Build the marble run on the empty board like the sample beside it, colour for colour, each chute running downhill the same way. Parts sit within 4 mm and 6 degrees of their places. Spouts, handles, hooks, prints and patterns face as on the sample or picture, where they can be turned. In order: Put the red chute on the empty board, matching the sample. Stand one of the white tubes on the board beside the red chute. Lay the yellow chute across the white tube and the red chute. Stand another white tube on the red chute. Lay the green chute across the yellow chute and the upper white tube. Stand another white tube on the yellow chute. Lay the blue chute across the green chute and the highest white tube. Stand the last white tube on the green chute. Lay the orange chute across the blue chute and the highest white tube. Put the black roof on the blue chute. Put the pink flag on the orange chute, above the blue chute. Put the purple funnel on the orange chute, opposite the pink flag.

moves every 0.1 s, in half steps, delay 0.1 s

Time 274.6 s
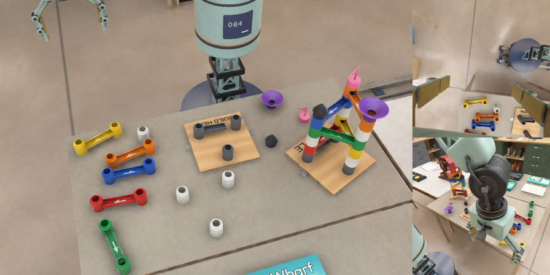C551 R387736552500600500596500526176e446557591

hold
R503498492
R506494481500500500460
R514502457500502500460
R522520428500506500460
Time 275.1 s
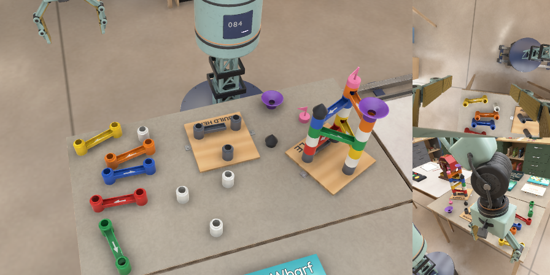C551 R388735547500600500597500526153e447557589

R531538401500514500460
R534546391500526500460
R537546387498538501460
R536548385498550501460
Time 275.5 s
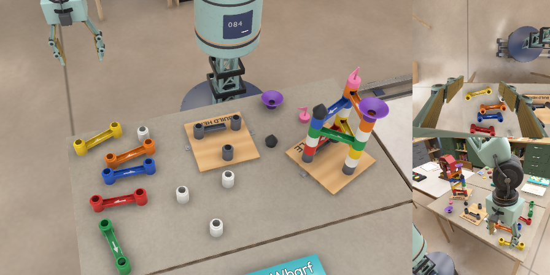C551 R396744524500600502600500507095e448565571

R537550387496558500460
R537550387496562500466
R535550388496562500500
R536550385496562500500
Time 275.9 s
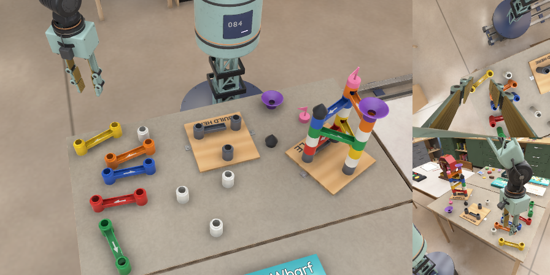C551 R404755500500600503592501462047e449577553

R534552386494562501500
R536552385494564501500
R535552388496564500500
R535552388496562500500
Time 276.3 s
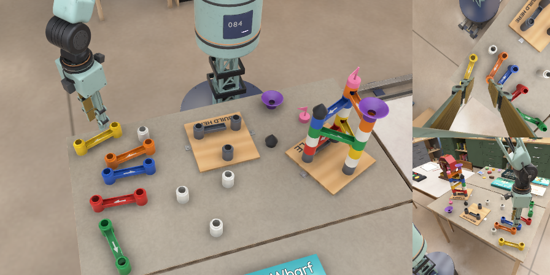C551 R412766475500600503563502423047e453591535

R535552388495560503500
R535554388495556503500
R533554389494546501500
R532554390494536501500
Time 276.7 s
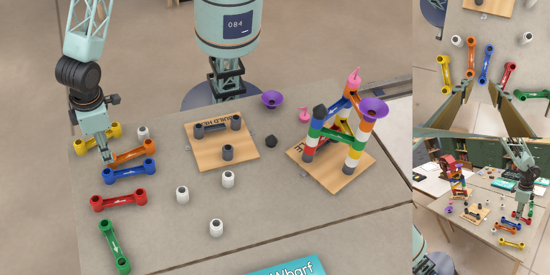C551 R419778450500600503527503404047e457607519

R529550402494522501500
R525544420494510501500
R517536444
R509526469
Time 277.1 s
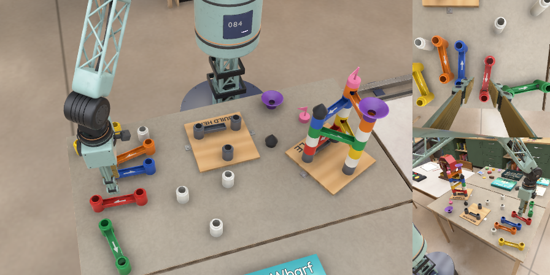C551 R425787434500600503516503401047e461620510

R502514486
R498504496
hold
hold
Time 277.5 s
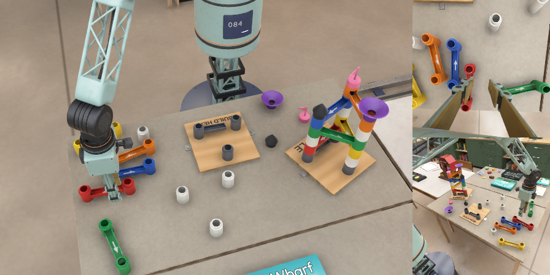C551 R426790431500600501516501401047e462624508

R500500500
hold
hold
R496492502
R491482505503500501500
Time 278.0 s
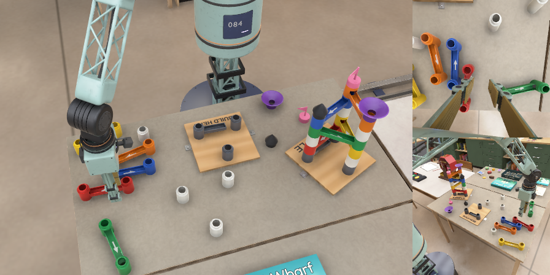C551 R425789431500600500516500401047e461623508

R472480516507502501500
R444488531509504500488
R426498540507504501500
R428506539505504502500
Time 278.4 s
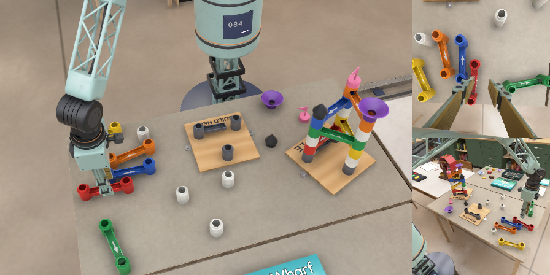C551 R415786437499600505514505401035e456623511

R448516531504504500500
R471522517503502501500
R489516505
hold
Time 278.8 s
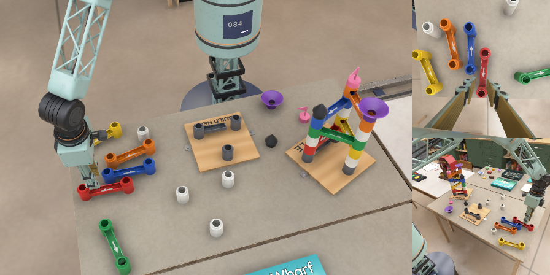C551 R407790441500600507512507401035e450627512

R500500500
hold
hold
R499506498503496501500
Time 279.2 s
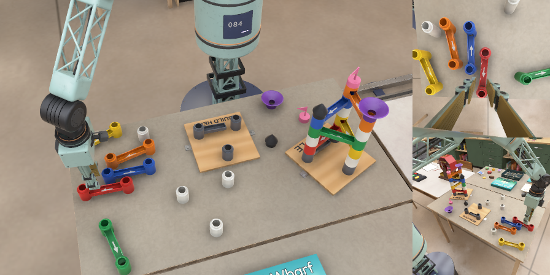C551 R407790441499600507512507401035e451627512

R500520496510492502500
R502534495510492502500
R503542496
R500540500500498500500
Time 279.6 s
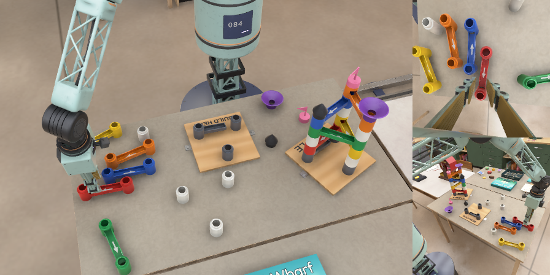C551 R407796440498599512517512402035e451634508

R501540497
R500532500
R500518500
R500510500
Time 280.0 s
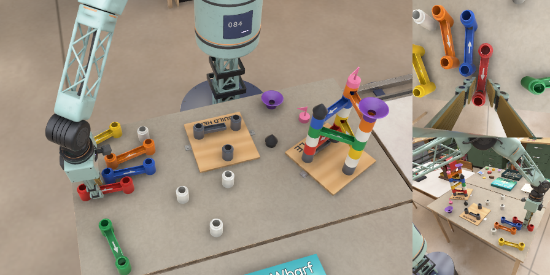C551 R407803440498599512518512402035e450639506

hold
hold
R500498500500500500476
hold
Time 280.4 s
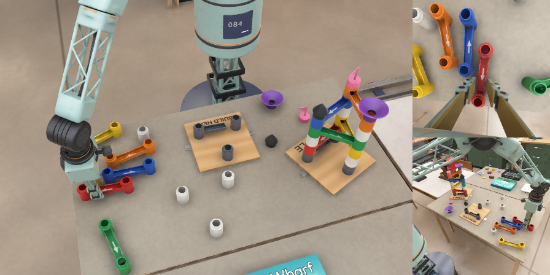C551 R407803440498599512518512402035e450640506

hold
hold
hold
hold
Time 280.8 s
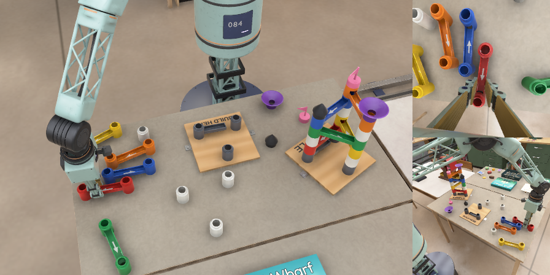C551 R407803440498599512518512402024e450640506

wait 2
R500486500
R503466501
R510436506
R522420516
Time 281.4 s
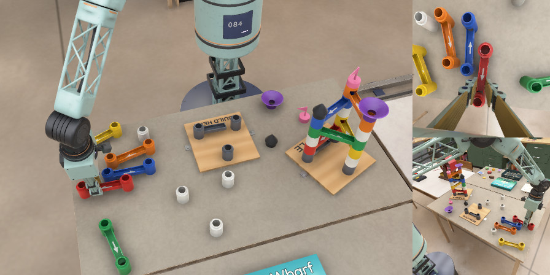C551 R408796441498599511518512402024e451633508

R550420533
R580436552502498499500
R600456564
R605472570504498500500
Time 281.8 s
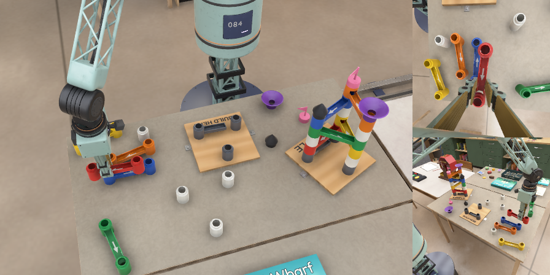C551 R424782451497599509518510402024e461611514

R609484573505496497500
R609488573506494495500
R609490573
R610496572504496496500
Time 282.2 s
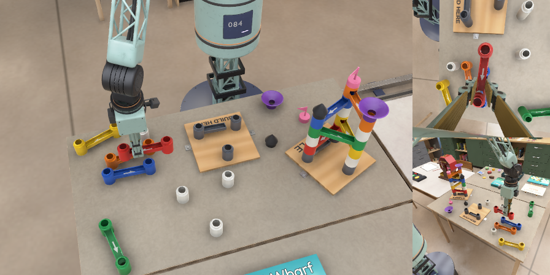C551 R447779467496599510522511403024e475597519

R610496572505496497500
R610498572505494497500
R610500572
R609500573504496496500
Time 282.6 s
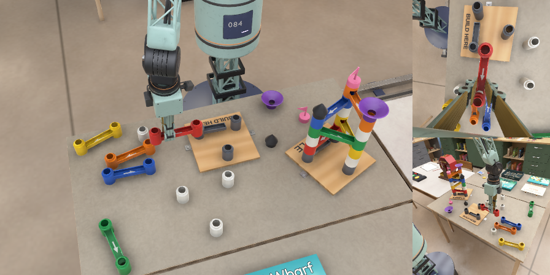C551 R472779482495599510525511404024e489587521

R607502574
R603504571
R589508560
R571510547
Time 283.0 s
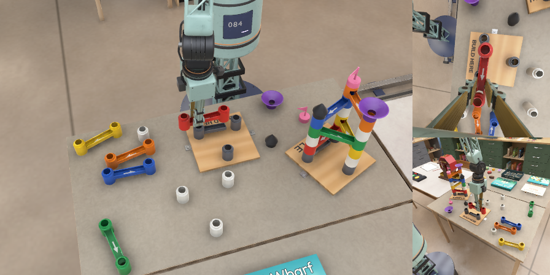C551 R494779497495599510527511404024e503582522

R545512531
R524514517503500496500
R510510506
hold
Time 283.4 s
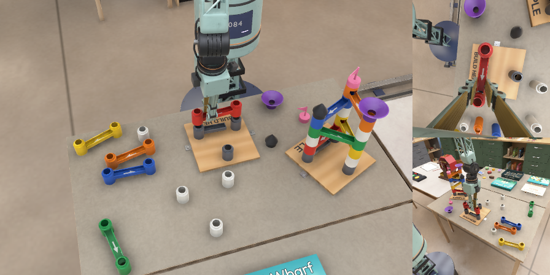C551 R500782502496599512527512404024e508583521

hold
hold
R500512500
R502524499
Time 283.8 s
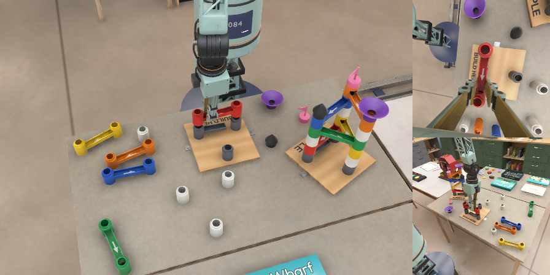C551 R501783502497599512527512404024e507584520

R502526499
R502520499
R500514500
R500510500
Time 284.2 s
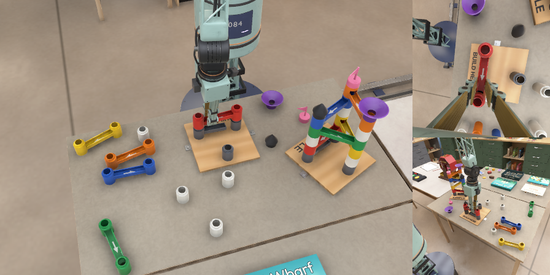C551 R501787501497599512527512404024e507588517

R500508500
R500508500
R500510500
R500510500
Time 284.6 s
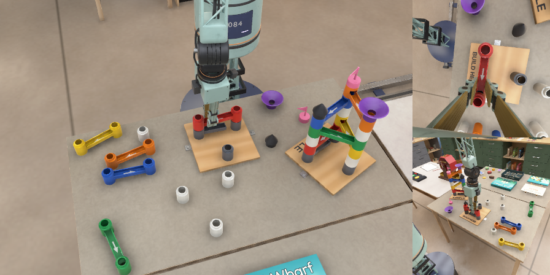C551 R501789501497599512527512404024e507589516

R500512500
R500514500
hold
hold
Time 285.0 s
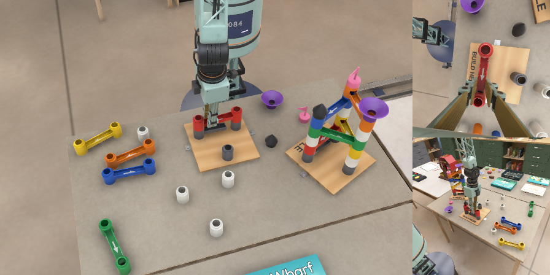C551 R501789501497599511527511404024e506590516

R500508500
R500502500501500502523
hold
hold
hold
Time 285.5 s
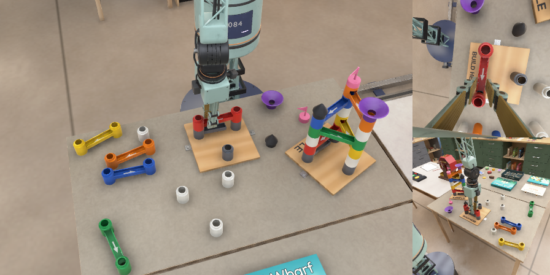C551 R501789501497599511527512404046e507590516

hold
R500498500
hold
hold
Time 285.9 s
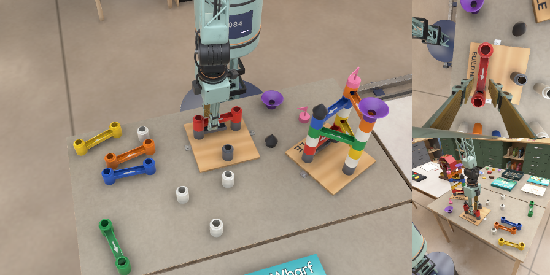C551 R501789501496599512527512404047e507590516

hold
R502486499
R508470494500496500500
R527458478500486500500
R544460453502472499515
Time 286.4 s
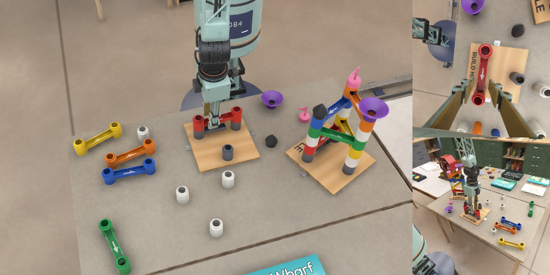C551 R502785500496599511529512405047e510585519

R553478424500444500500
R551496405499422498500
R542508401498418496500
R530514404495422494500
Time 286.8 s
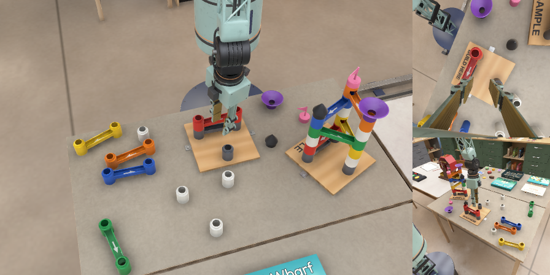C551 R513781483492599509568512428062e521587517

R521516409494428492500
R513516415494436492500
R505518417494440492500
R495520420493454490500
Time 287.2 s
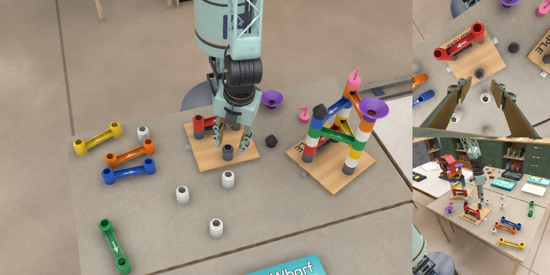C551 R517783466493600504594508467062e523592512

R487524426493470490500
R485524445494484492500
R489522470
R492512488496500497500
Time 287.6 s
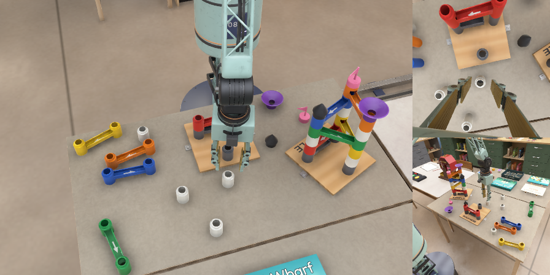C551 R516788450499600502600502493062e519601507

hold
R498502501
hold
hold
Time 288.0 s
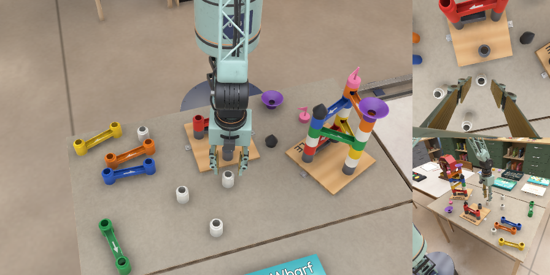C551 R515790449500600501600500493062e517602506

R500510500
R500524500
R500538500
R500542500
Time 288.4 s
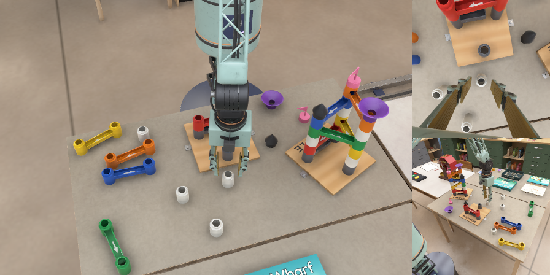C551 R515793449500600500600500493062e517606504

R500542500
R500540500
R500528500
R501518502
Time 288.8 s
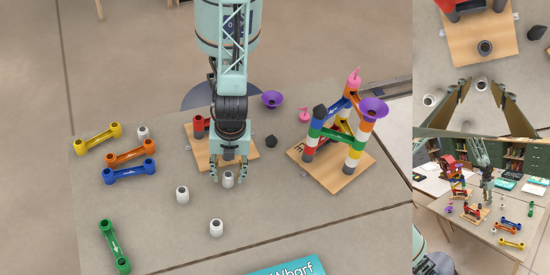C551 R515802449500600501600500493062e517612500

R500508500
R500502500
hold
R500500500500500500464
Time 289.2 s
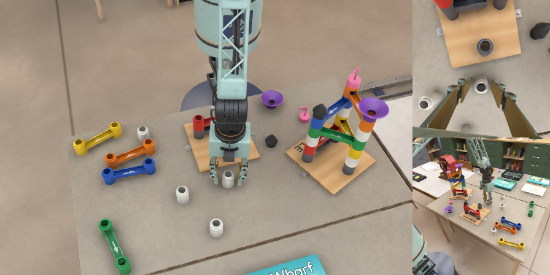C551 R515804449500600500600500493062e517613499

hold
hold
hold
hold
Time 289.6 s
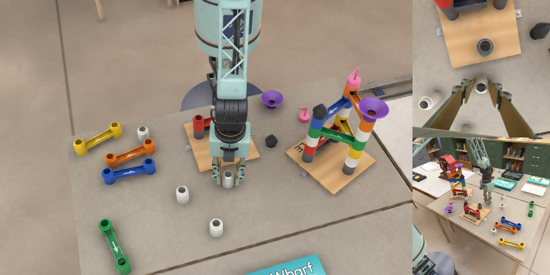C551 R515804449500600500600500493039e517613499

hold
hold
hold
R500488500
R500474500
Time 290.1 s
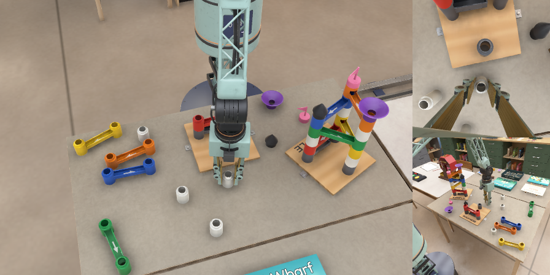C551 R515804449500600500600500493038e517612500

R500450504500496500500
R501432511500488500500
R501426533502470499500
R500432558502454499500
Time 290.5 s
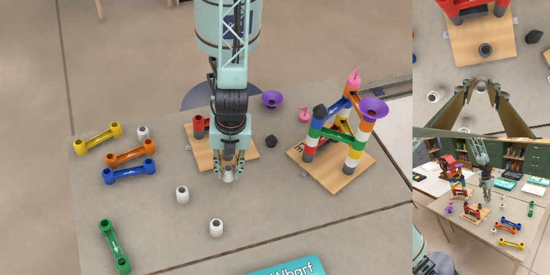C551 R515792451500600499600500500038e517600507

R500448576502444499500
R502462584503446501500
R502480575504460500500
R502492562506476499500
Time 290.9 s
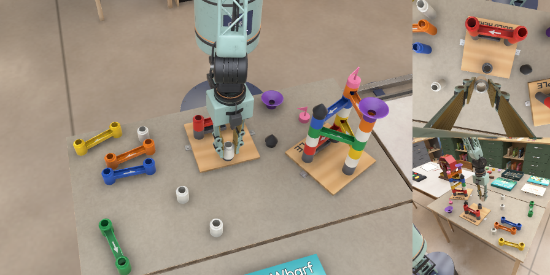C551 R515782465500600497594501535038e517589515

R499504538506488499500
R500512518
R500512504503500501500
hold
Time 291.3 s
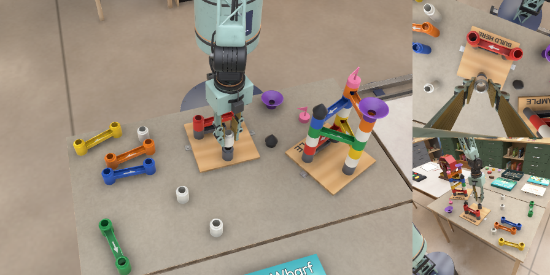C551 R515782475500600500589500546038e517587517

hold
hold
R503512501
R503524501
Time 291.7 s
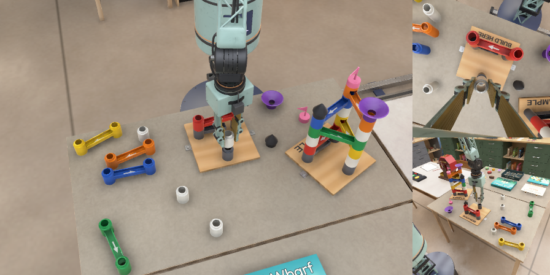C551 R515782475500600500589500546038e517587517

R502526499
R500520500
R500514500
R500510500
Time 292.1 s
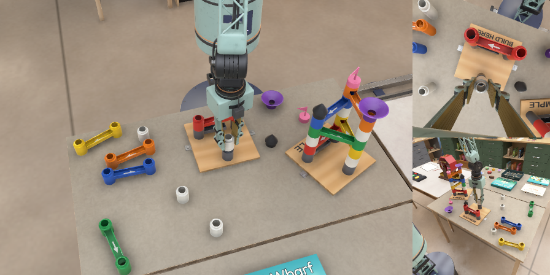C551 R515788475500600500589500546038e517592513

R500508500
R500508500
R500510500
R500512500
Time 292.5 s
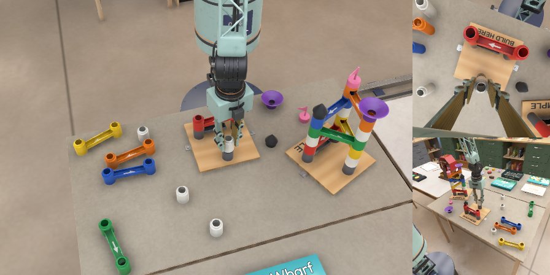C551 R515789475500600500589500546038e517593512

R500514500
R500514500
R500512500
hold
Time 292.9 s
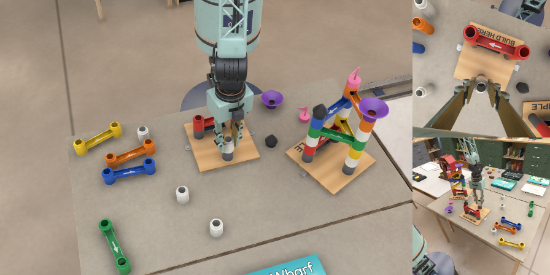C551 R515790475500600500589500546038e517593512

hold
R500506500
R500502500500500500523
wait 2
R500500500
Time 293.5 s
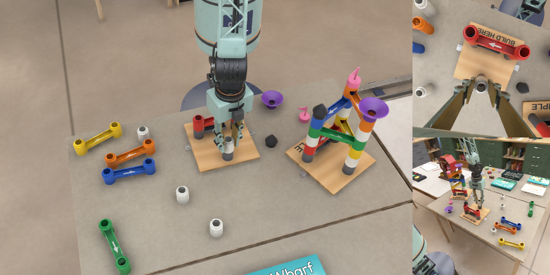C551 R515790475500600500589500546046e517593512

hold
hold
hold
hold
R500486500
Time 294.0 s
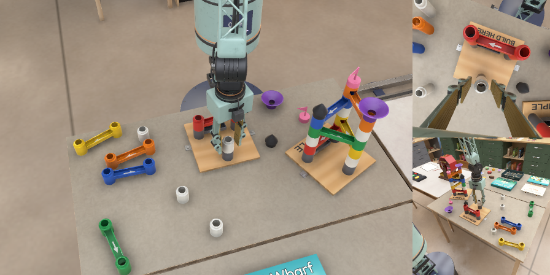C551 R515790475500600500589500546062e517593512

R498468501
R492442502
R479428502500498500485
R446436509502490499500
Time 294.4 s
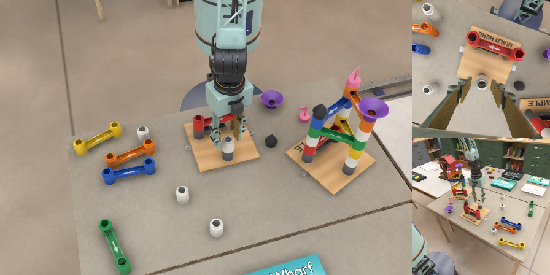C551 R513779475500600499589501546062e516584519

R413456515502480499500
R390480517502466499500
R381494522501452502500
R381504522501444502500
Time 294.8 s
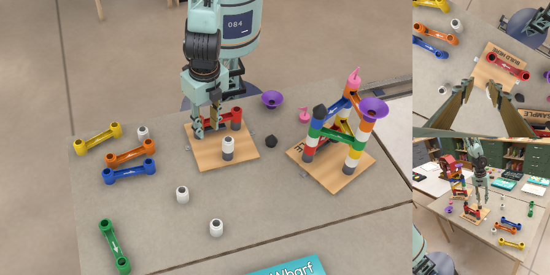C551 R491772479501600500574500567047e500580525

R385508520501442502500
R386514519499440503500
R389516520500438504500
R389516520500438504500
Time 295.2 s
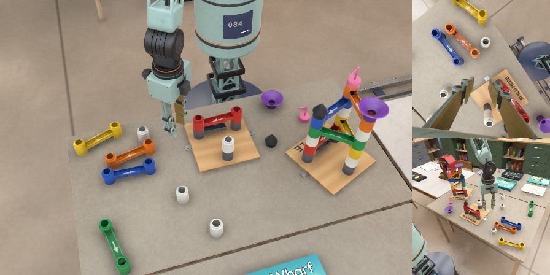C551 R469774483502600500542500591047e486581528

R389518520500440504500
R386520519500440504500
R388520518500440504500
R387522521500440504500
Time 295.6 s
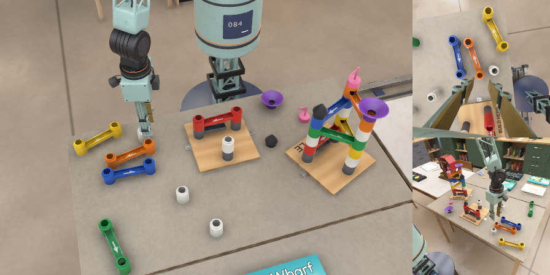C551 R445778487502600500497500600047e469586531

R381524522499440503500
R378526521499444503500
R381528522500456504500
R391526519500470504500
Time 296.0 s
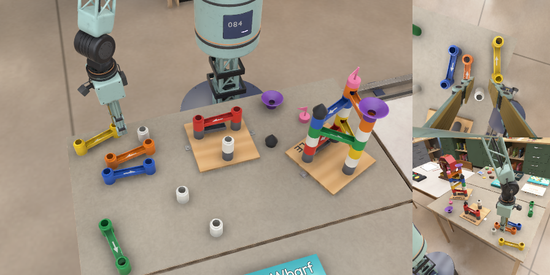C551 R416784492502600500452501588047e446594536

R408524517500484504500
R428522512500494504500
R457520508
R478518505
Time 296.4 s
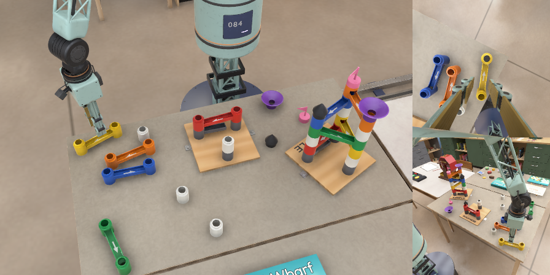C551 R401788495502600500445501583047e437600538

hold
hold
R502500499499500503500
hold
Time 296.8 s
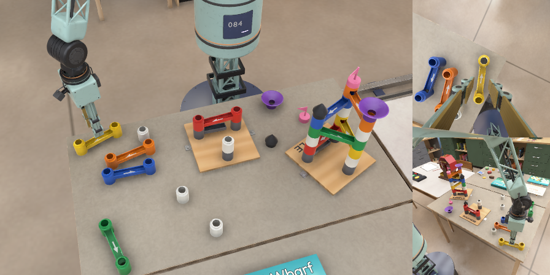C551 R400790495500600500445500584047e436601538

hold
R500514500
R500530500
R500544500
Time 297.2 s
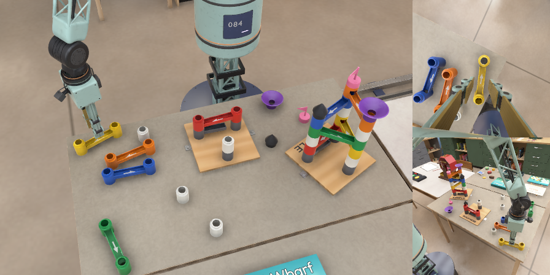C551 R400793495500600500445500584047e435604537

R500546500
R498544501
R500540500
R500528500
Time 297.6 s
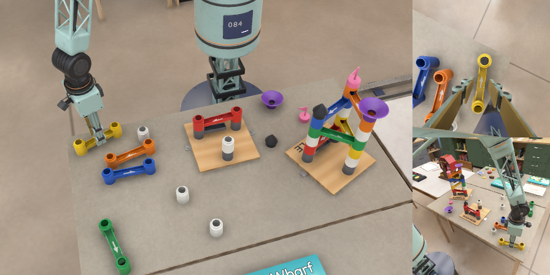C551 R399802495500600500445500584047e432610534

R500520500
hold
hold
hold
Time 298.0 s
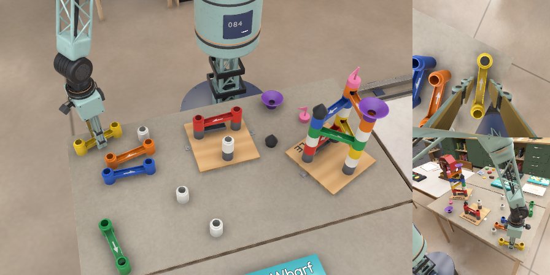C551 R399805495500600500445500584047e431613533

R500500500500498500464
hold
hold
hold
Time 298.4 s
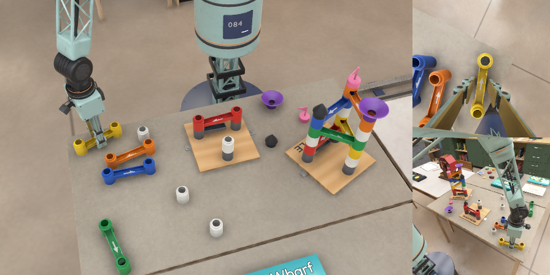C551 R399805495500600500444500583028e431613533

hold
hold
hold
hold
R503486501
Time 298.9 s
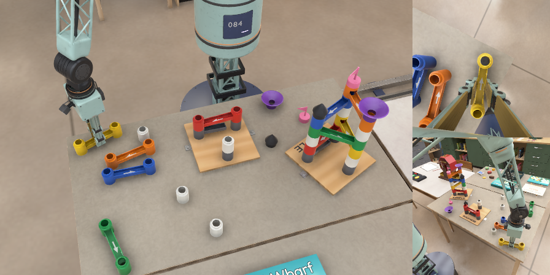C551 R399805495500600500444500583024e431613533

R506468504500502500500
R524442508500506500500
R547428514500512500500
R579428518502528499500
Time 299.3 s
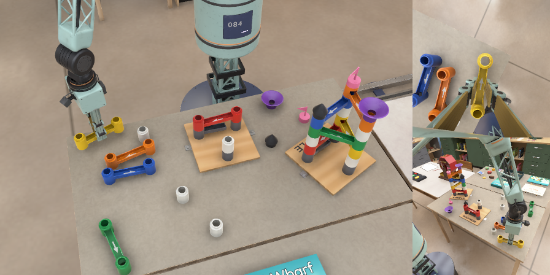C551 R405794497499600499449501586024e437602536

R599442519504544498500
R604460515503558496500
R599470510503564496500
R593478507503566496500
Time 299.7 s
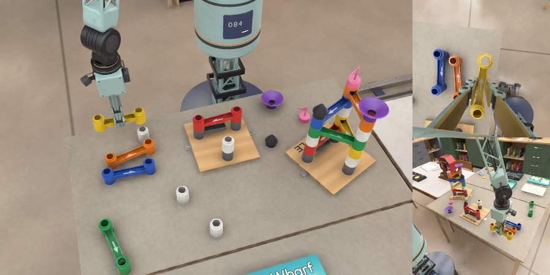C551 R427784500498600499488501599024e452589537

R590482506502568495500
R589482504502568495500
R590482501501566497500
R589484500501566497500
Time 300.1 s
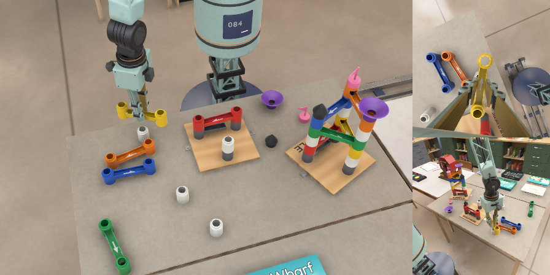C551 R446779501499600499538501592024e466583535

R588486500501566497500
R587488499500566496500
R589488495500564496500
R587486494501564497500
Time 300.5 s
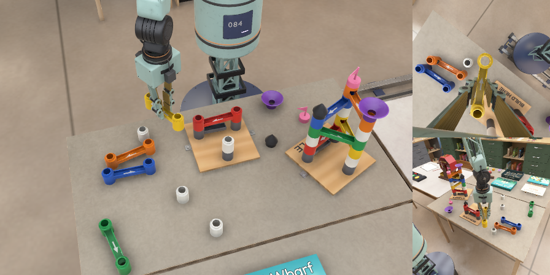C551 R466776501499600499578502562024e480578533

R587488494501564497500
R586490492501562497500
R587490490500560496500
R590488488500560496500
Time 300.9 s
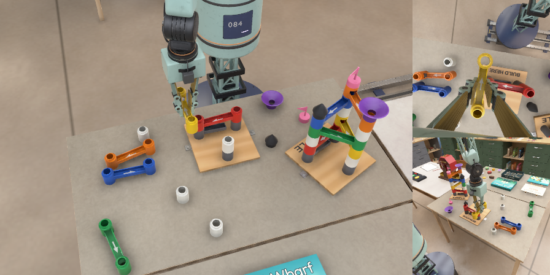C551 R485774499499600500598502518024e494575531

R597488487501558497500
R607490482501550497500
R611492475501540497500
R599494475500524496500
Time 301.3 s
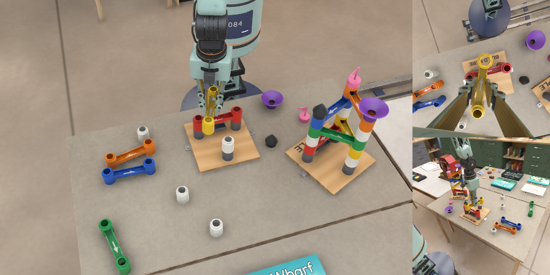C551 R507771496498600500598502480024e512574530

R578500476500510496500
R547506483
R527510486
hold
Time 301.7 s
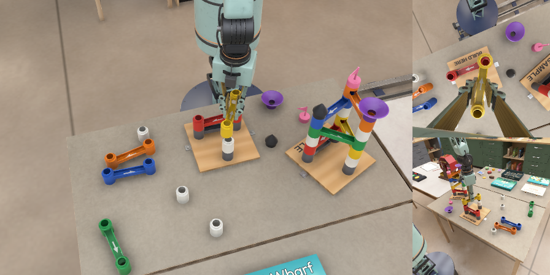C551 R519772492499600501597501475024e521575528

hold
R500500500
hold
hold
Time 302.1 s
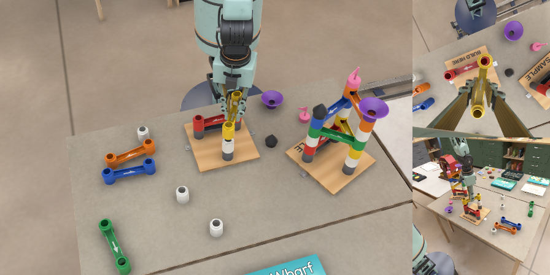C551 R520772492500600500597500475024e521575528

R500502500
R500512500
R500522500
R500524500
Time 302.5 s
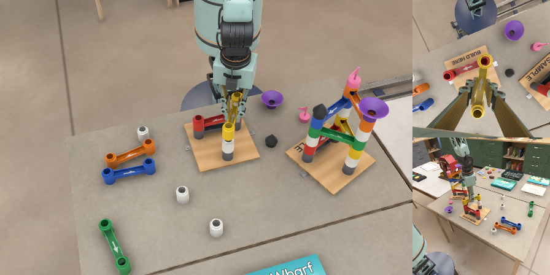C551 R520774492500600501597500475024e521576527

R500520500
R500514500
R500510500
R500508500
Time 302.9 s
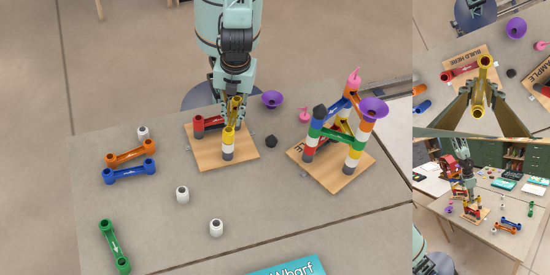C551 R520778492500600500597500475024e521580523

R500508500
R500510500500500500500
R500510500
R500512500
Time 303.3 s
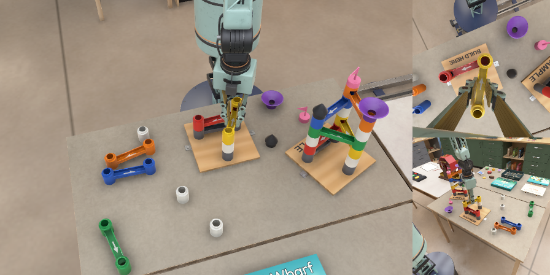C551 R520780492500600500597500475024e521581522

R500510500
R500512500
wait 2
R500506500
R500502500500500500523
hold
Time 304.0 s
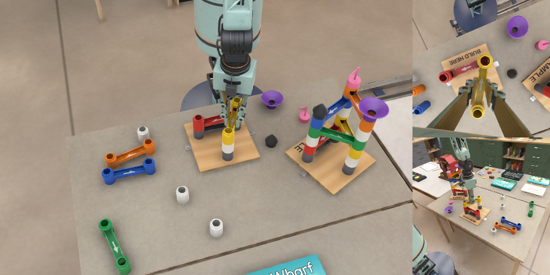C551 R520780492500600500597500475024e521581522

hold
hold
R500498500
hold
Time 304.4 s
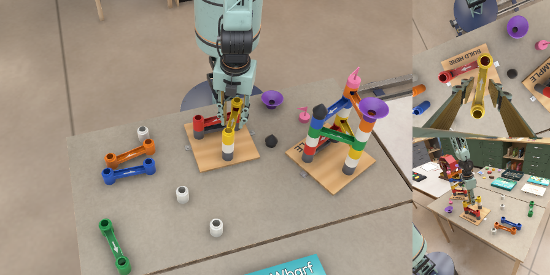C551 R520780492500600500597500475047e520581522

hold
hold
R500486500
R496468500
R480450501
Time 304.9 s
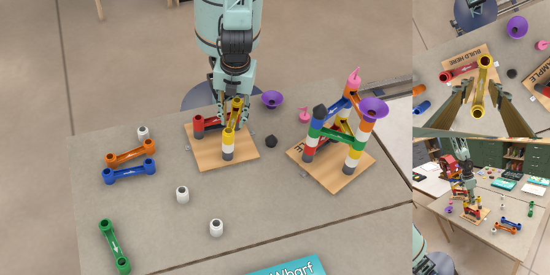C551 R520779492500600500597500475047e521580523

R461444502500500500515
R428460507
R398486511
R381510509
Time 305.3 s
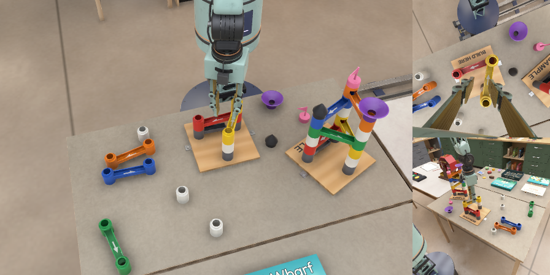C551 R511768493500600499597500475048e514572531

R376522511
R376532511
R376536511
R377540513
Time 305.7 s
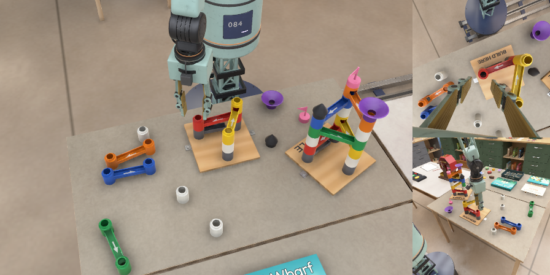C551 R481773495502600500597498475062e487577531

R378540512
R381542513
R385542511
R403540511
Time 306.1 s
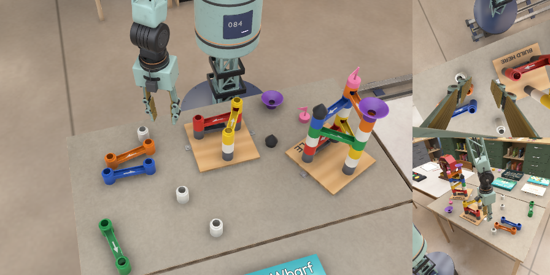C551 R455782498502600500597498475062e467586531

R426536508
R453530504
R476524501
R491512500
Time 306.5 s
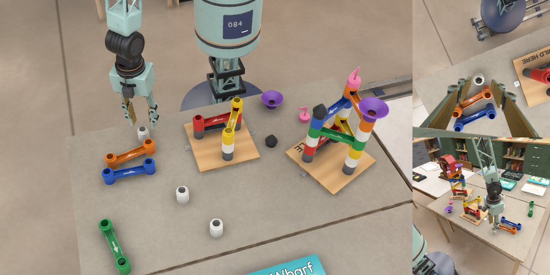C551 R440789499502600500597498475062e457592531

hold
R501500502
hold
hold
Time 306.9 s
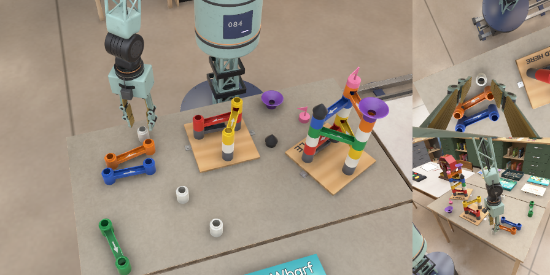C551 R440790499500600500597500475062e458593530

hold
R500514500
R500528500
R499540498
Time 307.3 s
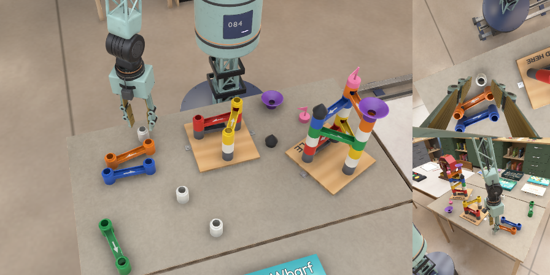C551 R440792499500600500597500475062e457595529

R499542498
R500540500500500500500
R500536500
R500526500
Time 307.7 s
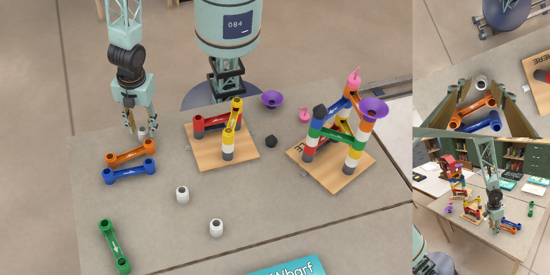C551 R440801499500600500597500475062e454603524

R500518500
hold
hold
hold
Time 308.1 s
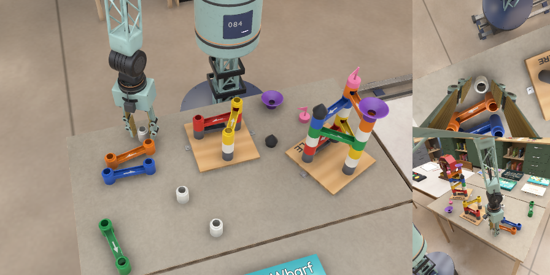C551 R440804499500600500597500475062e454604523

R500500500500500500464
hold
hold
hold
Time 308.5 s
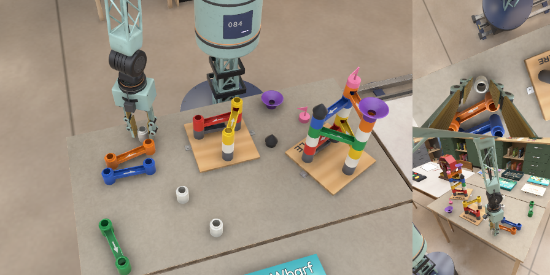C551 R440804499500600500597500475046e454604523

hold
hold
hold
hold
R506488499
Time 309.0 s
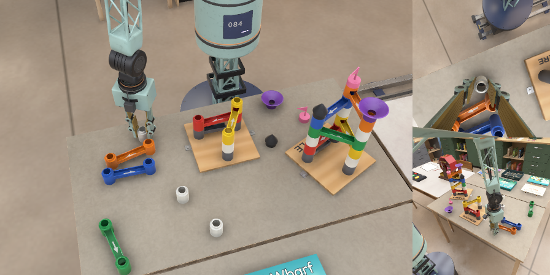C551 R440804499500600500597500475038e454604523

R516472501
R540452500
R565440501
R588430500502498499500
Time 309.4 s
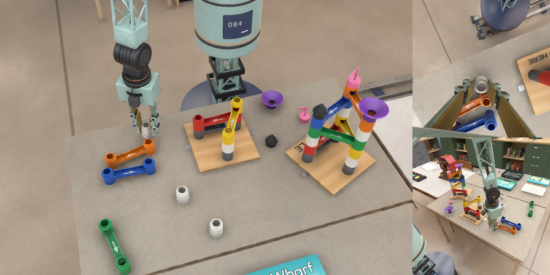C551 R448794499499600499597500475038e462595525

R598426500
R603426500
R603428500503498496500
R599434501
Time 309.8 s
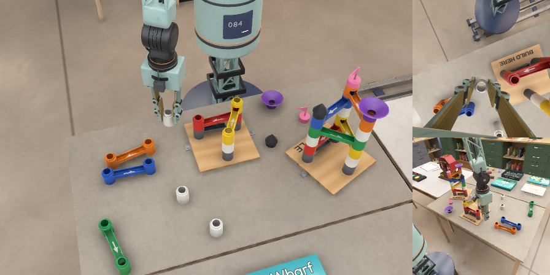C551 R468780499498600499597501476038e478583529

R595442501503498496500
R580460500
R563480500
R536502500
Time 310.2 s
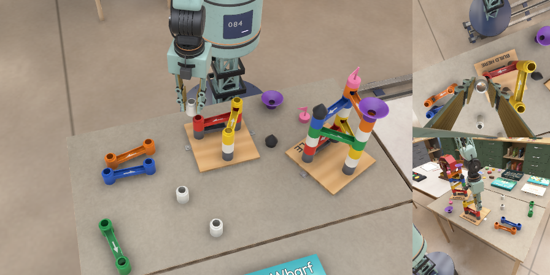C551 R488769499498600500597502477038e498572534

R515514499
R504514498
hold
hold
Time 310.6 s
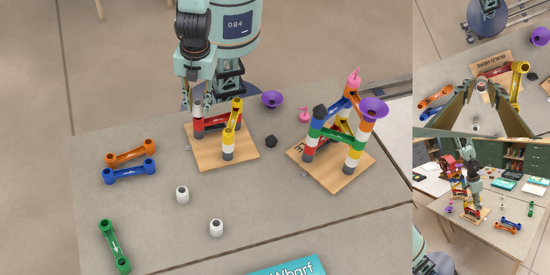C551 R490771499500600500597500477038e498573532

R500512500
R500524500
R499528498
R500522500
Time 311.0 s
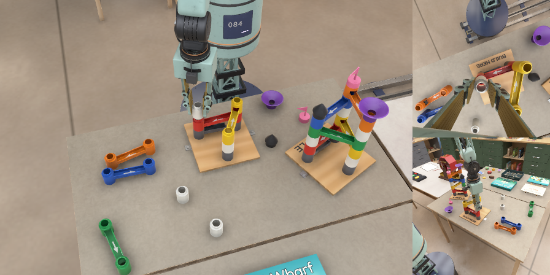C551 R490775499500600501597500477038e497576529

R500514500
R500510500
R500508500
R500508500
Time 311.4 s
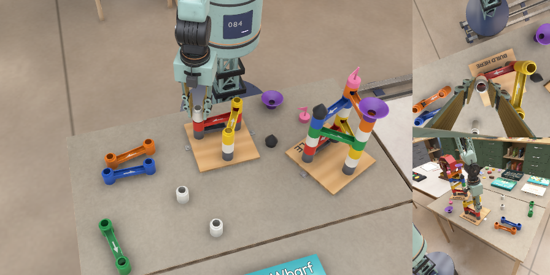C551 R490777499500600500597500477038e497578528

R500510500
R500512500
R500512500
R500512500
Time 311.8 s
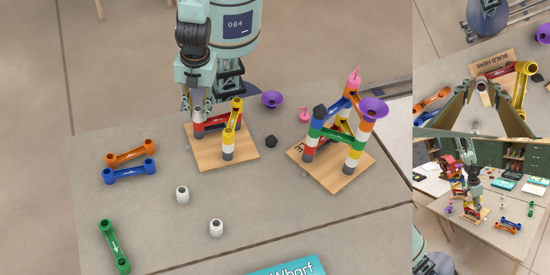C551 R490778499500600500597500477038e497579527

hold
hold
R500506500
R500502500500500500523
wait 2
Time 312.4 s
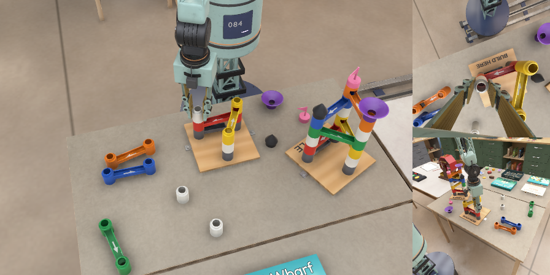C551 R490778499500600500597500477038e497579527

hold
hold
R500498500
hold
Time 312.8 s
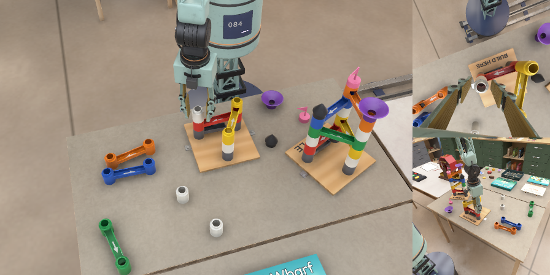C551 R490778499500600500597500477062e497579527

hold
hold
R500484500
R501468497
R499452485
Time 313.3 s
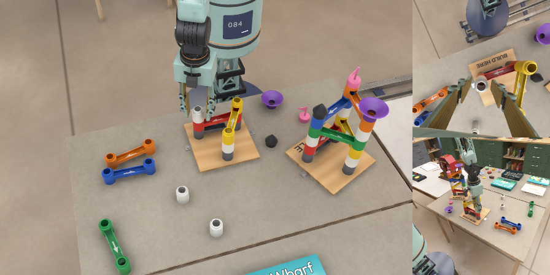C551 R490776499500600500597500477062e497578528

R493450463500500500485
R481464431500496500500
R469486399500492500500
R457506380502486499500
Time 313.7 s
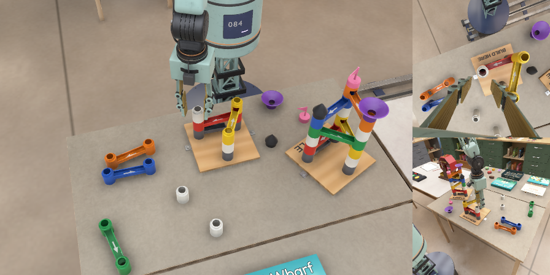C551 R487767485500600500598500480051e497575531

R449514378500480500500
R445518378496474500500
R444520380494472501500
R441524384495472503500
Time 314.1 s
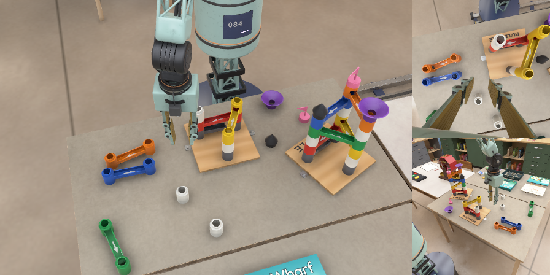C551 R475770459501600502600499498047e491588520

R437526384495472503500
R435528385494470501500
R434526388494470501500
R432528388493472504500
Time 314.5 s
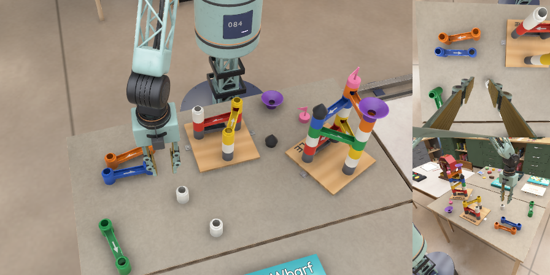C551 R463774437501600503598498518047e486601512

R429530390493472504500
R425532392492472502500
R424532395492474502500
R426532403493480504500
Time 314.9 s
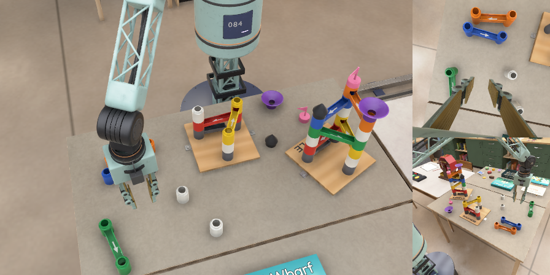C551 R448780413501600503592498538047e478622502

R428530411493486504500
R434532423493490504500
R439530437
R454528454
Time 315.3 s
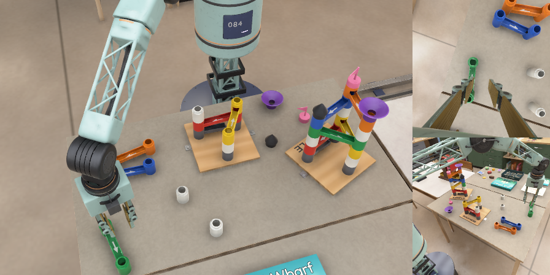C551 R431786394501600503588498547047e468655494

R471524474
R487516488
R496506496496500502500
hold
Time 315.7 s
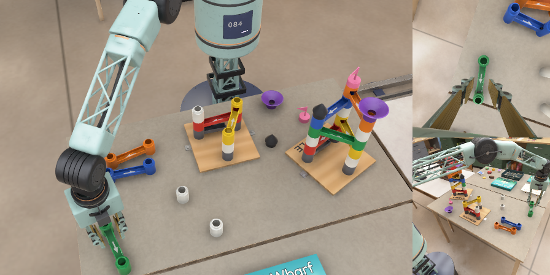C551 R427789391500600501588499547047e466662493

R499502498
hold
R500512500
R500524500
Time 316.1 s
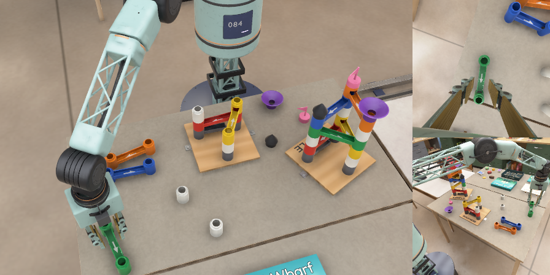C551 R427790391500600500588500547047e466662493

R500540500
R500548500
R500548500
R500542500
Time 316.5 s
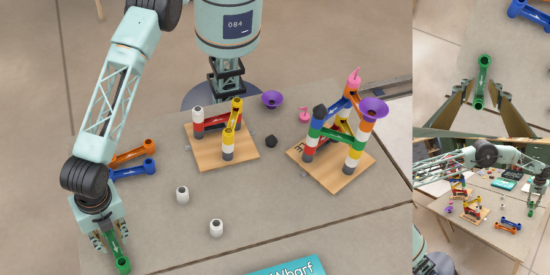C551 R427799391500600501588500547047e466667492

R500534500
R500522500
R500508500
R500504500
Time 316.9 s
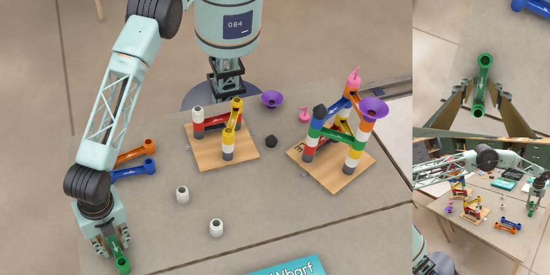C551 R427805391500600500588500547047e466673491

hold
R500500500500500500464
hold
hold
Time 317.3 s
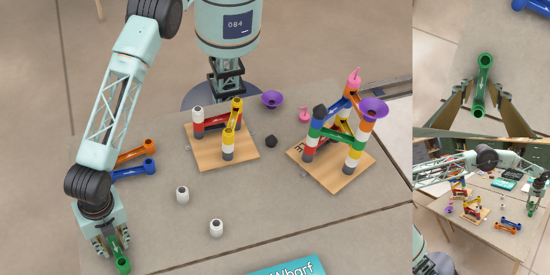C551 R427805391500600500588500547047e466673491

hold
hold
hold
hold
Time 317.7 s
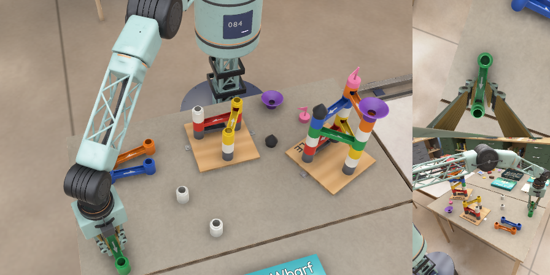C551 R427805391500600500588500547024e466673491

hold
R505490506
R513478516
R526466534
R540462553500498500500
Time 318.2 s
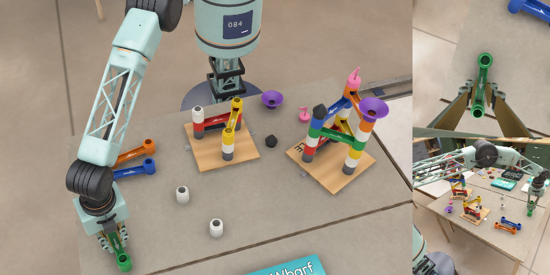C551 R430801394500600499588501547024e467661493

R552458568502496499500
R561454577504496498500
R565456584505494497500
R569456588505490497500
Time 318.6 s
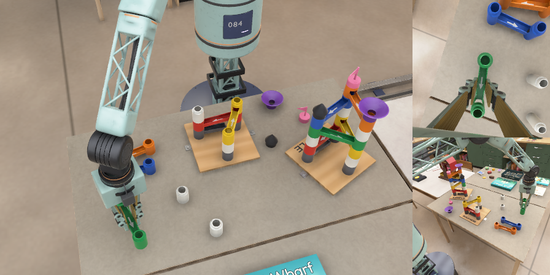C551 R441794408499600497587502550024e472639497

R572456589507488496500
R573456591508488498500
R570458590508490498500
R571458592507490496500
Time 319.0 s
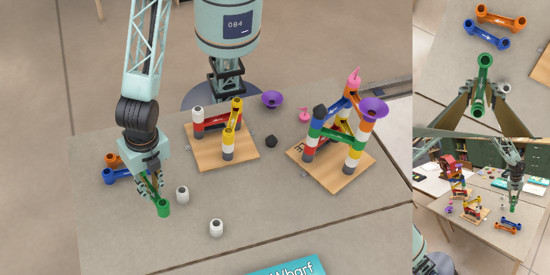C551 R459783431498600497582503557024e483609507

R570458590507488496500
R570458590507488496500
R572460589507488496500
R572460589506488499500
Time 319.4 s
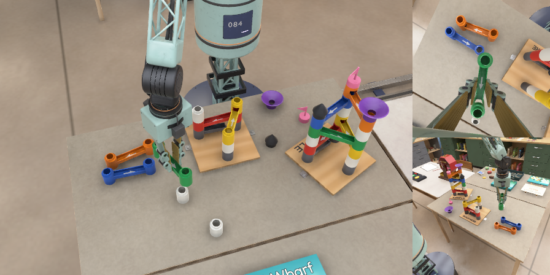C551 R475774451499600497576502564024e492591517

R570460590506490499500
R571460592505490497500
R569464588507490496500
R567466585507494496500
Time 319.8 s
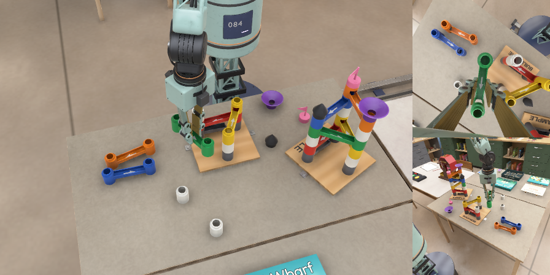C551 R490765471499600497571503570024e502577528

R560472575505496497500
R549478562
R535490543
R522502525
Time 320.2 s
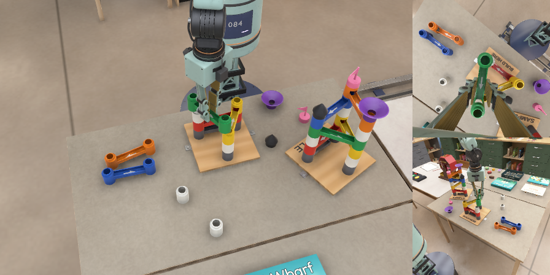C551 R501760484499600497570503571024e508569535

R510506511
R503504501504500498500
hold
hold
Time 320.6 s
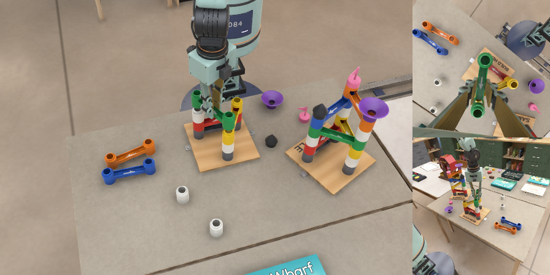C551 R503761487500600500570500571024e509569535

hold
R500510500
R500522500
R499526498
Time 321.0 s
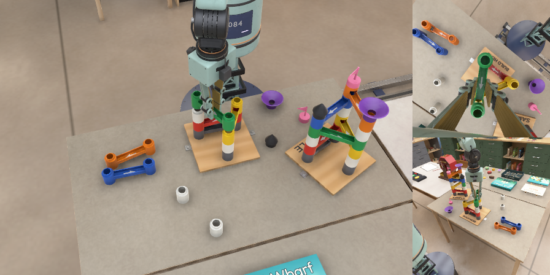C551 R503762487500600500570500571024e509569534

R500522500
R500514500
R500510500
R500508500
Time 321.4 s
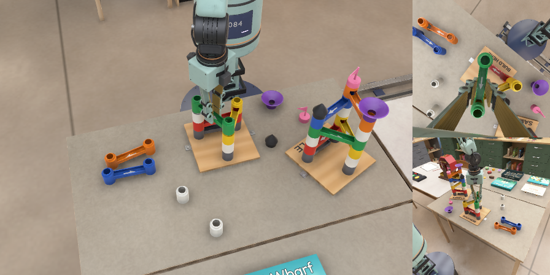C551 R503767487500600500570500571024e509573531

R500508500
R500510500
R500510500
R500512500
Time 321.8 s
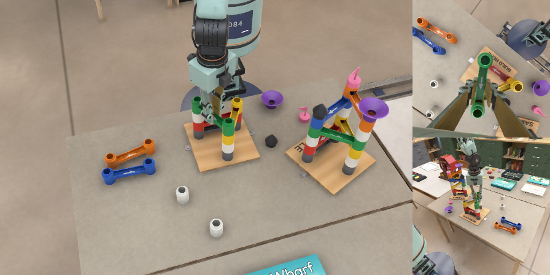C551 R503768487500600500570500571024e509574530

R500512500
R500512500
hold
hold
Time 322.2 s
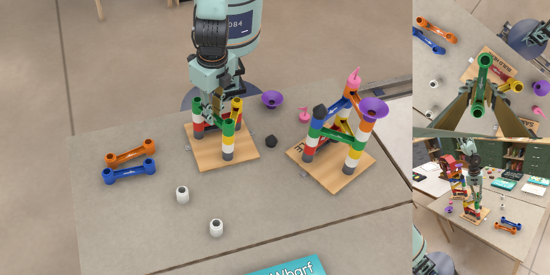C551 R503768487500600500570500571024e508574529

R500506500
R500502500500500500523
hold
hold
hold
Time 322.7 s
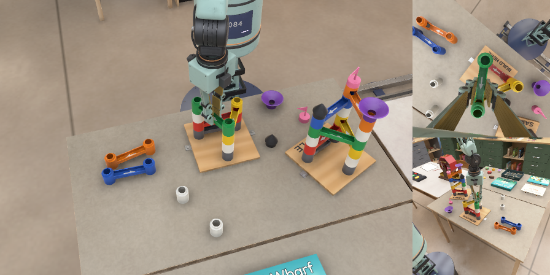C551 R503769487500600500570500572028e508574530

hold
R500498500
hold
hold
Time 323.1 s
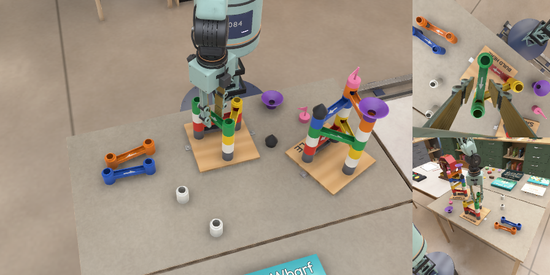C551 R503769487500600500570500572047e508574530

hold
R500484500
R495466498
R482448491
R464446478500500500515
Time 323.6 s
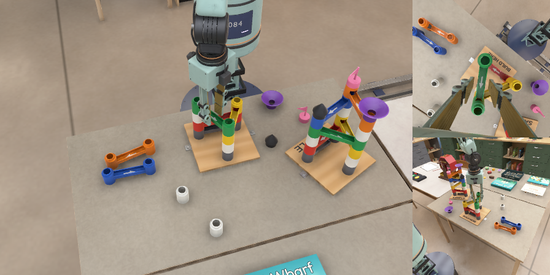C551 R502763486500600500570500572047e508570534

R444470452
R429500426
R427532405
R434546397
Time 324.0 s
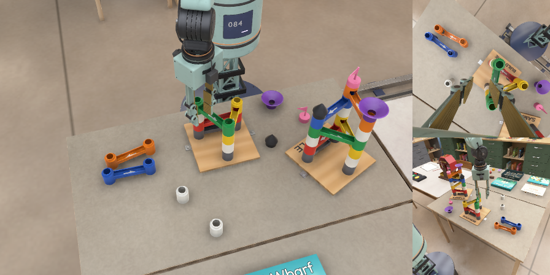C551 R489759474501600500570499572062e499575531

R445558391
R456566390
R468572393
R480574398
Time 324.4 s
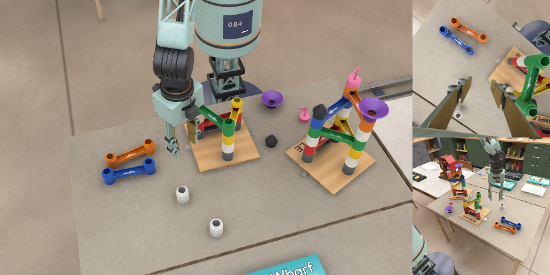C551 R478771451501600502570497572062e493594515

R493574420
R503570445
R505554470
R504536489
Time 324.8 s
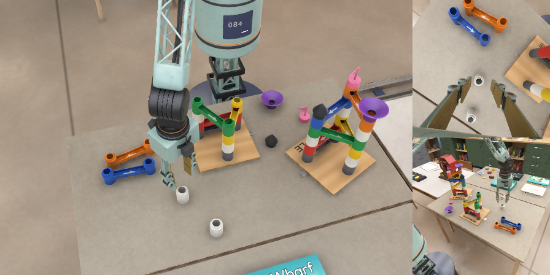C551 R477786435501600502570498572062e492610504

R502516499
hold
R500502500
hold
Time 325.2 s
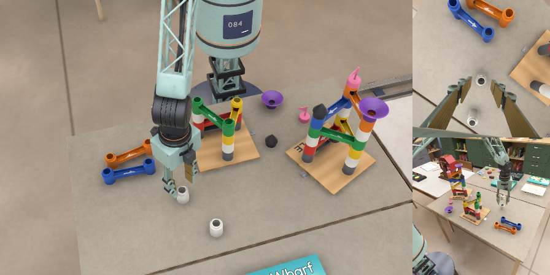C551 R477789435500600500570500572062e492611504

hold
hold
R500514500
R500528500
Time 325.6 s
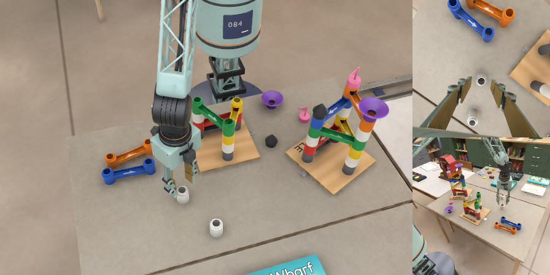C551 R477790435500600500570500572062e492611504

R500540500
R500542500
R500542500
R500538500
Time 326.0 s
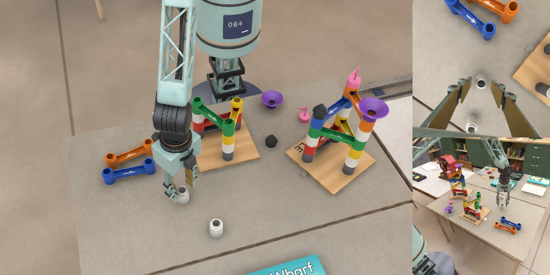C551 R477799435500600500570500572062e492618500

R500524500
R500516500
R500508500
hold
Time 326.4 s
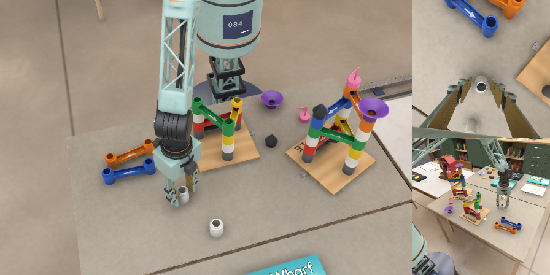C551 R477804435500600500570500572062e491621499

hold
R500500500500500500464
hold
hold
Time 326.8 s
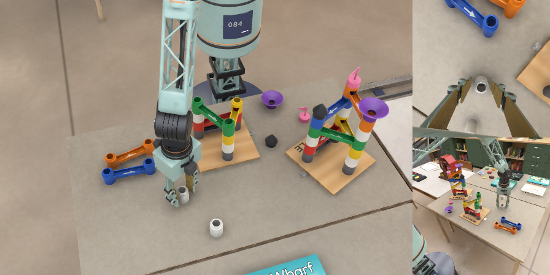C551 R477804435500600500570500572062e491621499

hold
hold
hold
hold
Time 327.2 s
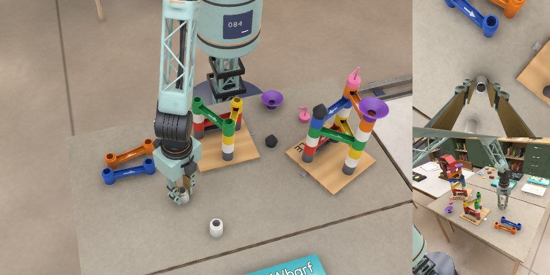C551 R477804435500600500570500572036e491621499

hold
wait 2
R500484500
R500464500
R500434504
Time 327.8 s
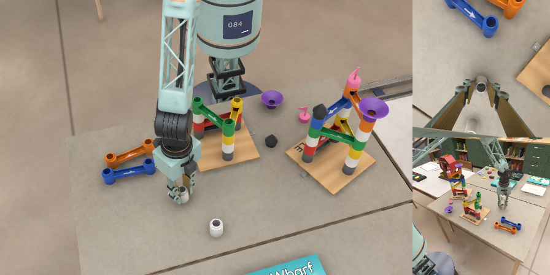C551 R477800435500600499570500572036e492618500

R501414511
R504394525
R506388539
R515394562
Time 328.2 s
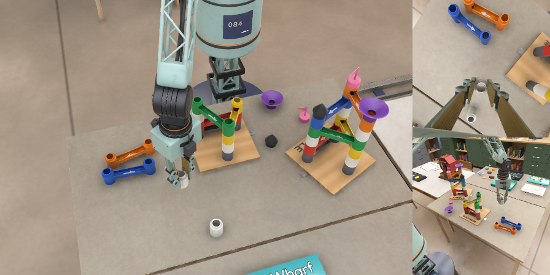C551 R478778440500600498570502572036e494600511

R523408580
R534426595
R545442603
R554454607
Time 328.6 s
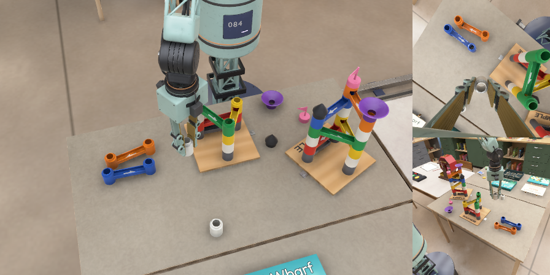C551 R485761459500600497570502571036e499579526

R559462607
R564470604
R568474604
R575480603
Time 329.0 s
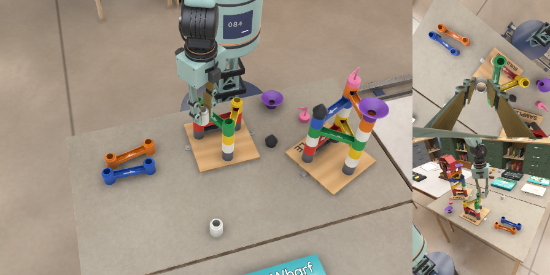C551 R499754482499600497570503571036e508565540

R578486602
R583496593
R583504584
R572520562
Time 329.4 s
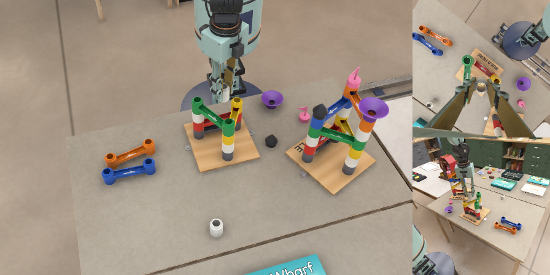C551 R516752503499600498570502571036e519558548

R555534542
R531536520
R511528508
R503516501
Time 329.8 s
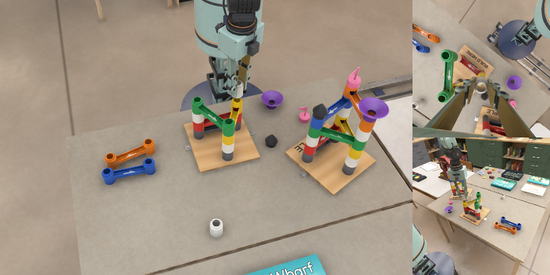C551 R524759509500600500570500572036e524561543

R502506499
hold
hold
R500514500
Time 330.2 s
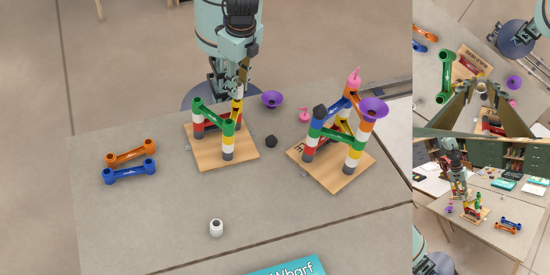C551 R524759508500600500570500571036e524562543

R500524500
R501526497
R500520500
R500514500
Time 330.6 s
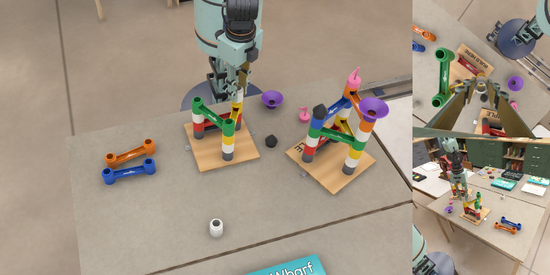C551 R524765508500600500570500572036e524566538

R500510500
R500508500
R500508500
R500510500
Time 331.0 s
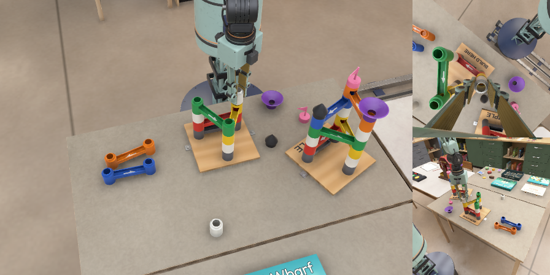C551 R524766508500600500570500571036e524567536

R500510500
R500512500
R501512497
R501510497
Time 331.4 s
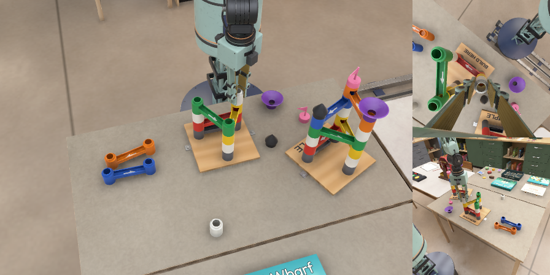C551 R524767508500600500570500572036e524568535

hold
hold
hold
hold
hold
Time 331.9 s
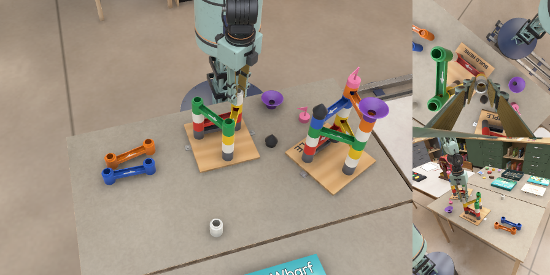C551 R524767508500600500570500572036e524568535

hold
R499506498
R499502498500500500526
hold
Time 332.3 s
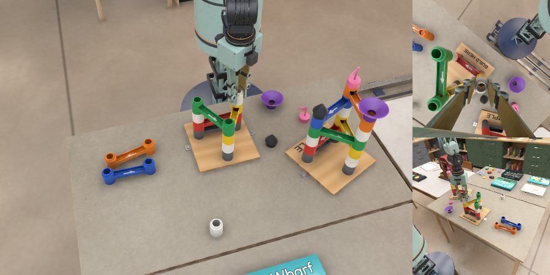C551 R524767508501600500570499572036e524568535

hold
hold
R500500500
hold
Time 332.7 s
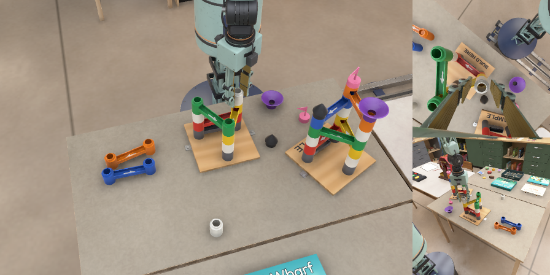C551 R524767508500600500570499572062e524568535

hold
hold
R500486500
R499468498
R495442494
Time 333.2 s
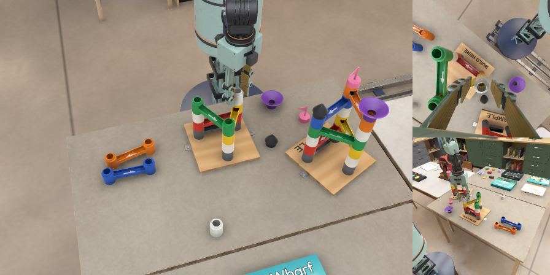C551 R524765508500600500570500572062e524565538

R487430482500500500485
R462440461
R437462438
R415486424
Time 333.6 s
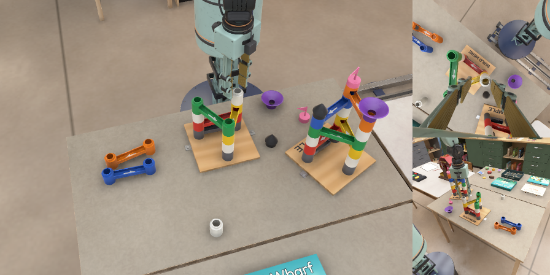C551 R518752502501600500570500572059e518559547

R403502424
R398516426
R395524430
R391528434
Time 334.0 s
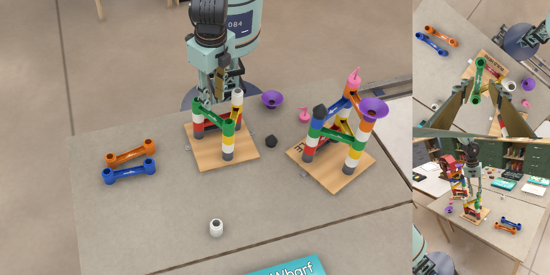C551 R497753486502600502570497572047e504566539

R390532437496494504500
R390534441496474504500
R392536445496456504500
R394538450496442504500
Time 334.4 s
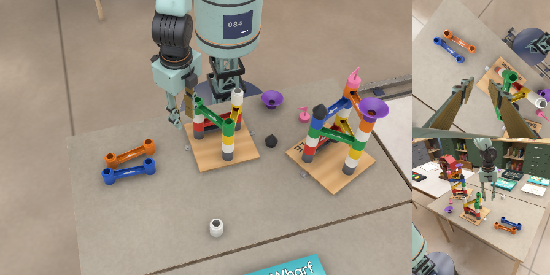C551 R474759473502600501560498580047e488577531

R397538456496434504500
R399542459496432504500
R399546464496432504500
R401556469497434504500
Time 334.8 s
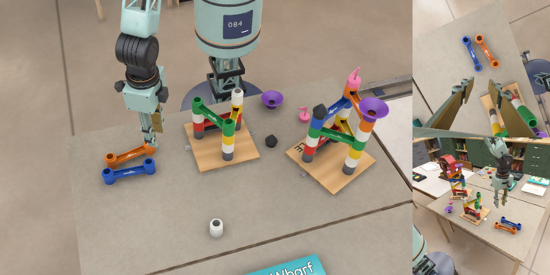C551 R452768463502600501514498599047e474589525

R405566476497438504500
R422574483495454503500
R449574492495476503500
R473558500496490504500
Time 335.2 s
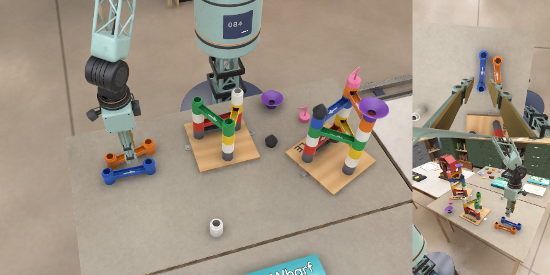C551 R433782459502600501475499597047e462604519

R491542500
R498522501
hold
R500502500
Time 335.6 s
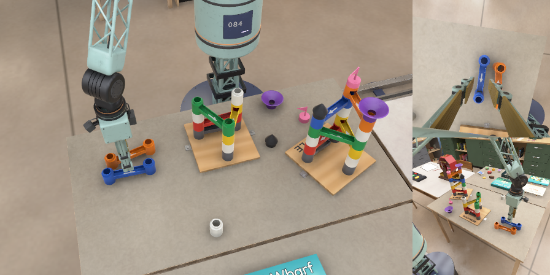C551 R431789459501600500473500596047e461607518

hold
hold
hold
R500514500
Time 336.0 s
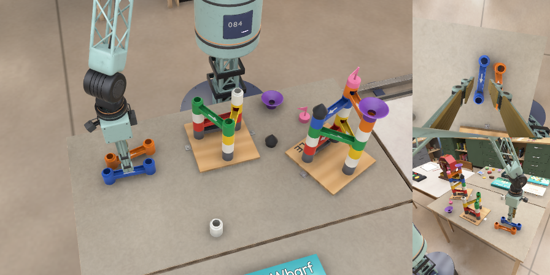C551 R431790459500600500473500596047e461607518

R500530500
R500544500
R500546500
R500546500
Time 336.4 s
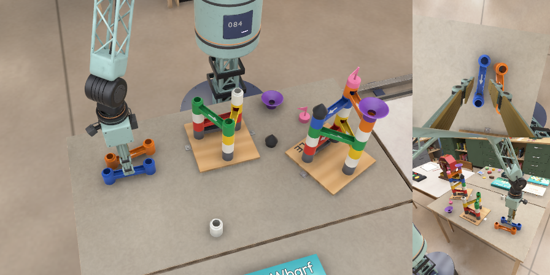C551 R431797459500600500473500596047e459613514

R500542500
R501530502
R500518500
R500506500
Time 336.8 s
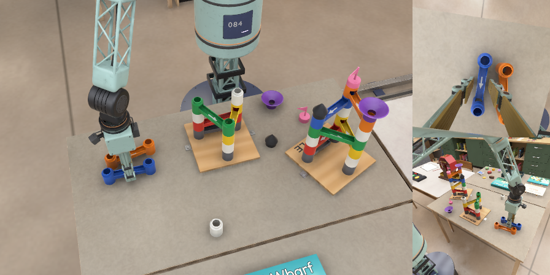C551 R431805459500600500473500596047e458619512

hold
hold
R500500500500500500464
hold
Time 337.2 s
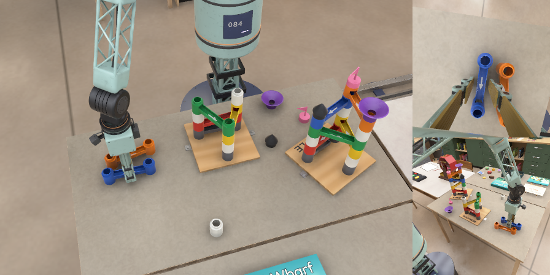C551 R431805459500600500473500596047e458619512

hold
hold
hold
hold
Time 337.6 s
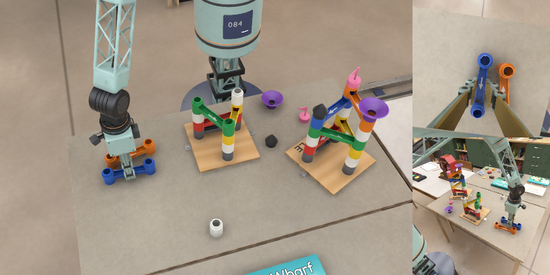C551 R431805459500600500473500596024e458619512

hold
hold
R500484500
R501462502500502500500
R503430505500510500500
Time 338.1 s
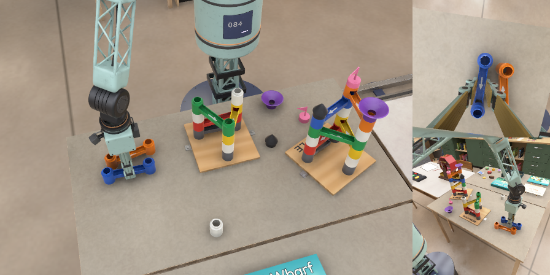C551 R431801459500600499473501596024e459616513

R505406511502522499500
R513390521502546499500
R522392529502568499500
R529410535504578498500
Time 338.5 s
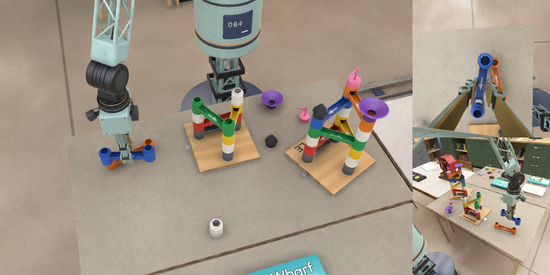C551 R434779463499600498507502600024e464597523

R534432537504578498500
R539448536504578498500
R542452539504578498500
R544460538503576496500
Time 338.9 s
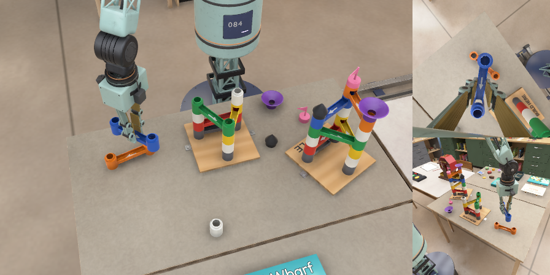C551 R442766471499600499562502579024e471583532

R549466540503576496500
R552466541503576496500
R553468538504574498500
R553474538504574498500
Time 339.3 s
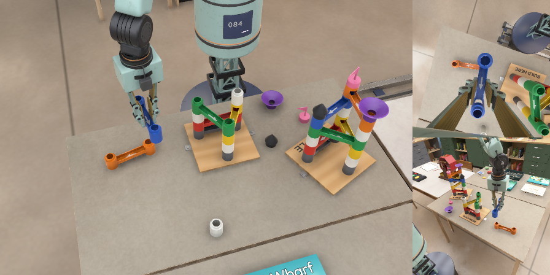C551 R453758480499600499595501532024e479574538

R555478537504572498500
R556478535501572497500
R557478534501572497500
R557480534503572496500
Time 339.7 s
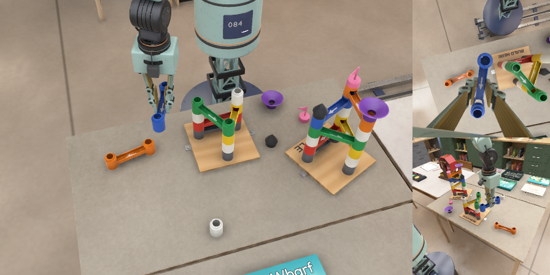C551 R466754488499600499597501476024e487566544

R559482533503570496500
R558484531503568496500
R560484530501568497500
R562484529502568499500
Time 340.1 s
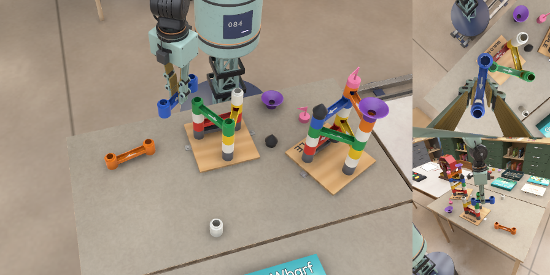C551 R479750495499600499571500430024e495561548

R576484531504566498500
R593484534501562497500
R597488532501548497500
R588498523501528497500
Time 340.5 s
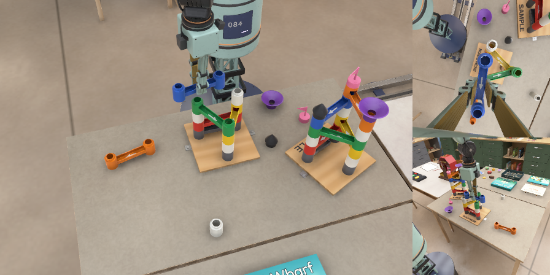C551 R498746502498600499533499406024e508555553

R564510512503514496500
R538518503
R514516502
R504510498
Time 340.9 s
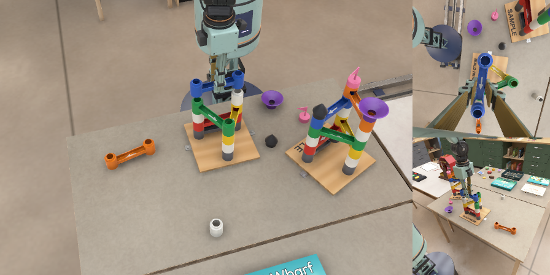C551 R507749504499600500527500404024e513556551

hold
hold
R500512500
R500522500
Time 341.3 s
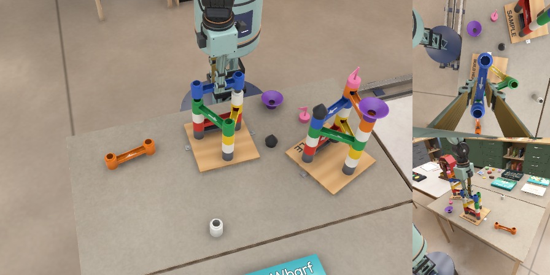C551 R507750504500600500527500404024e513557549

R500526500
R500520500
R500514500
R500510500
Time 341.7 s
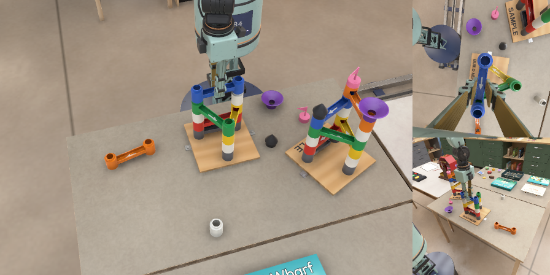C551 R507755504500600500527500404024e512560545

R500508500
R500508500
R500510500
R500510500
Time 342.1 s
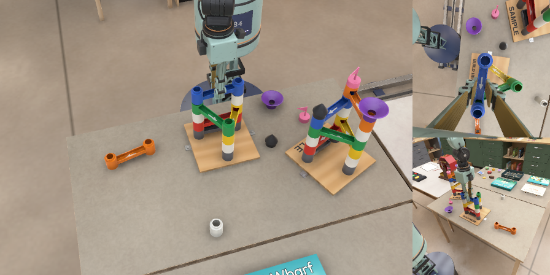C551 R507757504500600500527500404024e512561544

R500512500
R500512500
hold
hold
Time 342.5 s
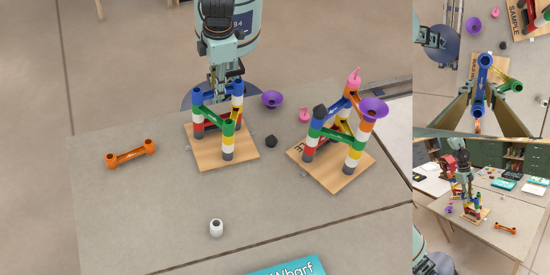C551 R507757504500600500527500404024e512562543

R500506500
R500502500500500500523
hold
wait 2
R501498502
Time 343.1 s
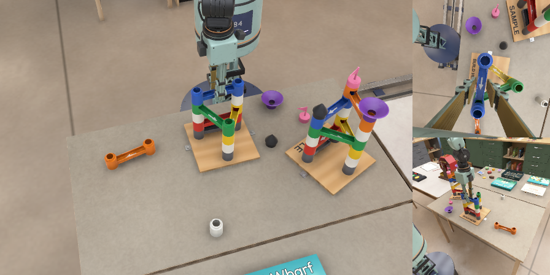C551 R507758504500600500527500404047e512562543

hold
hold
hold
R500484500
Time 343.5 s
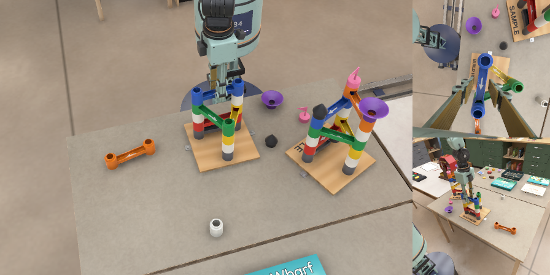C551 R507757504500600500527500404047e512562543

R501466497
R500444491
R499436476502498499515
R498454447502492499500
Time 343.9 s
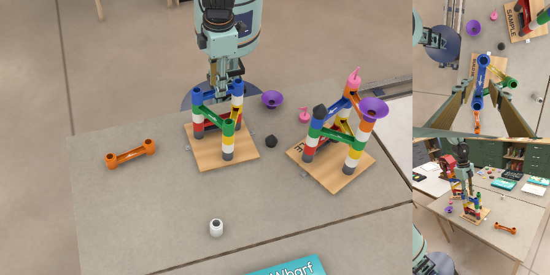C551 R507746501500600500528500404047e513555552

R498484416500484500500
R496520390500472500500
R495538379500460500500
R495550375499450498500
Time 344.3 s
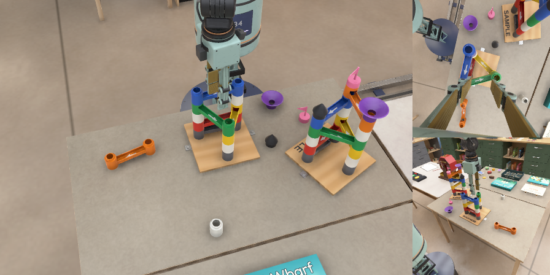C551 R506748480500600501547501412062e513563541

R497556378497446499500
R494558382496446500500
R496562381493446499500
R496562381493444499500
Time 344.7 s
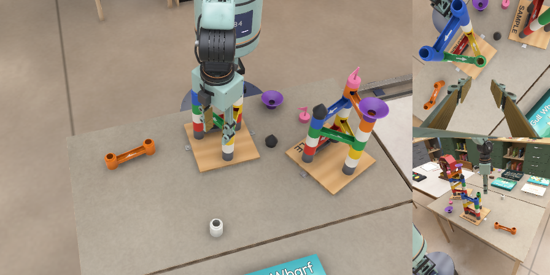C551 R506758457500600503575502434062e512577527

R494562382493444499500
R497566383493446499500
R495568384493448499500
R496566386493456499500
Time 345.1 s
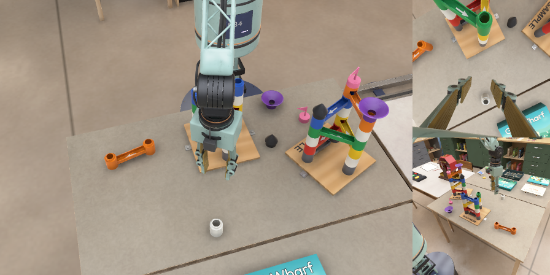C551 R505774428501600503597500475062e511603506

R496564390491468500500
R498560407492480502500
R499552427492490502500
R498540452
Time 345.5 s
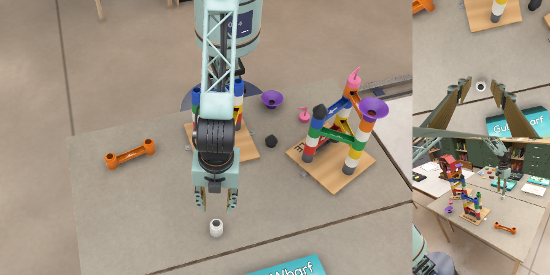C551 R504785410500600503600500492062e511620496

R498528474
R499514489
R501504497496500500500
hold
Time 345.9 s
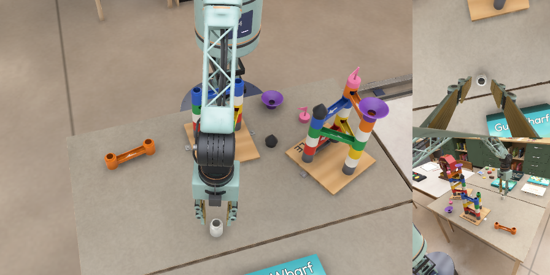C551 R504789405500600501600500493062e511628493

hold
R500514500
R500528500
R500540500
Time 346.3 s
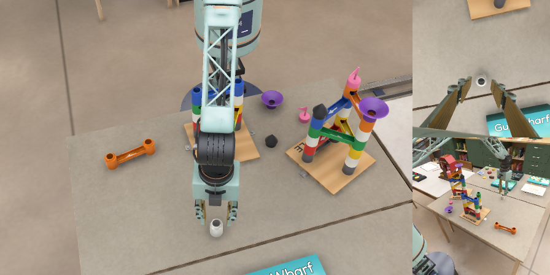C551 R504793405500600500600500493062e511629492

R500542500
R500542500
R500538500
R500528500
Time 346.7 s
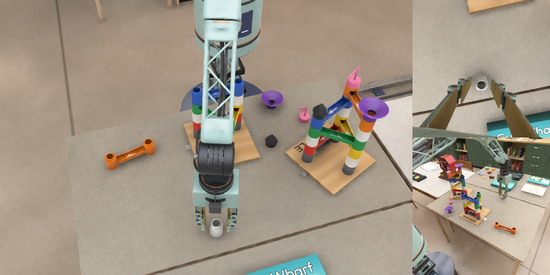C551 R504801405500600501600500493062e511634490

R500516500
R500506500
hold
hold
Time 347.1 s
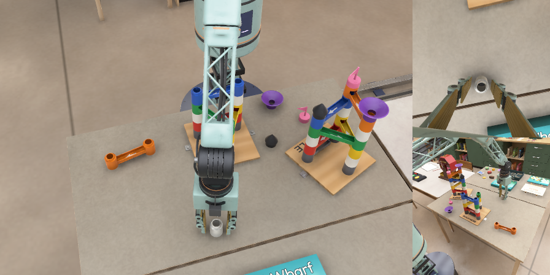C551 R504804405500600500600500493062e511637489

R500500500500500500464
hold
hold
hold
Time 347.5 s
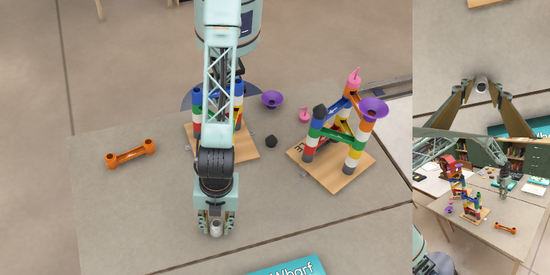C551 R504804405500600500600500493039e511637489

hold
hold
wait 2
R500484500
R501464502
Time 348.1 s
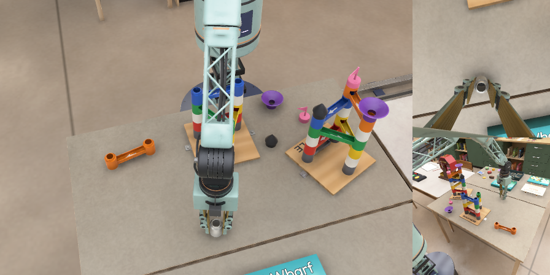C551 R504804405500600500600500493038e511636489

R503434514
R505414531500498500500
R510404560502492499500
R514406585504486500500
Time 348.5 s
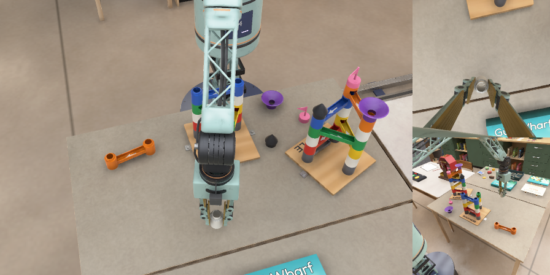C551 R505788410500600498600500494038e512618497

R517416599504482500500
R517420604506480499500
R517426605508478498500
R517428608509478500500
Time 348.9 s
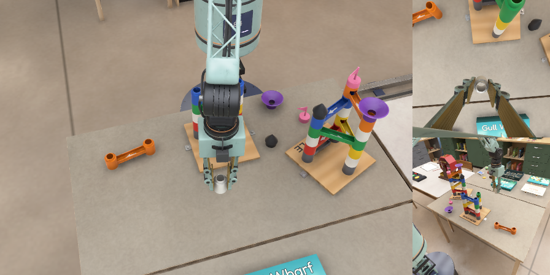C551 R508770431500600496600500508038e514593512

R517428610507480501500
R517430610506480499500
R517436608506482499500
R517444604508484498500
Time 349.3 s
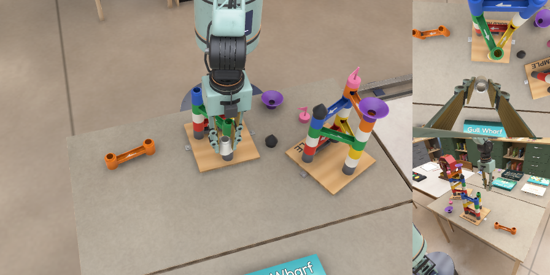C551 R512754455500600496597501523038e517573530

R514458589509490500500
R511476571
R506498544
R504512521
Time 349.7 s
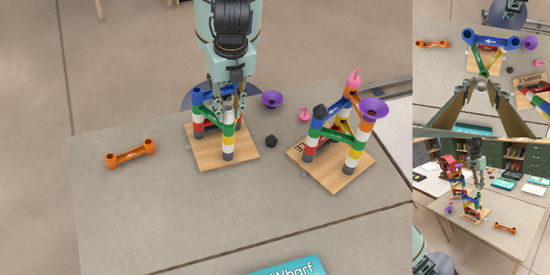C551 R515746473500600498596501529038e519564540

R501514506
hold
hold
hold
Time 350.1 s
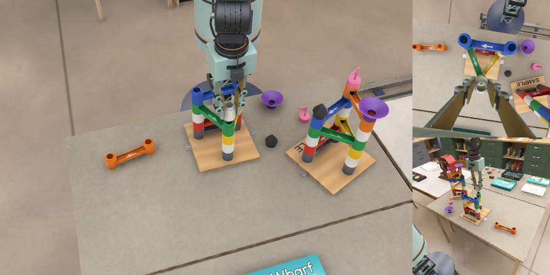C551 R515748475500600500596500529038e519565539

R502514499
R501524497
R501526497
R498520501
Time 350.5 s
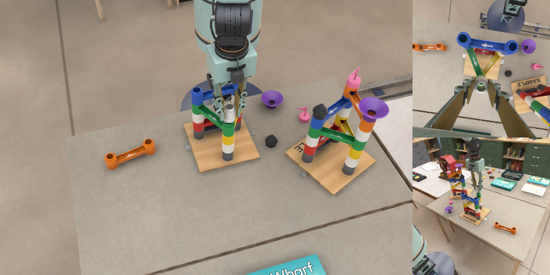C551 R515752474500600501596500529038e519567536

R498514501
R500512500
R501508502
R500508500
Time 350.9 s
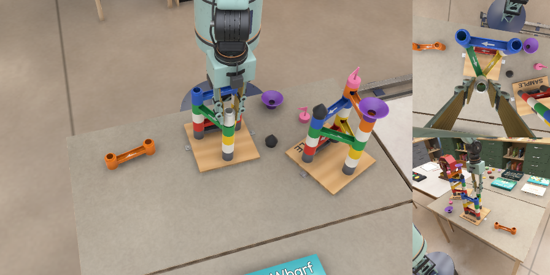C551 R515755474500600500596500529038e518569534

R500508500
R500510500
R500512500
R500514500
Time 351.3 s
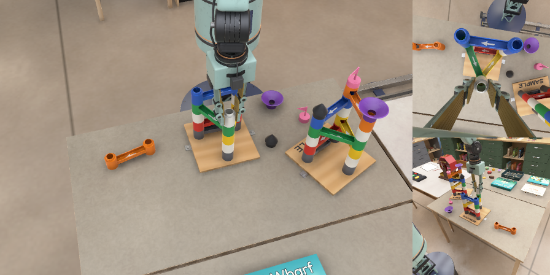C551 R515756474500600500596500529038e518570534

hold
hold
R500506500
R500502500500500500523
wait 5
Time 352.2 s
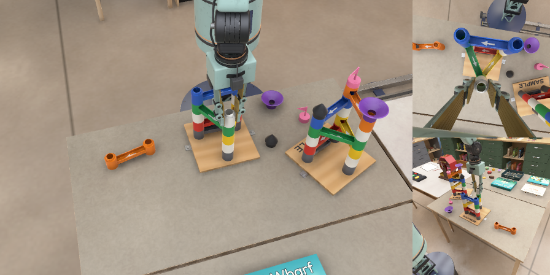C551 R515756474500600500596500529039e518570534

hold
hold
hold
hold
R500486500
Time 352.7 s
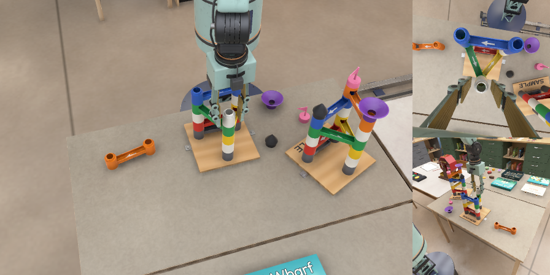C551 R515756474500600500596500529062e518570533

R498468501500498500500
R491442500500496500500
R479428499500492500500
R456440502500482500500
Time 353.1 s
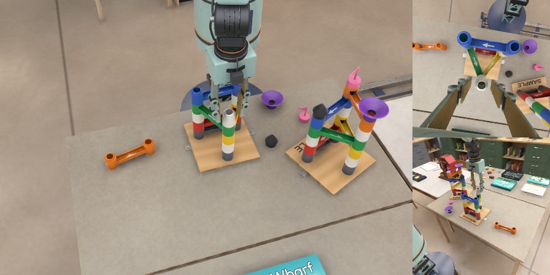C551 R514747474500600500595500531062e517563541

R432466503500472500485
R411502500502458499500
R401526503502446499500
R400542501501438502500
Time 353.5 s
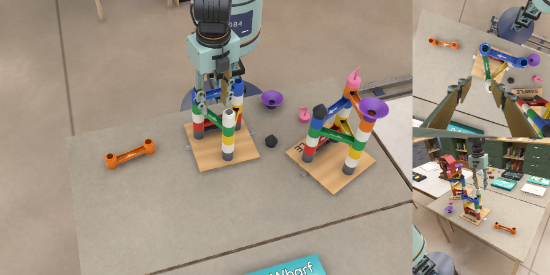C551 R498742475501600500583499555051e506563543

R403548504499436503500
R406552505499436503500
R407554502499434503500
R409556501499434503500
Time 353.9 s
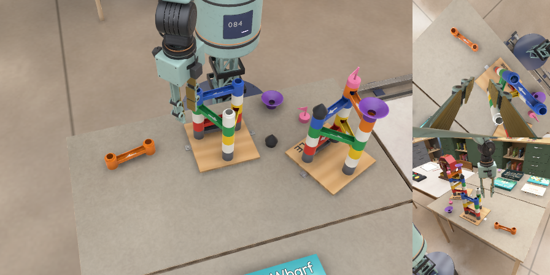C551 R477753476502600500547499588047e492571537

R410558503497436504500
R410558503497436504500
R410560503497436504500
R410566503498436505500
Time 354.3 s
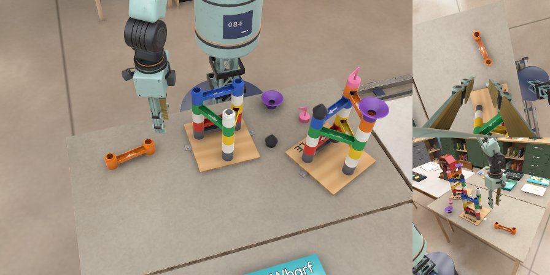C551 R457765476502600500499500600047e476581532

R408568504498444505500
R410570503497456504500
R420568502497472504500
R441562503499486503500
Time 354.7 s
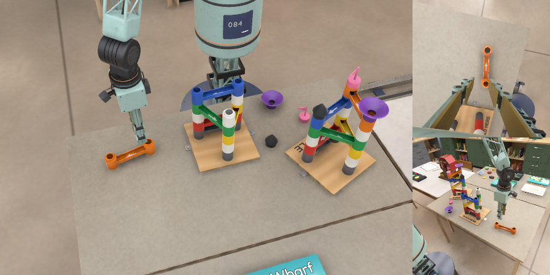C551 R437780477502600500461500592047e461594527

R467546501
R482532500498500505500
R495518498
R500506500
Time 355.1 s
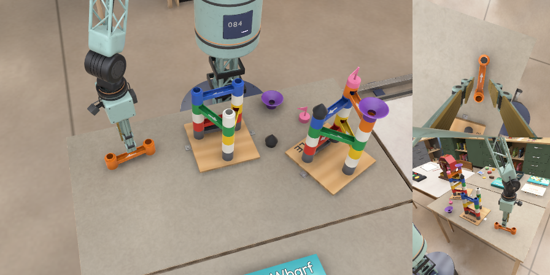C551 R430789477501600500457500590047e457600524

hold
hold
R499514498
R499530498
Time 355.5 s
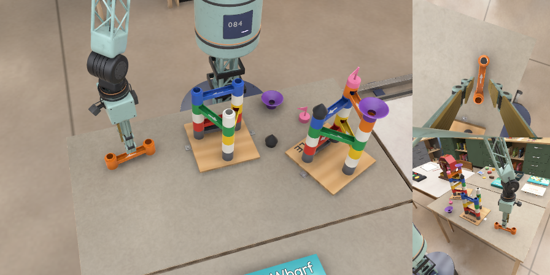C551 R430790477500600500457500590047e457601524

R499544498
R502548499
R500546500
R501540502
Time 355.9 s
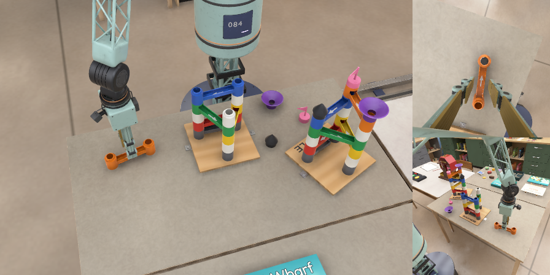C551 R430798477500600500457500590047e455607521

R501528502
R501518502
R500510500
hold
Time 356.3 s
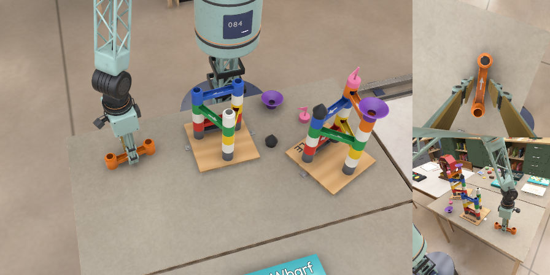C551 R430805477500600500457500590047e454612518

hold
R500498500500500500464
hold
R500500500
hold
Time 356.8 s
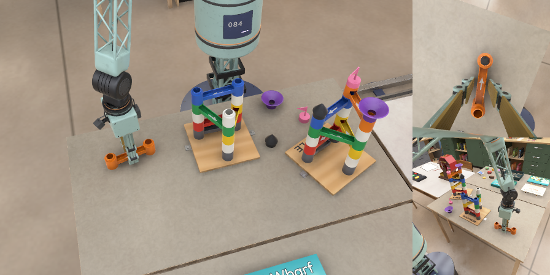C551 R430805477500600500457500590031e454612518

hold
hold
hold
hold
R500484500
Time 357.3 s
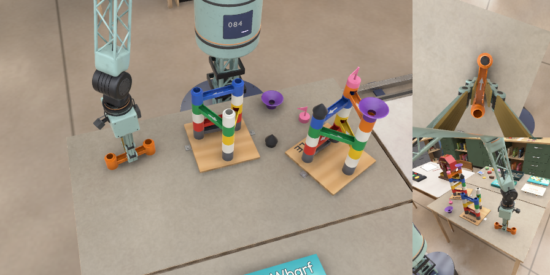C551 R430805477500600500457500590024e454612518

R500462500
R503434501500504500500
R504414500500510500500
R510394502502526499500
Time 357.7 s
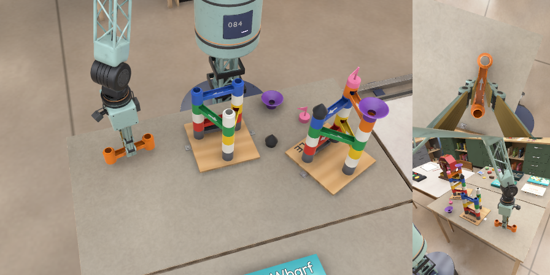C551 R431792477499600499461501592024e457601523

R517382503504542498500
R530382505504558498500
R541390506503570496500
R554404509501572497500
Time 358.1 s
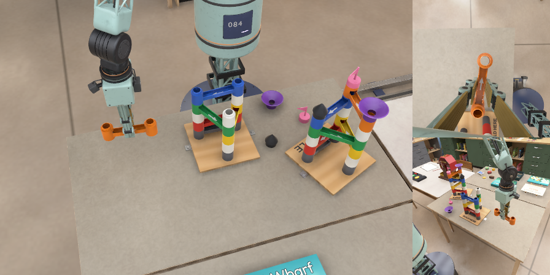C551 R436769478499600499495501600024e464587532

R564416510502572499500
R572430510504570498500
R580442511503568496500
R583450514503568496500
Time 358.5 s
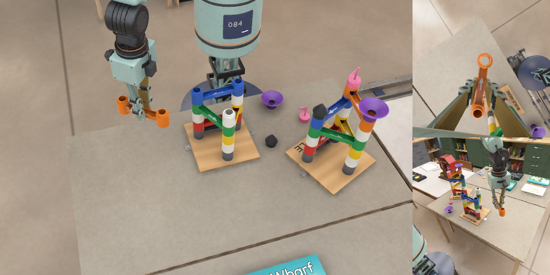C551 R450752480499600499547502588024e477572541

R588456514503568496500
R590464513503566496500
R590470513501564497500
R590472515501566497500
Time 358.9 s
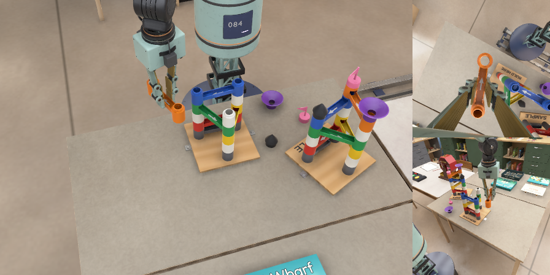C551 R471742484498600499588502548024e493561549

R593474516501566497500
R599478515502566495500
R605480517502564495500
R607482517501556497500
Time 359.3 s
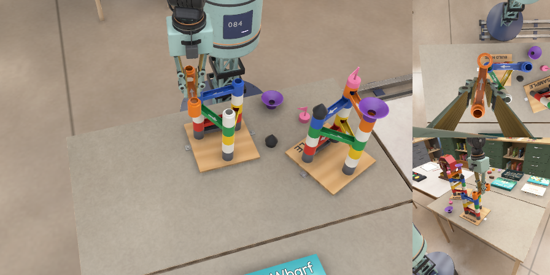C551 R490737487498600499600502506024e503556552

R615486520503546496500
R607494517502530495500
R590504515502516495500
R564512510
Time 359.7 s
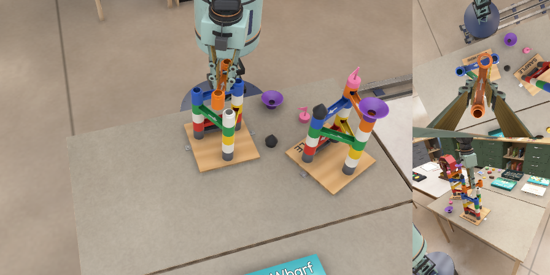C551 R515735491498600500597502475024e520552556

R534520505
R513518503
R504510500
hold
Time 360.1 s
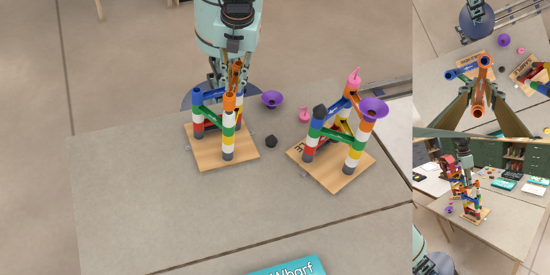C551 R520738492500600500597500475024e521554554

hold
hold
R500512500
R499524498
R499526498
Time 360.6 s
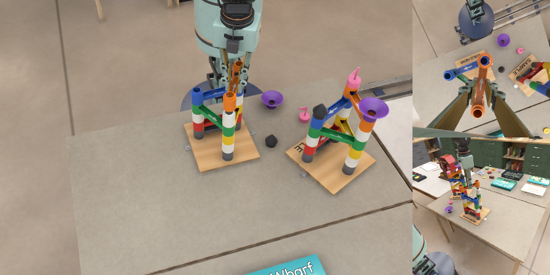C551 R520740492500600500597500475024e521555552

R500520500
R500514500
R500510500
R500506500
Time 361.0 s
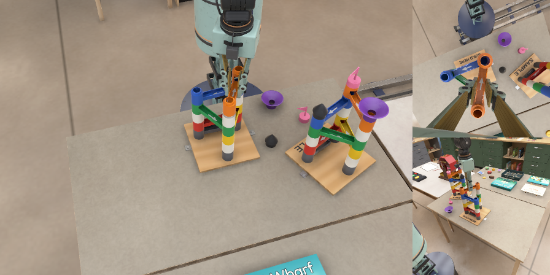C551 R520744491500600500597500475024e521557550

R500508500
R500510500
R500512500
R500510500
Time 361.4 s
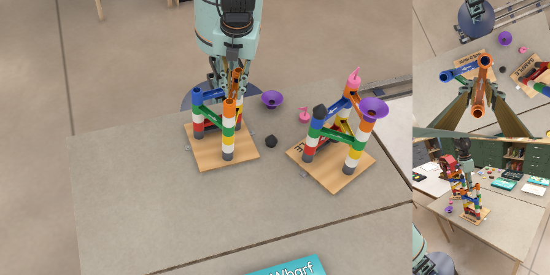C551 R520745491500600500597500475024e521558548

R500512500
hold
hold
R500506500
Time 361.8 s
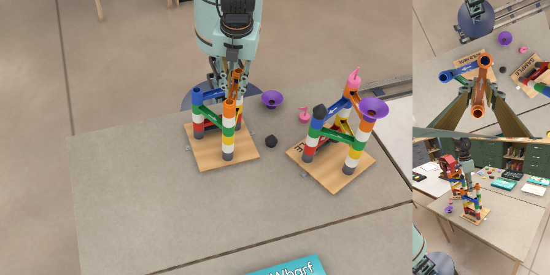C551 R520746491500600500597500475024e521558548

R500502500500500500523
hold
hold
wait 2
R500500500
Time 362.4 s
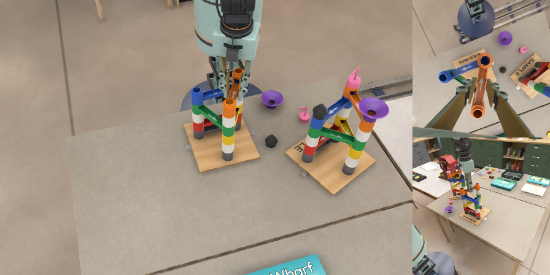C551 R520746491500600500597500475046e521558548

hold
hold
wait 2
R500486500
R502470499
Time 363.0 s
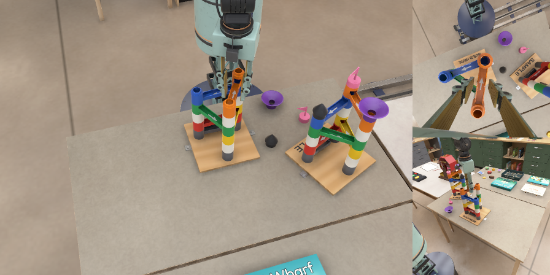C551 R520746491500600500597500475047e521558548

R512454501
R529448499500500500521
R563462500
R591484499
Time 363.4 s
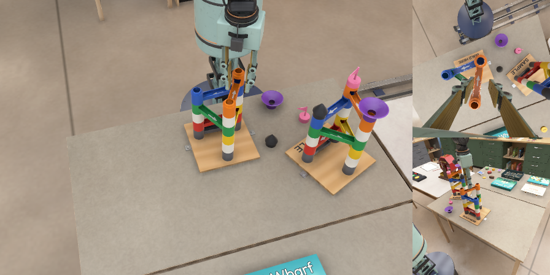C551 R526735491500600499597500475059e525552557

R608518497
R606546498
R586578497
R562602498
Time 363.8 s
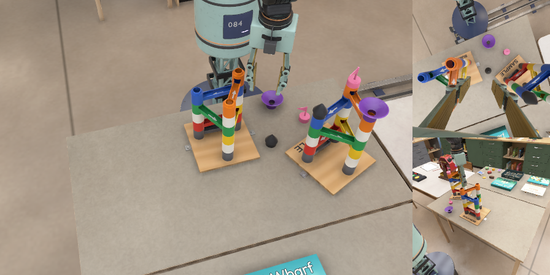C551 R548744491498600500597502475068e540558550

R539618498
R524624499
R512622501
R505616502
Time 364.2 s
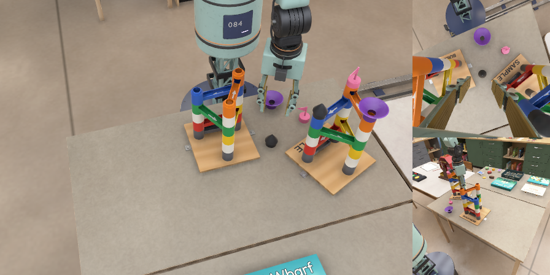C551 R555770490499600501597501475068e547575530

R501596502
R499572503
R499550503
R501538502
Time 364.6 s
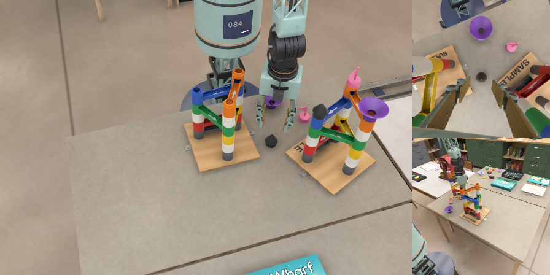C551 R555787491500600501597500475068e549588519

R500522500
hold
hold
hold
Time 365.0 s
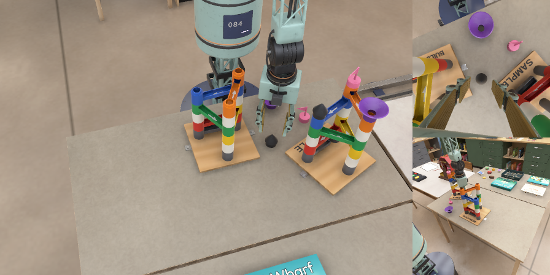C551 R555790491500600500597500475068e549590517

R500514500
R502530499
R502544499
R500546500
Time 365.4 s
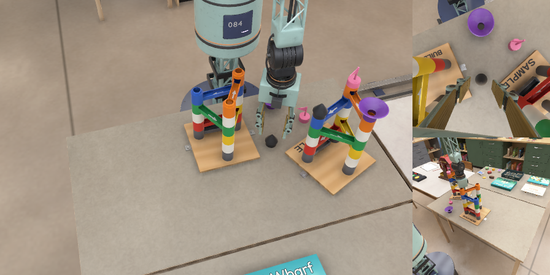C551 R555794490500600500597500475068e550593515

R500546500
R500540500
R500528500
R500518500
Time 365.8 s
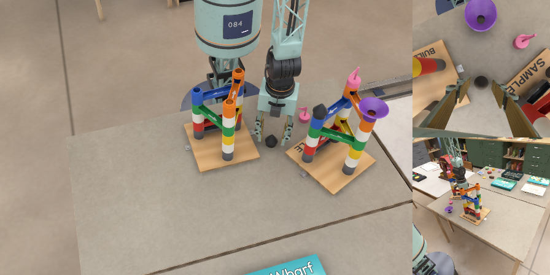C551 R555804491500600500597500475068e551603508

R500508500
hold
hold
R500500500500500500464
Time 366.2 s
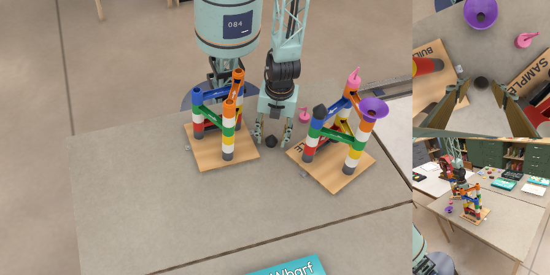C551 R555805491500600500597500475068e551604507

hold
hold
hold
hold
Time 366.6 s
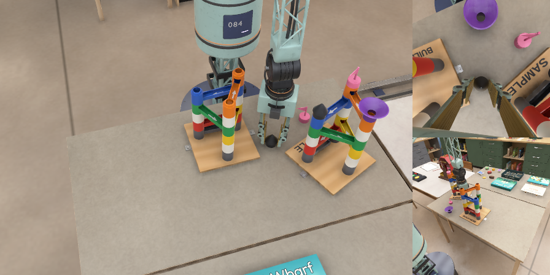C551 R555805491500600500597500475044e551604507

hold
hold
hold
R500486500
R500464500
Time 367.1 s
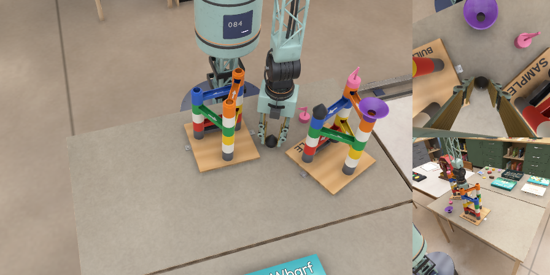C551 R555805491500600500597500475043e551604507

R500432500
R498408501
R496386502
R494376501
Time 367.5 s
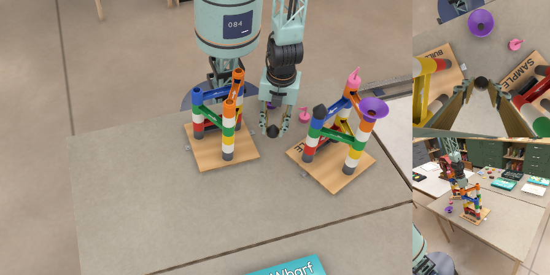C551 R555785491500600499597499475043e549586520

R491372500
R485372501
R477374503
R464376505
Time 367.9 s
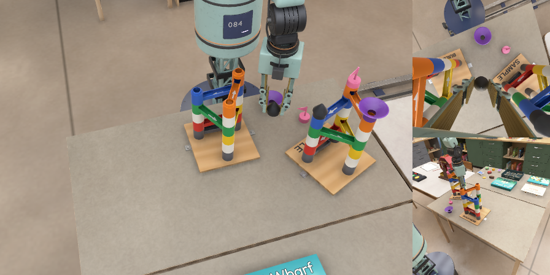C551 R551757491501600499597499475043e542565541

R443386507
R423400508
R403424511
R386446515
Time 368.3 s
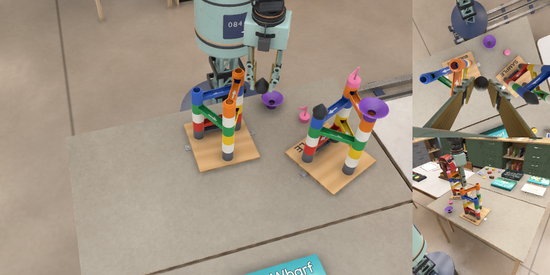C551 R536735493501600499597498475043e530551558

R374470517
R369488517
R370504514
R378514515
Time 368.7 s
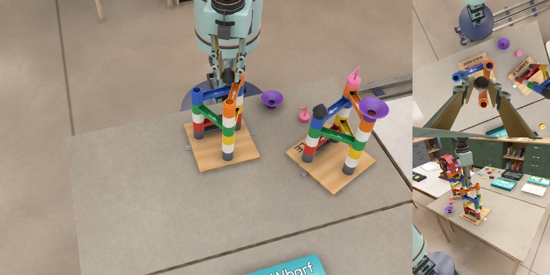C551 R508731497503600499597497475043e514549563

R397524514
R420532511
R454532507
R481528503
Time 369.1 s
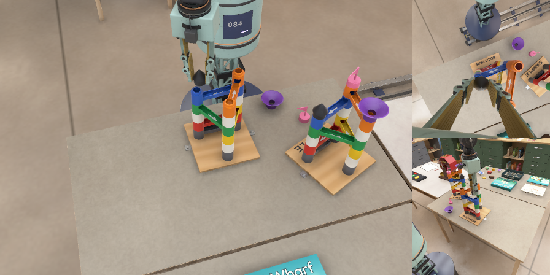C551 R491736499502600500597498475043e504552560

R495516503
hold
hold
hold
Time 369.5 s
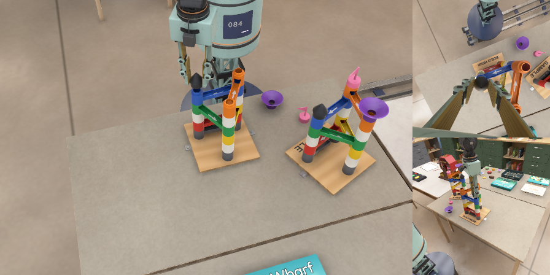C551 R490738499500600500597500475043e504553558

R499514498
R499524498
R498528496
R500520500
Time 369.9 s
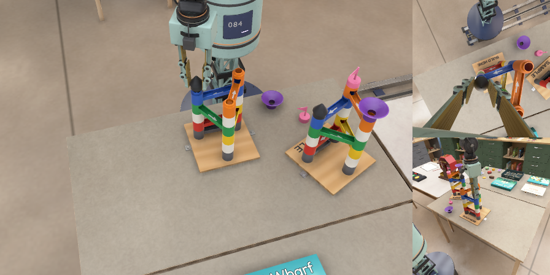C551 R490743499500600500597500475043e503555555

R500514500
R500510500
R500508500
R500508500
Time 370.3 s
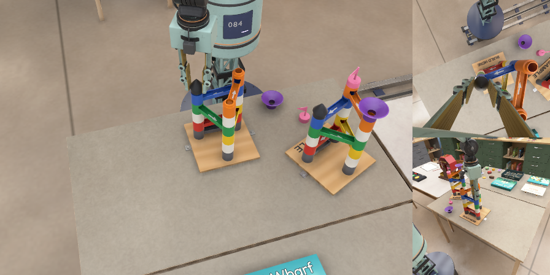C551 R490745499500600500597500475043e503556553

R500508500
R500510500
R500512500
R500512500
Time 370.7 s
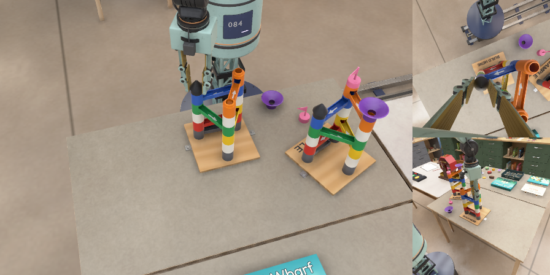C551 R490746499500600500597500475043e502557552

hold
hold
R500506500
R500502500500500500525
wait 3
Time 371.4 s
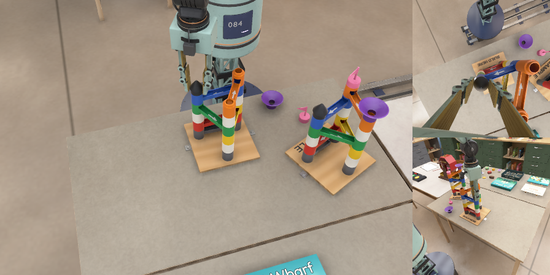C551 R490746499500600500597500475060e502557552

hold
hold
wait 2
R502486499
R503468496
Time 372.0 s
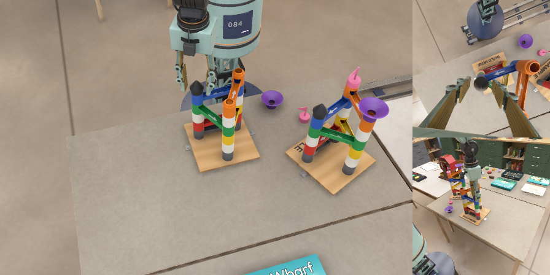C551 R490746499500600500597500475068e502557552

R512442492
R525428483500500500494
R554432473
R582452467
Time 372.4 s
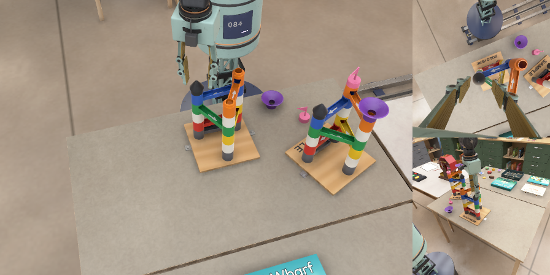C551 R494733496500600499597500475064e509550562

R605480469
R619504478
R623522487
R622532497
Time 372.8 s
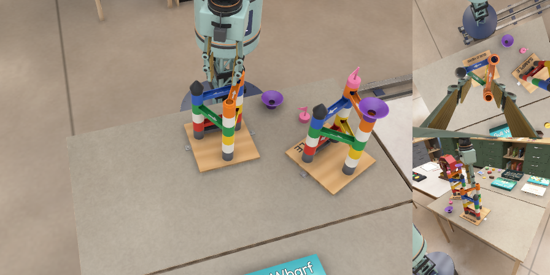C551 R517729490498600500597502475062e523550560

R621538508500500496500
R620542516500502496500
R616546522500514496500
R611548529500528496500
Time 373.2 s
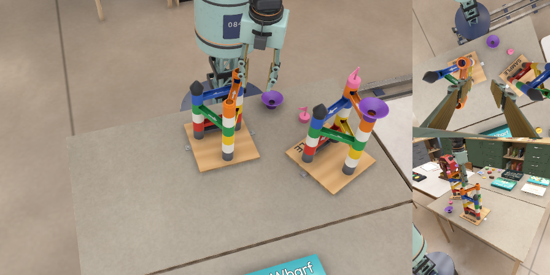C551 R543738492498600500596502473062e538554554

R605550534499542494500
R601554541499554494500
R594556544500560496500
R587560548500560496500
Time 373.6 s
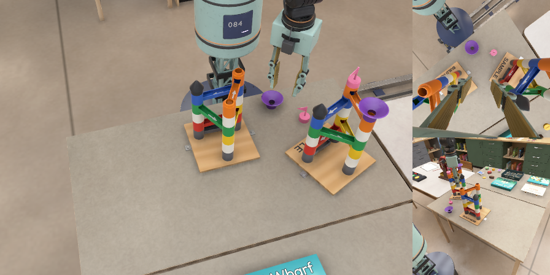C551 R566749499498600500581501441062e554560550

R580564552500562496500
R574572557500562496500
R563582558500556496500
R548592554500548496500
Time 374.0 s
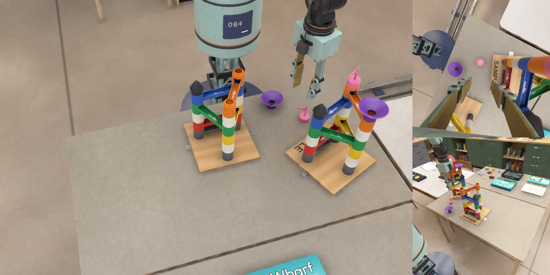C551 R583763511498600499546500411062e570569545

R531590543501534497500
R516580528501518497500
R505560515
R502540508501502497500
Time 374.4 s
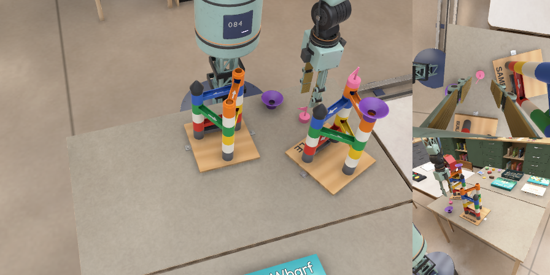C551 R589781518499600500526500403062e580581536

R500522504
hold
hold
hold
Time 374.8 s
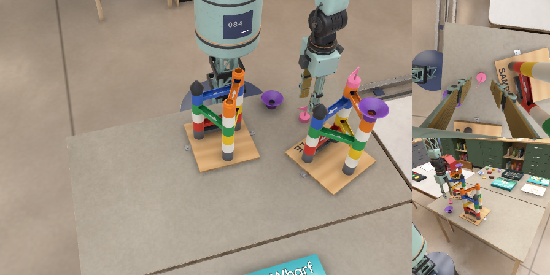C551 R589785519500600500525500403062e581584533

R502504499
R502514499500496500500
R502528499500494500500
R500542500500496500500
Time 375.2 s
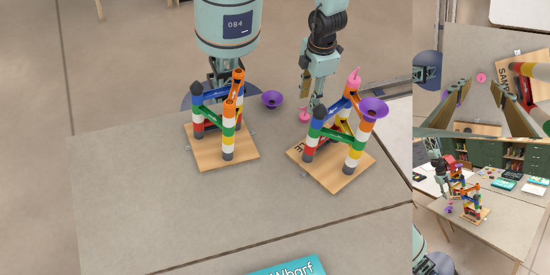C551 R589787519500600500527500404062e582587531

R501550502500498500500
R501552502
R500550500
R498544501
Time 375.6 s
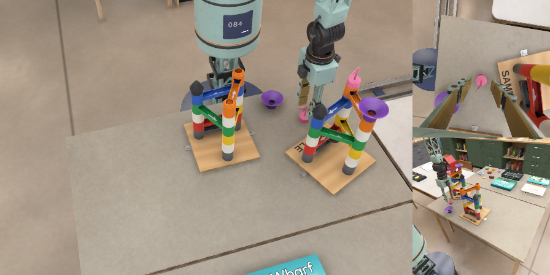C551 R589797519500600501528501404062e585595526

R500534500
R500524500
R502516499
R500508500
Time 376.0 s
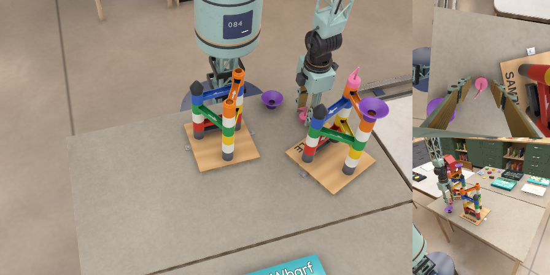C551 R589805519500600500528500404062e588603521

hold
hold
R500498500500498500464
hold
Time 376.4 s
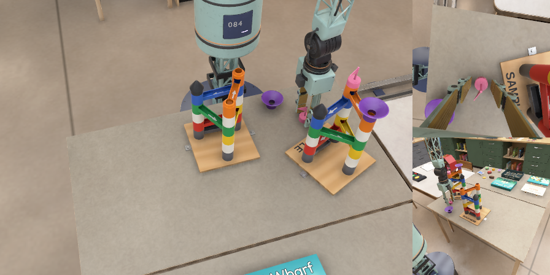C551 R589806519500600500529500404062e588603521

R500500500
hold
hold
hold
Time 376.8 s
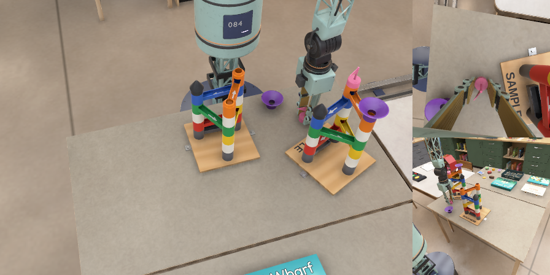C551 R589806519500600500529500404038e588603521

hold
hold
R500484500
R500462500
R498430501
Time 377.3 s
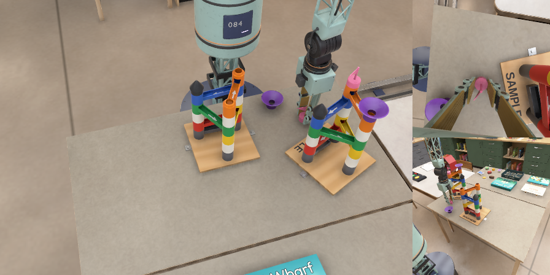C551 R589803519500600500529500404037e587599523

R497404499
R486386498500496500500
R475382495500492500500
R455384491503488501500
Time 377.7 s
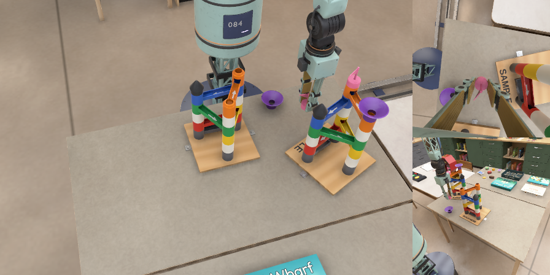C551 R587782518501600498531498405037e576577538

R435388490504484503500
R418396488504480503500
R410406487501478502500
R402414484502478504500
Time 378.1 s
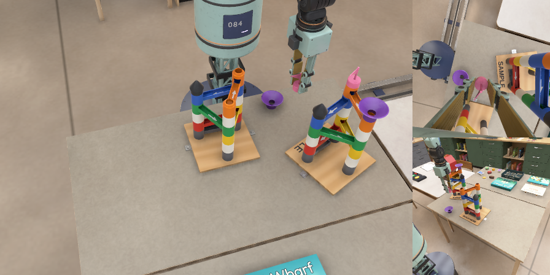C551 R572757516501600499544499410037e556559552

R398416484502478504500
R394420482502480504500
R393422483500480504500
R392428481501482506500
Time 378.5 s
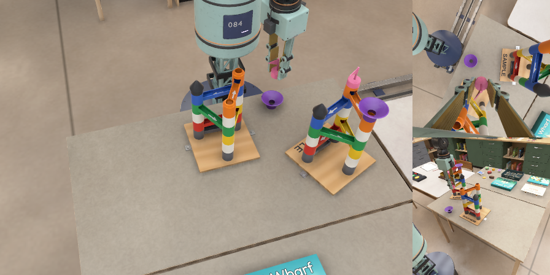C551 R553741513502600500556498417037e541550562

R395436483501486506500
R408452486501492506500
R423470490501496506500
R451494491
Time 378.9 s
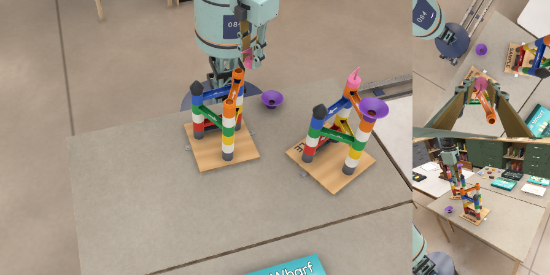C551 R529726509502600500565498424037e525543574

R475512495
R492514497
R497506499
hold
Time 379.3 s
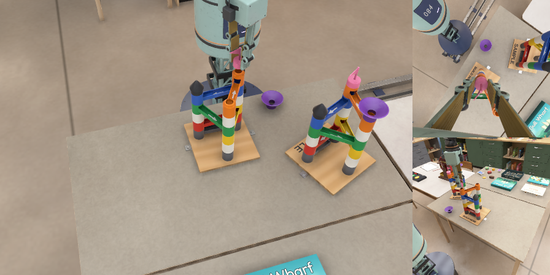C551 R524728509500600500565500424037e524544572

hold
R500512500495498503500
R501522502489498505500
R503524501
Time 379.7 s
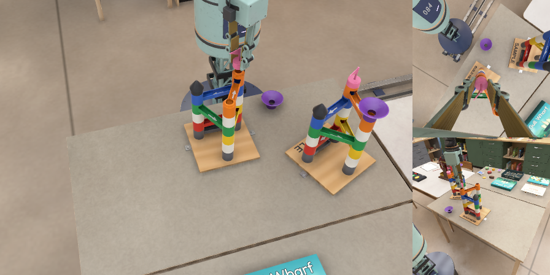C551 R524729508498600498566499425037e525544571

R500518500496500502500
R500516500
R500512500
R500508500
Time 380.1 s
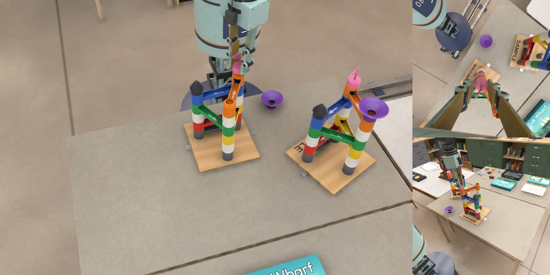C551 R524733509497600495566498425037e525545569

R500506500
R500508500
R500510500
R500510500
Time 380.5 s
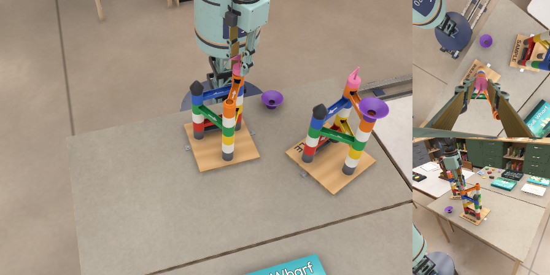C551 R524735509497600495566498425037e526546567

R500510500
hold
R500510500
hold
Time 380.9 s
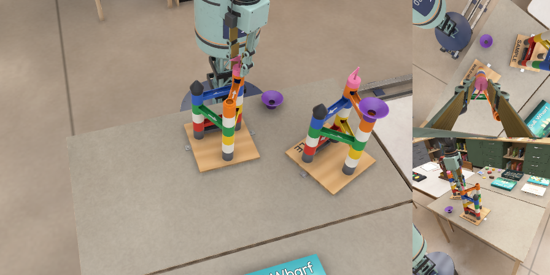C551 R524735509497600495566498425037e525546567

hold
R500506500
R500502500497500499525
hold
R500502500500500500500
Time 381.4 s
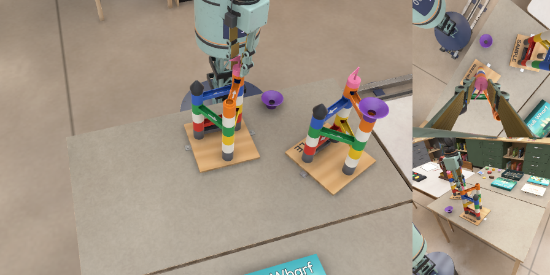C551 R524735509497600494566497425043e525546567

hold
hold
hold
hold
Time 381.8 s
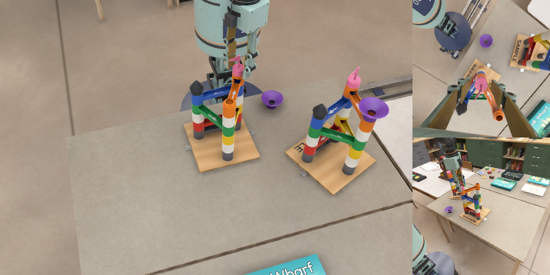C551 R524735509497600495566498425062e525546567

hold
R500484500
R500468500
R504448503
R507442505502500499500
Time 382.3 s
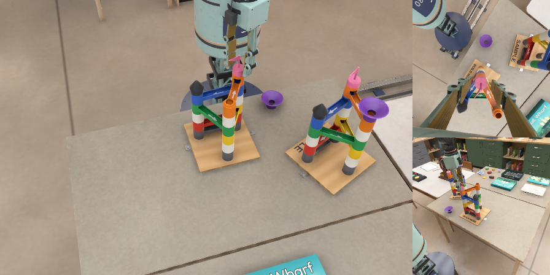C551 R524730509497600495566498425062e525543574

R516462514504500498500
R527496522505500497540
R543538528507500496540
R554570536507500496540
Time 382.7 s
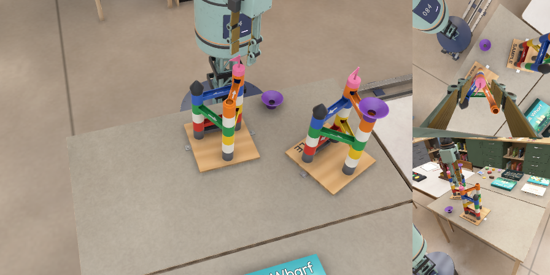C551 R529725512498600497566499425069e528542576

R558592536505500497533
R558602536
R557606534
R557606536
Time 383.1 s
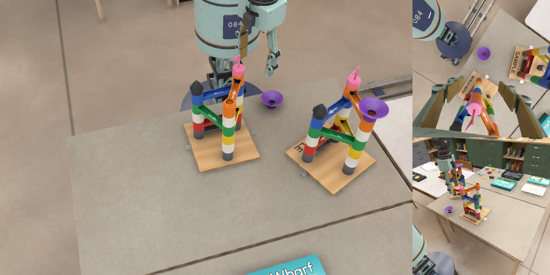C551 R542746520499600500566501425108e538552558

R555606537
R551608539
R546606542
R541600542
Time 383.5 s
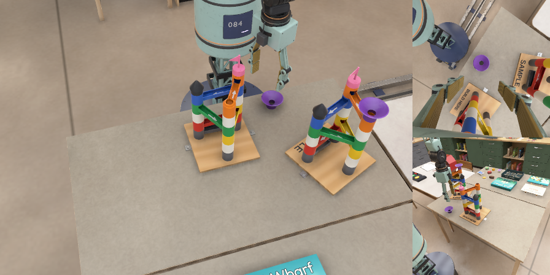C551 R553769528500600500566500425108e553570537

R531588540
R524574535
R510552524
R504532512
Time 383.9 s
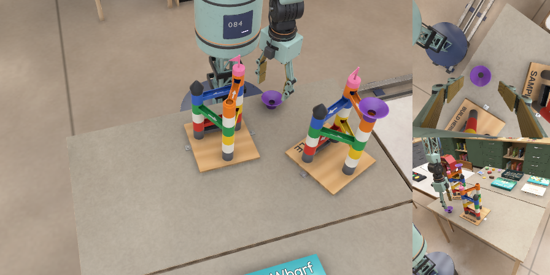C551 R560788536499600500566501425108e565587524

R500516504
hold
hold
hold
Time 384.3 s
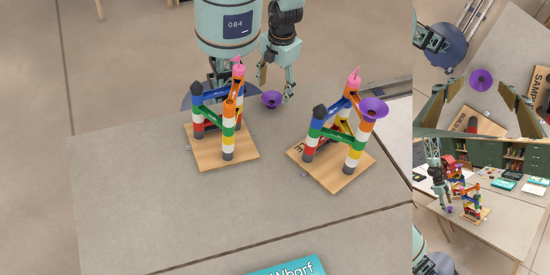C551 R560791537500600500566500425108e565589522

R500510500
R500520500
R500528500
R500530500
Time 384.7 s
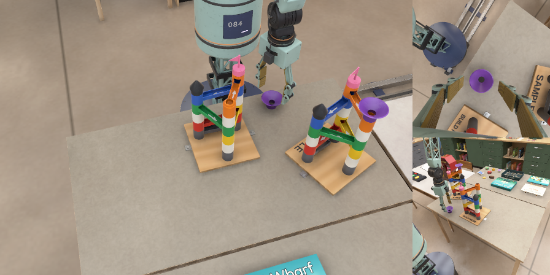C551 R560794537500600500566500425108e566594519

R500530500
R501528497
R500518500
R500512500
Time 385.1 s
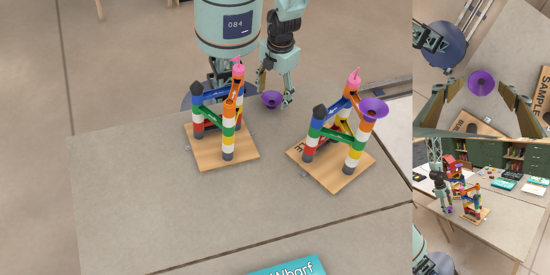C551 R560800537500600500566500425108e568600514

hold
hold
hold
R500500500500500500462
hold
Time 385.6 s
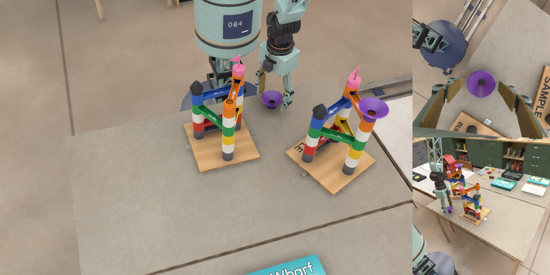C551 R560801537500600500566500425108e568601514

hold
hold
hold
hold
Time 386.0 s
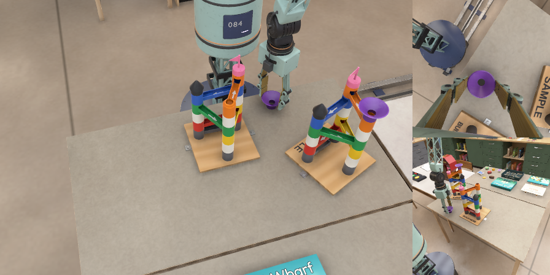C551 R560801537500600500566500425082e568601514

hold
hold
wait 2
R500486500
R503468496
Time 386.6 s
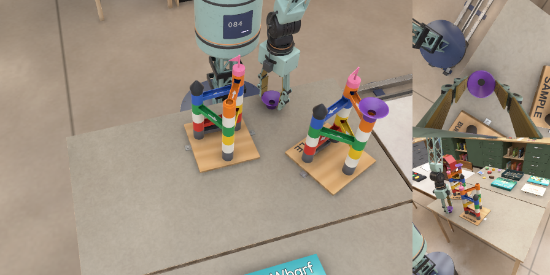C551 R560800537500600500566500425081e568600515

R506440481
R511420463
R509408442
R504406424
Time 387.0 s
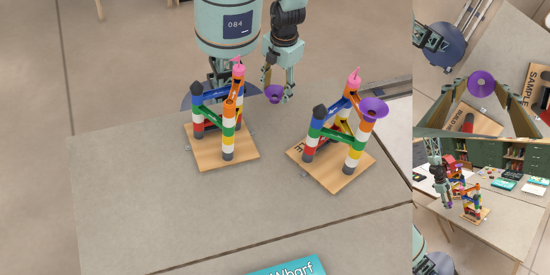C551 R562784529500600500566500425081e562581528

R494408413
R486410411
R476412409
R467414412
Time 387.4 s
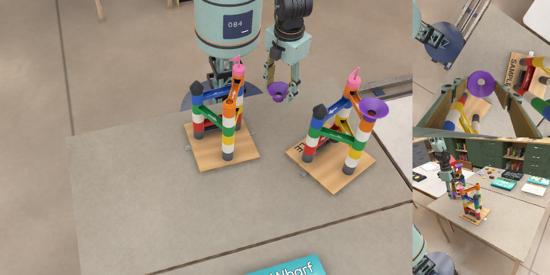C551 R559763510500600501566501425081e550566541

R457416414
R450416418
R442418422
R437420424
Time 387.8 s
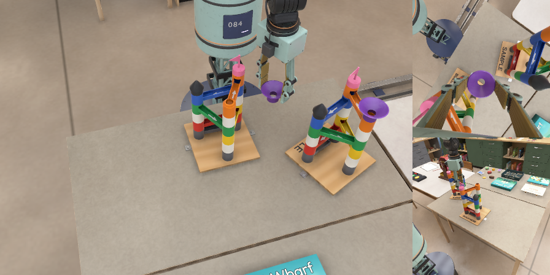C551 R549745493501600501566500425081e539558550

R428422429
R420426435
R412432446
R408440455
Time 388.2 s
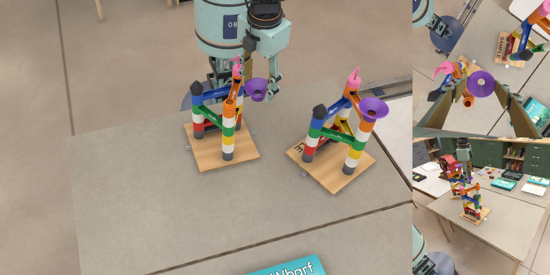C551 R534730480501600501566500425081e530554554

R415456469
R426476482
R449498492
R473512500
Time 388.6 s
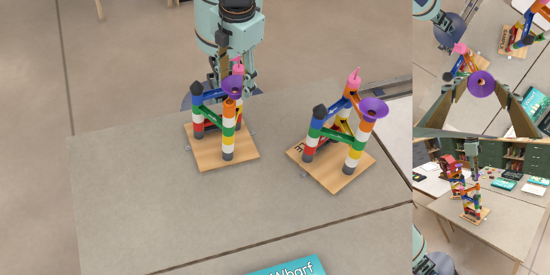C551 R516721474501600500566499425081e519552556

R489512501
hold
hold
hold
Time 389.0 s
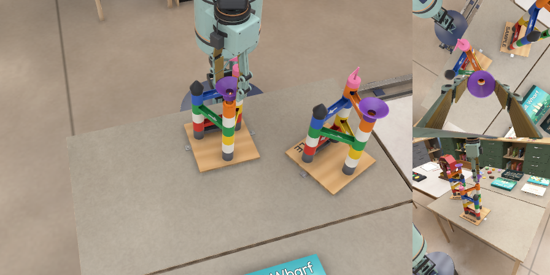C551 R515723474500600500566500425081e519553556

R500514500
R500524500
R502526499
R501520502
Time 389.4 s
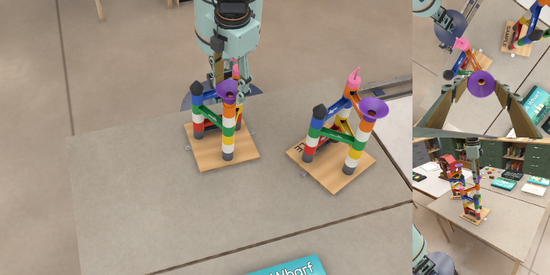C551 R515727474500600500566500425081e519555553

R500514500
R499510498
R500508500
R500510500
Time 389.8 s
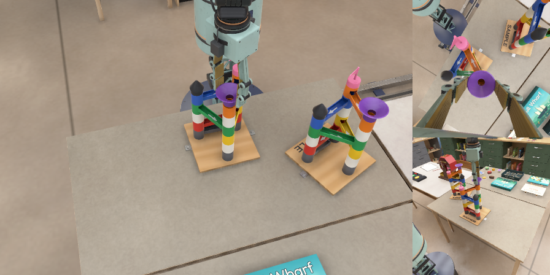C551 R515729474500600500566500425081e519556551

R500510500
R500510500
R500512500
R500514500
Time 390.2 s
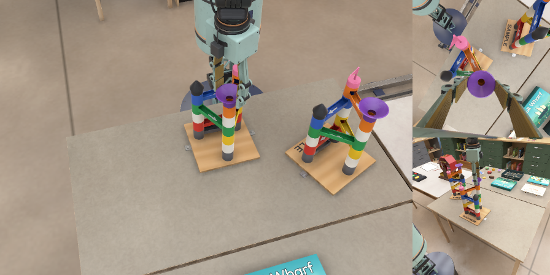C551 R515730474500600500566500425081e519556551

hold
R500512500
hold
hold
R500506500
R500502500500500500526
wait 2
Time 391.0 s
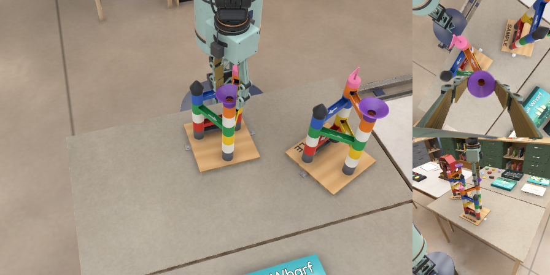C551 R515731474500600500566500425095e519556551

hold
R500498500
hold
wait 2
R500492500
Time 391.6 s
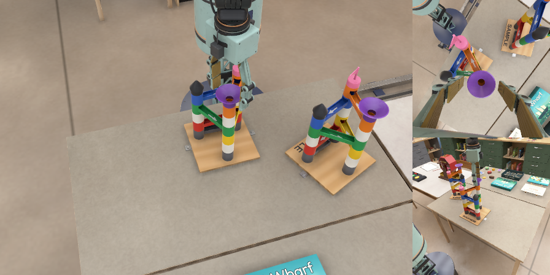C551 R515731474500600500566500425108e519556551

R500480500
R500462500
R500448500
R500436500
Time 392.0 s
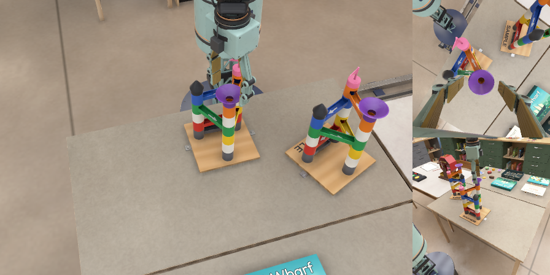C551 R515723474500600500566500425108e519553556

R501432502
R501442502
R500454500
R499470498
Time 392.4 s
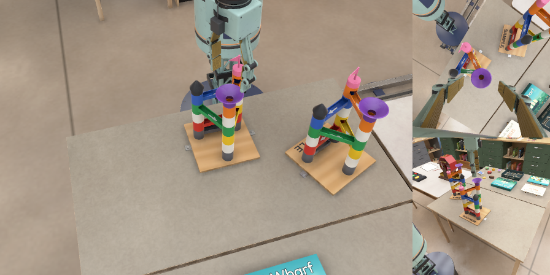C551 R515710474500600499566500425108e520548564

R500482500
hold
hold
hold
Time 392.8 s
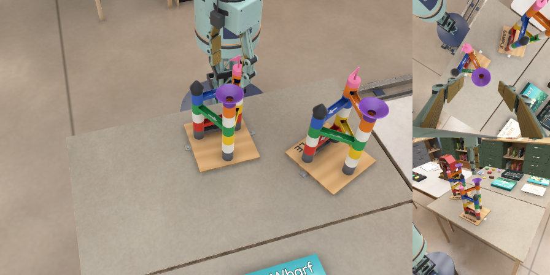C551 R515707474500600500566500425108e520547565

hold
hold
hold
hold
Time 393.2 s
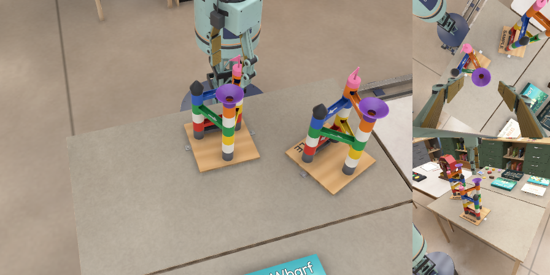C551 R515708474500600500566500425108e520547565

hold
hold
hold
hold
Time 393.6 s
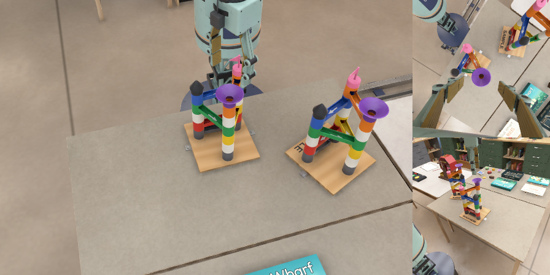C551 R515708474500600500566500425108e520547565

done
